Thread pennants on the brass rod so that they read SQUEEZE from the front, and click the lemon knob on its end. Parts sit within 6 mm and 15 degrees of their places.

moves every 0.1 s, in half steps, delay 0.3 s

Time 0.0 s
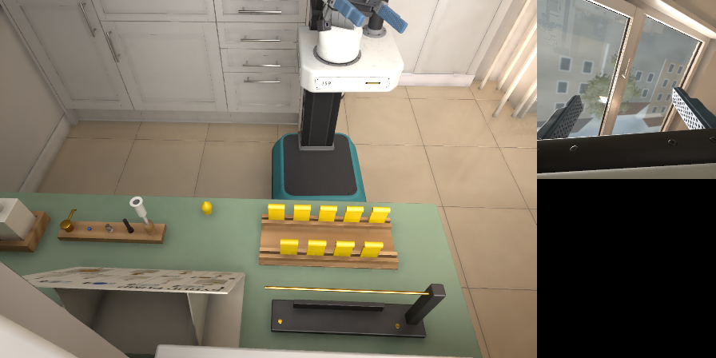C551 R552585415544507411583535544110e559532540

hold
B504500500
B513500500
B525500500
B534500500
B539500500
B540500500
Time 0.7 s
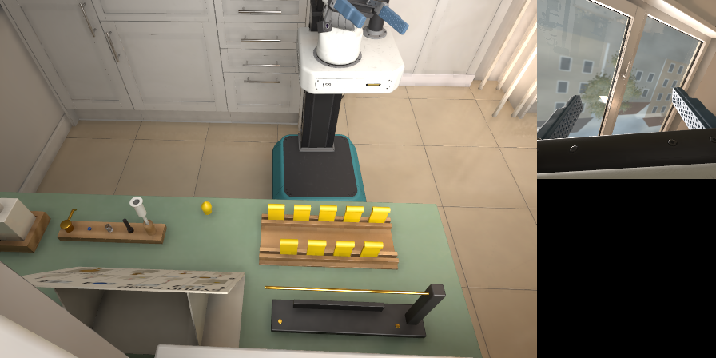C551 R552584410544507411583535544110e559532534

B536500500
B527500500
B515500500
hold
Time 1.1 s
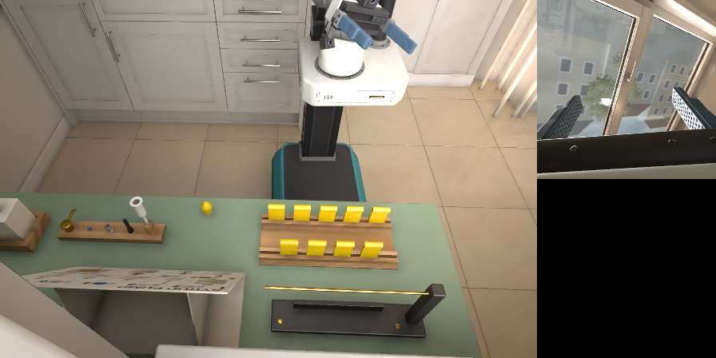C551 R552585395544507411583535544110e559532522

hold
hold
hold
hold
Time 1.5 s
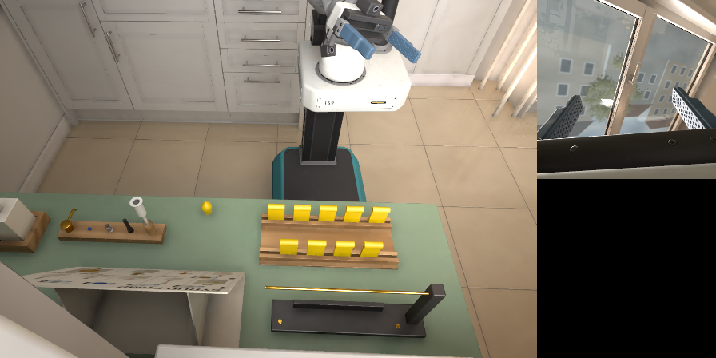C551 R552585390544507411583535544110e559532515

hold
hold
R504502501500496506500
R513506504499492516500
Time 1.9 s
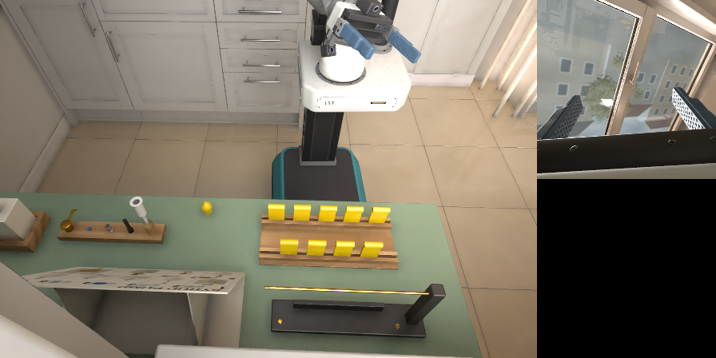C551 R552585389544507411583535544110e559532514

R520512505501488525500
R526518508501484534500
R527522512499480541500
R527526515498476551500
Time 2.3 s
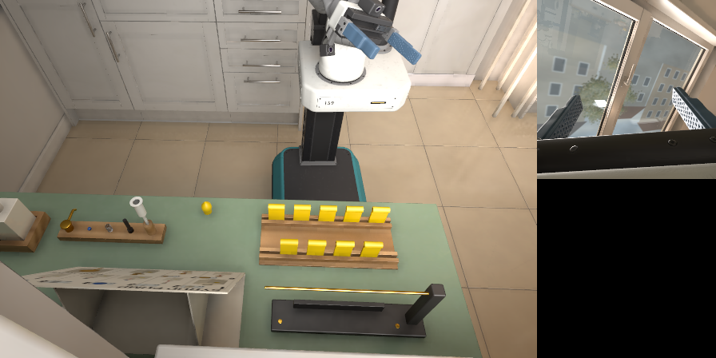C551 R554586390548512413576543548110e559532515

R524530518497472558500
R519532521494468564500
R509534522493466571500
R499534521493464574500
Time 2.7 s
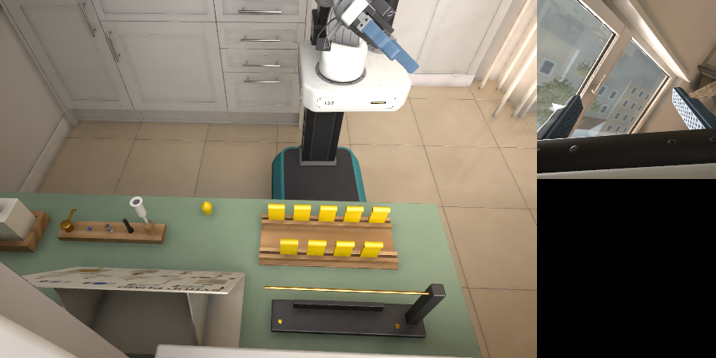C551 R559591393554527420552563557110e559532516

R489530520490460577500
R478526517490460579500
R466520515490460579500
R459512511490460577500
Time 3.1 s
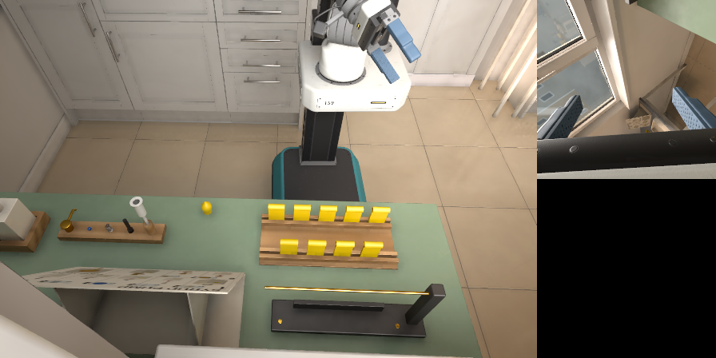C551 R560599398551555434489580559110e559533518

R453504505489460575500
R451494502489462572500
R450486500490464568500
R452482495491468561500
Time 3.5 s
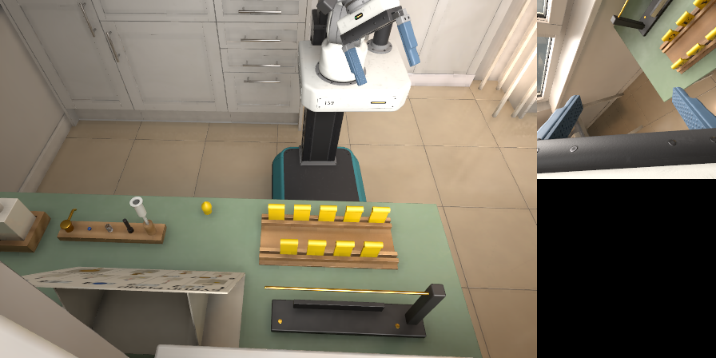C551 R552602400532575442432561541110e559533520

R456480494493472554500
R463478492494478547500
R470478494495482540500
R477482495496486530500
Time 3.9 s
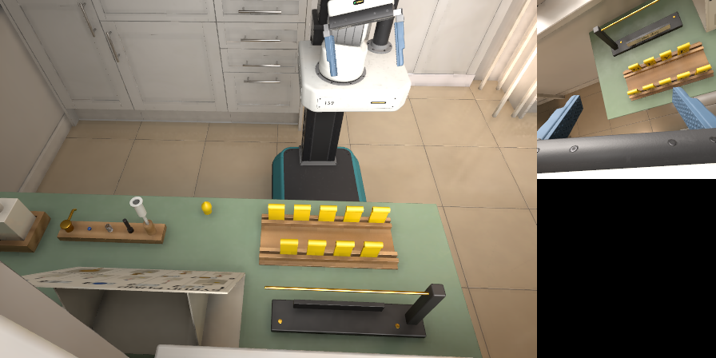C551 R541598400510581442404524517110e559533522

R484488496498490520500
R491492497499496510500
hold
R500500500500500500500
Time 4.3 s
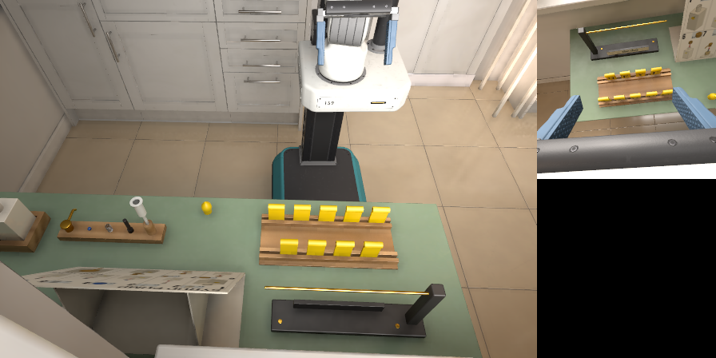C551 R536595398498580441400501505110e559533523

hold
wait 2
R500506500e500506500
R500514500e500516500
R500524500e500526500
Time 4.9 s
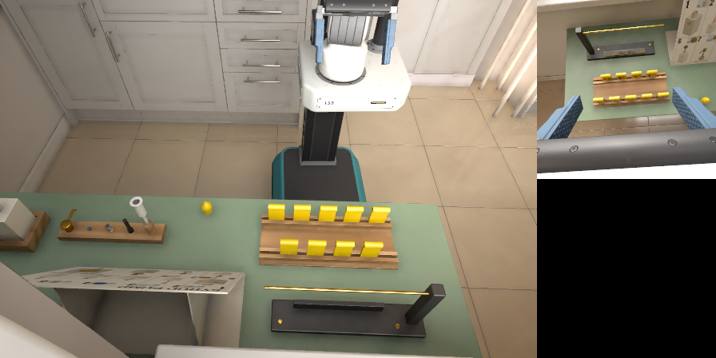C551 R536594398497580440400500505110e559533523

R500532500e500532500
R500540500e500538500
R500546500e500542500
R500554500e499544499
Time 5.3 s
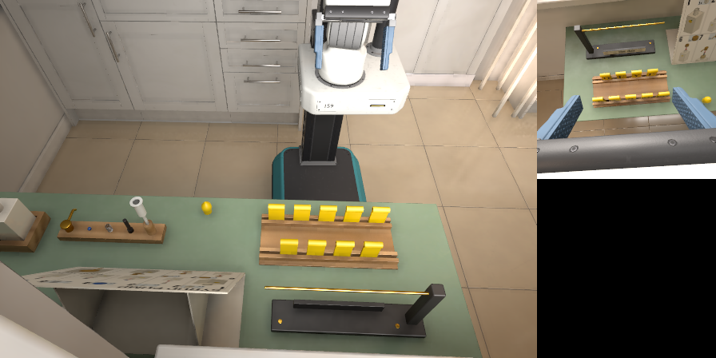C551 R536599398497580440400500505110e559538523

R500552500e499544499
R500544500e500544500
R500542500e500542500
R500540500e500542500
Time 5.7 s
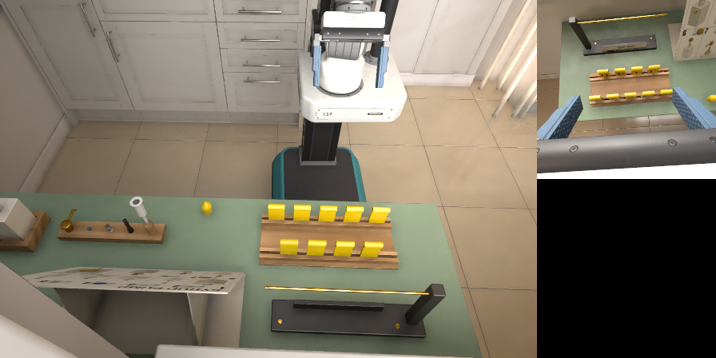C551 R536610398497580441400500505110e559547523

R500542500e500542500
R500542500e500542500
R500540500e500542500
R500538500e500542500
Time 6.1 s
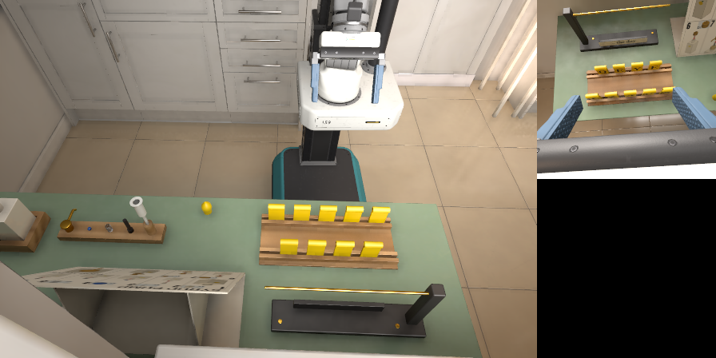C551 R536619398497580440400500505110e559556523

R500542500e500542500
R500542500e500542500
R500542500e500542500
R500540500e500542500
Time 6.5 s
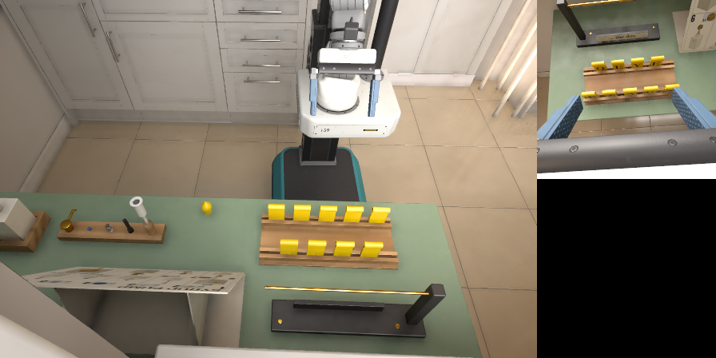C551 R536628398497580440400500505110e559565523

R500542500e500542500
R500540500e500542500
R500542500e500542500
R500542500e500542500
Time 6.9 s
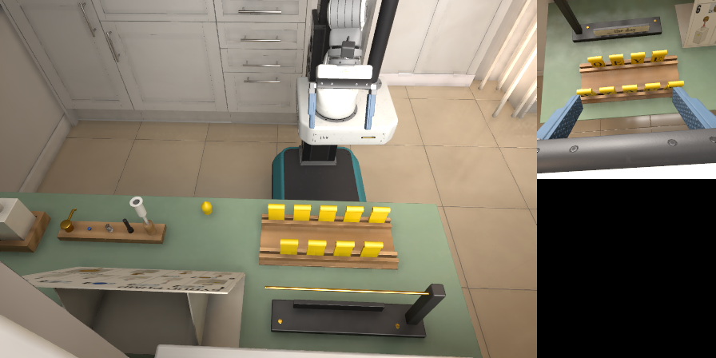C551 R536637398497580440400500505110e559574523

R500542500e500542500
R500540500e500542500
R500540500e500542500
R500540500e500542500
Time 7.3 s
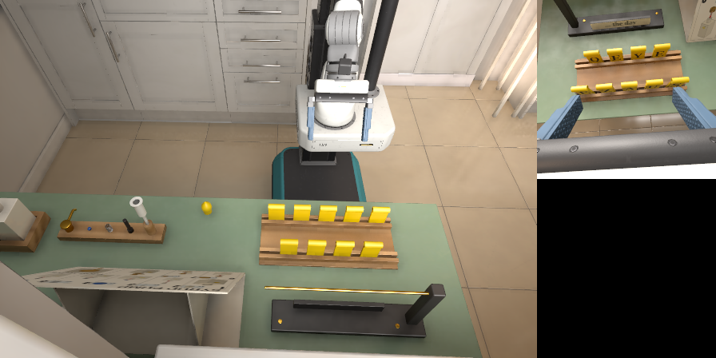C551 R536646398497580440400500505110e559583523

R500542500e500542500
R499542501e500542500
R499542501e500542500
R500538500e500542500
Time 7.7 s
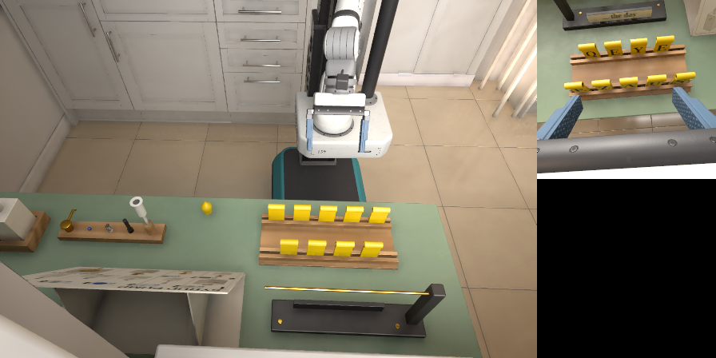C551 R536654398497580440400500505110e559590523

R500530500e500542503
R500520500e500532503
R500510500e500516500
hold
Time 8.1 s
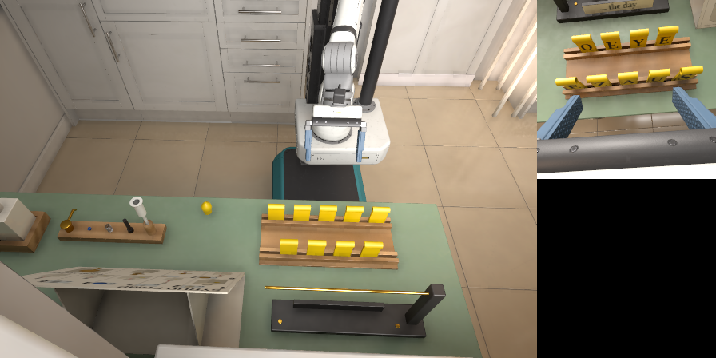C551 R536663398497580440400500505110e559601523

hold
R482508499500500500460
R457516495500500500460
R432526490499500501460
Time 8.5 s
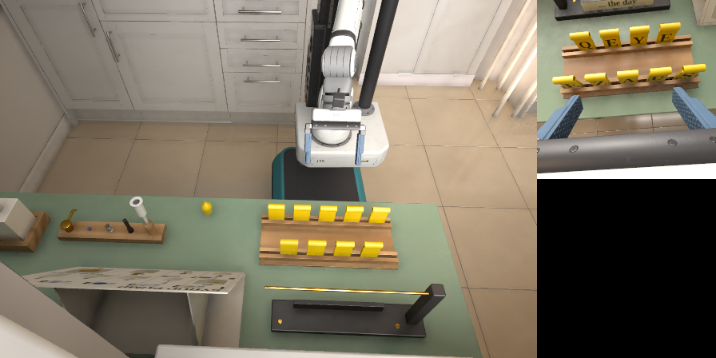C551 R536664398497580440400500505110e559603523

R415534488497500500460
R404538488497502500463
R399540487
R411546483497500503500
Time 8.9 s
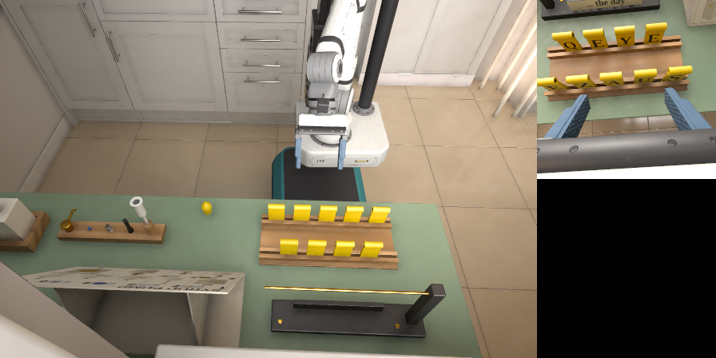C551 R523669397498580440400500504082e559602516

R426552482
R457548484
R483538486
R498522493
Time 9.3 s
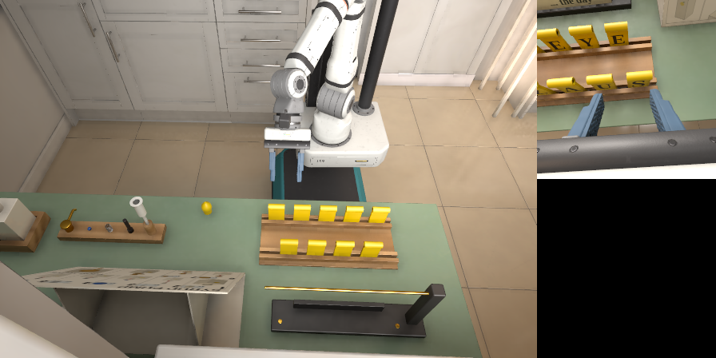C551 R506677394497579438400500504054e555602507

hold
hold
R500500500
R500502497
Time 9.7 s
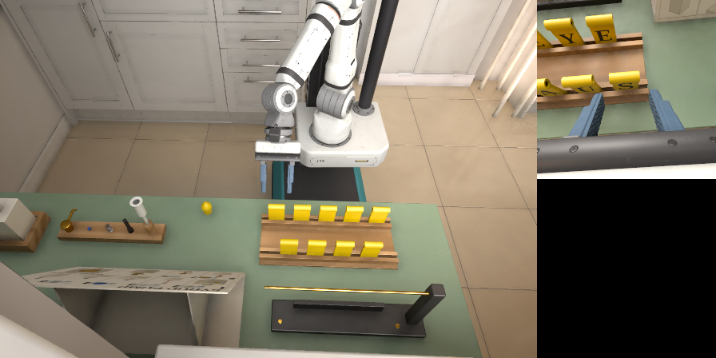C551 R502684392497579438400500505054e551602500

R500512492
R501524482
R499536475
R499538472
R499536475
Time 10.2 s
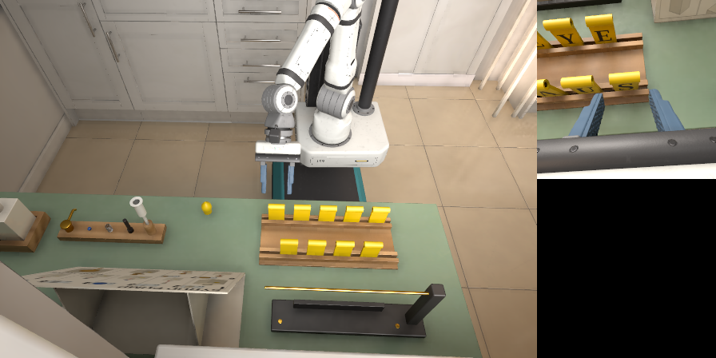C551 R502686391497579438400500505054e549603498

R501532476
R500528480
R500522483
R500512492
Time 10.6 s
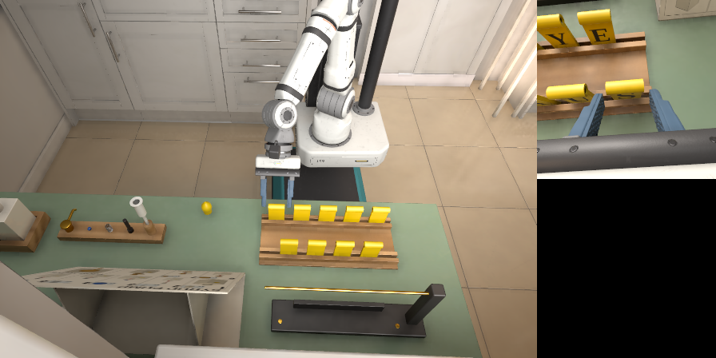C551 R502694385497579438400500505054e546604491

R500504497
hold
R500500500500500500478
hold
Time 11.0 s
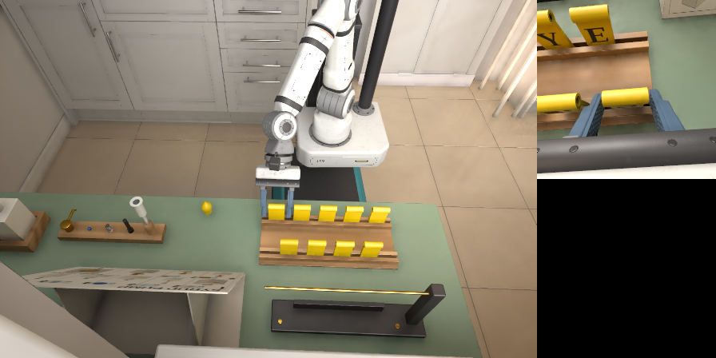C551 R502697382497579438400500505054e544605488

hold
hold
hold
hold
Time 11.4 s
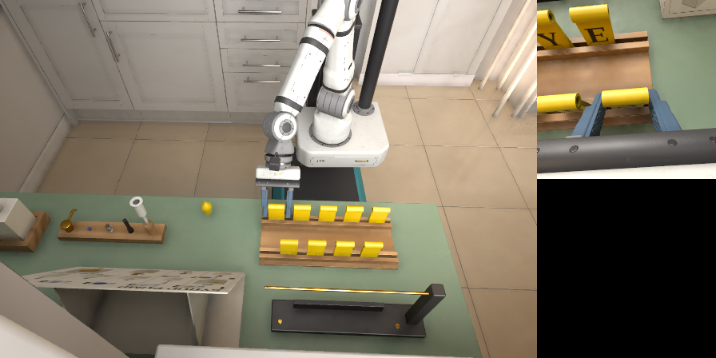C551 R502697382497578438400500505042e544605488

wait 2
R500480500
R500458500
R500440497
R500432494
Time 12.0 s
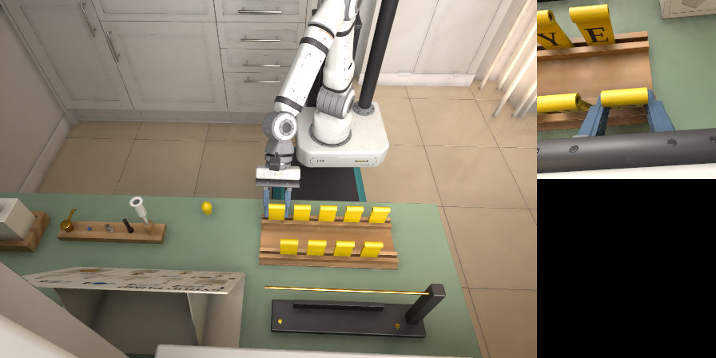C551 R502697382497579438400500505041e545604489

R498416490
R495404485
R492406468499500499500
R489416445
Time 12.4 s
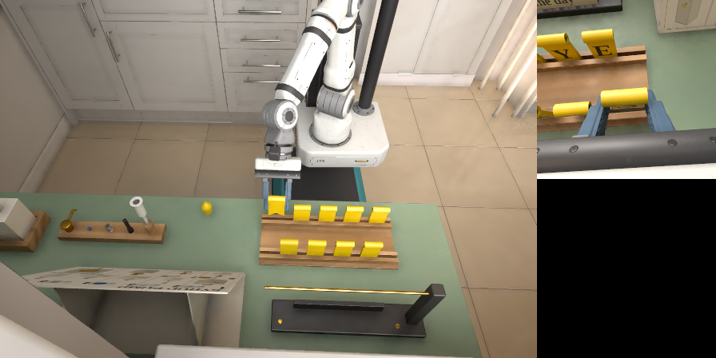C551 R502684381497579438400500505041e547603493

R483432423
R478448410497500500500
R477456406
R478456404496500502500
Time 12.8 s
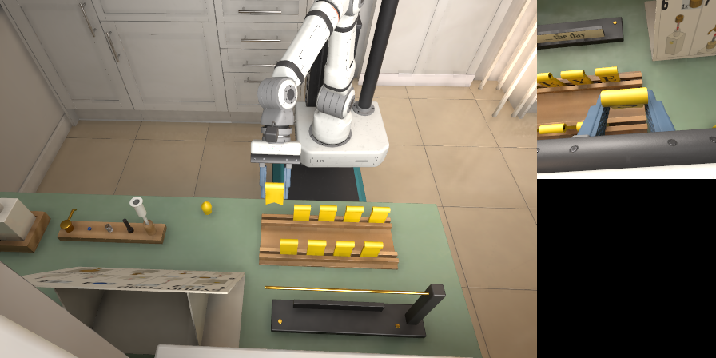C551 R500665373497578438400500505041e545605487

R478456404
R477456406496500499500
R477458411496500499500
R481464421
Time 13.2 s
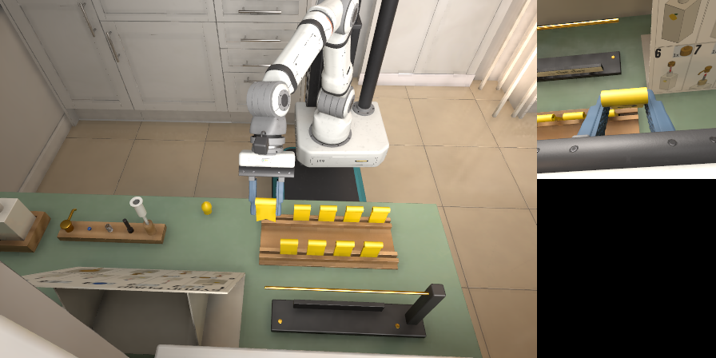C551 R494655352497578437400500505041e537611470

R487472441
R491480461
R494488480497500500500
R498496493
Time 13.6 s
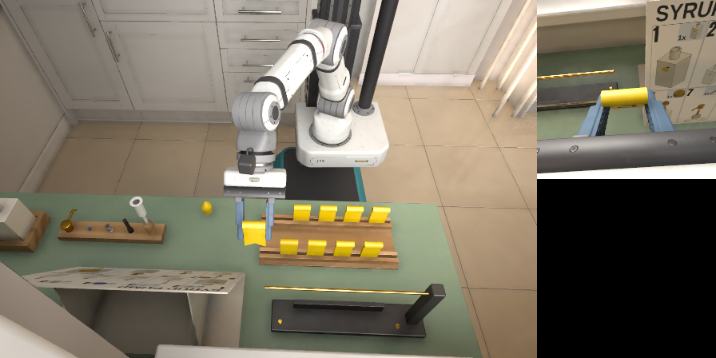C551 R490648336497577436400500505041e531620456

hold
hold
hold
hold
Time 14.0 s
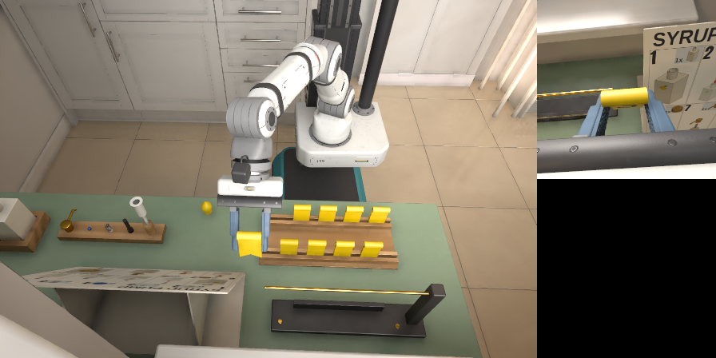C551 R489645331497576435400500505041e529625450

R500498500
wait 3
R501518501500502500500
R504538501500506500500
R507560501500510500500
R509574503500512500500
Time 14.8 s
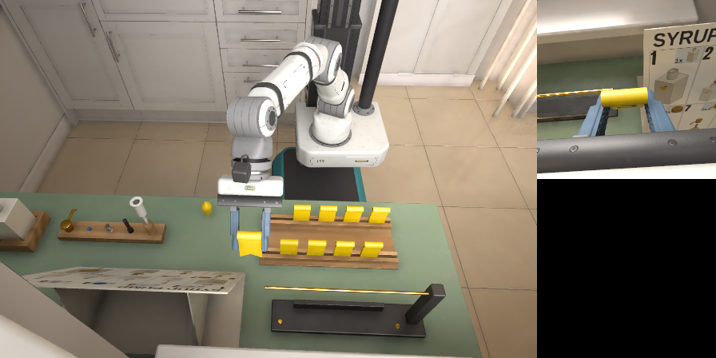C551 R489645331497576435400500505041e529624450

R507572498500510500500
R505562489500508500500
R502550477500506500500
R498540470
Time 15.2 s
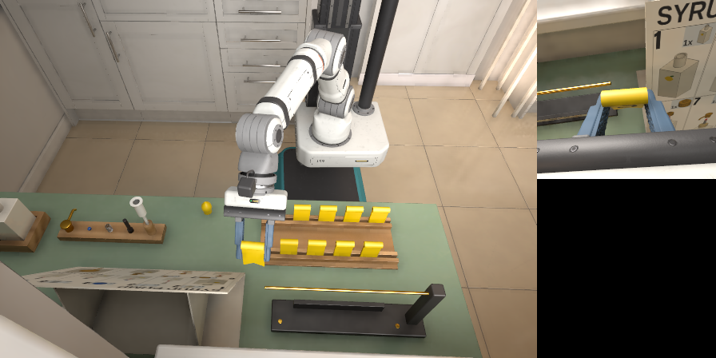C551 R490659331492576436401500512041e532621454

R497530469
R498522473
R500512483
hold
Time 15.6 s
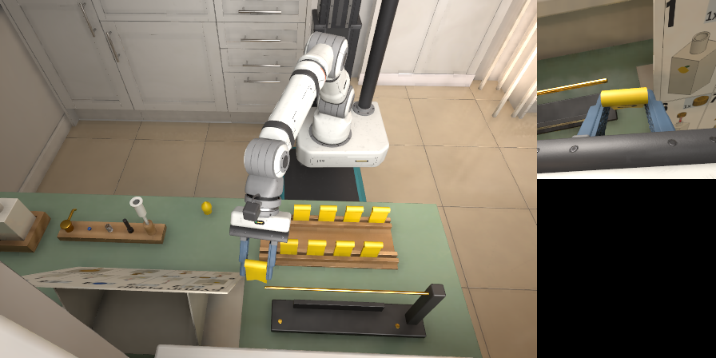C551 R490669326490576436401500516041e532625449

hold
hold
R500502500500502500500
R497506497500508500500
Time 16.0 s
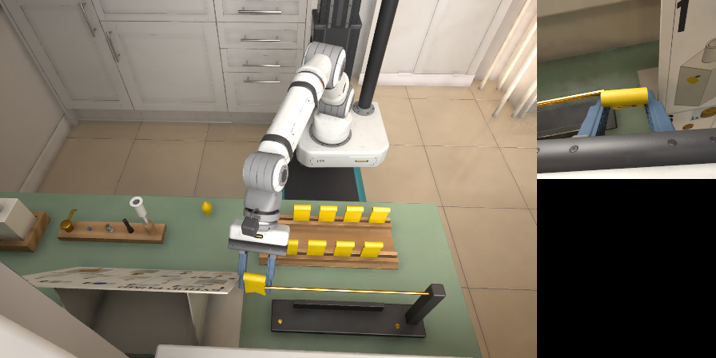C551 R490671323490576436401500515041e531627447

R497508494500510500500
R498508493
R497508494
R497508494
R497506494
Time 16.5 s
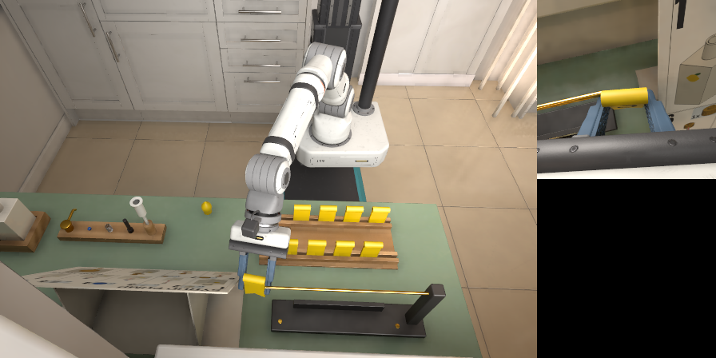C551 R490673322487576437402500520041e532627446

R500506494
hold
R506502497500496500500
R507498498500492500500
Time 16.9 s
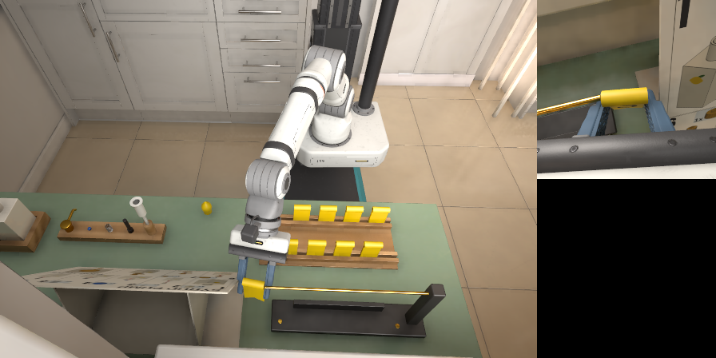C551 R489674321487576436402500520041e531628445

R510498498500488500500
R511498497500484500500
R511500497500482500500
R511500497500484500500
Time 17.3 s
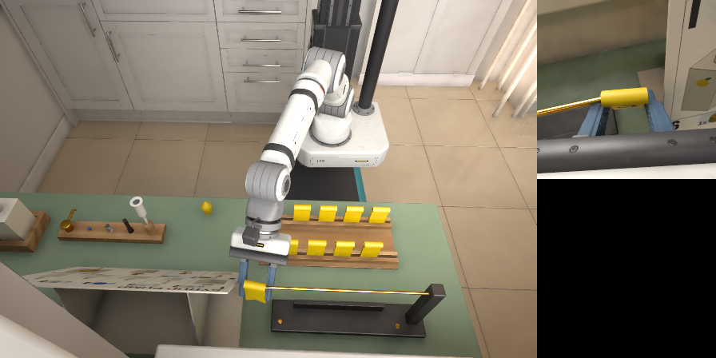C551 R490675320489576436401500516041e531629444

hold
hold
hold
hold
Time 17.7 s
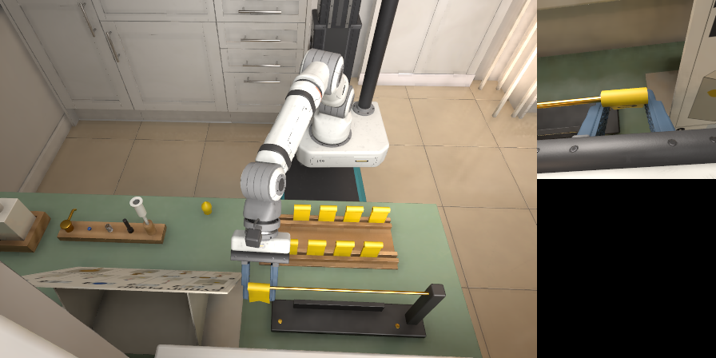C551 R492675319496576435400500506041e530629444

R514500500
R528500499
R537498499
R534498499
R534500499
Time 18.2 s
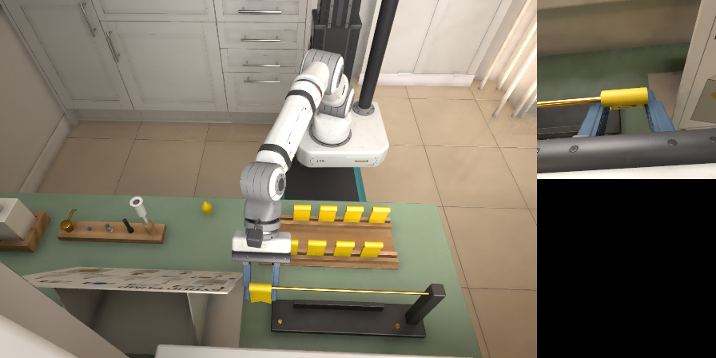C551 R495675319497576435400500505041e531629444

R528500499500500500510
R516498501500500500509
hold
hold
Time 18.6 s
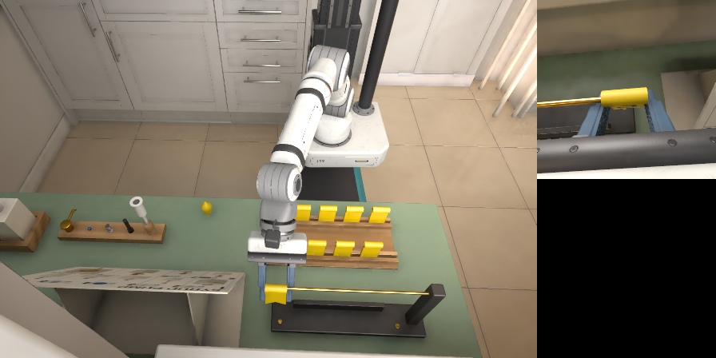C551 R502675319497576435400500505041e535627445

hold
R500500500
hold
hold
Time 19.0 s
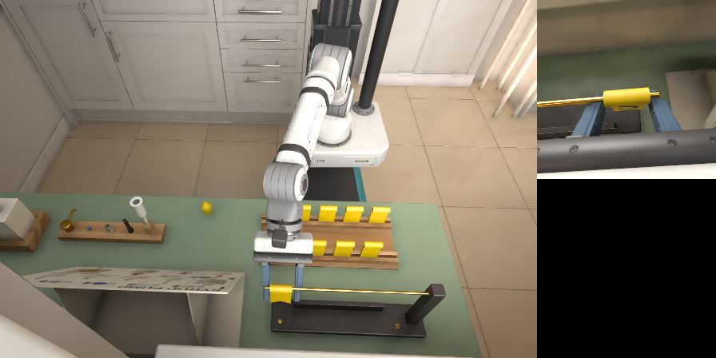C551 R503675319497576435400500505050e535627445

R502486513
R503470525500500500504
R515460542
R529464550
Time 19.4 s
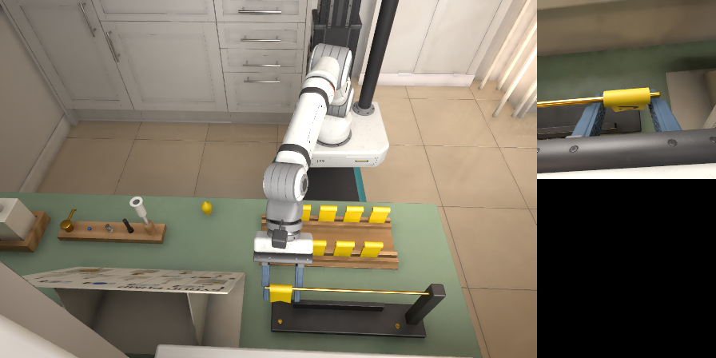C551 R503675319497576435400500505050e535626446

R556482554
R577502552503500500500
R590516550
R593516550503500500500
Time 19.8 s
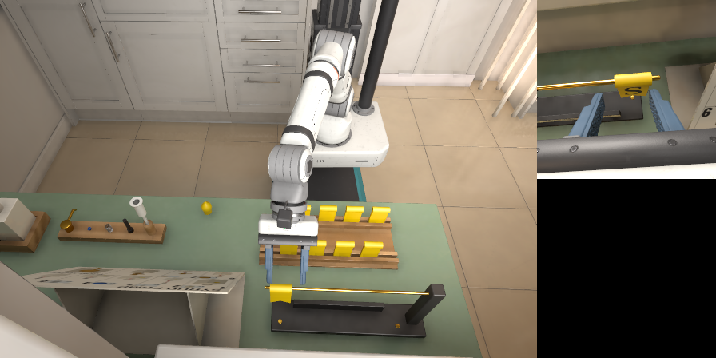C551 R508667328497576435400500505054e540618456

R592514552
R590514550
R590516550504500498500
R590518550
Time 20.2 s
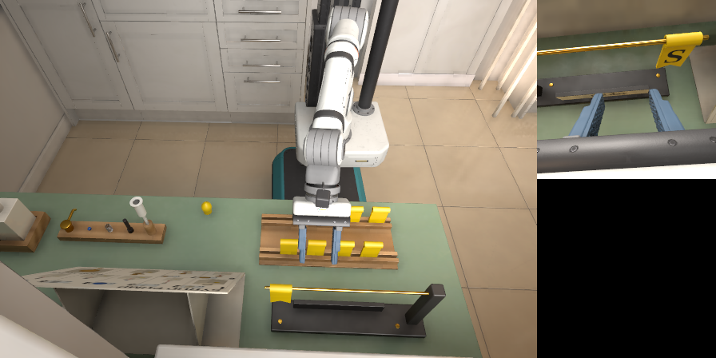C551 R527670339496577436400500505054e548610468

R589518552
R583520555
R562532557
R537542557
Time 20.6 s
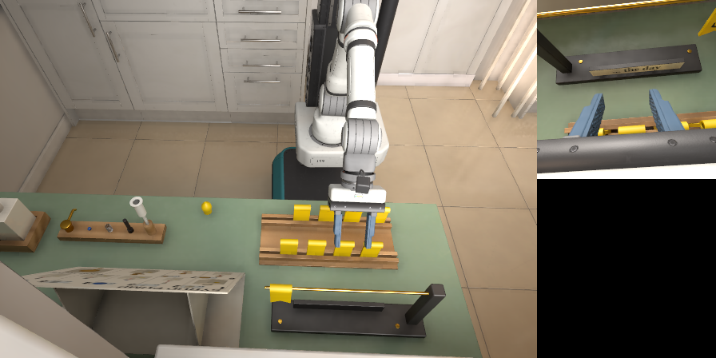C551 R544673348496578437400500505054e553607476

R517538546
R506526534
R502514516
R500506506503500500500
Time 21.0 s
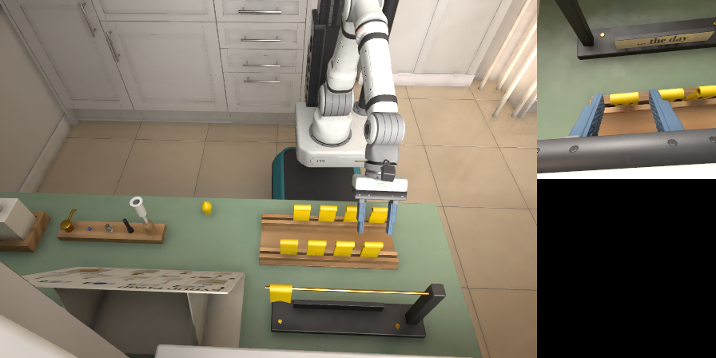C551 R558681361496578437400500505054e557604486

hold
hold
R500512492
R498526482
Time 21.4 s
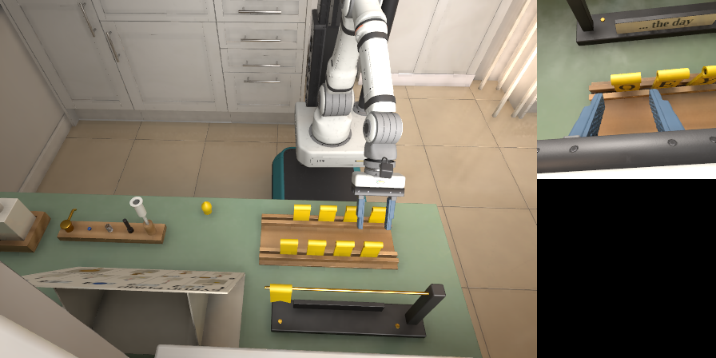C551 R559684364496578438400500505054e557604488

R498538473
R498540473
R498538473
R498532476
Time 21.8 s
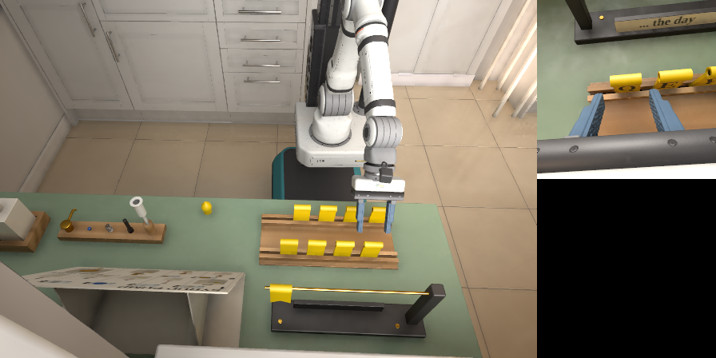C551 R558686362496579438400500505054e557605485

R500526480
R500522483
R498514490
hold
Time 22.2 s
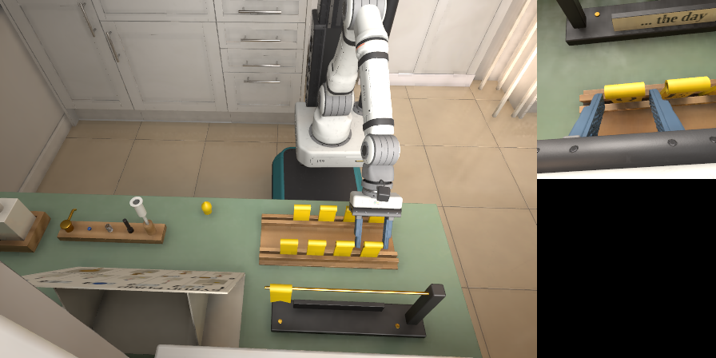C551 R558695356496579438400500505054e557607475

hold
R501500501500500500478
R500500500
hold
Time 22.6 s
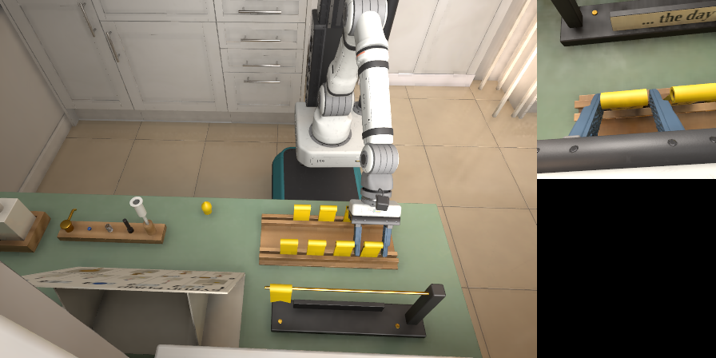C551 R558697355496579438400500505054e557608473

hold
hold
hold
hold
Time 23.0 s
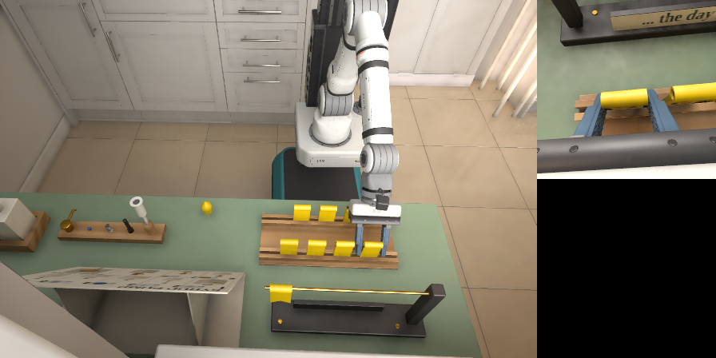C551 R558698355496579438400500505042e557608473

hold
R500480500
R500460500
R499440501
R494430497
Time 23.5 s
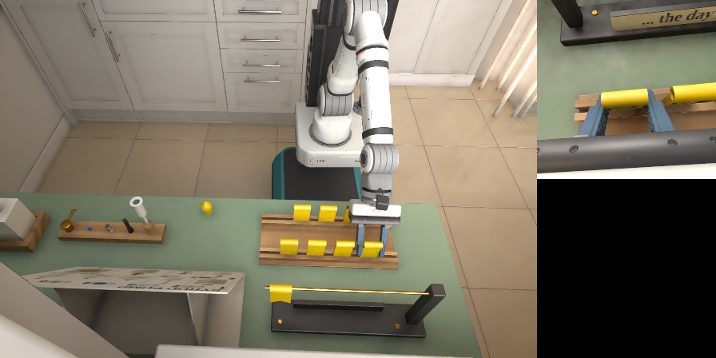C551 R558696354496579438400500505041e557608474

R489416495
R479408491
R452424484499502499500
R425448475497504500500
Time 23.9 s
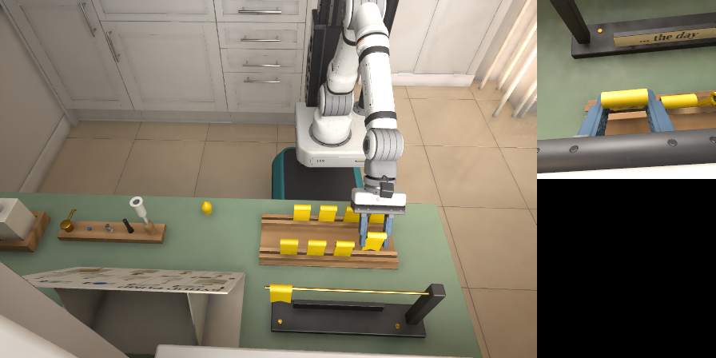C551 R557684354496579438400500505041e557607478

R405476467499506501500
R399492467499508501500
R397500465497508500500
R396498467497508500500
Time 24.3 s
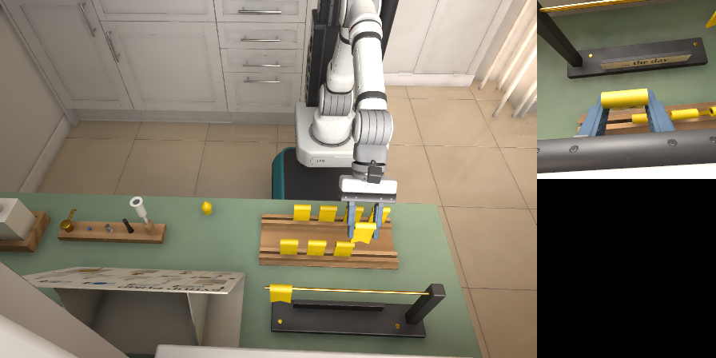C551 R542669349495578438400500507041e553607477

R396498467499508501500
R396498467499508501500
R396498467497508500500
R399500467497508500500
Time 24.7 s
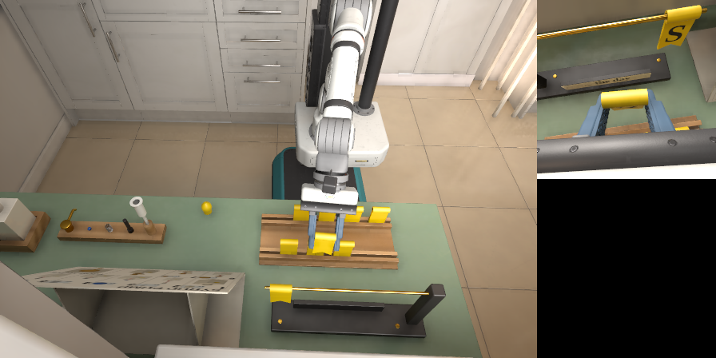C551 R520669342492578437401500513041e546610469

R410500467497508500500
R423500465499508501500
R444504457
R466510448499502501500
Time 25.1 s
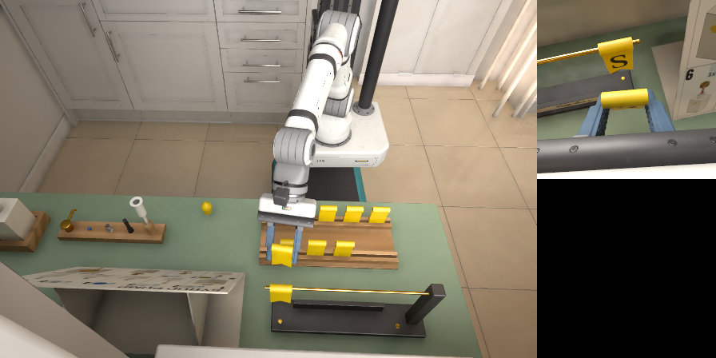C551 R499669335489577437402501518041e538616459

R483512451
R495508462
R500502480
hold
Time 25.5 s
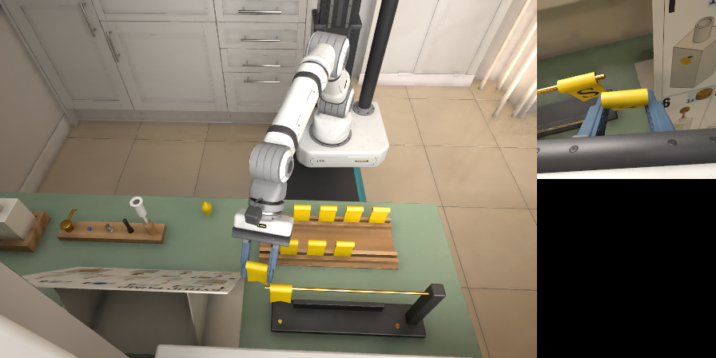C551 R490671325487577437402500521041e533624449

R500498500
hold
hold
R500500500
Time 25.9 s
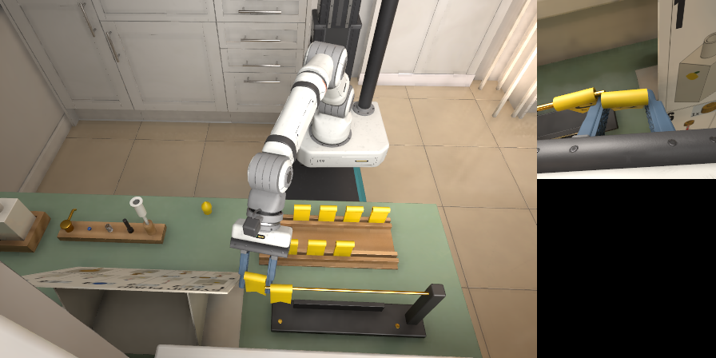C551 R490671323487576437402500521041e532626447

R497504497
R496506493
R494508492
R497506494
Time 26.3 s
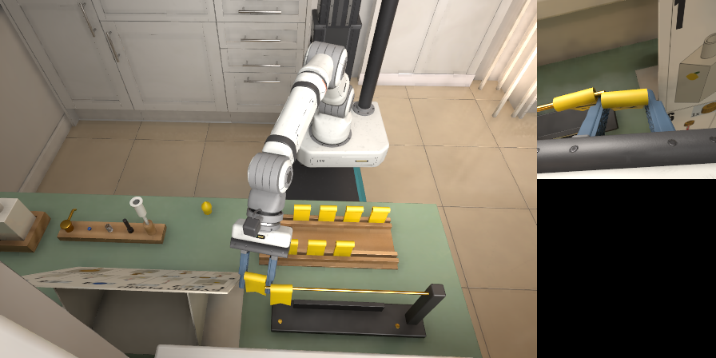C551 R490672323487576437402500521041e532626447

R497508492
R498510490
R498510490
R498506490
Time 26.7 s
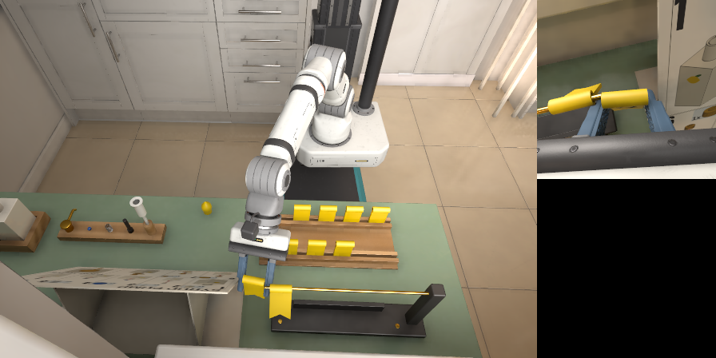C551 R489673322487576436402500520041e531628445

R504500493499498499500
R508500494499494499500
R510498496500490500500
R513496495500486500500
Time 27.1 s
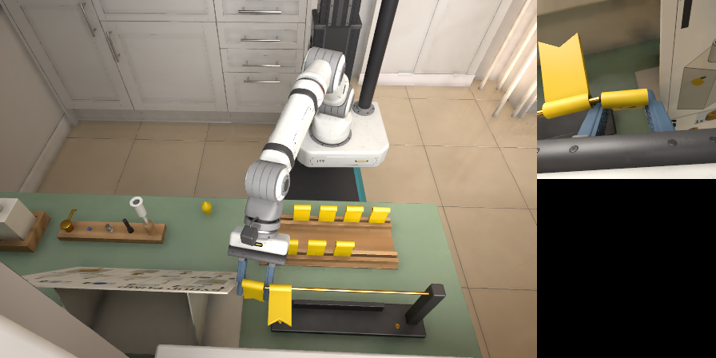C551 R489675320488576436402500519041e531629444

R515496495500484500500
R518496495500484500500
R514498497500488500500
hold
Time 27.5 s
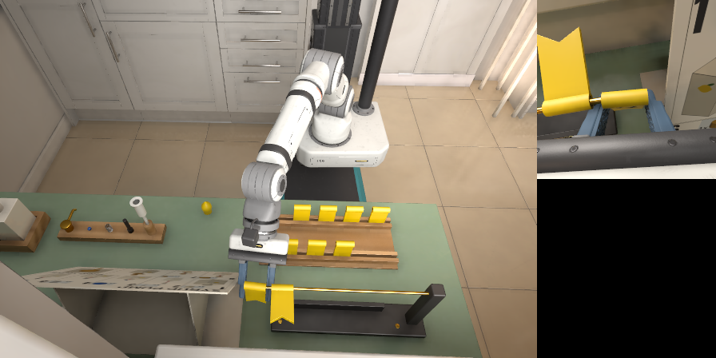C551 R491675320494576435401500510041e530629444

hold
hold
R516500498
R530500498
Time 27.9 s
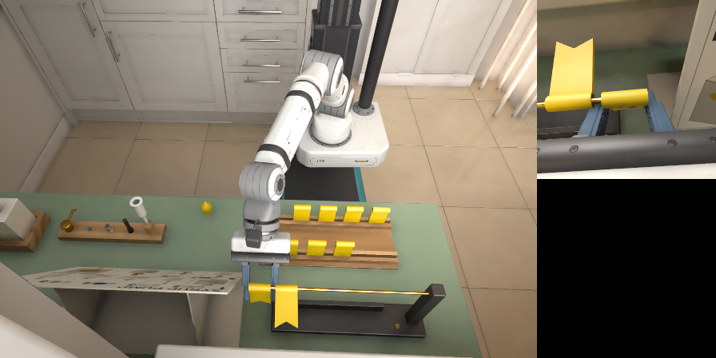C551 R493675319497576435400500505041e530630443

R537498499
R535498498
R534500499
R531500499500500500510
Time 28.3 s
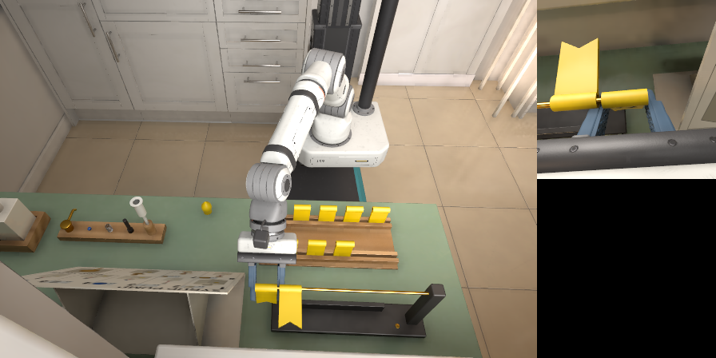C551 R497675319497576435400500505041e532628444

R517498500499500499509
hold
R500500500
hold
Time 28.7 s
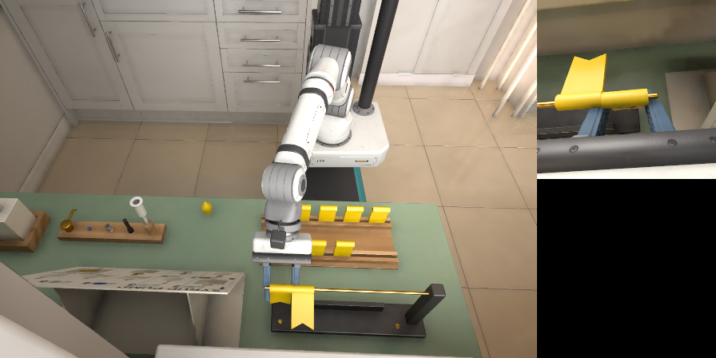C551 R503675319497576435400500504042e535627445

hold
hold
R500486511
R501472525501502501504
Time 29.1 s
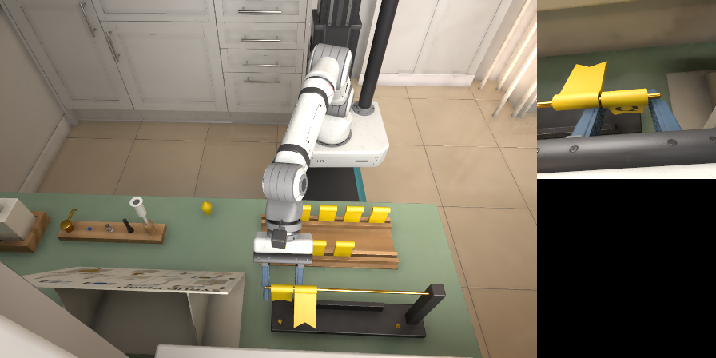C551 R503675319498576435400501504050e535627445

R504460545
R508464561
R513480579501500499500
R519502593
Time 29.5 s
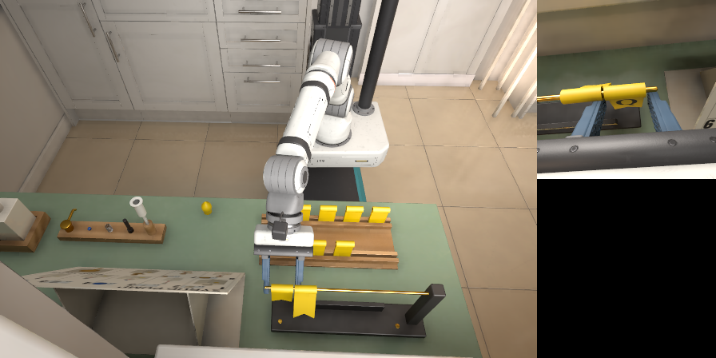C551 R504671322497576435400500505052e535625447

R522514599503500500500
R523516600
R525516599503500500500
R525516599
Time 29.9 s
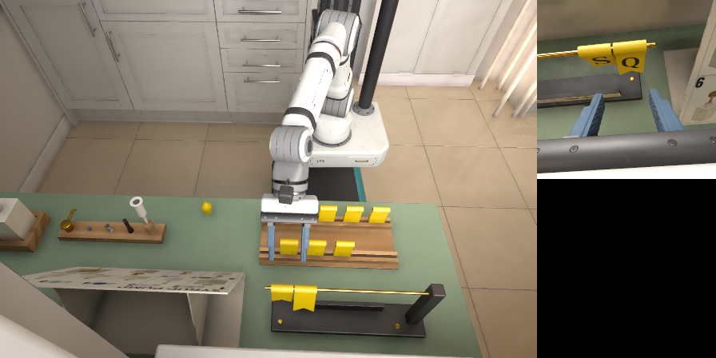C551 R508669342497576435400500505054e541612467

R525516599504498501500
R525518599
R523520597504500498500
R519524596
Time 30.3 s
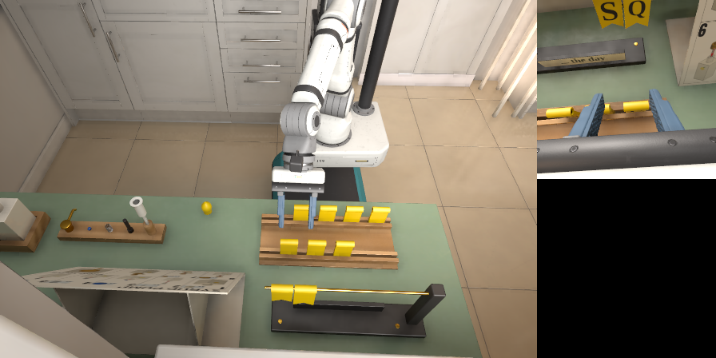C551 R513672361497577436400500505054e546606481

R513532585503500500500
R509538569
R505536549
R502528532
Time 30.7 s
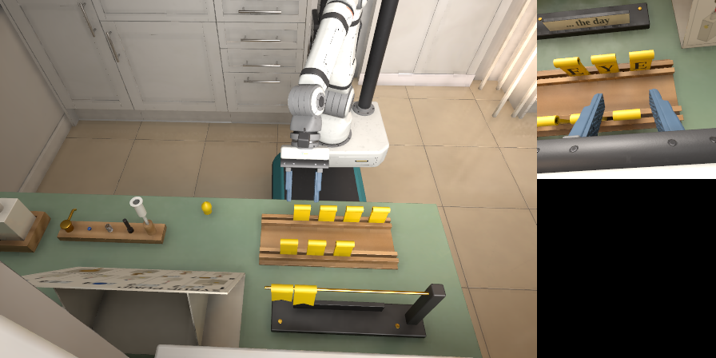C551 R518677383497578437400500505054e553602502

R499514516
hold
R500500500
hold
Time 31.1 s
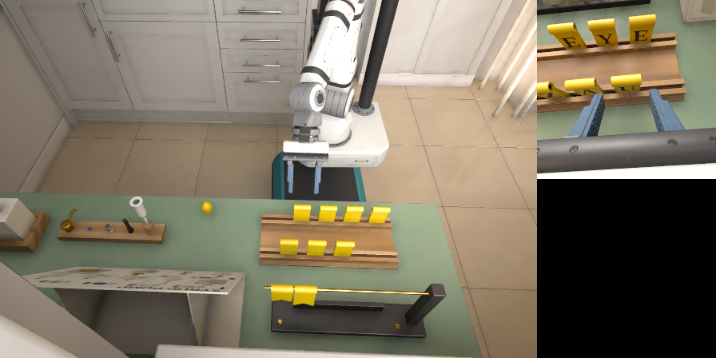C551 R519683391497578438400500505054e555602507

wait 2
R500514492
R500528480
R499538475
R499540472
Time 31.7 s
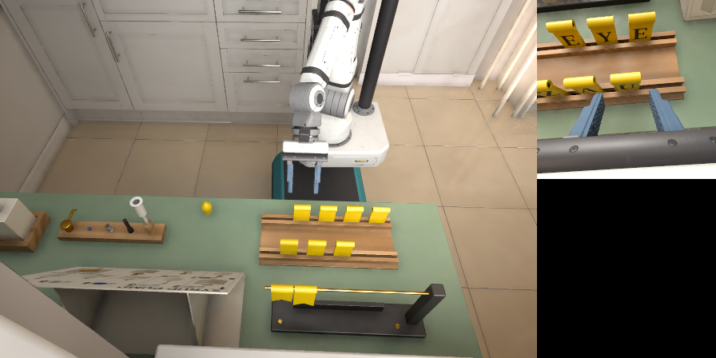C551 R519684391497578438400500505054e555602506

R499538475
R498534476
R500526480
R500522483
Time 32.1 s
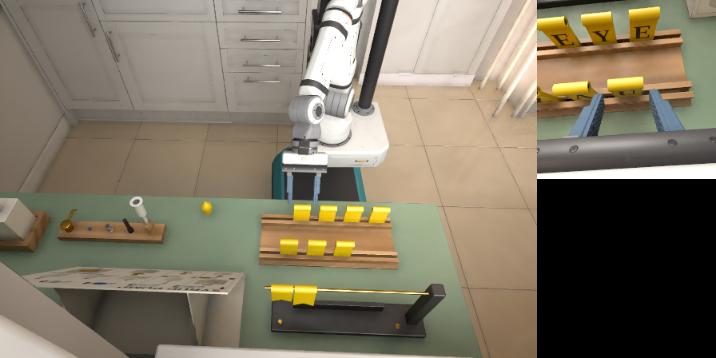C551 R518692385497578438400500505054e551603497

R501512490
R500504497
R500500500
R500500500500500500478
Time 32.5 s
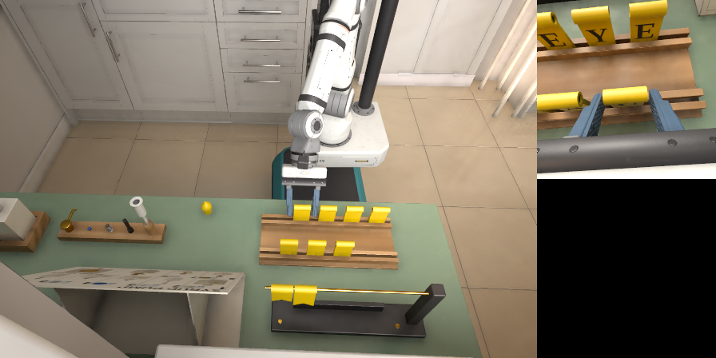C551 R518697381497578438400500505054e549603492

hold
hold
hold
hold
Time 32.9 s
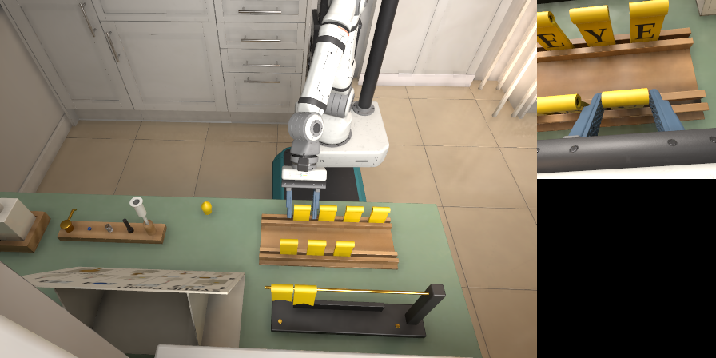C551 R518697381497578438400500505046e549603492

hold
R499480501
R500460500
R499442499
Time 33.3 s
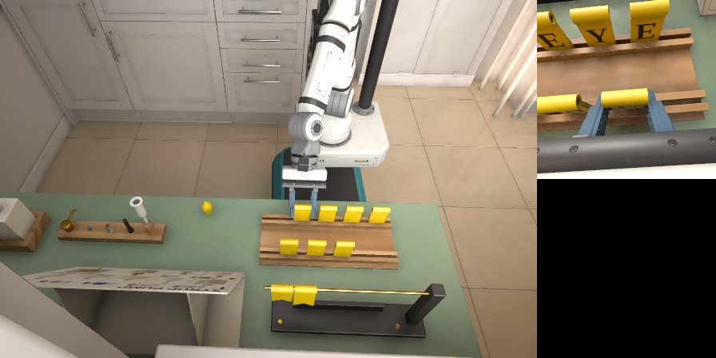C551 R518697381497578438400500505041e549603492

R497434494
R494418489
R491408480
R478422457500504500500
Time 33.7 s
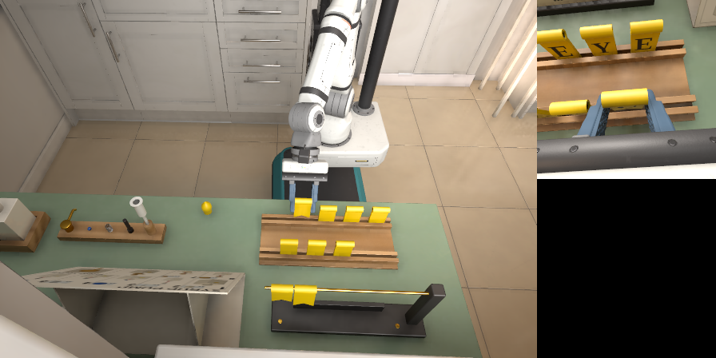C551 R518687381497578438400500505041e551603496

R463448431499506499500
R454476415497508500500
R450490411496510502500
R449496406497510500500
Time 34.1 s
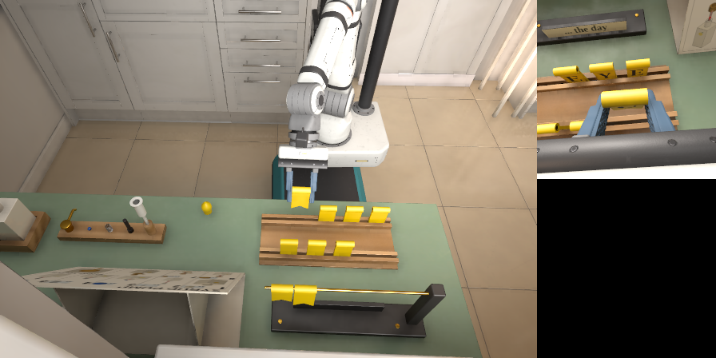C551 R513671372496578438400500507041e549603492

R449498406497508500500
R449498406496508502500
R451498409496510502500
R457502417497510500500
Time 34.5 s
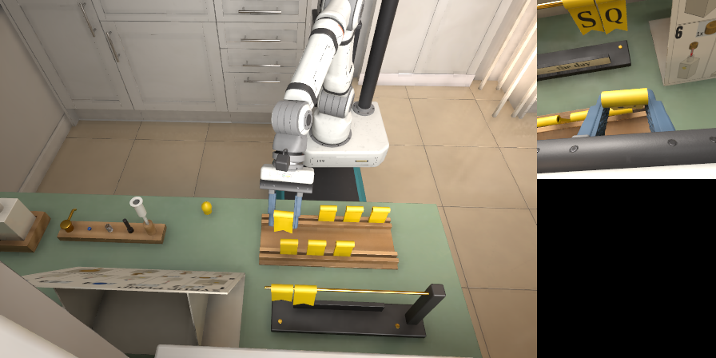C551 R502669353492578438401500514041e542609474

R466504426497508500500
R476504433
R486508439
R493510449
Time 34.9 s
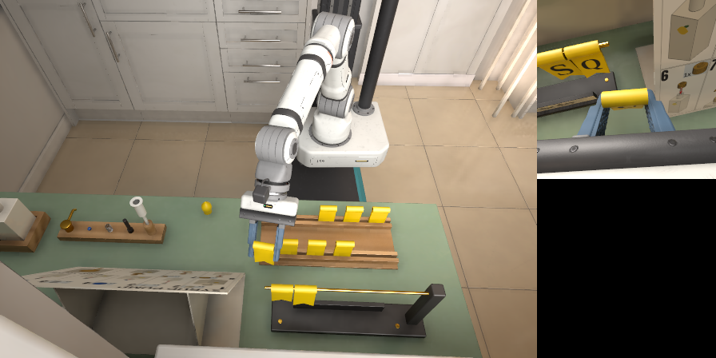C551 R492670335487577437402500520041e535618458

R496508460
R498504479
hold
hold
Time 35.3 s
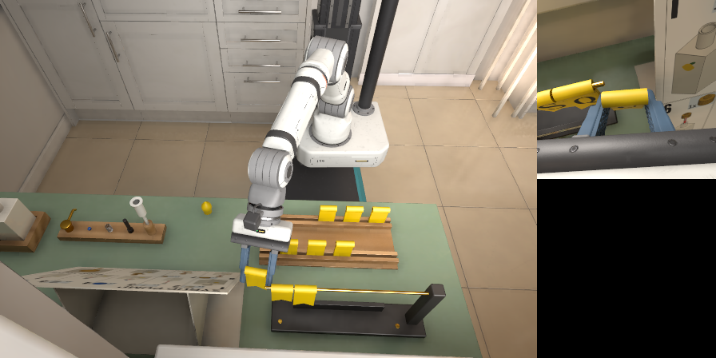C551 R490672324487577437402500521041e532626447

hold
hold
R497502497
R494504494
R496508493
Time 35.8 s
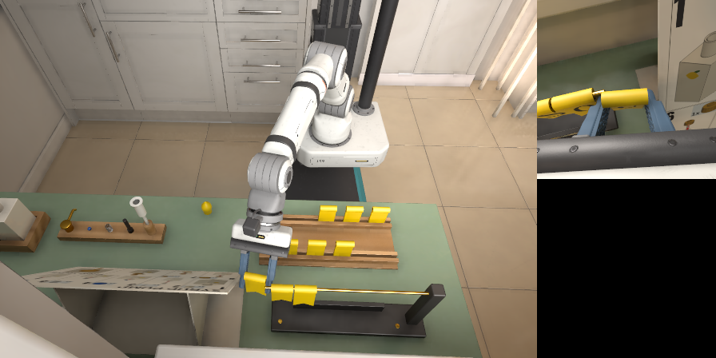C551 R490672323487576437402500521041e532626447

R498508493499500501500
R498508493
R498508493
R498506493
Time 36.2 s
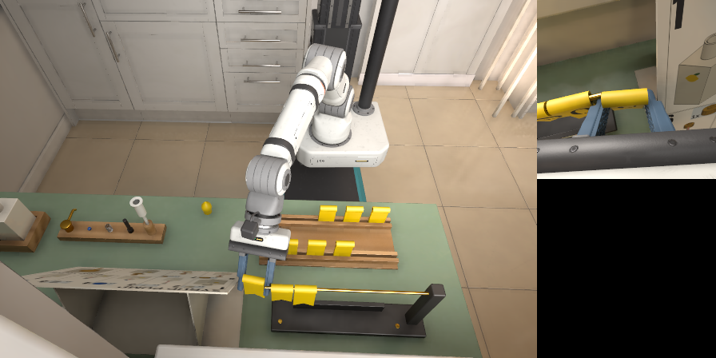C551 R489673322487576437402500521041e531627446

R500504494
R504502496500498500500
R508498497500492500500
R511498497500488500500
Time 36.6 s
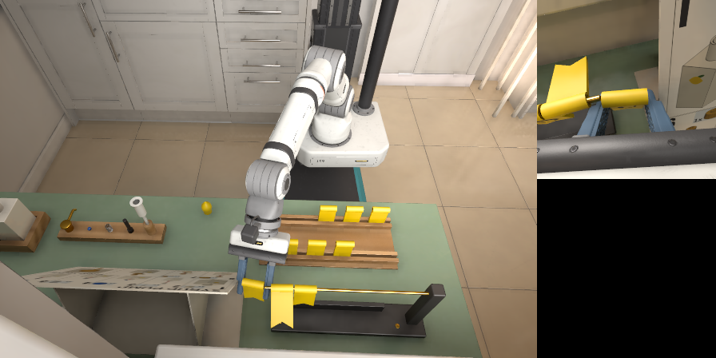C551 R489675321486576436402499520041e531628445

R513498495500486500500
R515498495500484500500
R517498497500484500500
R507498498499490499500
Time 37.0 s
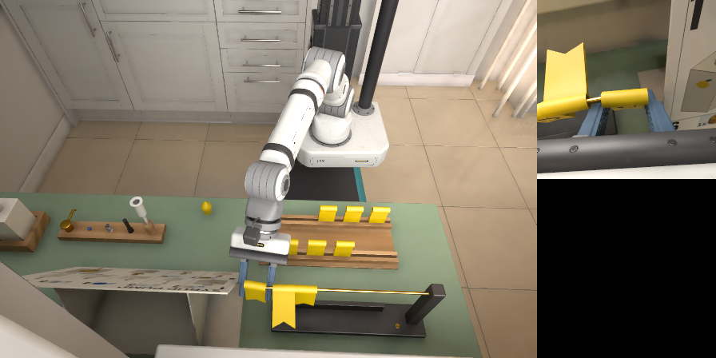C551 R490675320489576436401499515041e531629444

hold
hold
hold
R514500500
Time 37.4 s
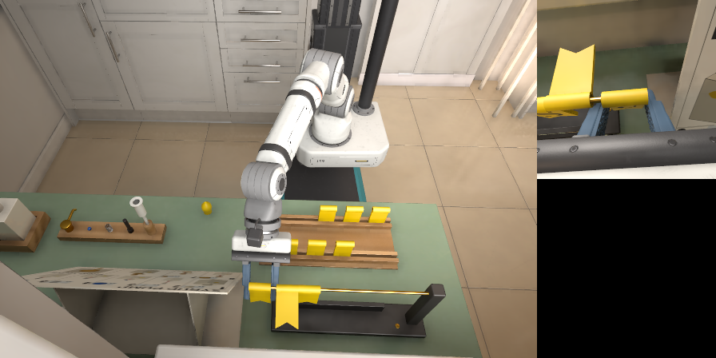C551 R493675319497576435400500505041e530629444

R528500499
R537498499501500501500
R535500501
R534500499501500499500
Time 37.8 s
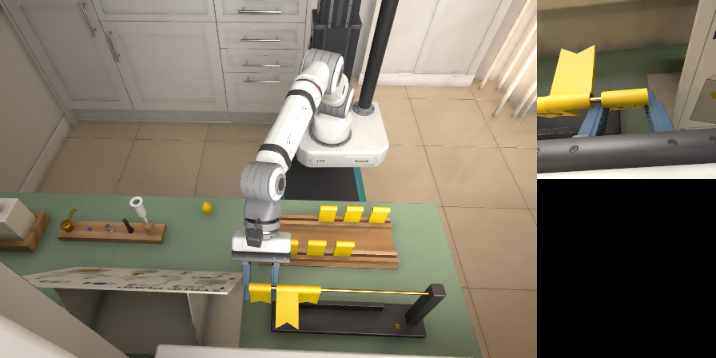C551 R494675319497576435400500505041e531628444

R528498499500500500510
R517498500500500500509
hold
hold
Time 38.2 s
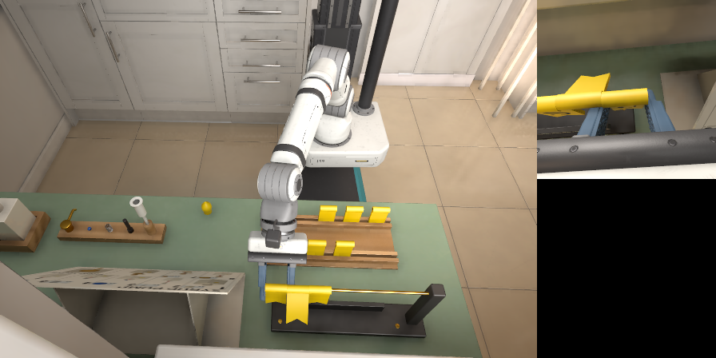C551 R502675319497576435400500505041e535627445

hold
hold
hold
hold
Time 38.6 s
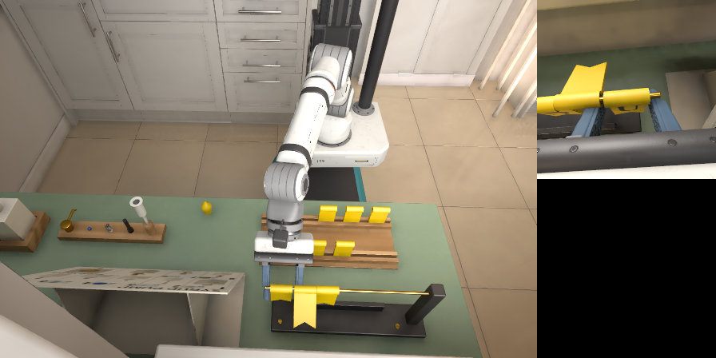C551 R503674319496576435400500505050e535627445

R500488511
R500474523500500500504
R501462542
R504466556
R509486575501500499500
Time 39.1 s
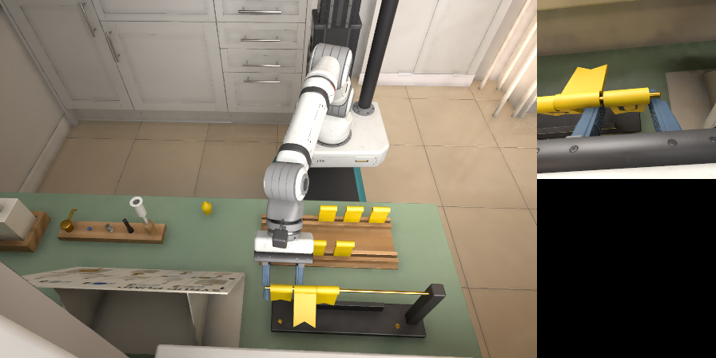C551 R503674319496576435400500505050e535626446

R512510586503500500500
R513524593506500500500
R515528594
R513532593
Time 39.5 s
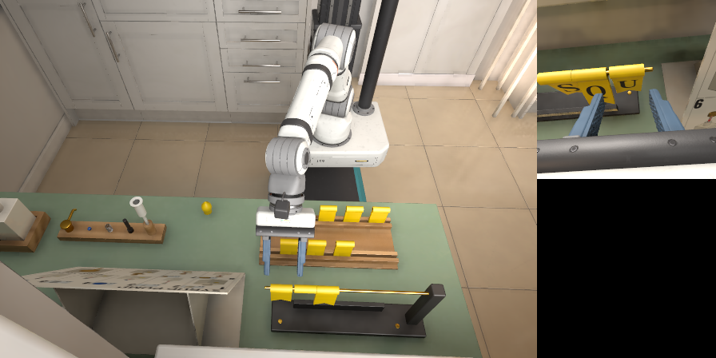C551 R505669334497576435400500505054e539615461

R512534589503500500500
R509538578
R504542562503500500500
R502536544
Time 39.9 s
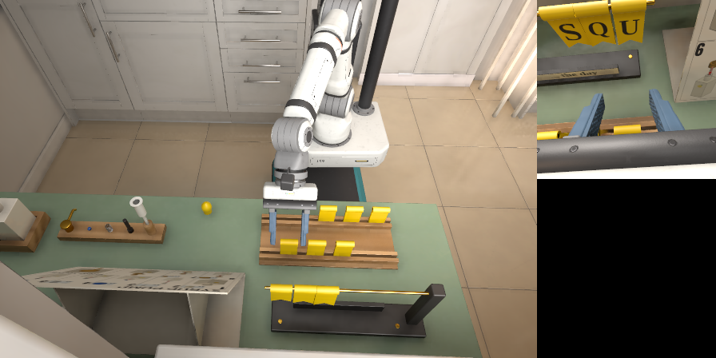C551 R508675353497577437400500505054e544608477

R502526530
R500512514
R499504504
hold
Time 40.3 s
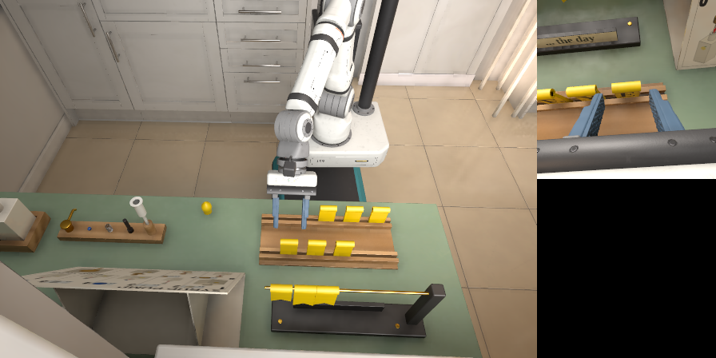C551 R509682365497578437400500505054e545605484

hold
R500512492
R500528480
R499538472
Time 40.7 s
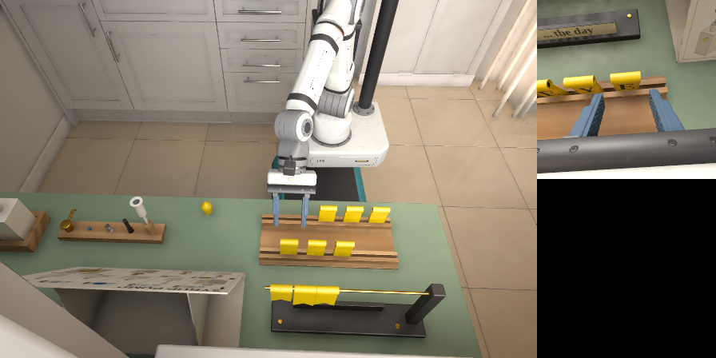C551 R509684367497578438400500505054e545605484

R499540472
R501538473
R499534475
R498526479
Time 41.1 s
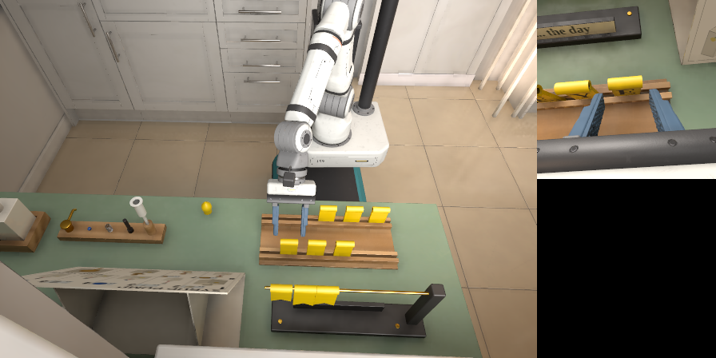C551 R509691362497578438400500505054e543608477

R500522483
R500512492
R500504497
hold
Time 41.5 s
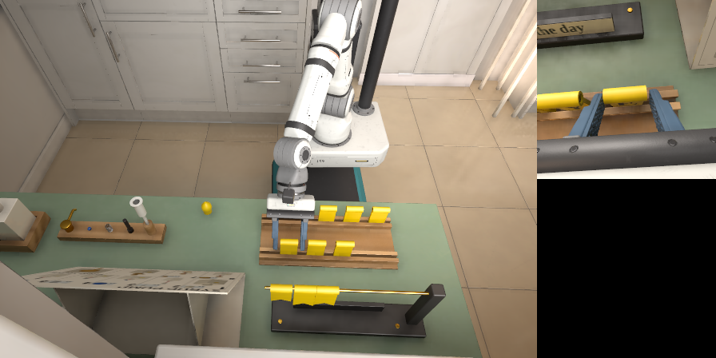C551 R509697357497578438400500505054e541610471

R500500500500500500478
hold
hold
hold
hold
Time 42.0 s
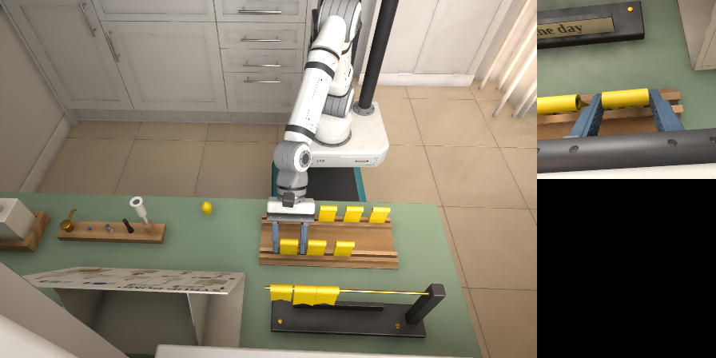C551 R509698357497578438400500505054e541610471

hold
hold
hold
R500482500
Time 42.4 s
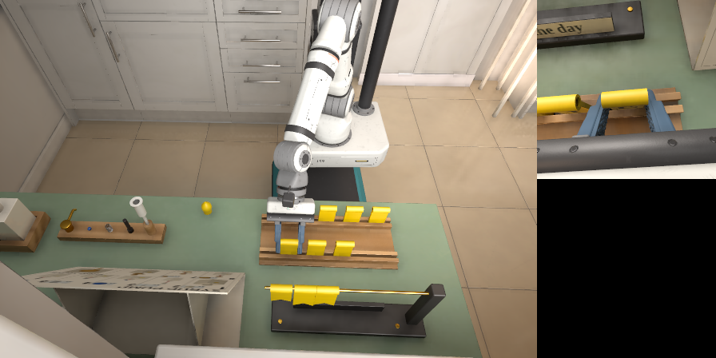C551 R509698357497578438400500505041e541610471

R500462500
R499446499
R498438496
R497422492
R491412486
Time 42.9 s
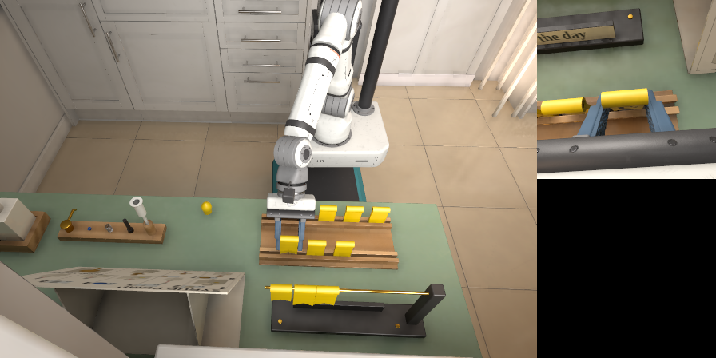C551 R509691356497578438400500505041e542609473

R477422467500504500500
R461438448497510500500
R449466432497514500500
R442486425496516502500
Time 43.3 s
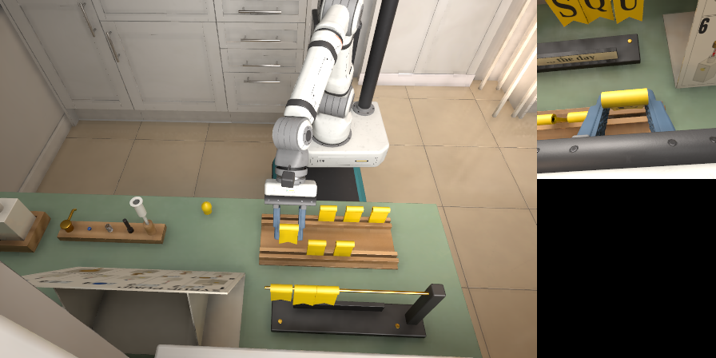C551 R506674353496578438400500506041e542609474

R448500425496516502500
R458500432494514500500
R473504438
R483510442
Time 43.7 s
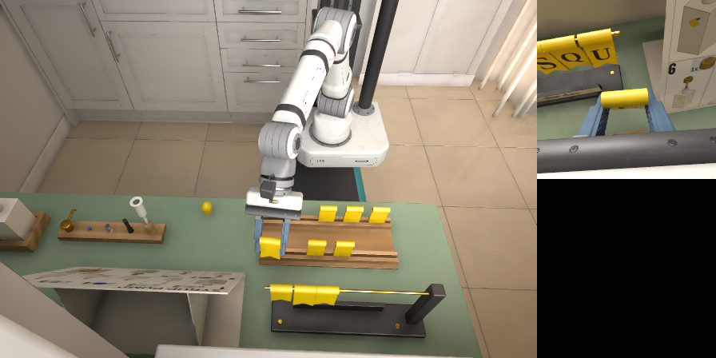C551 R495670338489577437401500517041e536616460

R492510451
R496506463
R498504482
R500500494
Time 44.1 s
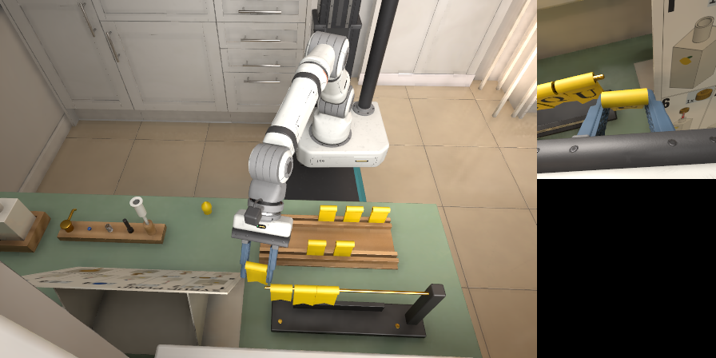C551 R490671325487576437402500520041e532624449

hold
hold
hold
R499502499
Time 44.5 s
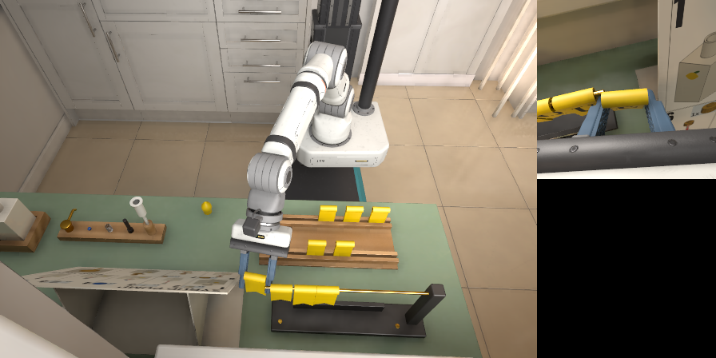C551 R490672323487576436402500520041e532626447

R496506496
R496508493500502500500
R497508492
R498506493
R498508493
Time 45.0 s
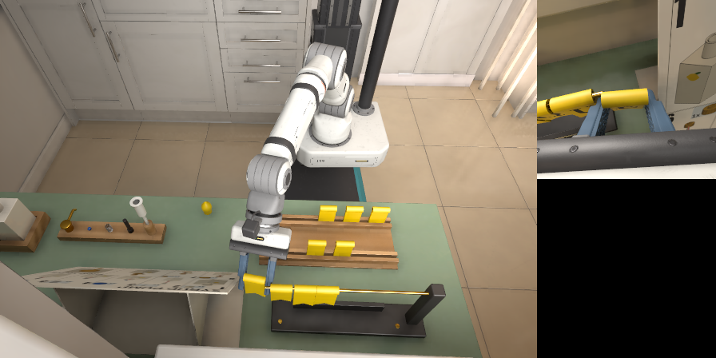C551 R489673322487576437402500521041e532627446

R498506493
R500504494500500500500
R504502496500498500500
R508500497500494500500
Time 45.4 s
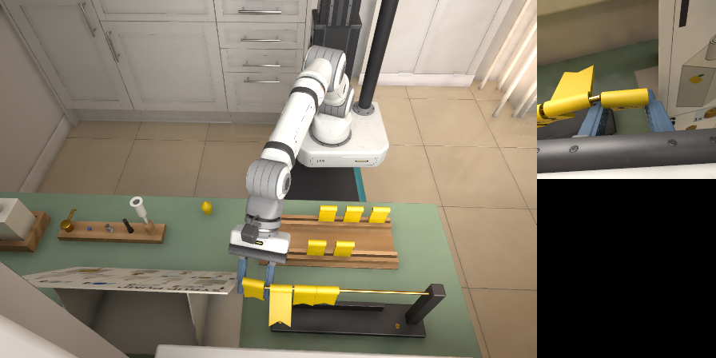C551 R489674321486576437402500521041e531628445

R511498497500488500500
R511498497500484500500
R515498495500484500500
R518498495500484500500
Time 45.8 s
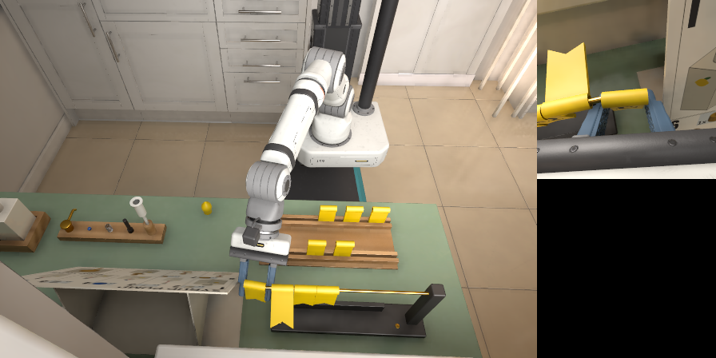C551 R490675320489576436401500516041e531629444

R510498498500490500500
R503498500500496500500
hold
R500500500
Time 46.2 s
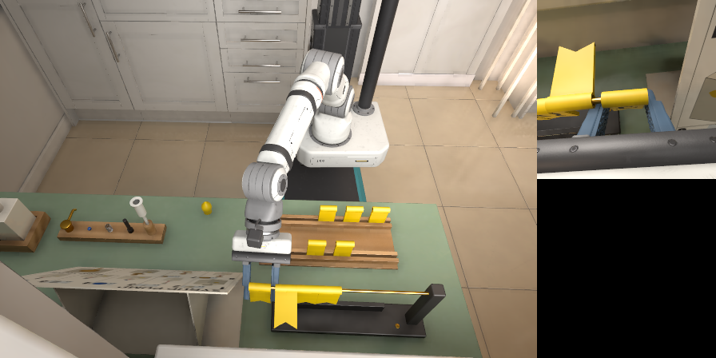C551 R493675319496576435400500506041e530630444

hold
hold
hold
R499502501
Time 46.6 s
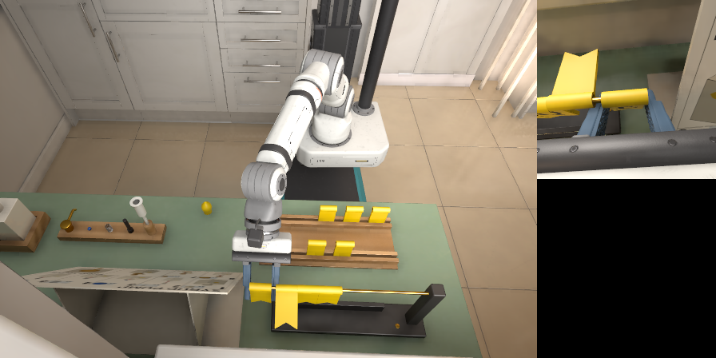C551 R493675319496576435400500505041e530629444

hold
hold
hold
R514500500
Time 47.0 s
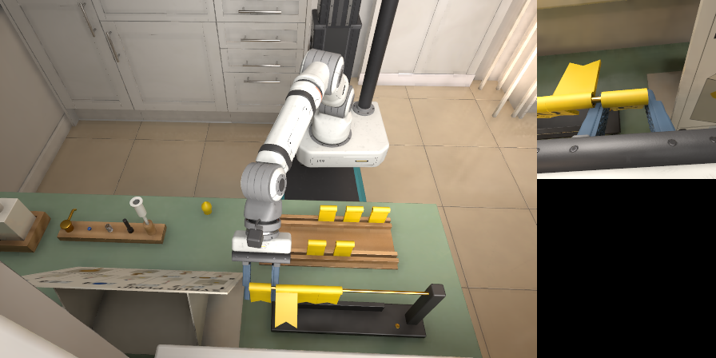C551 R493675319496576435400500505041e530629444

R527500498
R537500499
R537500499
R535500498
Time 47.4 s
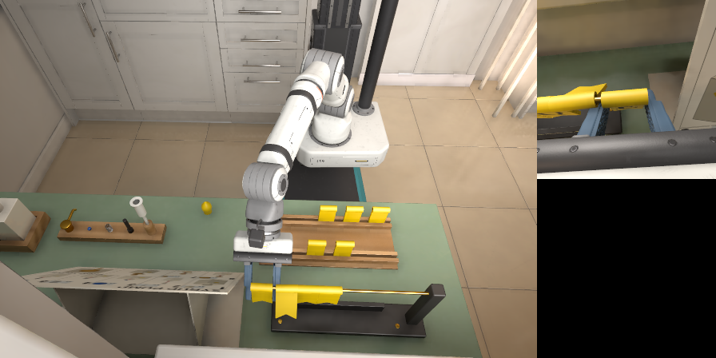C551 R495675319496576435400500505041e531629444

R528498499500500500510
R517498500500500500509
hold
R500500500
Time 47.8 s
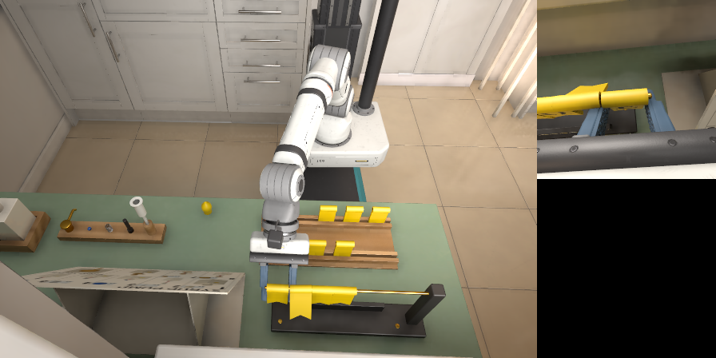C551 R502675319496576435400499506041e535627445

hold
hold
hold
hold
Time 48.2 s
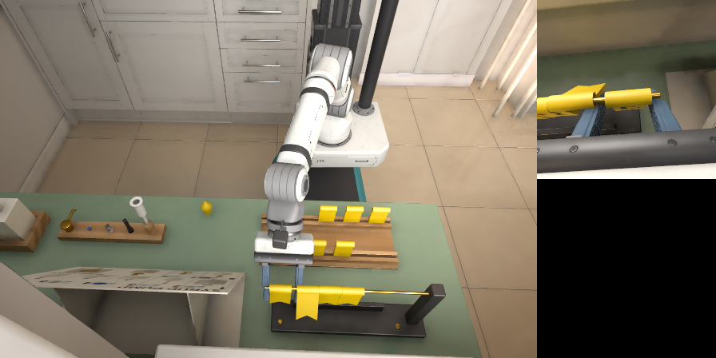C551 R503675319496576435400499506050e535627445

hold
R500486511
R503472525500500500504
R511460544
R525464555
R549484561501500499500
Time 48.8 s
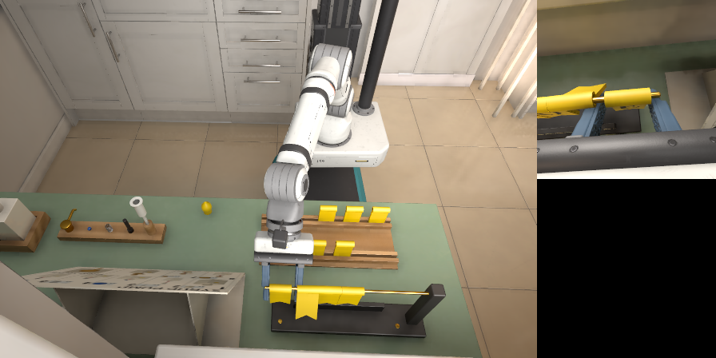C551 R503673320496576435400499506050e536625447

R569506564
R575518564503498500500
R578520566503498500500
R579520565503500500500
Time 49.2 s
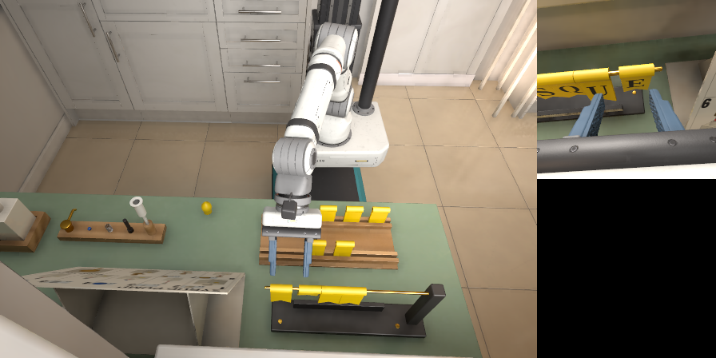C551 R511668332496576435400500506054e542615460

R579520565504500498500
R576522565504500498500
R569526566
R552534567
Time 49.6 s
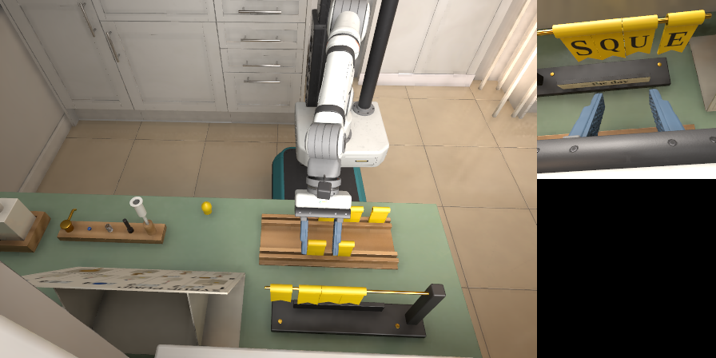C551 R528672345496577436400500505054e549608474

R530542562
R512538545
R505528530
R502514516
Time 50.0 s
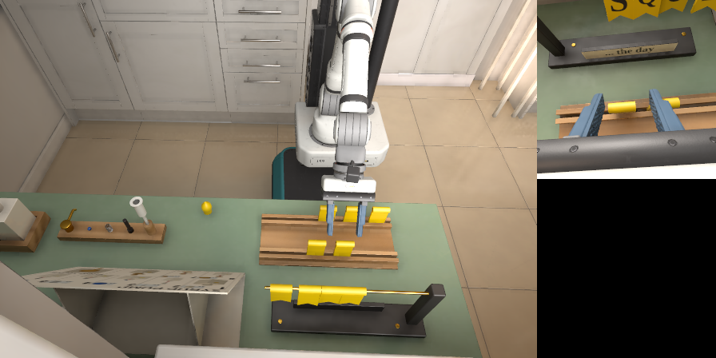C551 R541679360497578437400500505054e553605486

hold
hold
hold
hold
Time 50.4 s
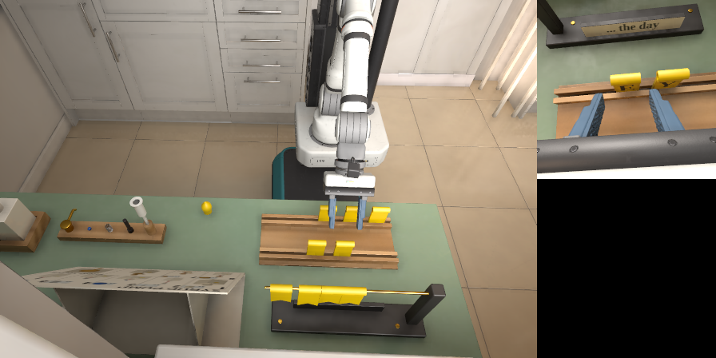C551 R542684365497578437400500505054e553604488

hold
hold
R500498500
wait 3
R500514492
R501528482
R501540473
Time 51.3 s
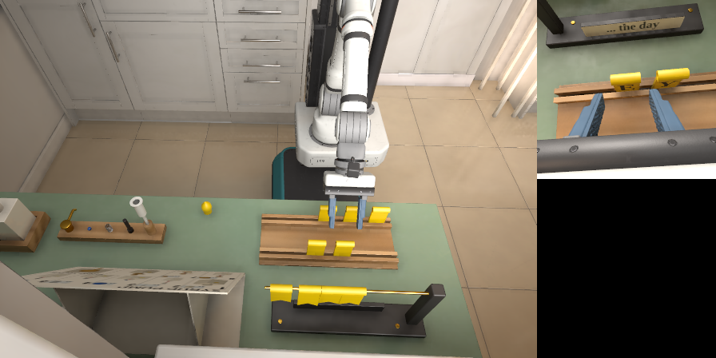C551 R542683365497578438400500505054e553604488

R499540472
R498538473
R498532476
R500526480
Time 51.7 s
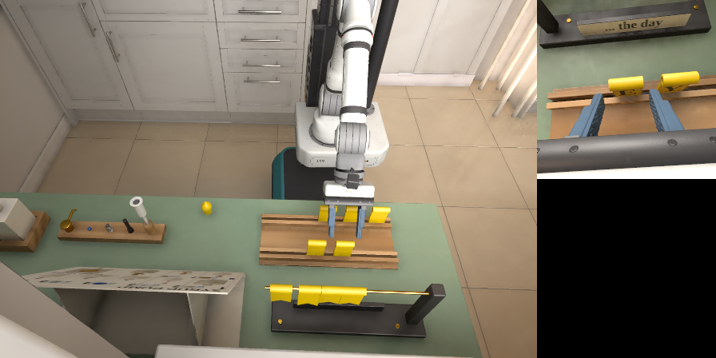C551 R542690361497578438400500505054e553605483

R500522483
R498514490
hold
hold
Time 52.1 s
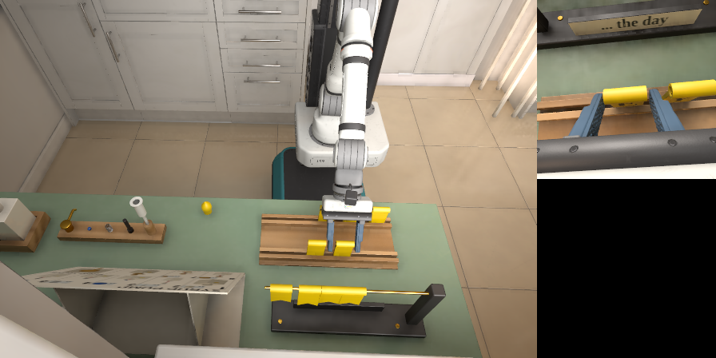C551 R542696356497578438400500505054e552607475

R501498501501500501478
hold
hold
hold
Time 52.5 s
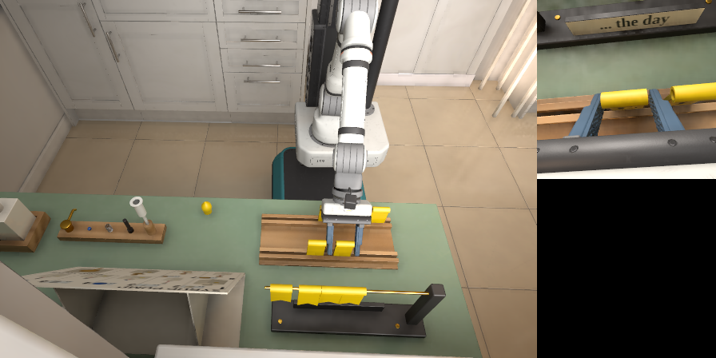C551 R542698355497578438400500505054e552608474

hold
hold
hold
hold
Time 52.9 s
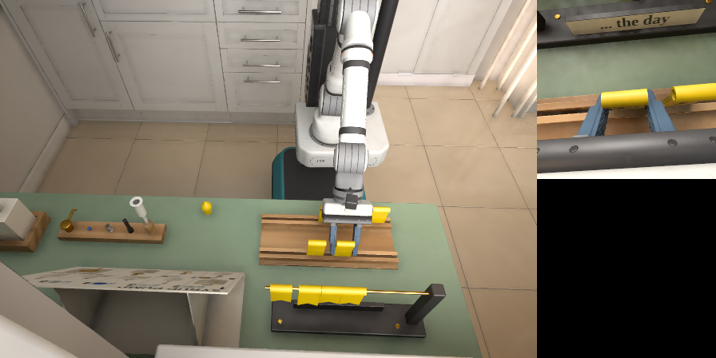C551 R542698355496578438400499505041e552608474

R500482500
R500462500
R497444500
R494434497
R491418495
R483408489
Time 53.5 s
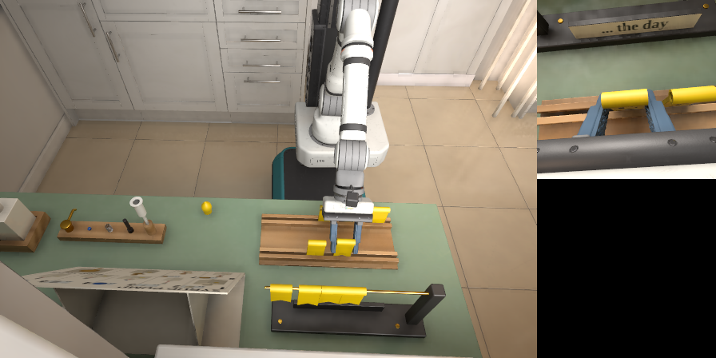C551 R542692355496578438400499505041e552607476

R459422480499502499500
R433444469499506499500
R414470462497508500500
R407490458499510501500
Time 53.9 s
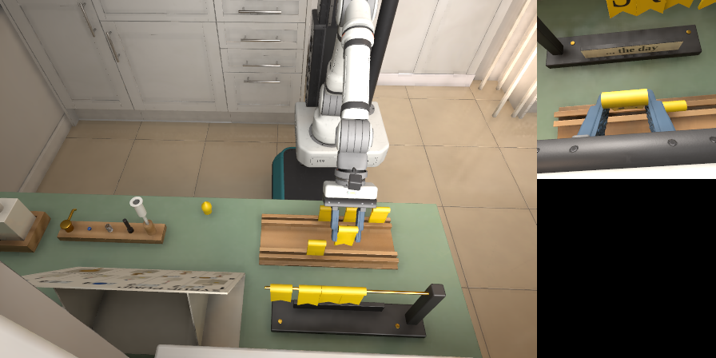C551 R540677354496578438400499505041e552606479

R403498457499510501500
R403498457496510502500
R403498460496510502500
R406500460497510500500
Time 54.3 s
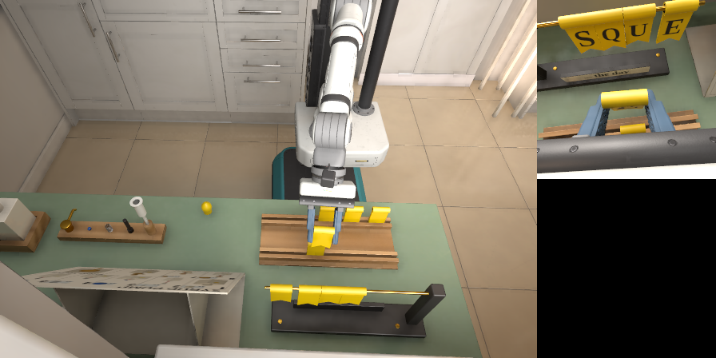C551 R523669347494578438401500510041e548609473

R416500458497508500500
R430502458499508501500
R452504451
R472510448499502501500
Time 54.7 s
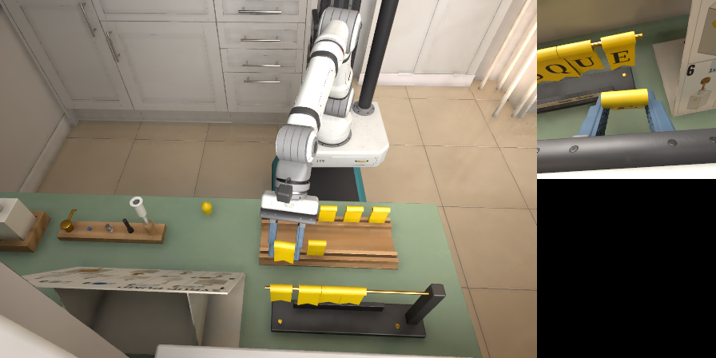C551 R500669337489577437402500518041e538616459

R486510454
R495508465
R498502479
hold
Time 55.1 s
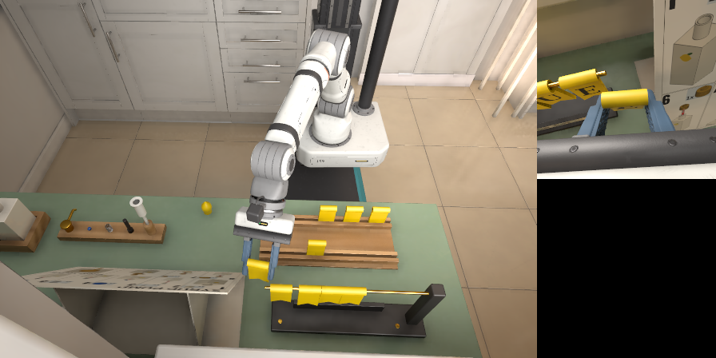C551 R491671328487577437402500521041e533622451

R500498500
hold
hold
R500500500
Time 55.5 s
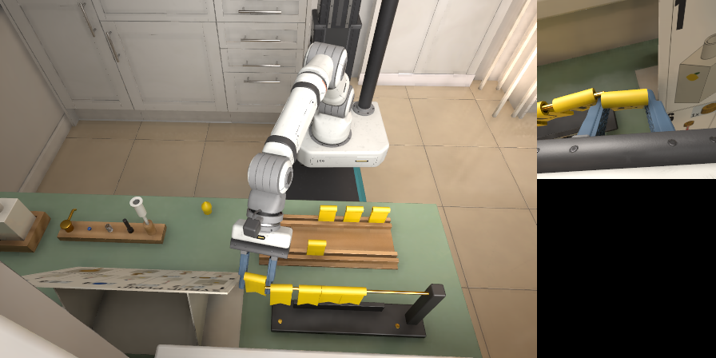C551 R490672323486576437402500521041e532626446

R497504497
R497506494499500499500
R496508493
R497506494
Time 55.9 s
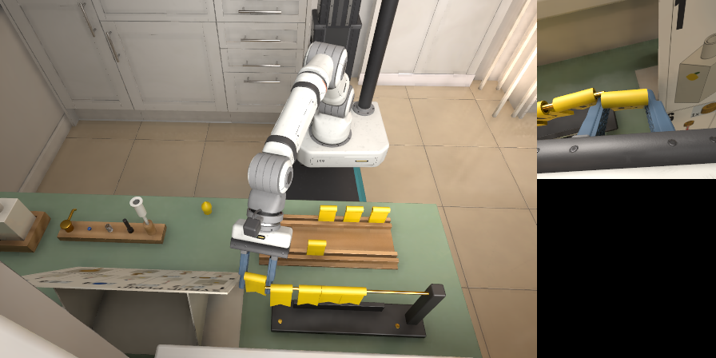C551 R490672323486576437402500521041e532626447

R497508492
R498510490
R498510490
R500504492
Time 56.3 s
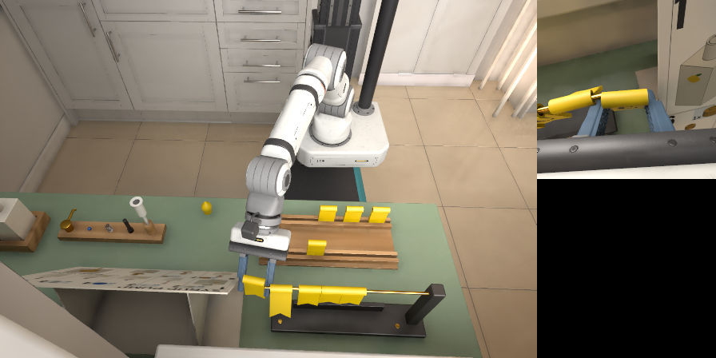C551 R489673322487576436402500520041e531627446

R504500496500498500500
R508500494500494500500
R511498494500490500500
R513496495500486500500
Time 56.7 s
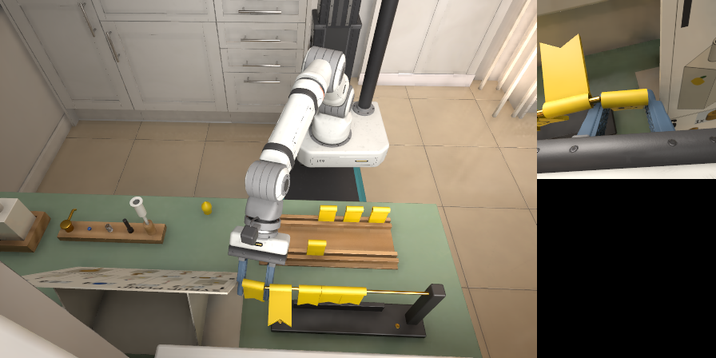C551 R489675320487576436402500520041e531628444

R517496494500482500500
R520498494500484500500
R511498497499490499500
hold
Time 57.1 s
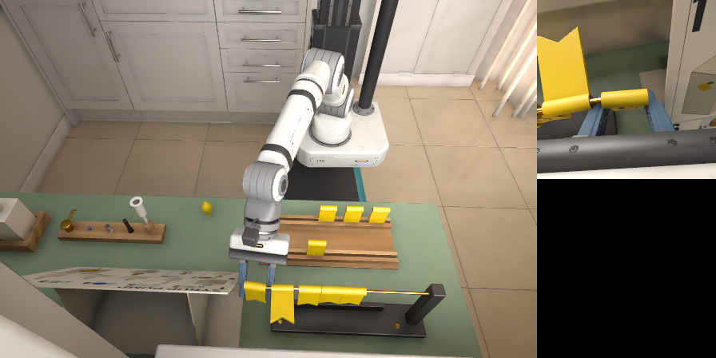C551 R491675320493576435401500511041e530629444

hold
hold
R516500498
R530500498
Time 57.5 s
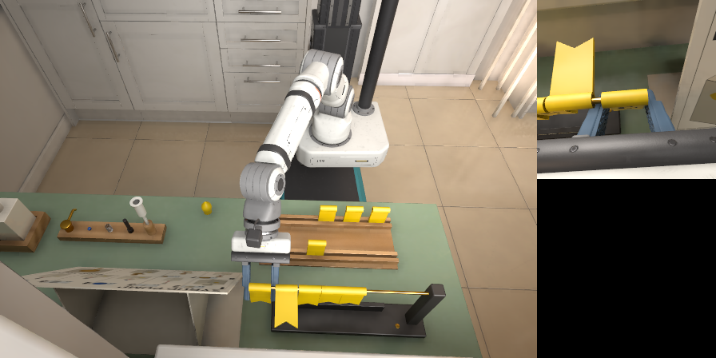C551 R493675319497576435400500505041e530630444

R537498499
R535498498
R535498498
R530498498500500500510
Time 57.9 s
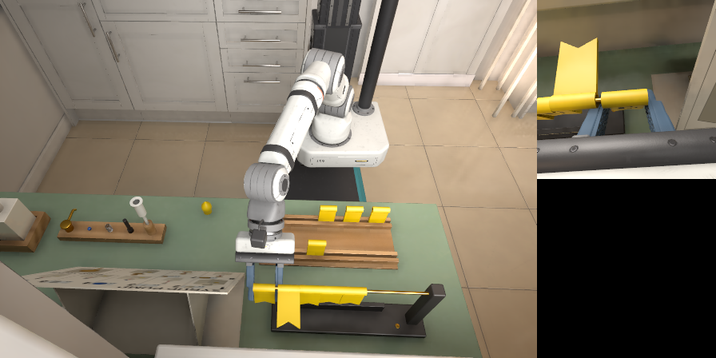C551 R496675319497576435400500505041e531629444

R517498500500500500509
hold
hold
hold
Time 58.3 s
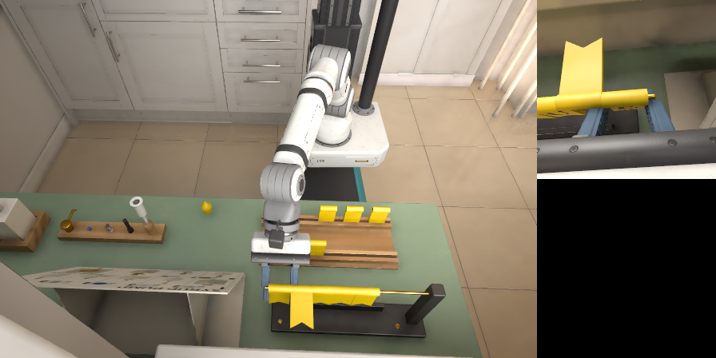C551 R503675319497576435400500505041e535627445

hold
hold
R500486511
R503470525500502500504
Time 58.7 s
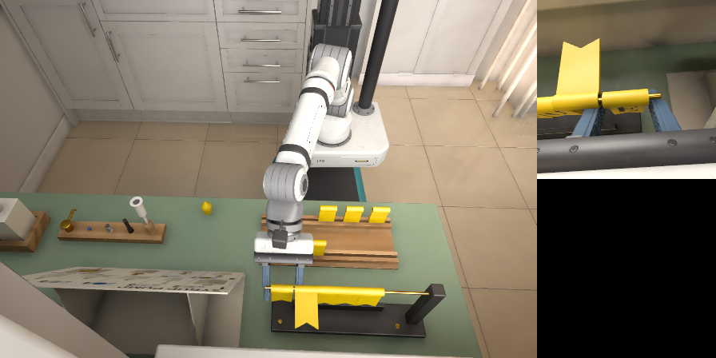C551 R503675319497576435400500504050e535627445

R509458545
R521464559
R541482570503500500500
R558502575
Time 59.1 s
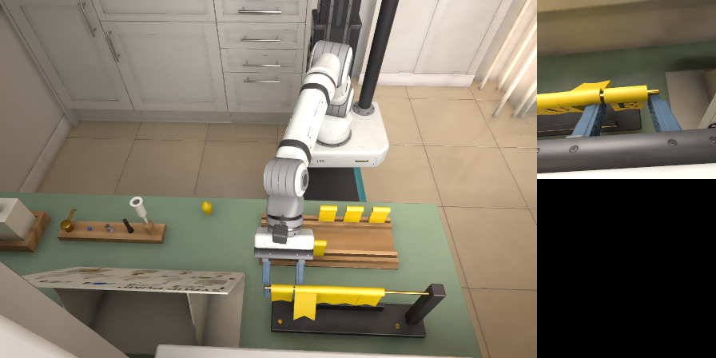C551 R504671322497576435400500505050e536622450

R565512579
R565512582
R567512581503500500500
R567514578
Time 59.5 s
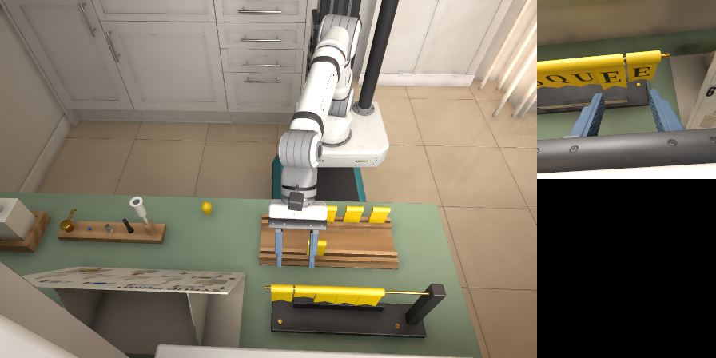C551 R512668335496576435400500505054e541614461

R568514579
R568514579504498498500
R567514581
R565514579
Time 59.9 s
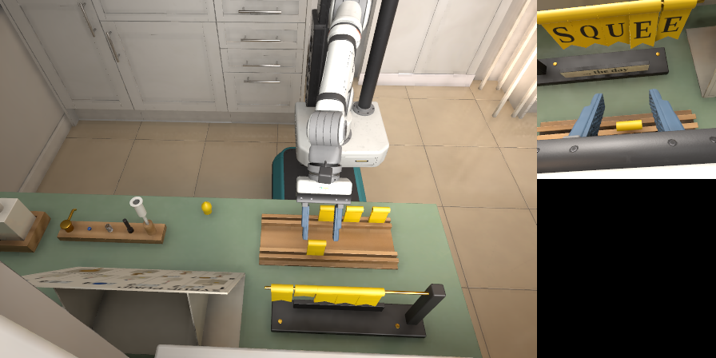C551 R528671354496577436400500505054e551605483

R565516582503500500500
R561520581
R545530574
R525538566
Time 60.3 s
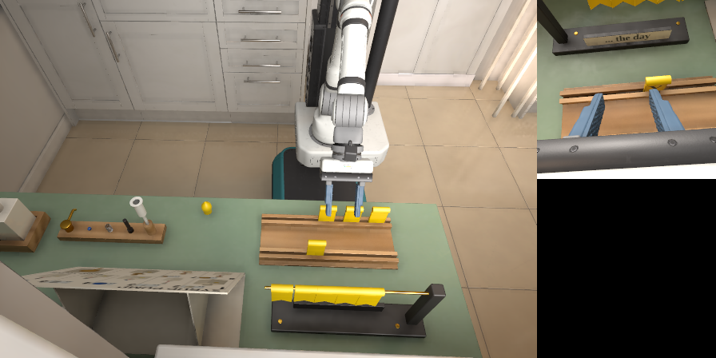C551 R543674371497578437400500505054e555602499

R511538549
R505528532
R502516516
hold
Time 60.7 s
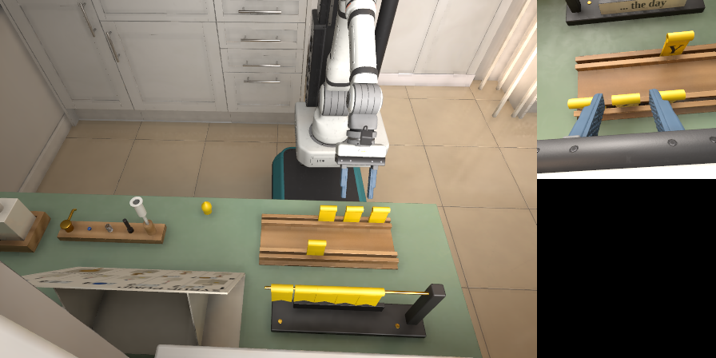C551 R551681386496578437400499505054e556602511

hold
hold
R498512490
R498526482
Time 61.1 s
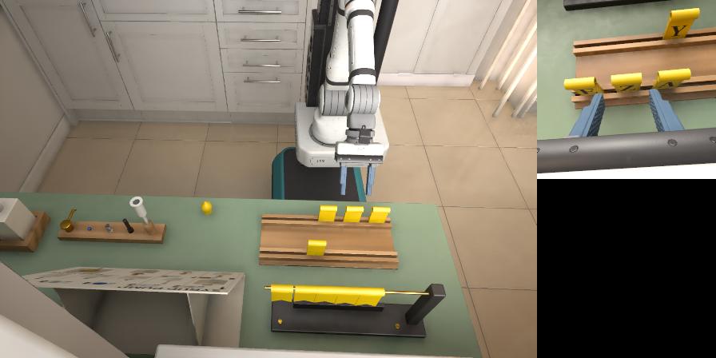C551 R552684389497578438400500505054e556602512

R498538476
R497540475
R498538473
R498532476
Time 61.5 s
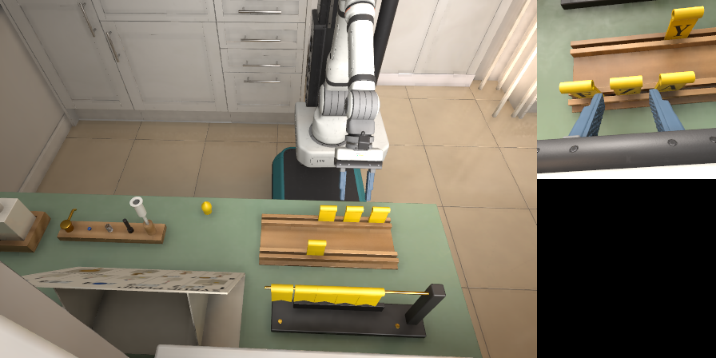C551 R551688386497578438400500505054e555602507

R500526480
R500522483
R501514490
hold
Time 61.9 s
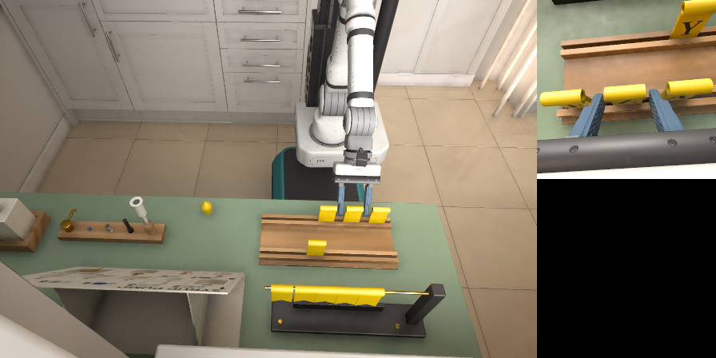C551 R551696381497578438400500505054e555602498

hold
R500498500500500500478
hold
hold
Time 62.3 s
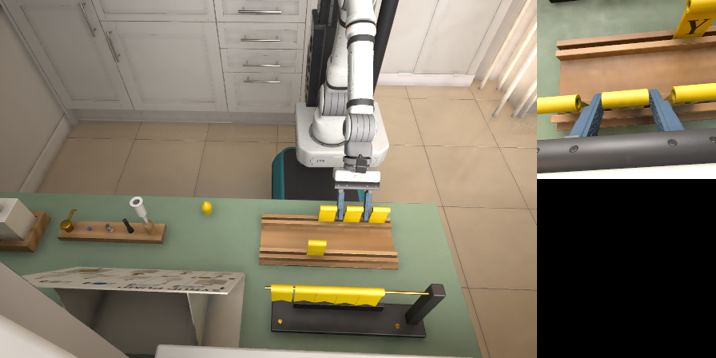C551 R551697380497578438400500505054e555603496

hold
hold
hold
hold
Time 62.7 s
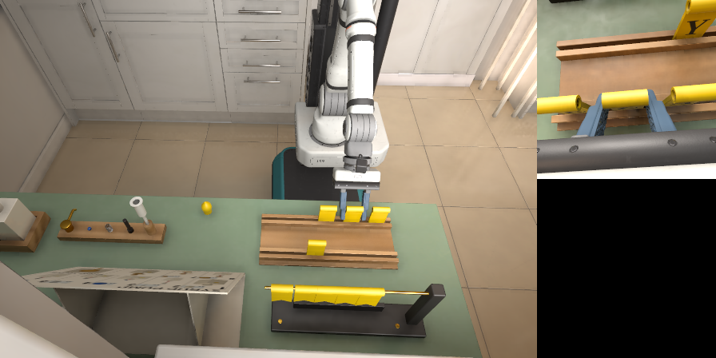C551 R551697380497578438400500505042e555603496

hold
R500480500
R500458500
R496436499
R494426494
R487410488
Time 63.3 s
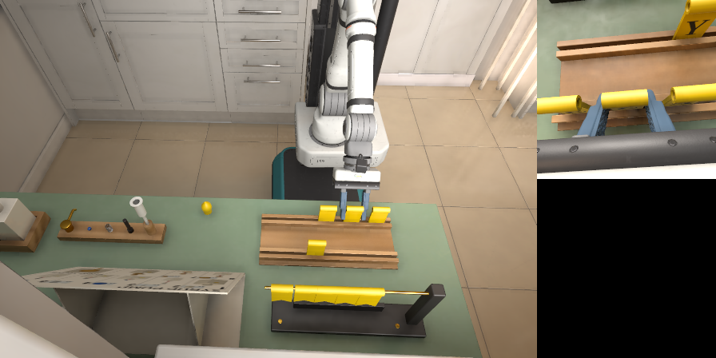C551 R551695380497578438400500505041e555602498

R476406479
R451426461500502500500
R428458442500506500500
R415484430497508500500
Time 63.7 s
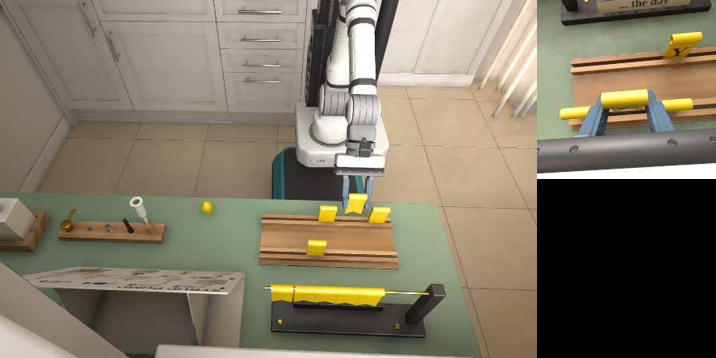C551 R549678378497578438400500505041e555602503

R411496428497508500500
R409498430496508502500
R409500430496508502500
R409498430499508501500
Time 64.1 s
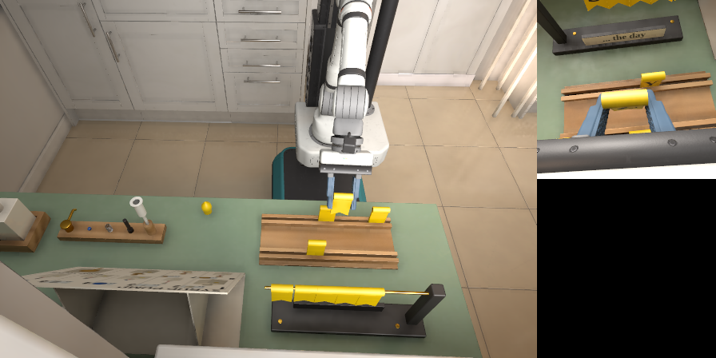C551 R533669366495578438400500509041e552604490

R411500428499508501500
R411500428497508500500
R414498431497508500500
R421500435496508502500
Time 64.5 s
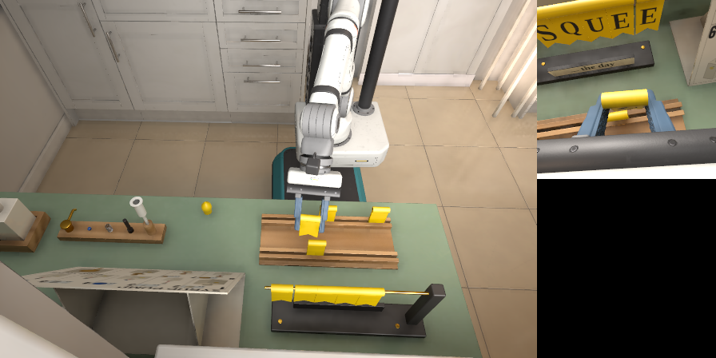C551 R514669351491578438401500514041e545609473

R432502438496506502500
R453504439499504501500
R470508438
R488510447
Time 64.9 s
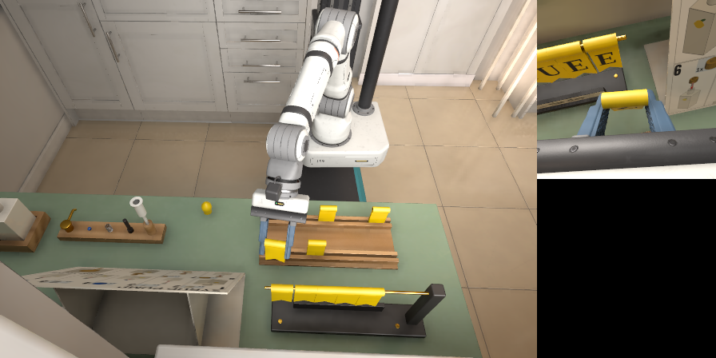C551 R496669337488576437402500519041e536617458

R494508461
R500504477
R500502492
hold
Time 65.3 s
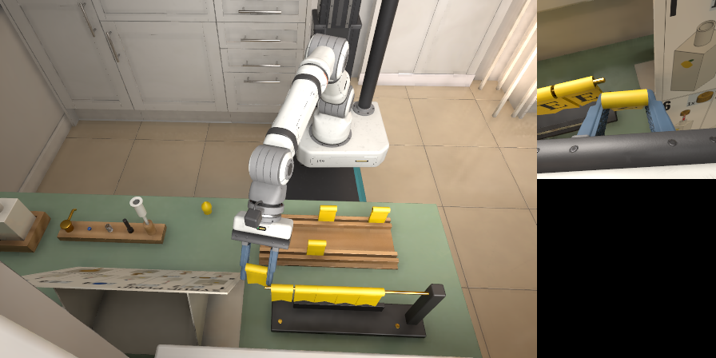C551 R490671325487577437402500521041e532626447

hold
hold
hold
R497500497
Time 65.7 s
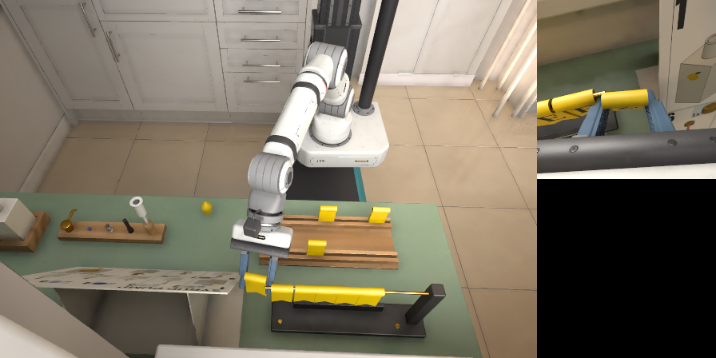C551 R490672323487576437402500521041e532626446

R494502494
R494506492
R497508492
R498508493
R498512490
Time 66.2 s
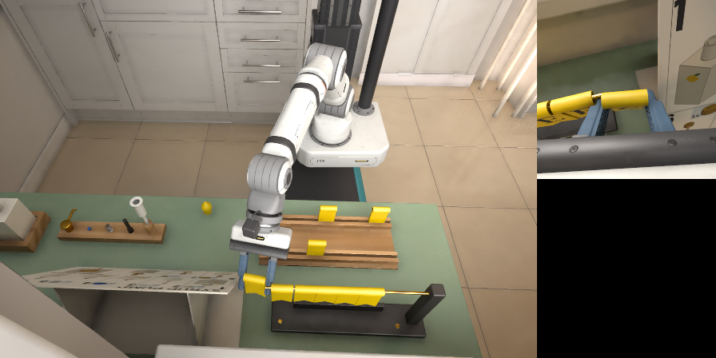C551 R489672322487576437402500521041e531628445

R498512490
R498514490
R500500497500500500500
hold
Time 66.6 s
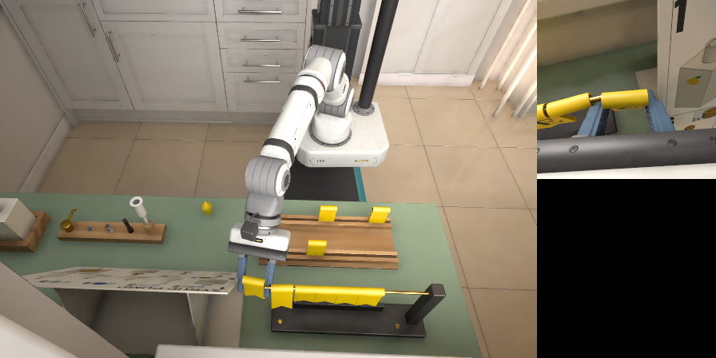C551 R489673321488576436402500519041e531628445

hold
hold
hold
hold
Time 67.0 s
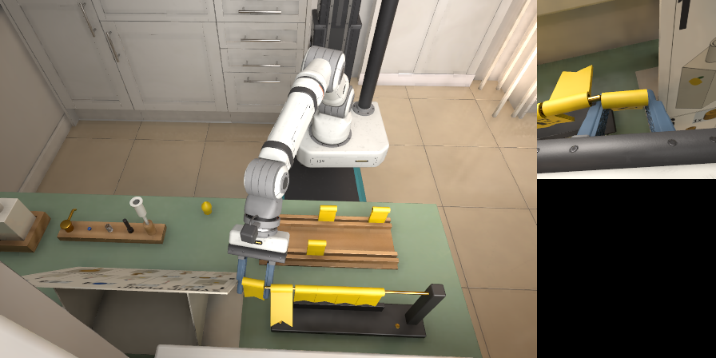C551 R489673321488576436402500519041e531628445

hold
R501498499500502500500
R503494500500504500500
R504490501
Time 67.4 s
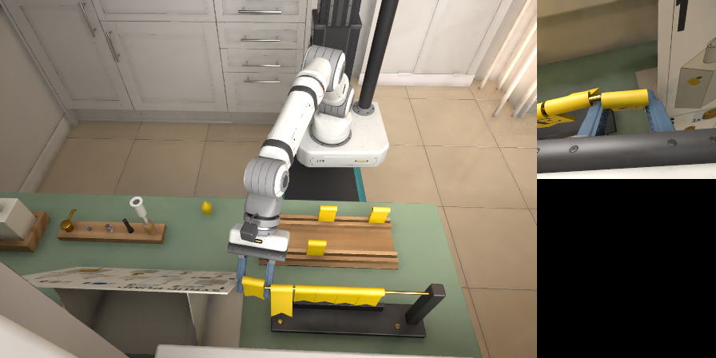C551 R489673321488576436402500519041e531628445

R506490503500504500500
R507496501
R508498500
R508500500
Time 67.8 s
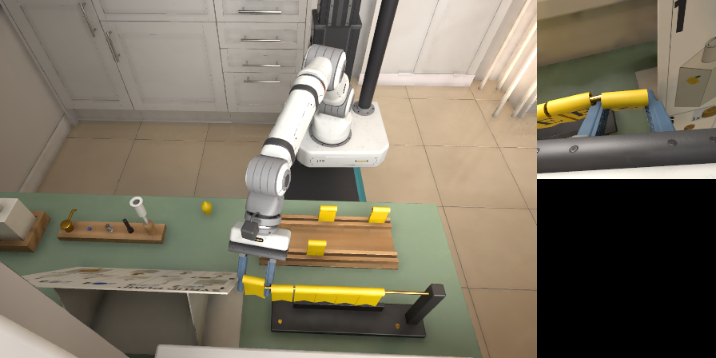C551 R490672322487576436402500521041e532627446

hold
R499498501
R493498502
R493498502
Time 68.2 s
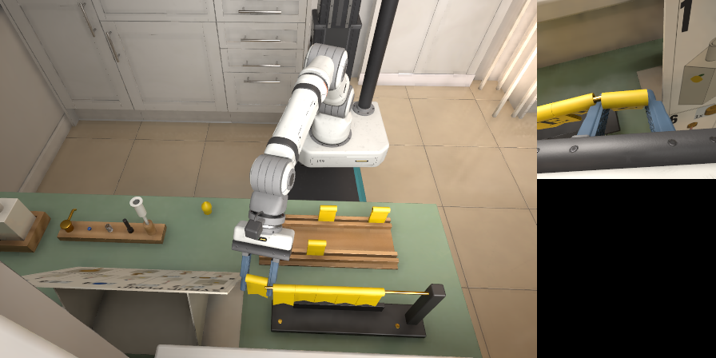C551 R491672322486576437402500521041e532627446

hold
hold
hold
hold
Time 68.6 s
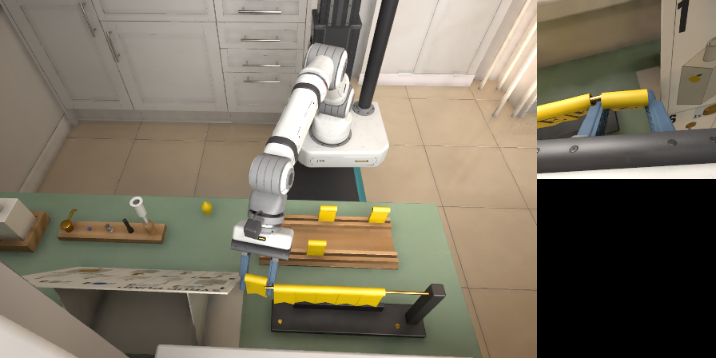C551 R490671322486576437402500521041e532627446

R499500501
R500500503
hold
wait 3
R496502499
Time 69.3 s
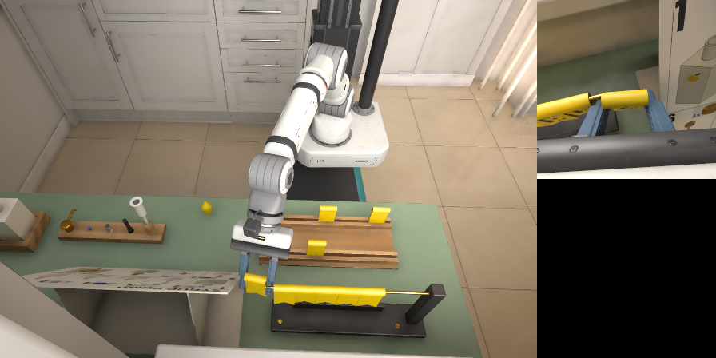C551 R490671322486576437402500521041e532627446

R494506497
R494508494
R497506494
R498508493
R498508493
R500506494
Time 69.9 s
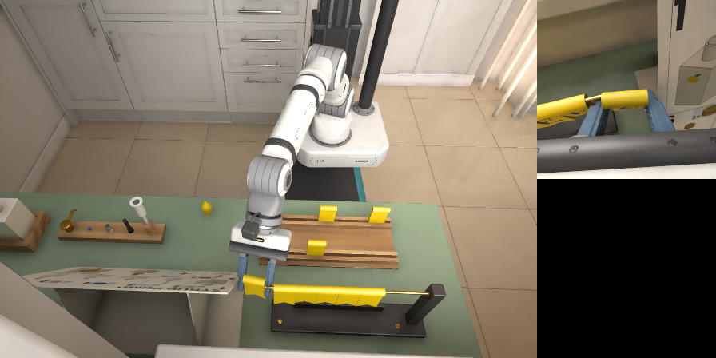C551 R489673321486576437402500521041e531628445

R500502497499498501500
R504500498499496501500
R507500498500492500500
R511498497500488500500
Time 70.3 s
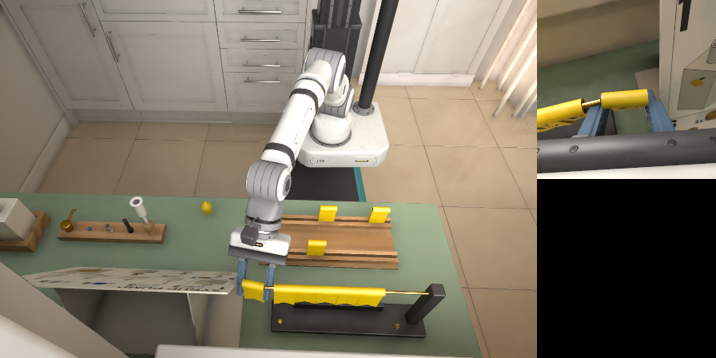C551 R489674320486576437402500521041e531629444

R511498497500484500500
R513498498500482500500
R511500497499484499500
R508500497
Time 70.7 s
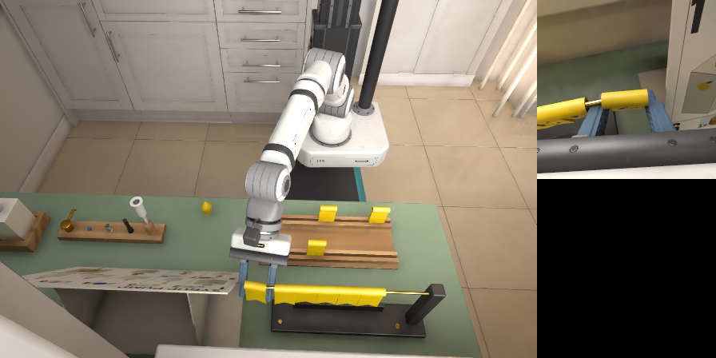C551 R491674319490576436401499514041e531629444

hold
hold
hold
R514500500
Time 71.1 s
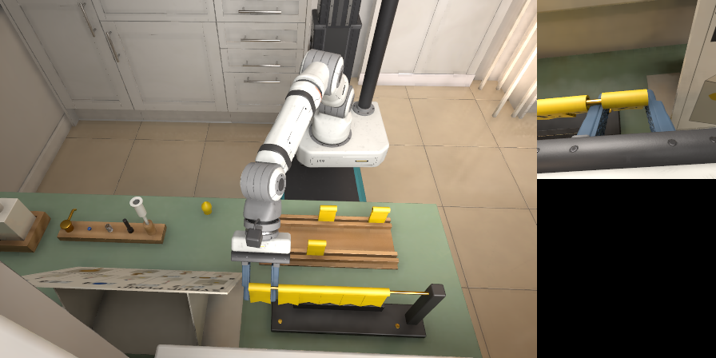C551 R493674319496576435400500506041e530630443

R530500501
R540498499501500501500
R538498498
R538500498
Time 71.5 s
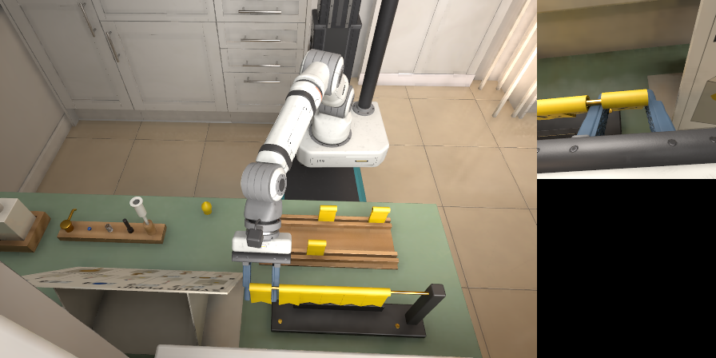C551 R495674319497575434400500506041e531629444

R532498498499500499510
R518498498500500500509
hold
hold
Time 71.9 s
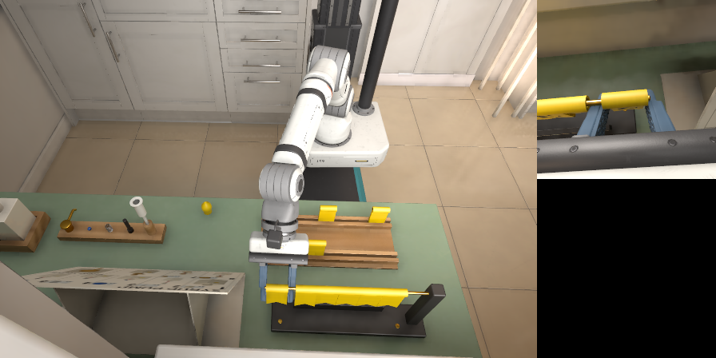C551 R503674318496576435400500506041e535627445

R499500501
hold
hold
hold
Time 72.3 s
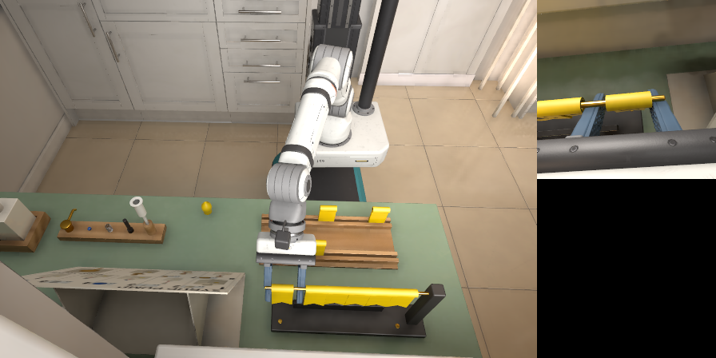C551 R504674318496576435400499506050e535627445

hold
R502486513
R502470527500500500503
R511460544
R525464555
R549480564
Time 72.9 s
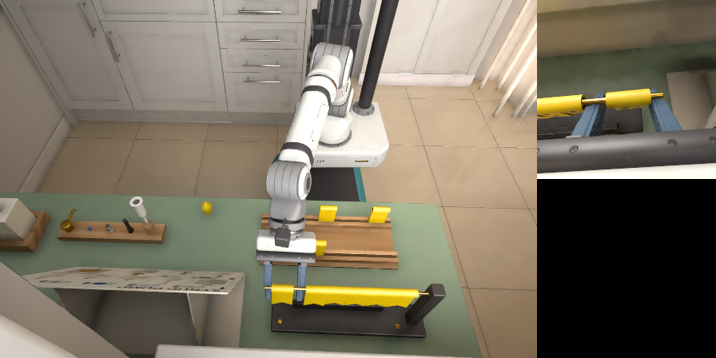C551 R504671321496576435400499506050e536625447

R566498567501500499500
R578510566
R579512568503500500500
R579510568
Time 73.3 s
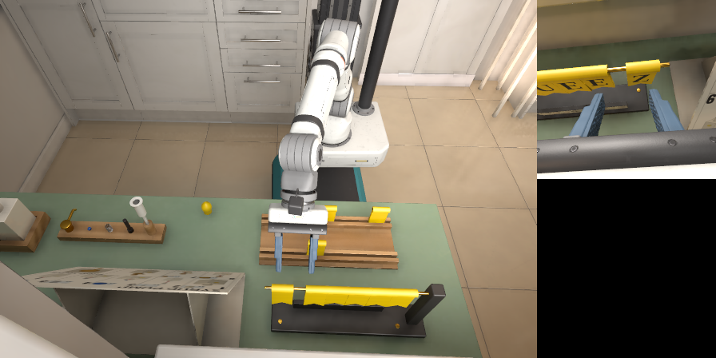C551 R512667332496576435400500506053e540617457

R578512566
R578512569503500497500
R578512569
R579512568503500500500
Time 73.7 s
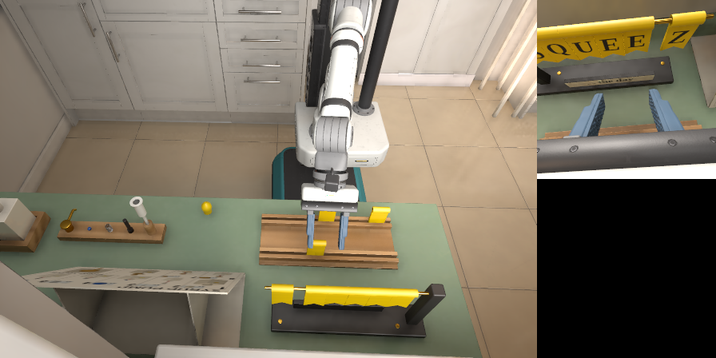C551 R529669346496576435400499506053e548609472

R579512568
R579512568503498500500
R578512569
R578514569503500497500
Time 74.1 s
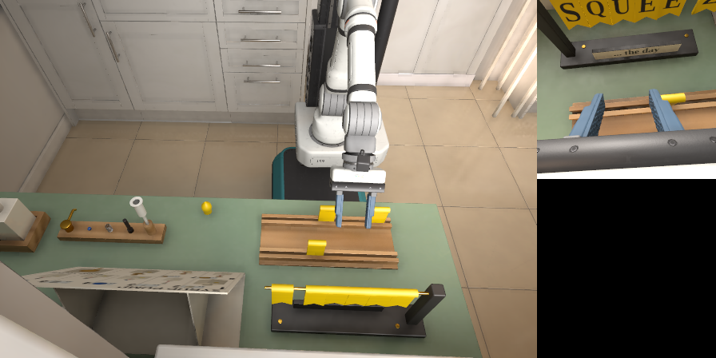C551 R546672360496577436400500506053e554604486

R572518569
R552530567
R531540563
R514536549
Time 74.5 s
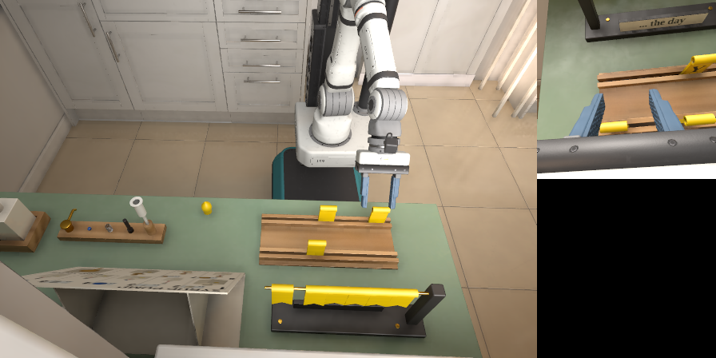C551 R564675377496578437400500506053e556602502

R505528532
R502516516
hold
hold
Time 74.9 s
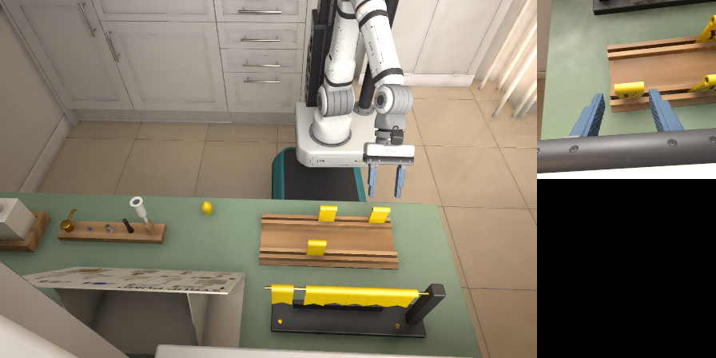C551 R569682387496578437400500506053e555602509

hold
R498512490
R497528483
R497538475
R497540475
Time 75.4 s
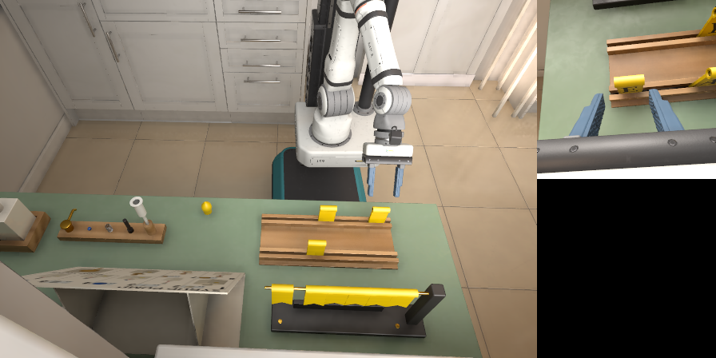C551 R569683388497578437400500506053e555602508

R497538475
R497534477
R500528480
R500522483
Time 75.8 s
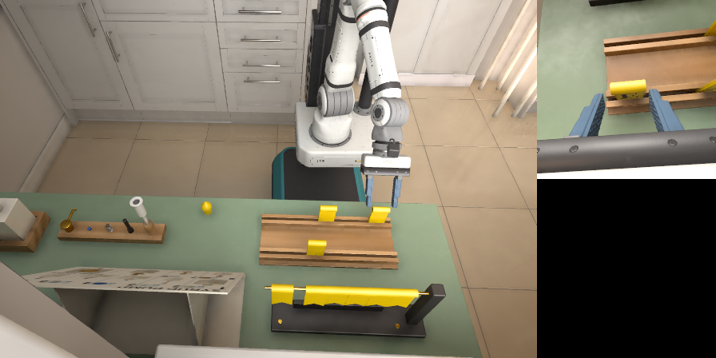C551 R568692383497578438400500506053e557602500

R500512492
R500504497
R500500500
R500500500501500501478
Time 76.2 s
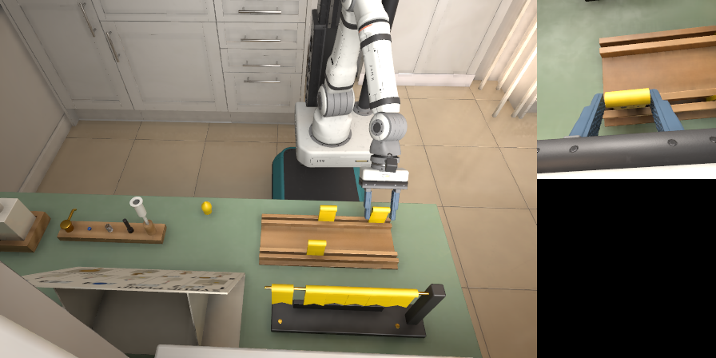C551 R568697379497578438400500506053e558603494

hold
R500500500500500500500
hold
hold
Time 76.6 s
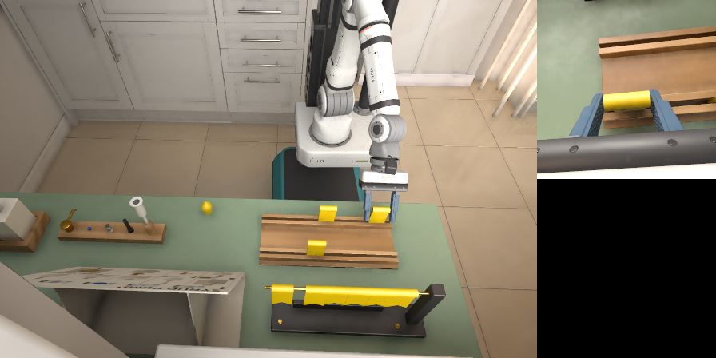C551 R568697379496578438400500506053e558603494

hold
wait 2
R500478500
R500456500
R497434497
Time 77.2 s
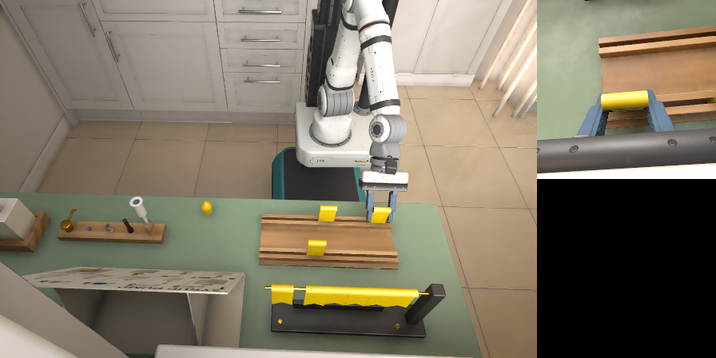C551 R568697379496578438400500506041e558603494

R493424496
R484410490
R474404484
R447426466500502500500
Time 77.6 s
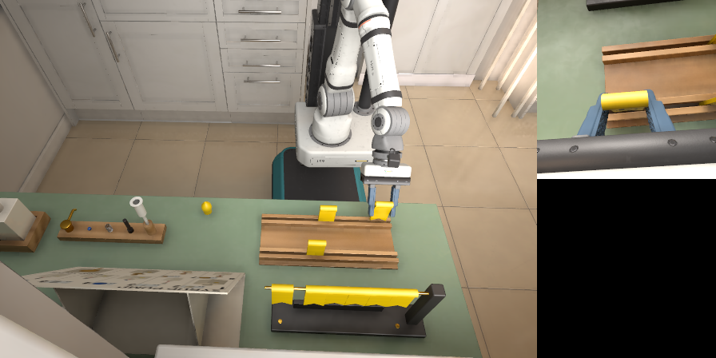C551 R567687378496578438400500506041e557602499

R420458451499506501500
R404484441499506501500
R403494440497506500500
R401498441497508500500
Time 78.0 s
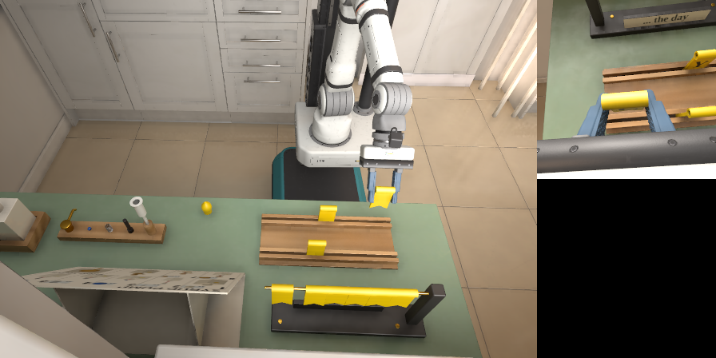C551 R559670373496578438400500507041e556602499

R401500441497508503500
R401500441497506503500
R403500440497506500500
R403500440497508500500
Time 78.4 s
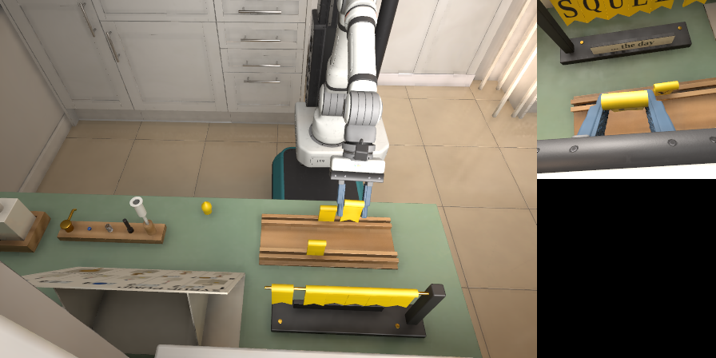C551 R541669362494578438401501511041e554604490

R401498441499508501500
R401498441499506501500
R404500441499506501500
R413500444496506502500
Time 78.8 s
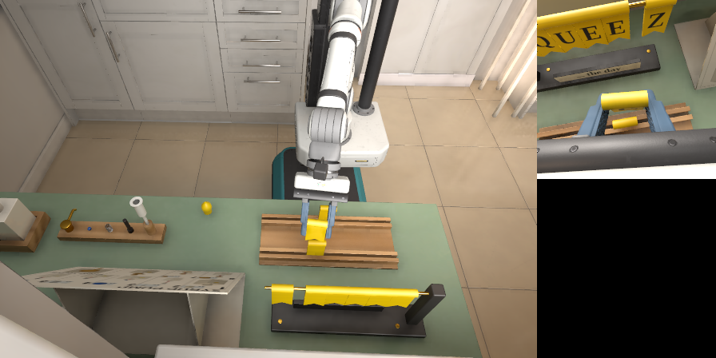C551 R520669350491577437401501515041e548608476

R425500445497506500500
R445504445499504501500
R466510443
R485510449
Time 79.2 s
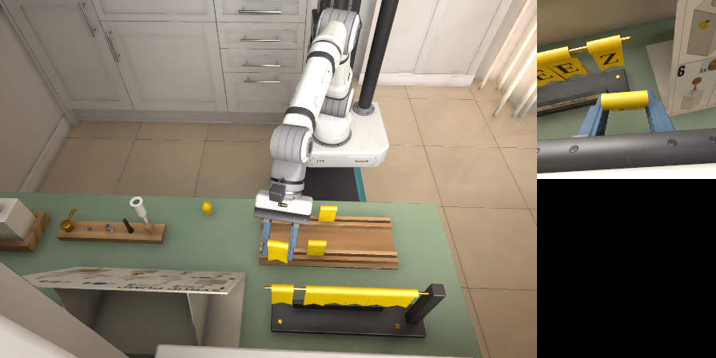C551 R497669336487576437402500520041e537617458

R493508458
R498504476
hold
hold
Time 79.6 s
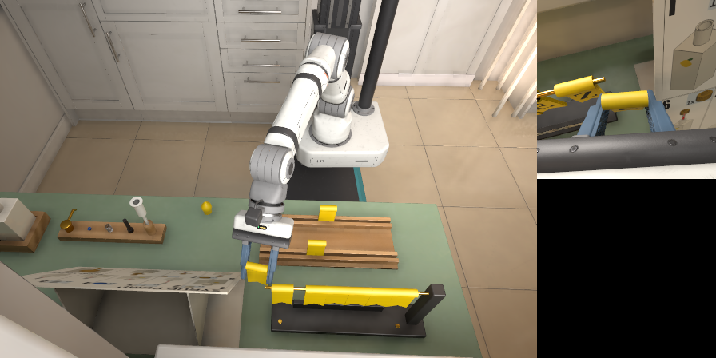C551 R490671325486576437402500521041e532625448

hold
hold
R498502496
R496504493499500499500
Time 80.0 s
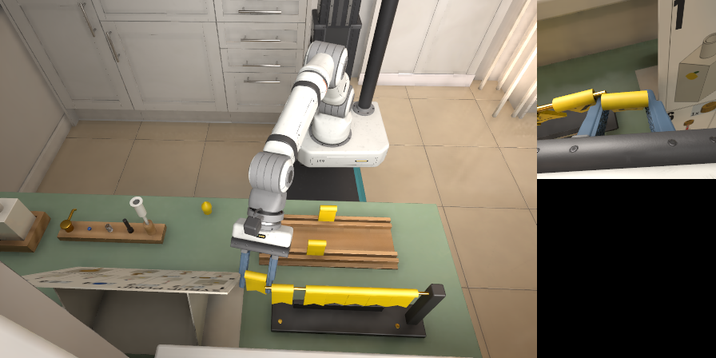C551 R490671323486576437402500521041e532626447

R496506490
R496506493
R498508493
R497512492
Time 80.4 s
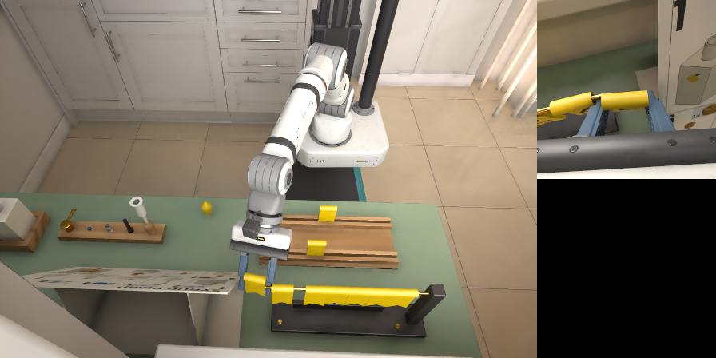C551 R490672322487576436402500521041e532627446

R497514489
R500502497500500500500
R497502500501502501500
hold
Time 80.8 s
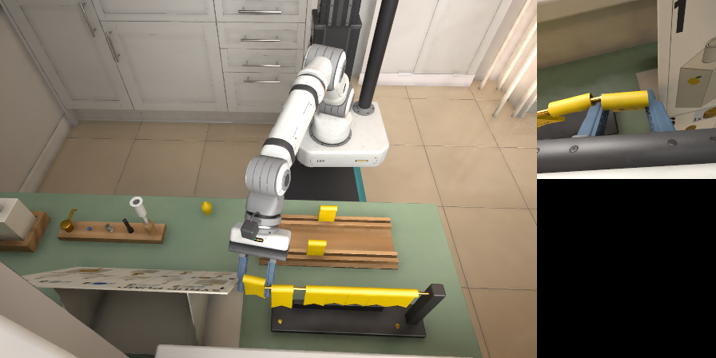C551 R490672321488575435402501520041e531628445

hold
hold
hold
hold
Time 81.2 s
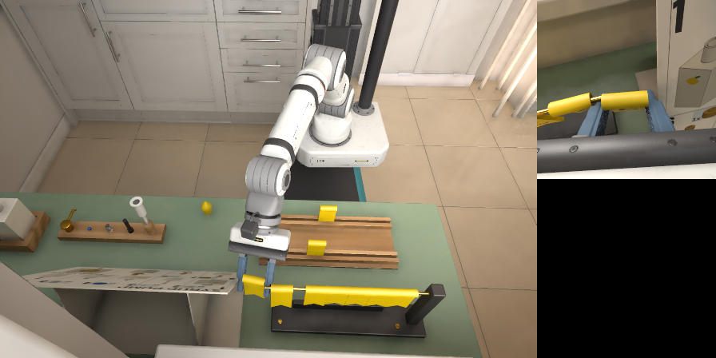C551 R489672321487575436402501520041e531627446

R500502500503502500500
R501500501503504500500
R504500501
R508500500
R511500500500502500500
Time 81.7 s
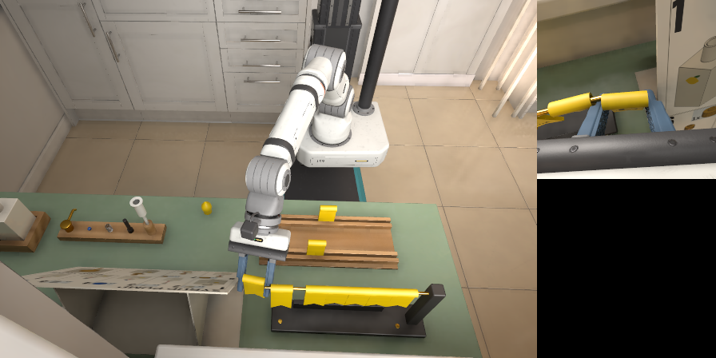C551 R489672322486576437402500522041e531627445

R511502500500504500500
R506500500
R496500499503502500500
R490500499
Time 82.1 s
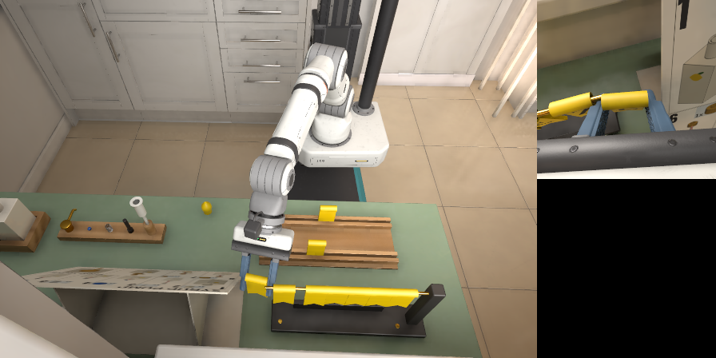C551 R491672322486576437403501523041e532627446

R490502499500502500500
R494502500
R497502500
hold
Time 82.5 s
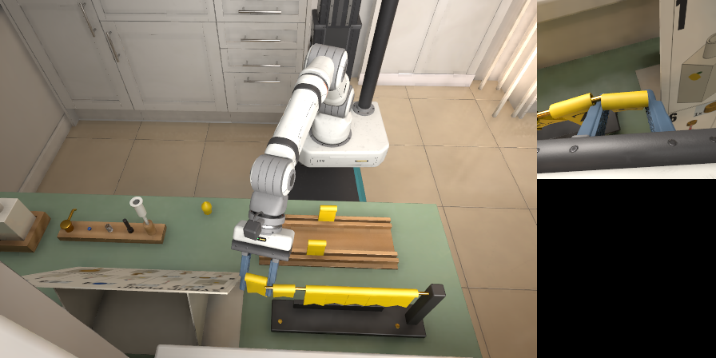C551 R490672322485576437403501524041e532627445

hold
hold
R500498500500498500500
R500494503500494500500
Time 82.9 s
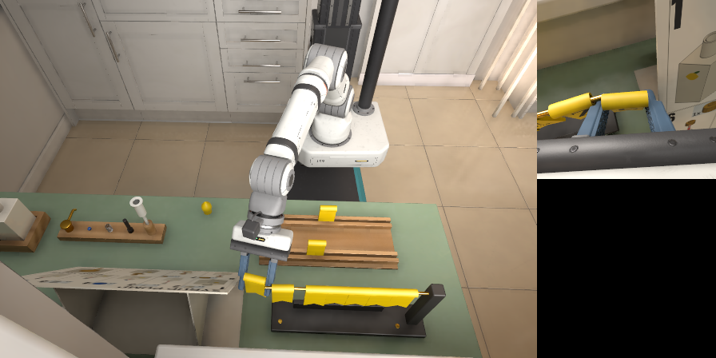C551 R490672322485576437403501524041e532627446

R503494503500492500500
R506496503500494500500
R508498500
R511498500
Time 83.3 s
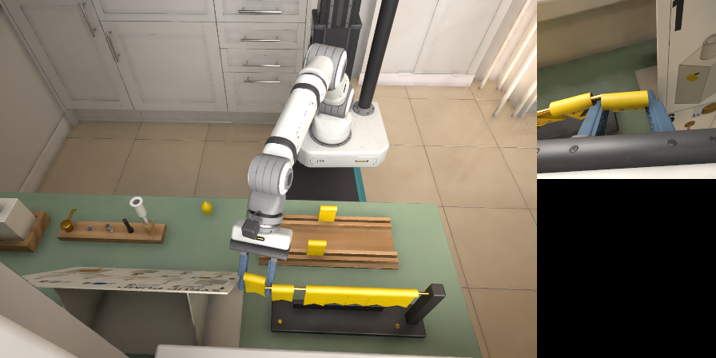C551 R490671322487576437402501521041e532627446

R508500500
hold
R499500501
R493500502
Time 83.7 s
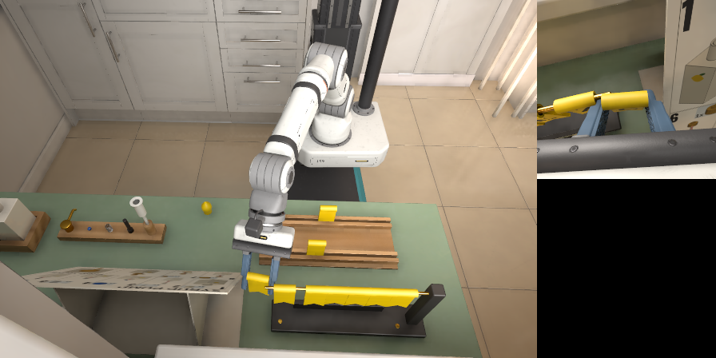C551 R492671322488576437402501520041e532626446

R490500502500502500500
R489502500500506500500
R493500499
hold
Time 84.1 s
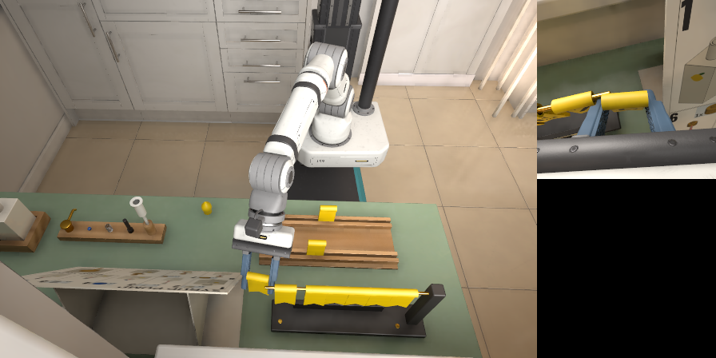C551 R491671322487576437402501520041e532627446

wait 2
R499502499
R497506497
R496508496
R497508494499500501500
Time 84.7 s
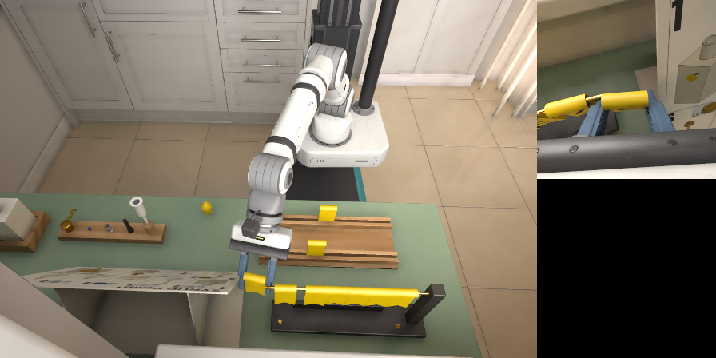C551 R490671322486576437403501522041e532627446

R497508494
R498508493
R498506493
hold
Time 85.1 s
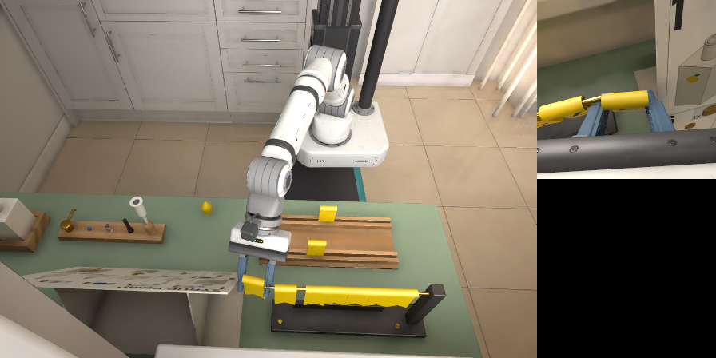C551 R489673321486576437403500522041e531628445

R503502497
R507500498500496500500
R510500498500490500500
R511500497500484500500
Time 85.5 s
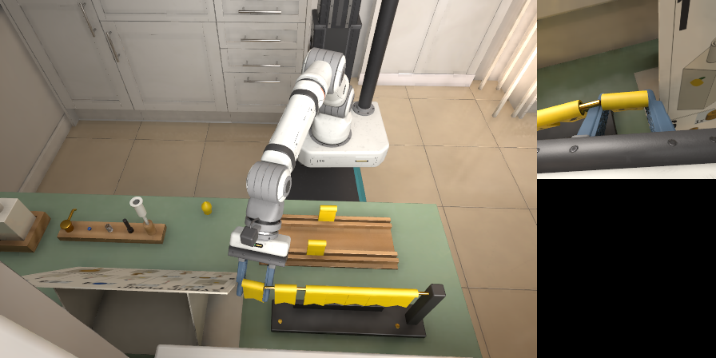C551 R489674320485576437403500522041e531629444

R511500497500480500500
R513500495500480500500
R508498497500486500500
hold
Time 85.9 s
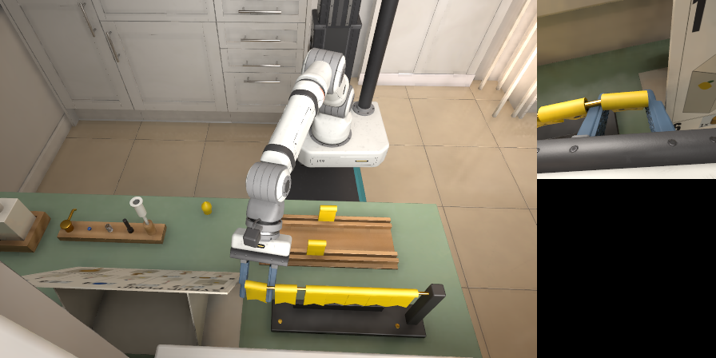C551 R491675319491576436401500514041e530629443

R503500500500498500500
R501500501
hold
hold
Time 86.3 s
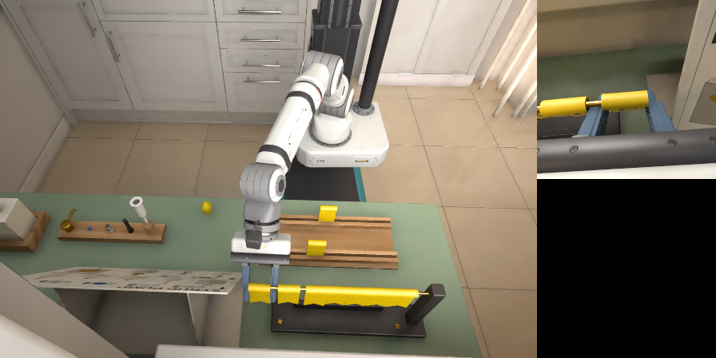C551 R492674319496576435400500506041e530630443

R508500500
R523500500
R531500499
R530500498500500500510
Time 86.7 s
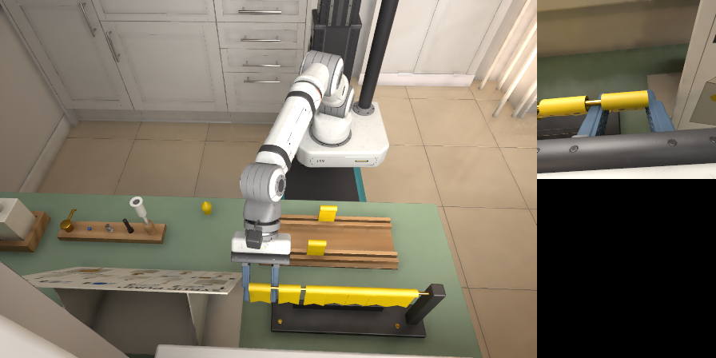C551 R493675319497576435400500505041e530630443

R521500498500500500505
R511498500
R501498501
hold
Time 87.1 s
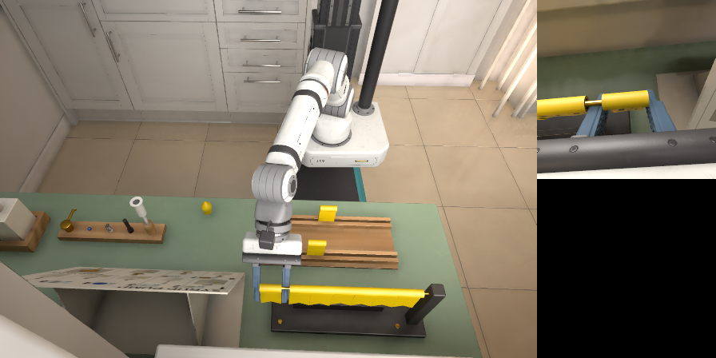C551 R499675318496576435400500505052e533628444

hold
hold
hold
hold
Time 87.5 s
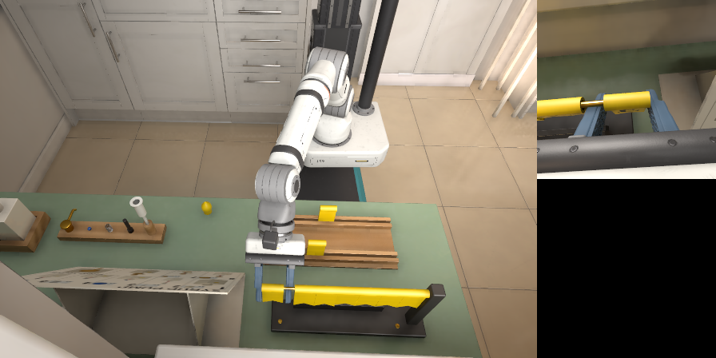C551 R499675318496576435400500505046e533628444

R502484513
R502468527
R502448544
R498442554
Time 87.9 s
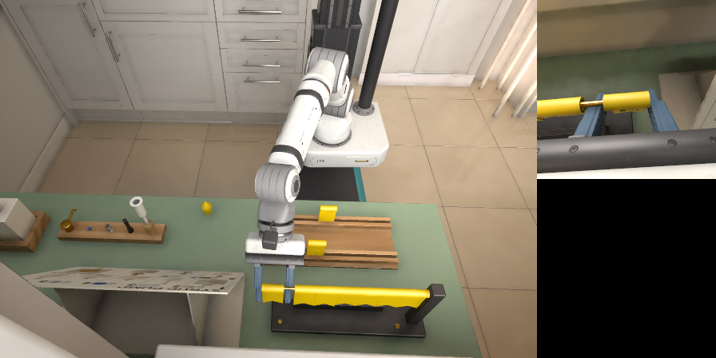C551 R499674319496576435400500505046e533628445

R492448569
R480462581
R469476593
R464484598
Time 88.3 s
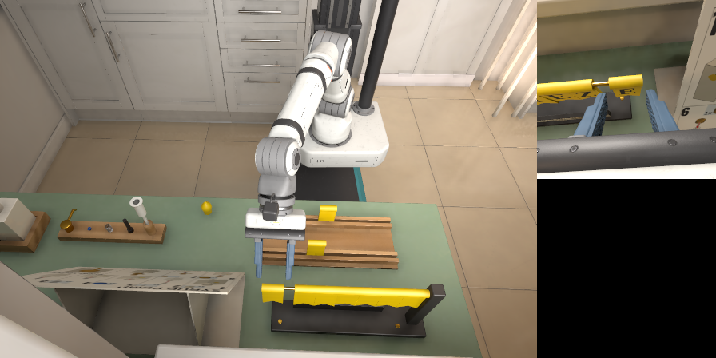C551 R499664328496576435400500505046e535622452

R461488601
R457490600500502500500
R451492597499510501500
R445494594496518502500
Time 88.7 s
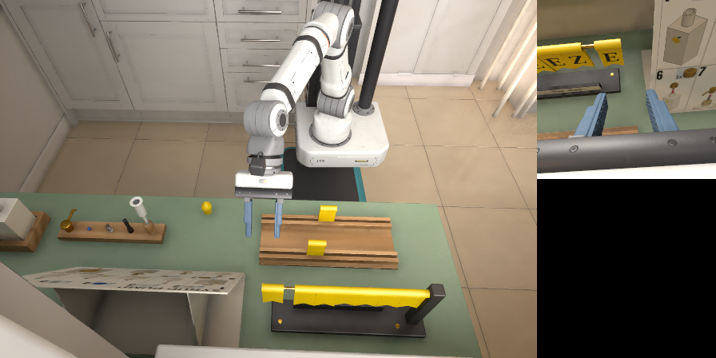C551 R492659351496576435400500505046e537610472

R443496595493522502500
R438498593492524503500
R440498592492524503500
R440498592492524503500
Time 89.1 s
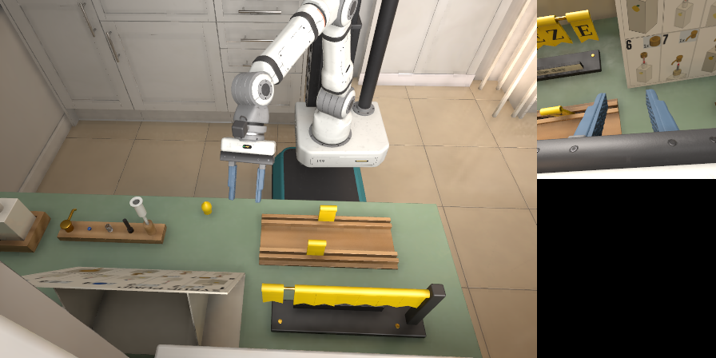C551 R483658369490574433401500514046e540606483

R438498593492524503500
R438504590492524503500
R445532575493522502500
R456562555496516502500
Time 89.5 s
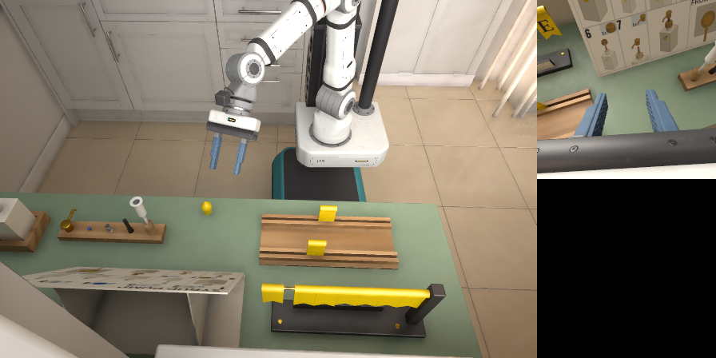C551 R470657389477569431405499531046e545603496

R471588525499510501500
R486600503
R494600492
R496590493
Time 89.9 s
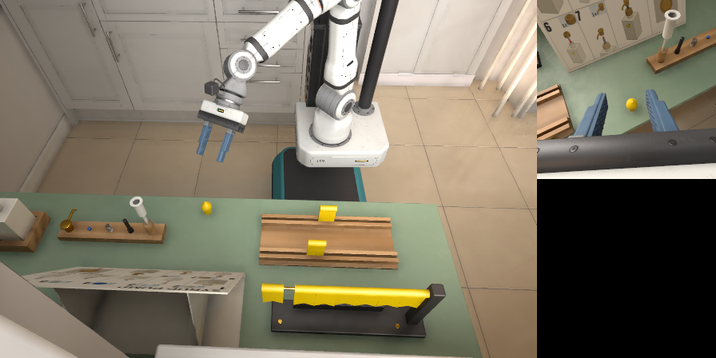C551 R459668404466565431410500544046e547603501

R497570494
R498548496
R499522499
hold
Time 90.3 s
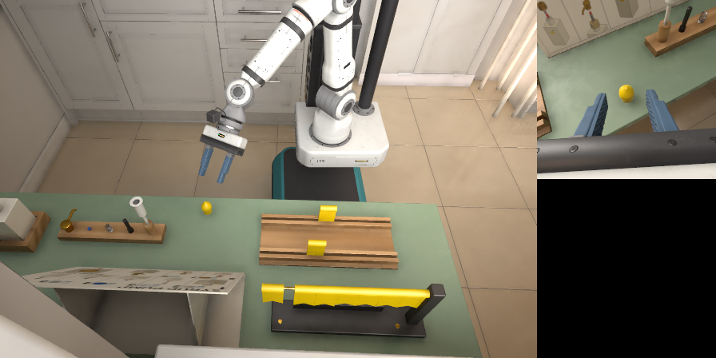C551 R458687402466565432411500545046e540604495

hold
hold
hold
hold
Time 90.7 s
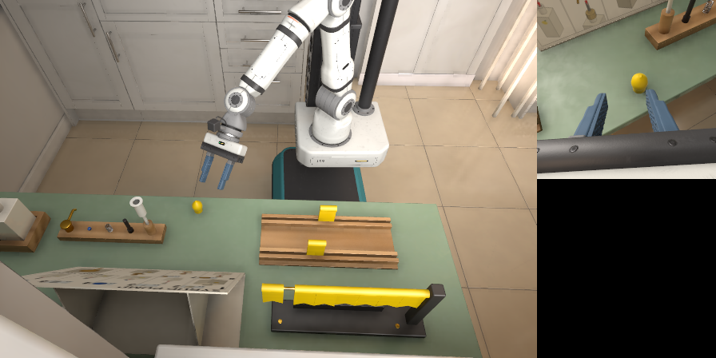C551 R458690402466565432410500545046e539604494

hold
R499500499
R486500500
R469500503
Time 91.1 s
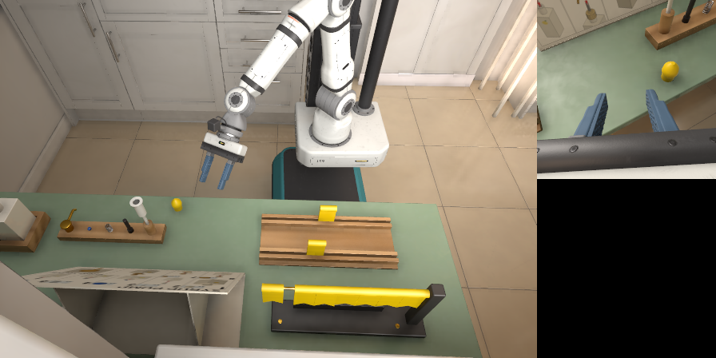C551 R458690402466565432410500545046e539604494

R451500505
R439500506
R435500507
R438500507
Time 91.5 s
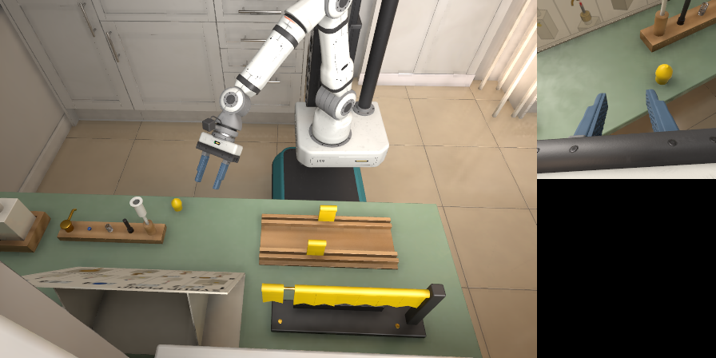C551 R452690403466565432410500544046e536605492

R452500507
R468500505
R484500502
hold
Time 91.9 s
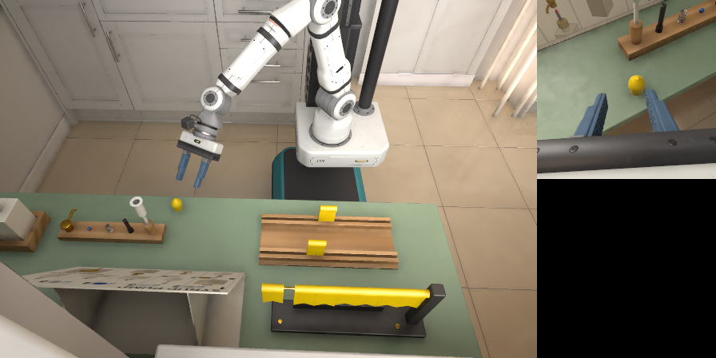C551 R440690404466565432410500544046e529607490

hold
hold
R496512490
R491526480
R487540473
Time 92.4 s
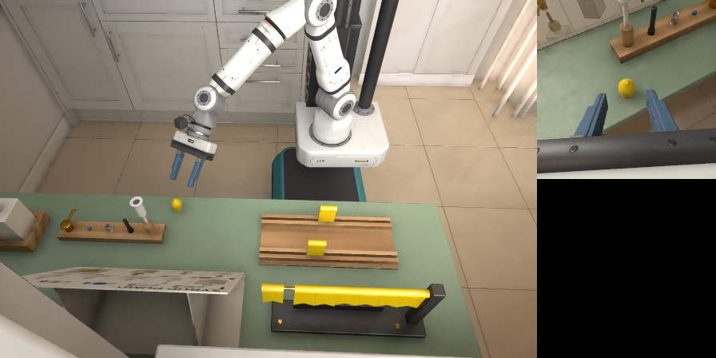C551 R437690404466565432410500545046e526608489

R487542471
R488540472
R490532476
R488526480
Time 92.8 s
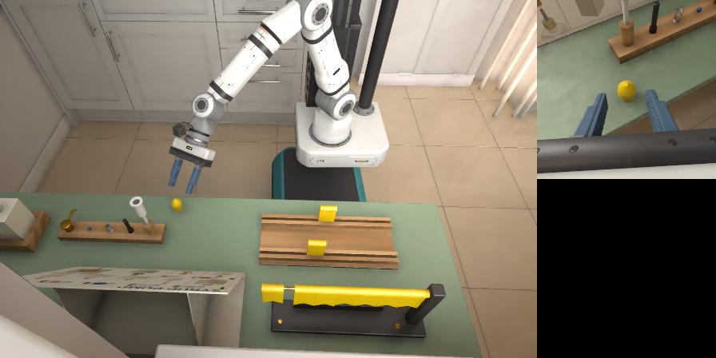C551 R435696400466565432410500545046e521611484

R491524483
R496514490
hold
R500498500
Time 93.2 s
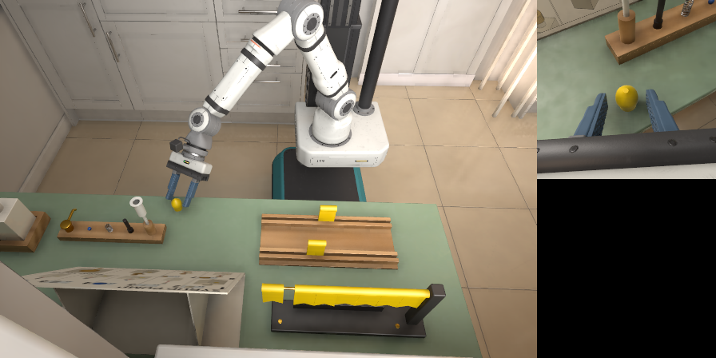C551 R433703395466565432410500545046e516614480

R500500500500500500472
hold
hold
hold
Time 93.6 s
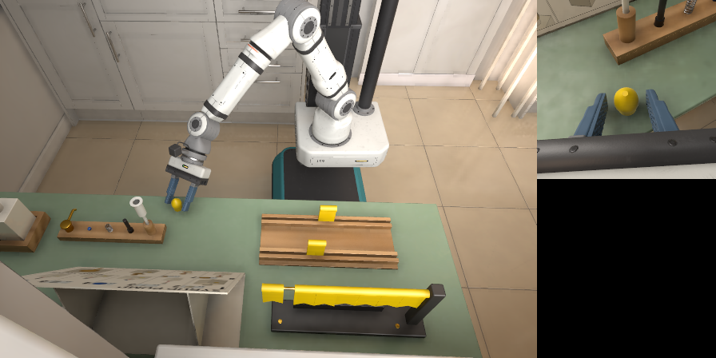C551 R432704394466565432410500545046e516615479

hold
hold
hold
hold
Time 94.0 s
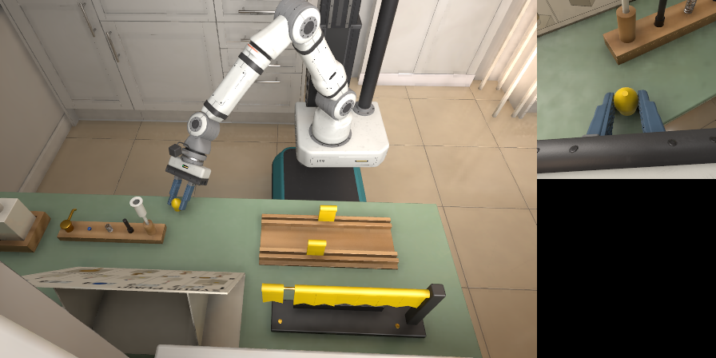C551 R432705394466565432410500545027e516615479

R501480501501500496500
R504456504500500492500
R507430510501500487500
R510412513500502483500
R510400515500502480500
R510394515501502479500
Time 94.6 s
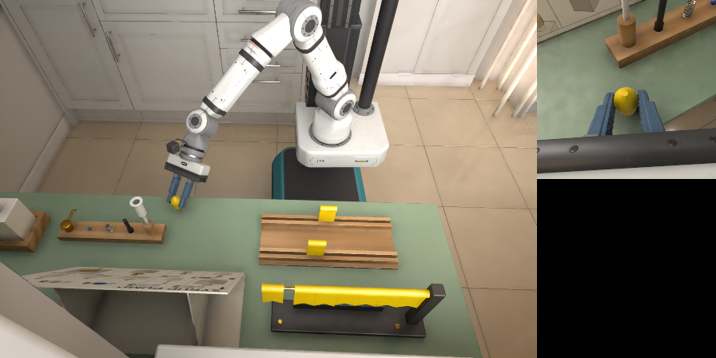C551 R433698395469566432411504545027e519613482

R513394510501502479500
R520396502500502477500
R528412488501502473500
R536430471501502467500
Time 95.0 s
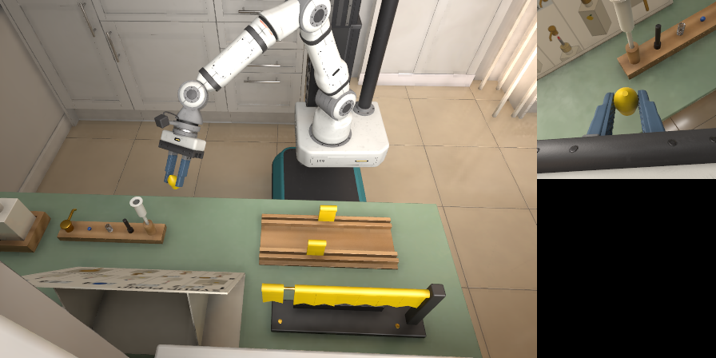C551 R435677398477570433413516546027e524609487

R543454455501502465500
R547474448499502463500
R550490440499502463500
R554496432501502462500
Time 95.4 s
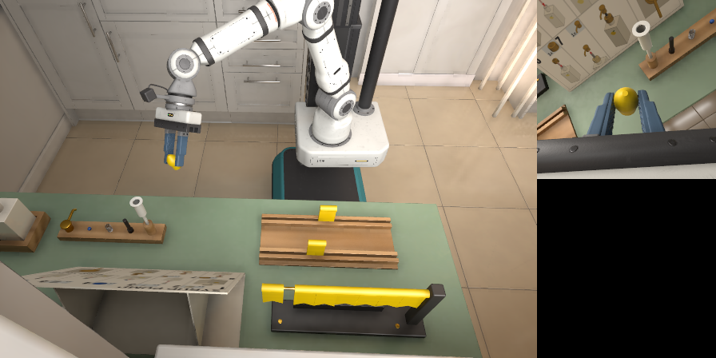C551 R442660394491574433419533548027e523610485

R555498428501502462500
R555500428499502463500
R557498430499502463500
R557498430501502462500
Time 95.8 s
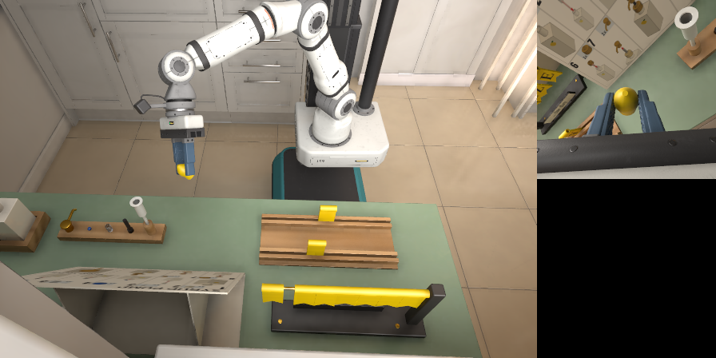C551 R451657383508575434430551550027e520613479

R552498431501502462500
R551500432499502463500
R552504431499502463500
R556508427501504465500
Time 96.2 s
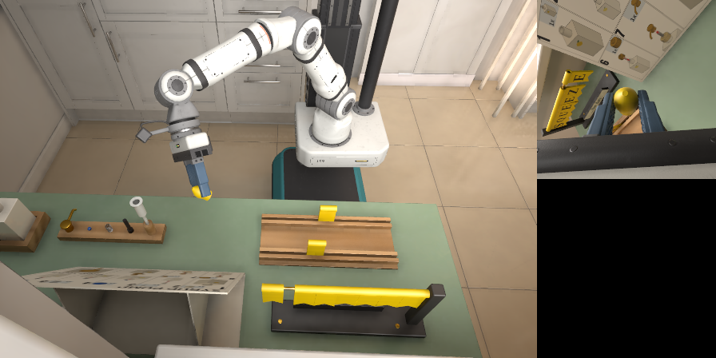C551 R464657365529569434450570552027e514620467

R558514422501504465500
R559518421499502463500
R553522418499502463500
R546524417499502466500
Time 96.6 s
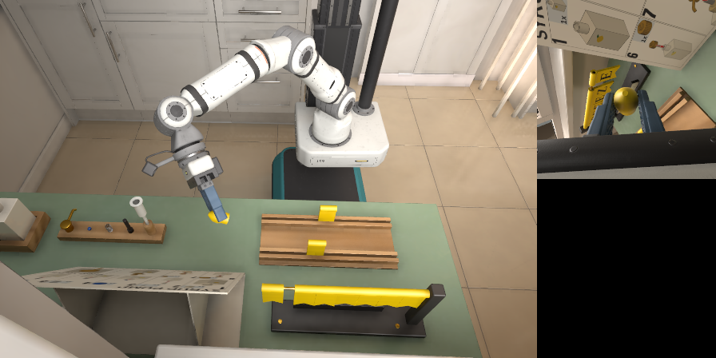C551 R475658350544560433472580553027e512628457

R534524419499502472500
R522524422500502477500
R513520435500502483500
R508512455500502489500
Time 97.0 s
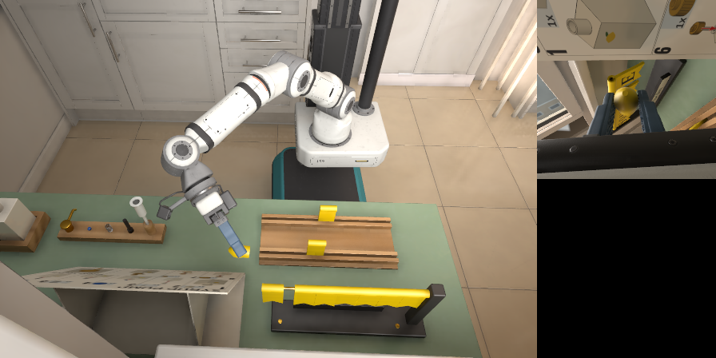C551 R485662334556549433491584554027e509637448

R502504480
hold
R500498500
hold
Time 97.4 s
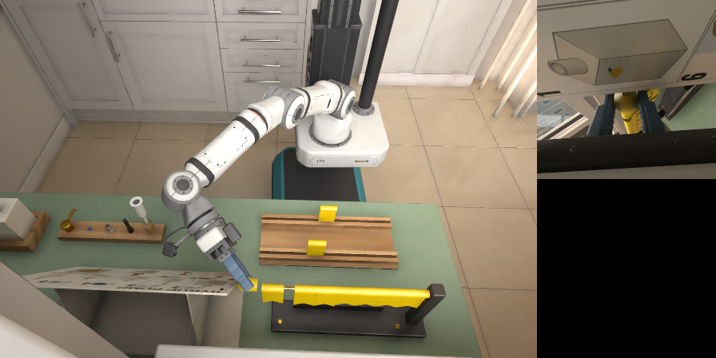C551 R488667320561541432503584554027e506653436

hold
R501498501
R504496501
R508494500
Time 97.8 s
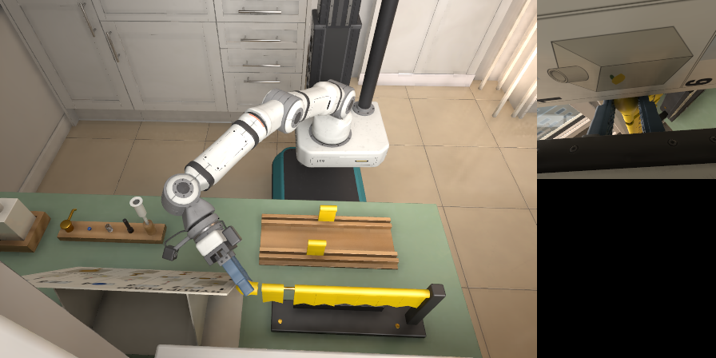C551 R488667320561541432504584554027e506653435

R511496500
R511498500
R510498501
R510498501
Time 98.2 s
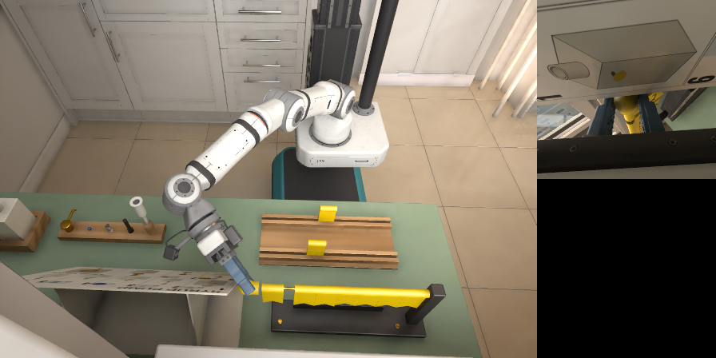C551 R490666320561541432503584554027e507652436

R508500500
R510500498
R511500500
R516500498
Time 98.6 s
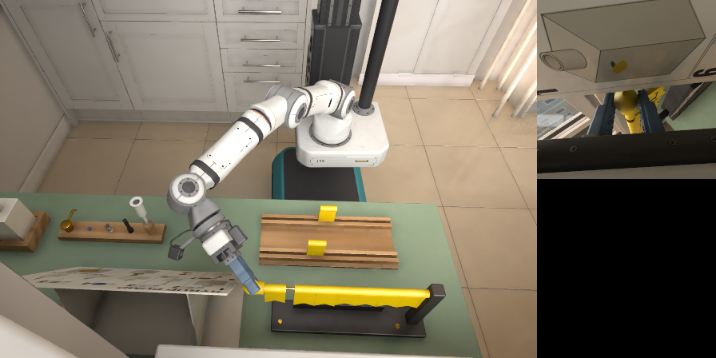C551 R492666320561541432503584554027e508650437

R513500498
R510500498
R513498498
R516498498
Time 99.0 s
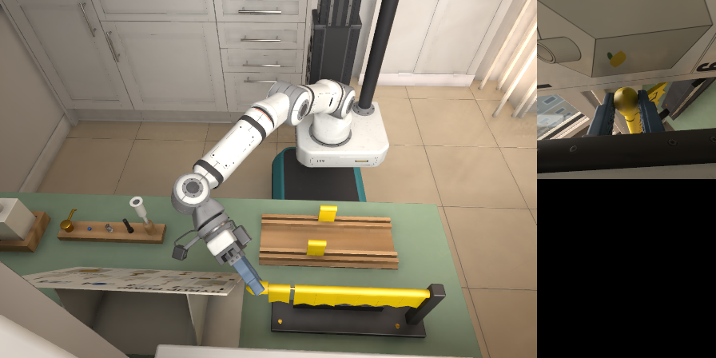C551 R494666320561541432503584554027e510648437

R518498498
R521498498
R524498498
hold
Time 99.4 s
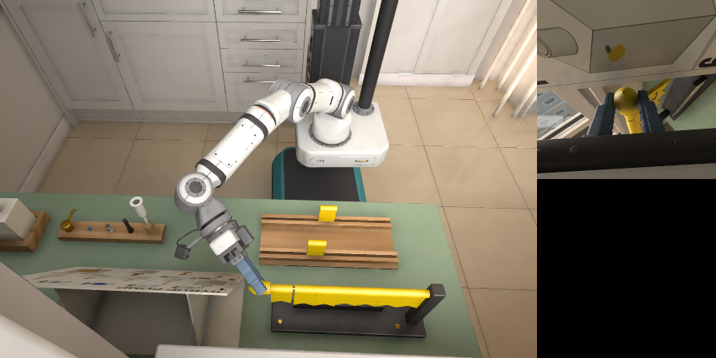C551 R495666320560541431504584554027e511646438

hold
R516500498
R510500498
R501500499
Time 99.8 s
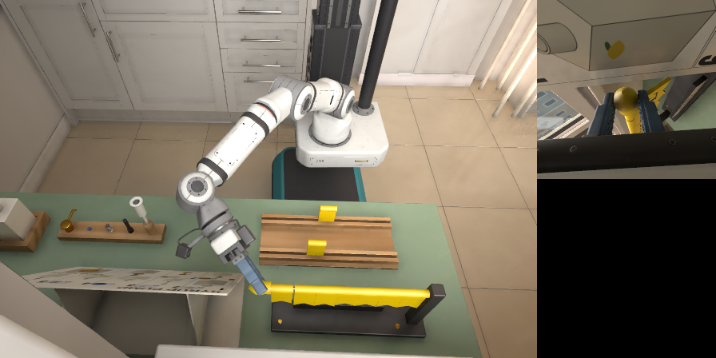C551 R495666320559541431504584554027e511645438

R496500499
R494500497
hold
hold
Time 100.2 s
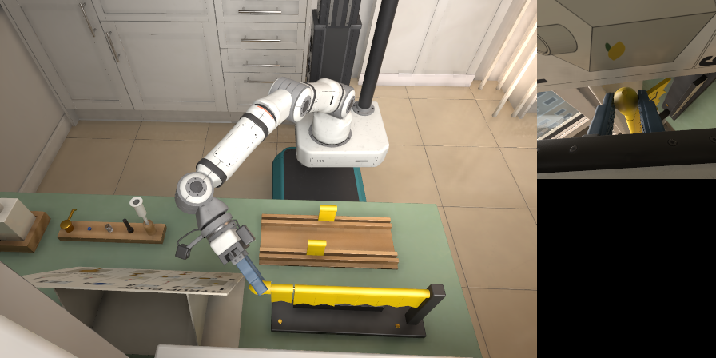C551 R495666320561541432503584554027e510647437

R499500499500500500500
hold
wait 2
R500500500
hold
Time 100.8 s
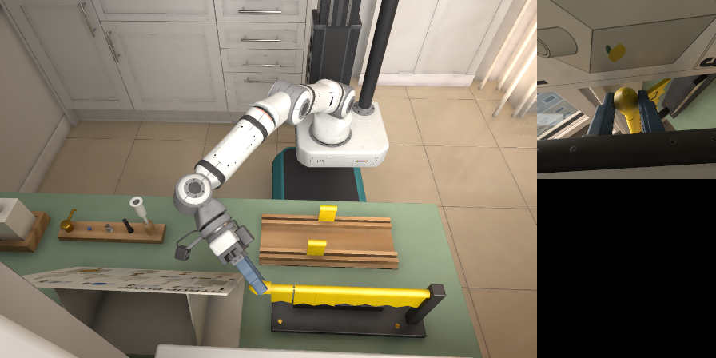C551 R495666320561541432503584554027e510648437

hold
hold
R500500500500500500517
hold
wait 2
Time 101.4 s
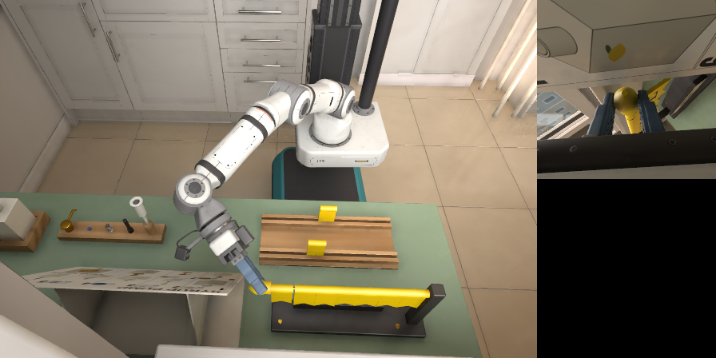C551 R495666320561541432503584554027e510647437

hold
R490494507
R475486520499502501540
R465476539499502501540
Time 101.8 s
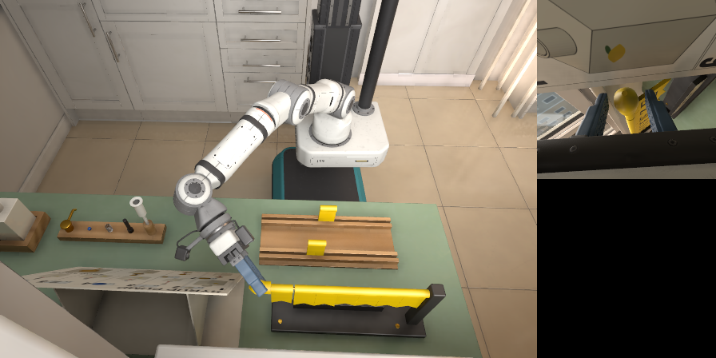C551 R495666320561541432503584554044e510648437

R466466559500500500540
R480458575500500500540
R502454588500500500539
R517452589
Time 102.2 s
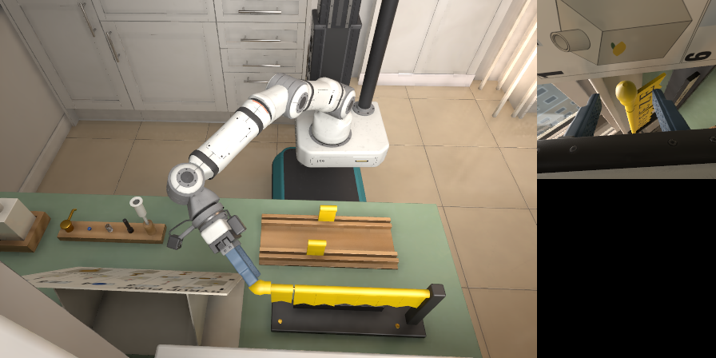C551 R489662327561541432503584553071e508642442

R519458584
R517468569
R512476551
R506488528
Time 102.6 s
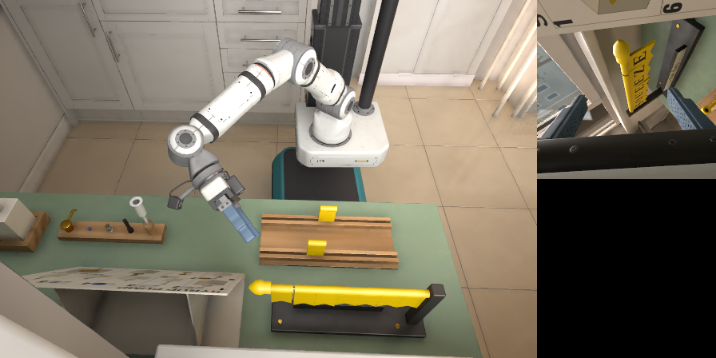C551 R491652346560540431504585553107e515625458

R503494511
hold
hold
hold
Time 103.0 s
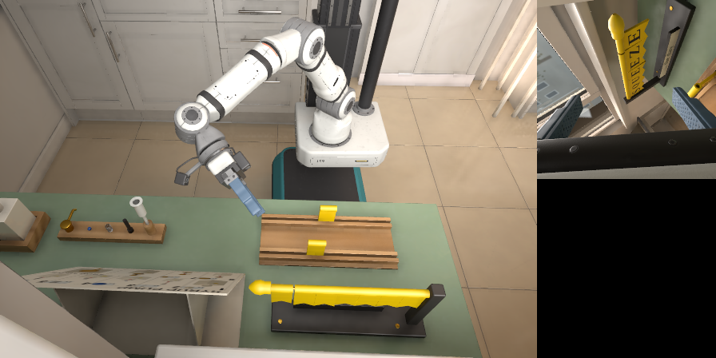C551 R493649353560540431504585553110e518621463

hold
hold
hold
hold
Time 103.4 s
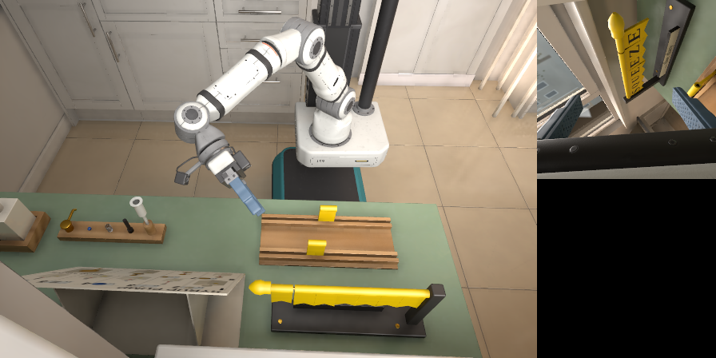C551 R493649353561541432504584553110e518621463

hold
hold
hold
hold
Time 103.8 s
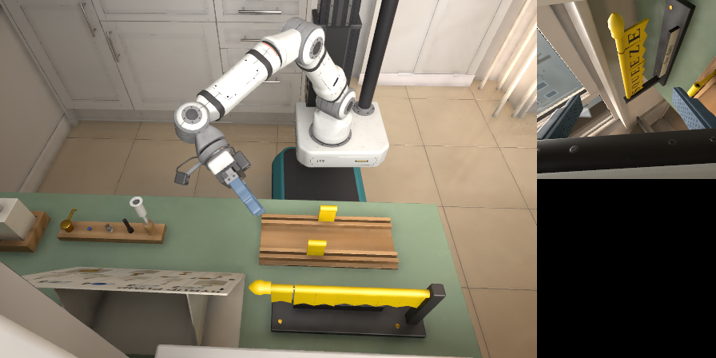C551 R493649353561541432504584553110e518621463

done
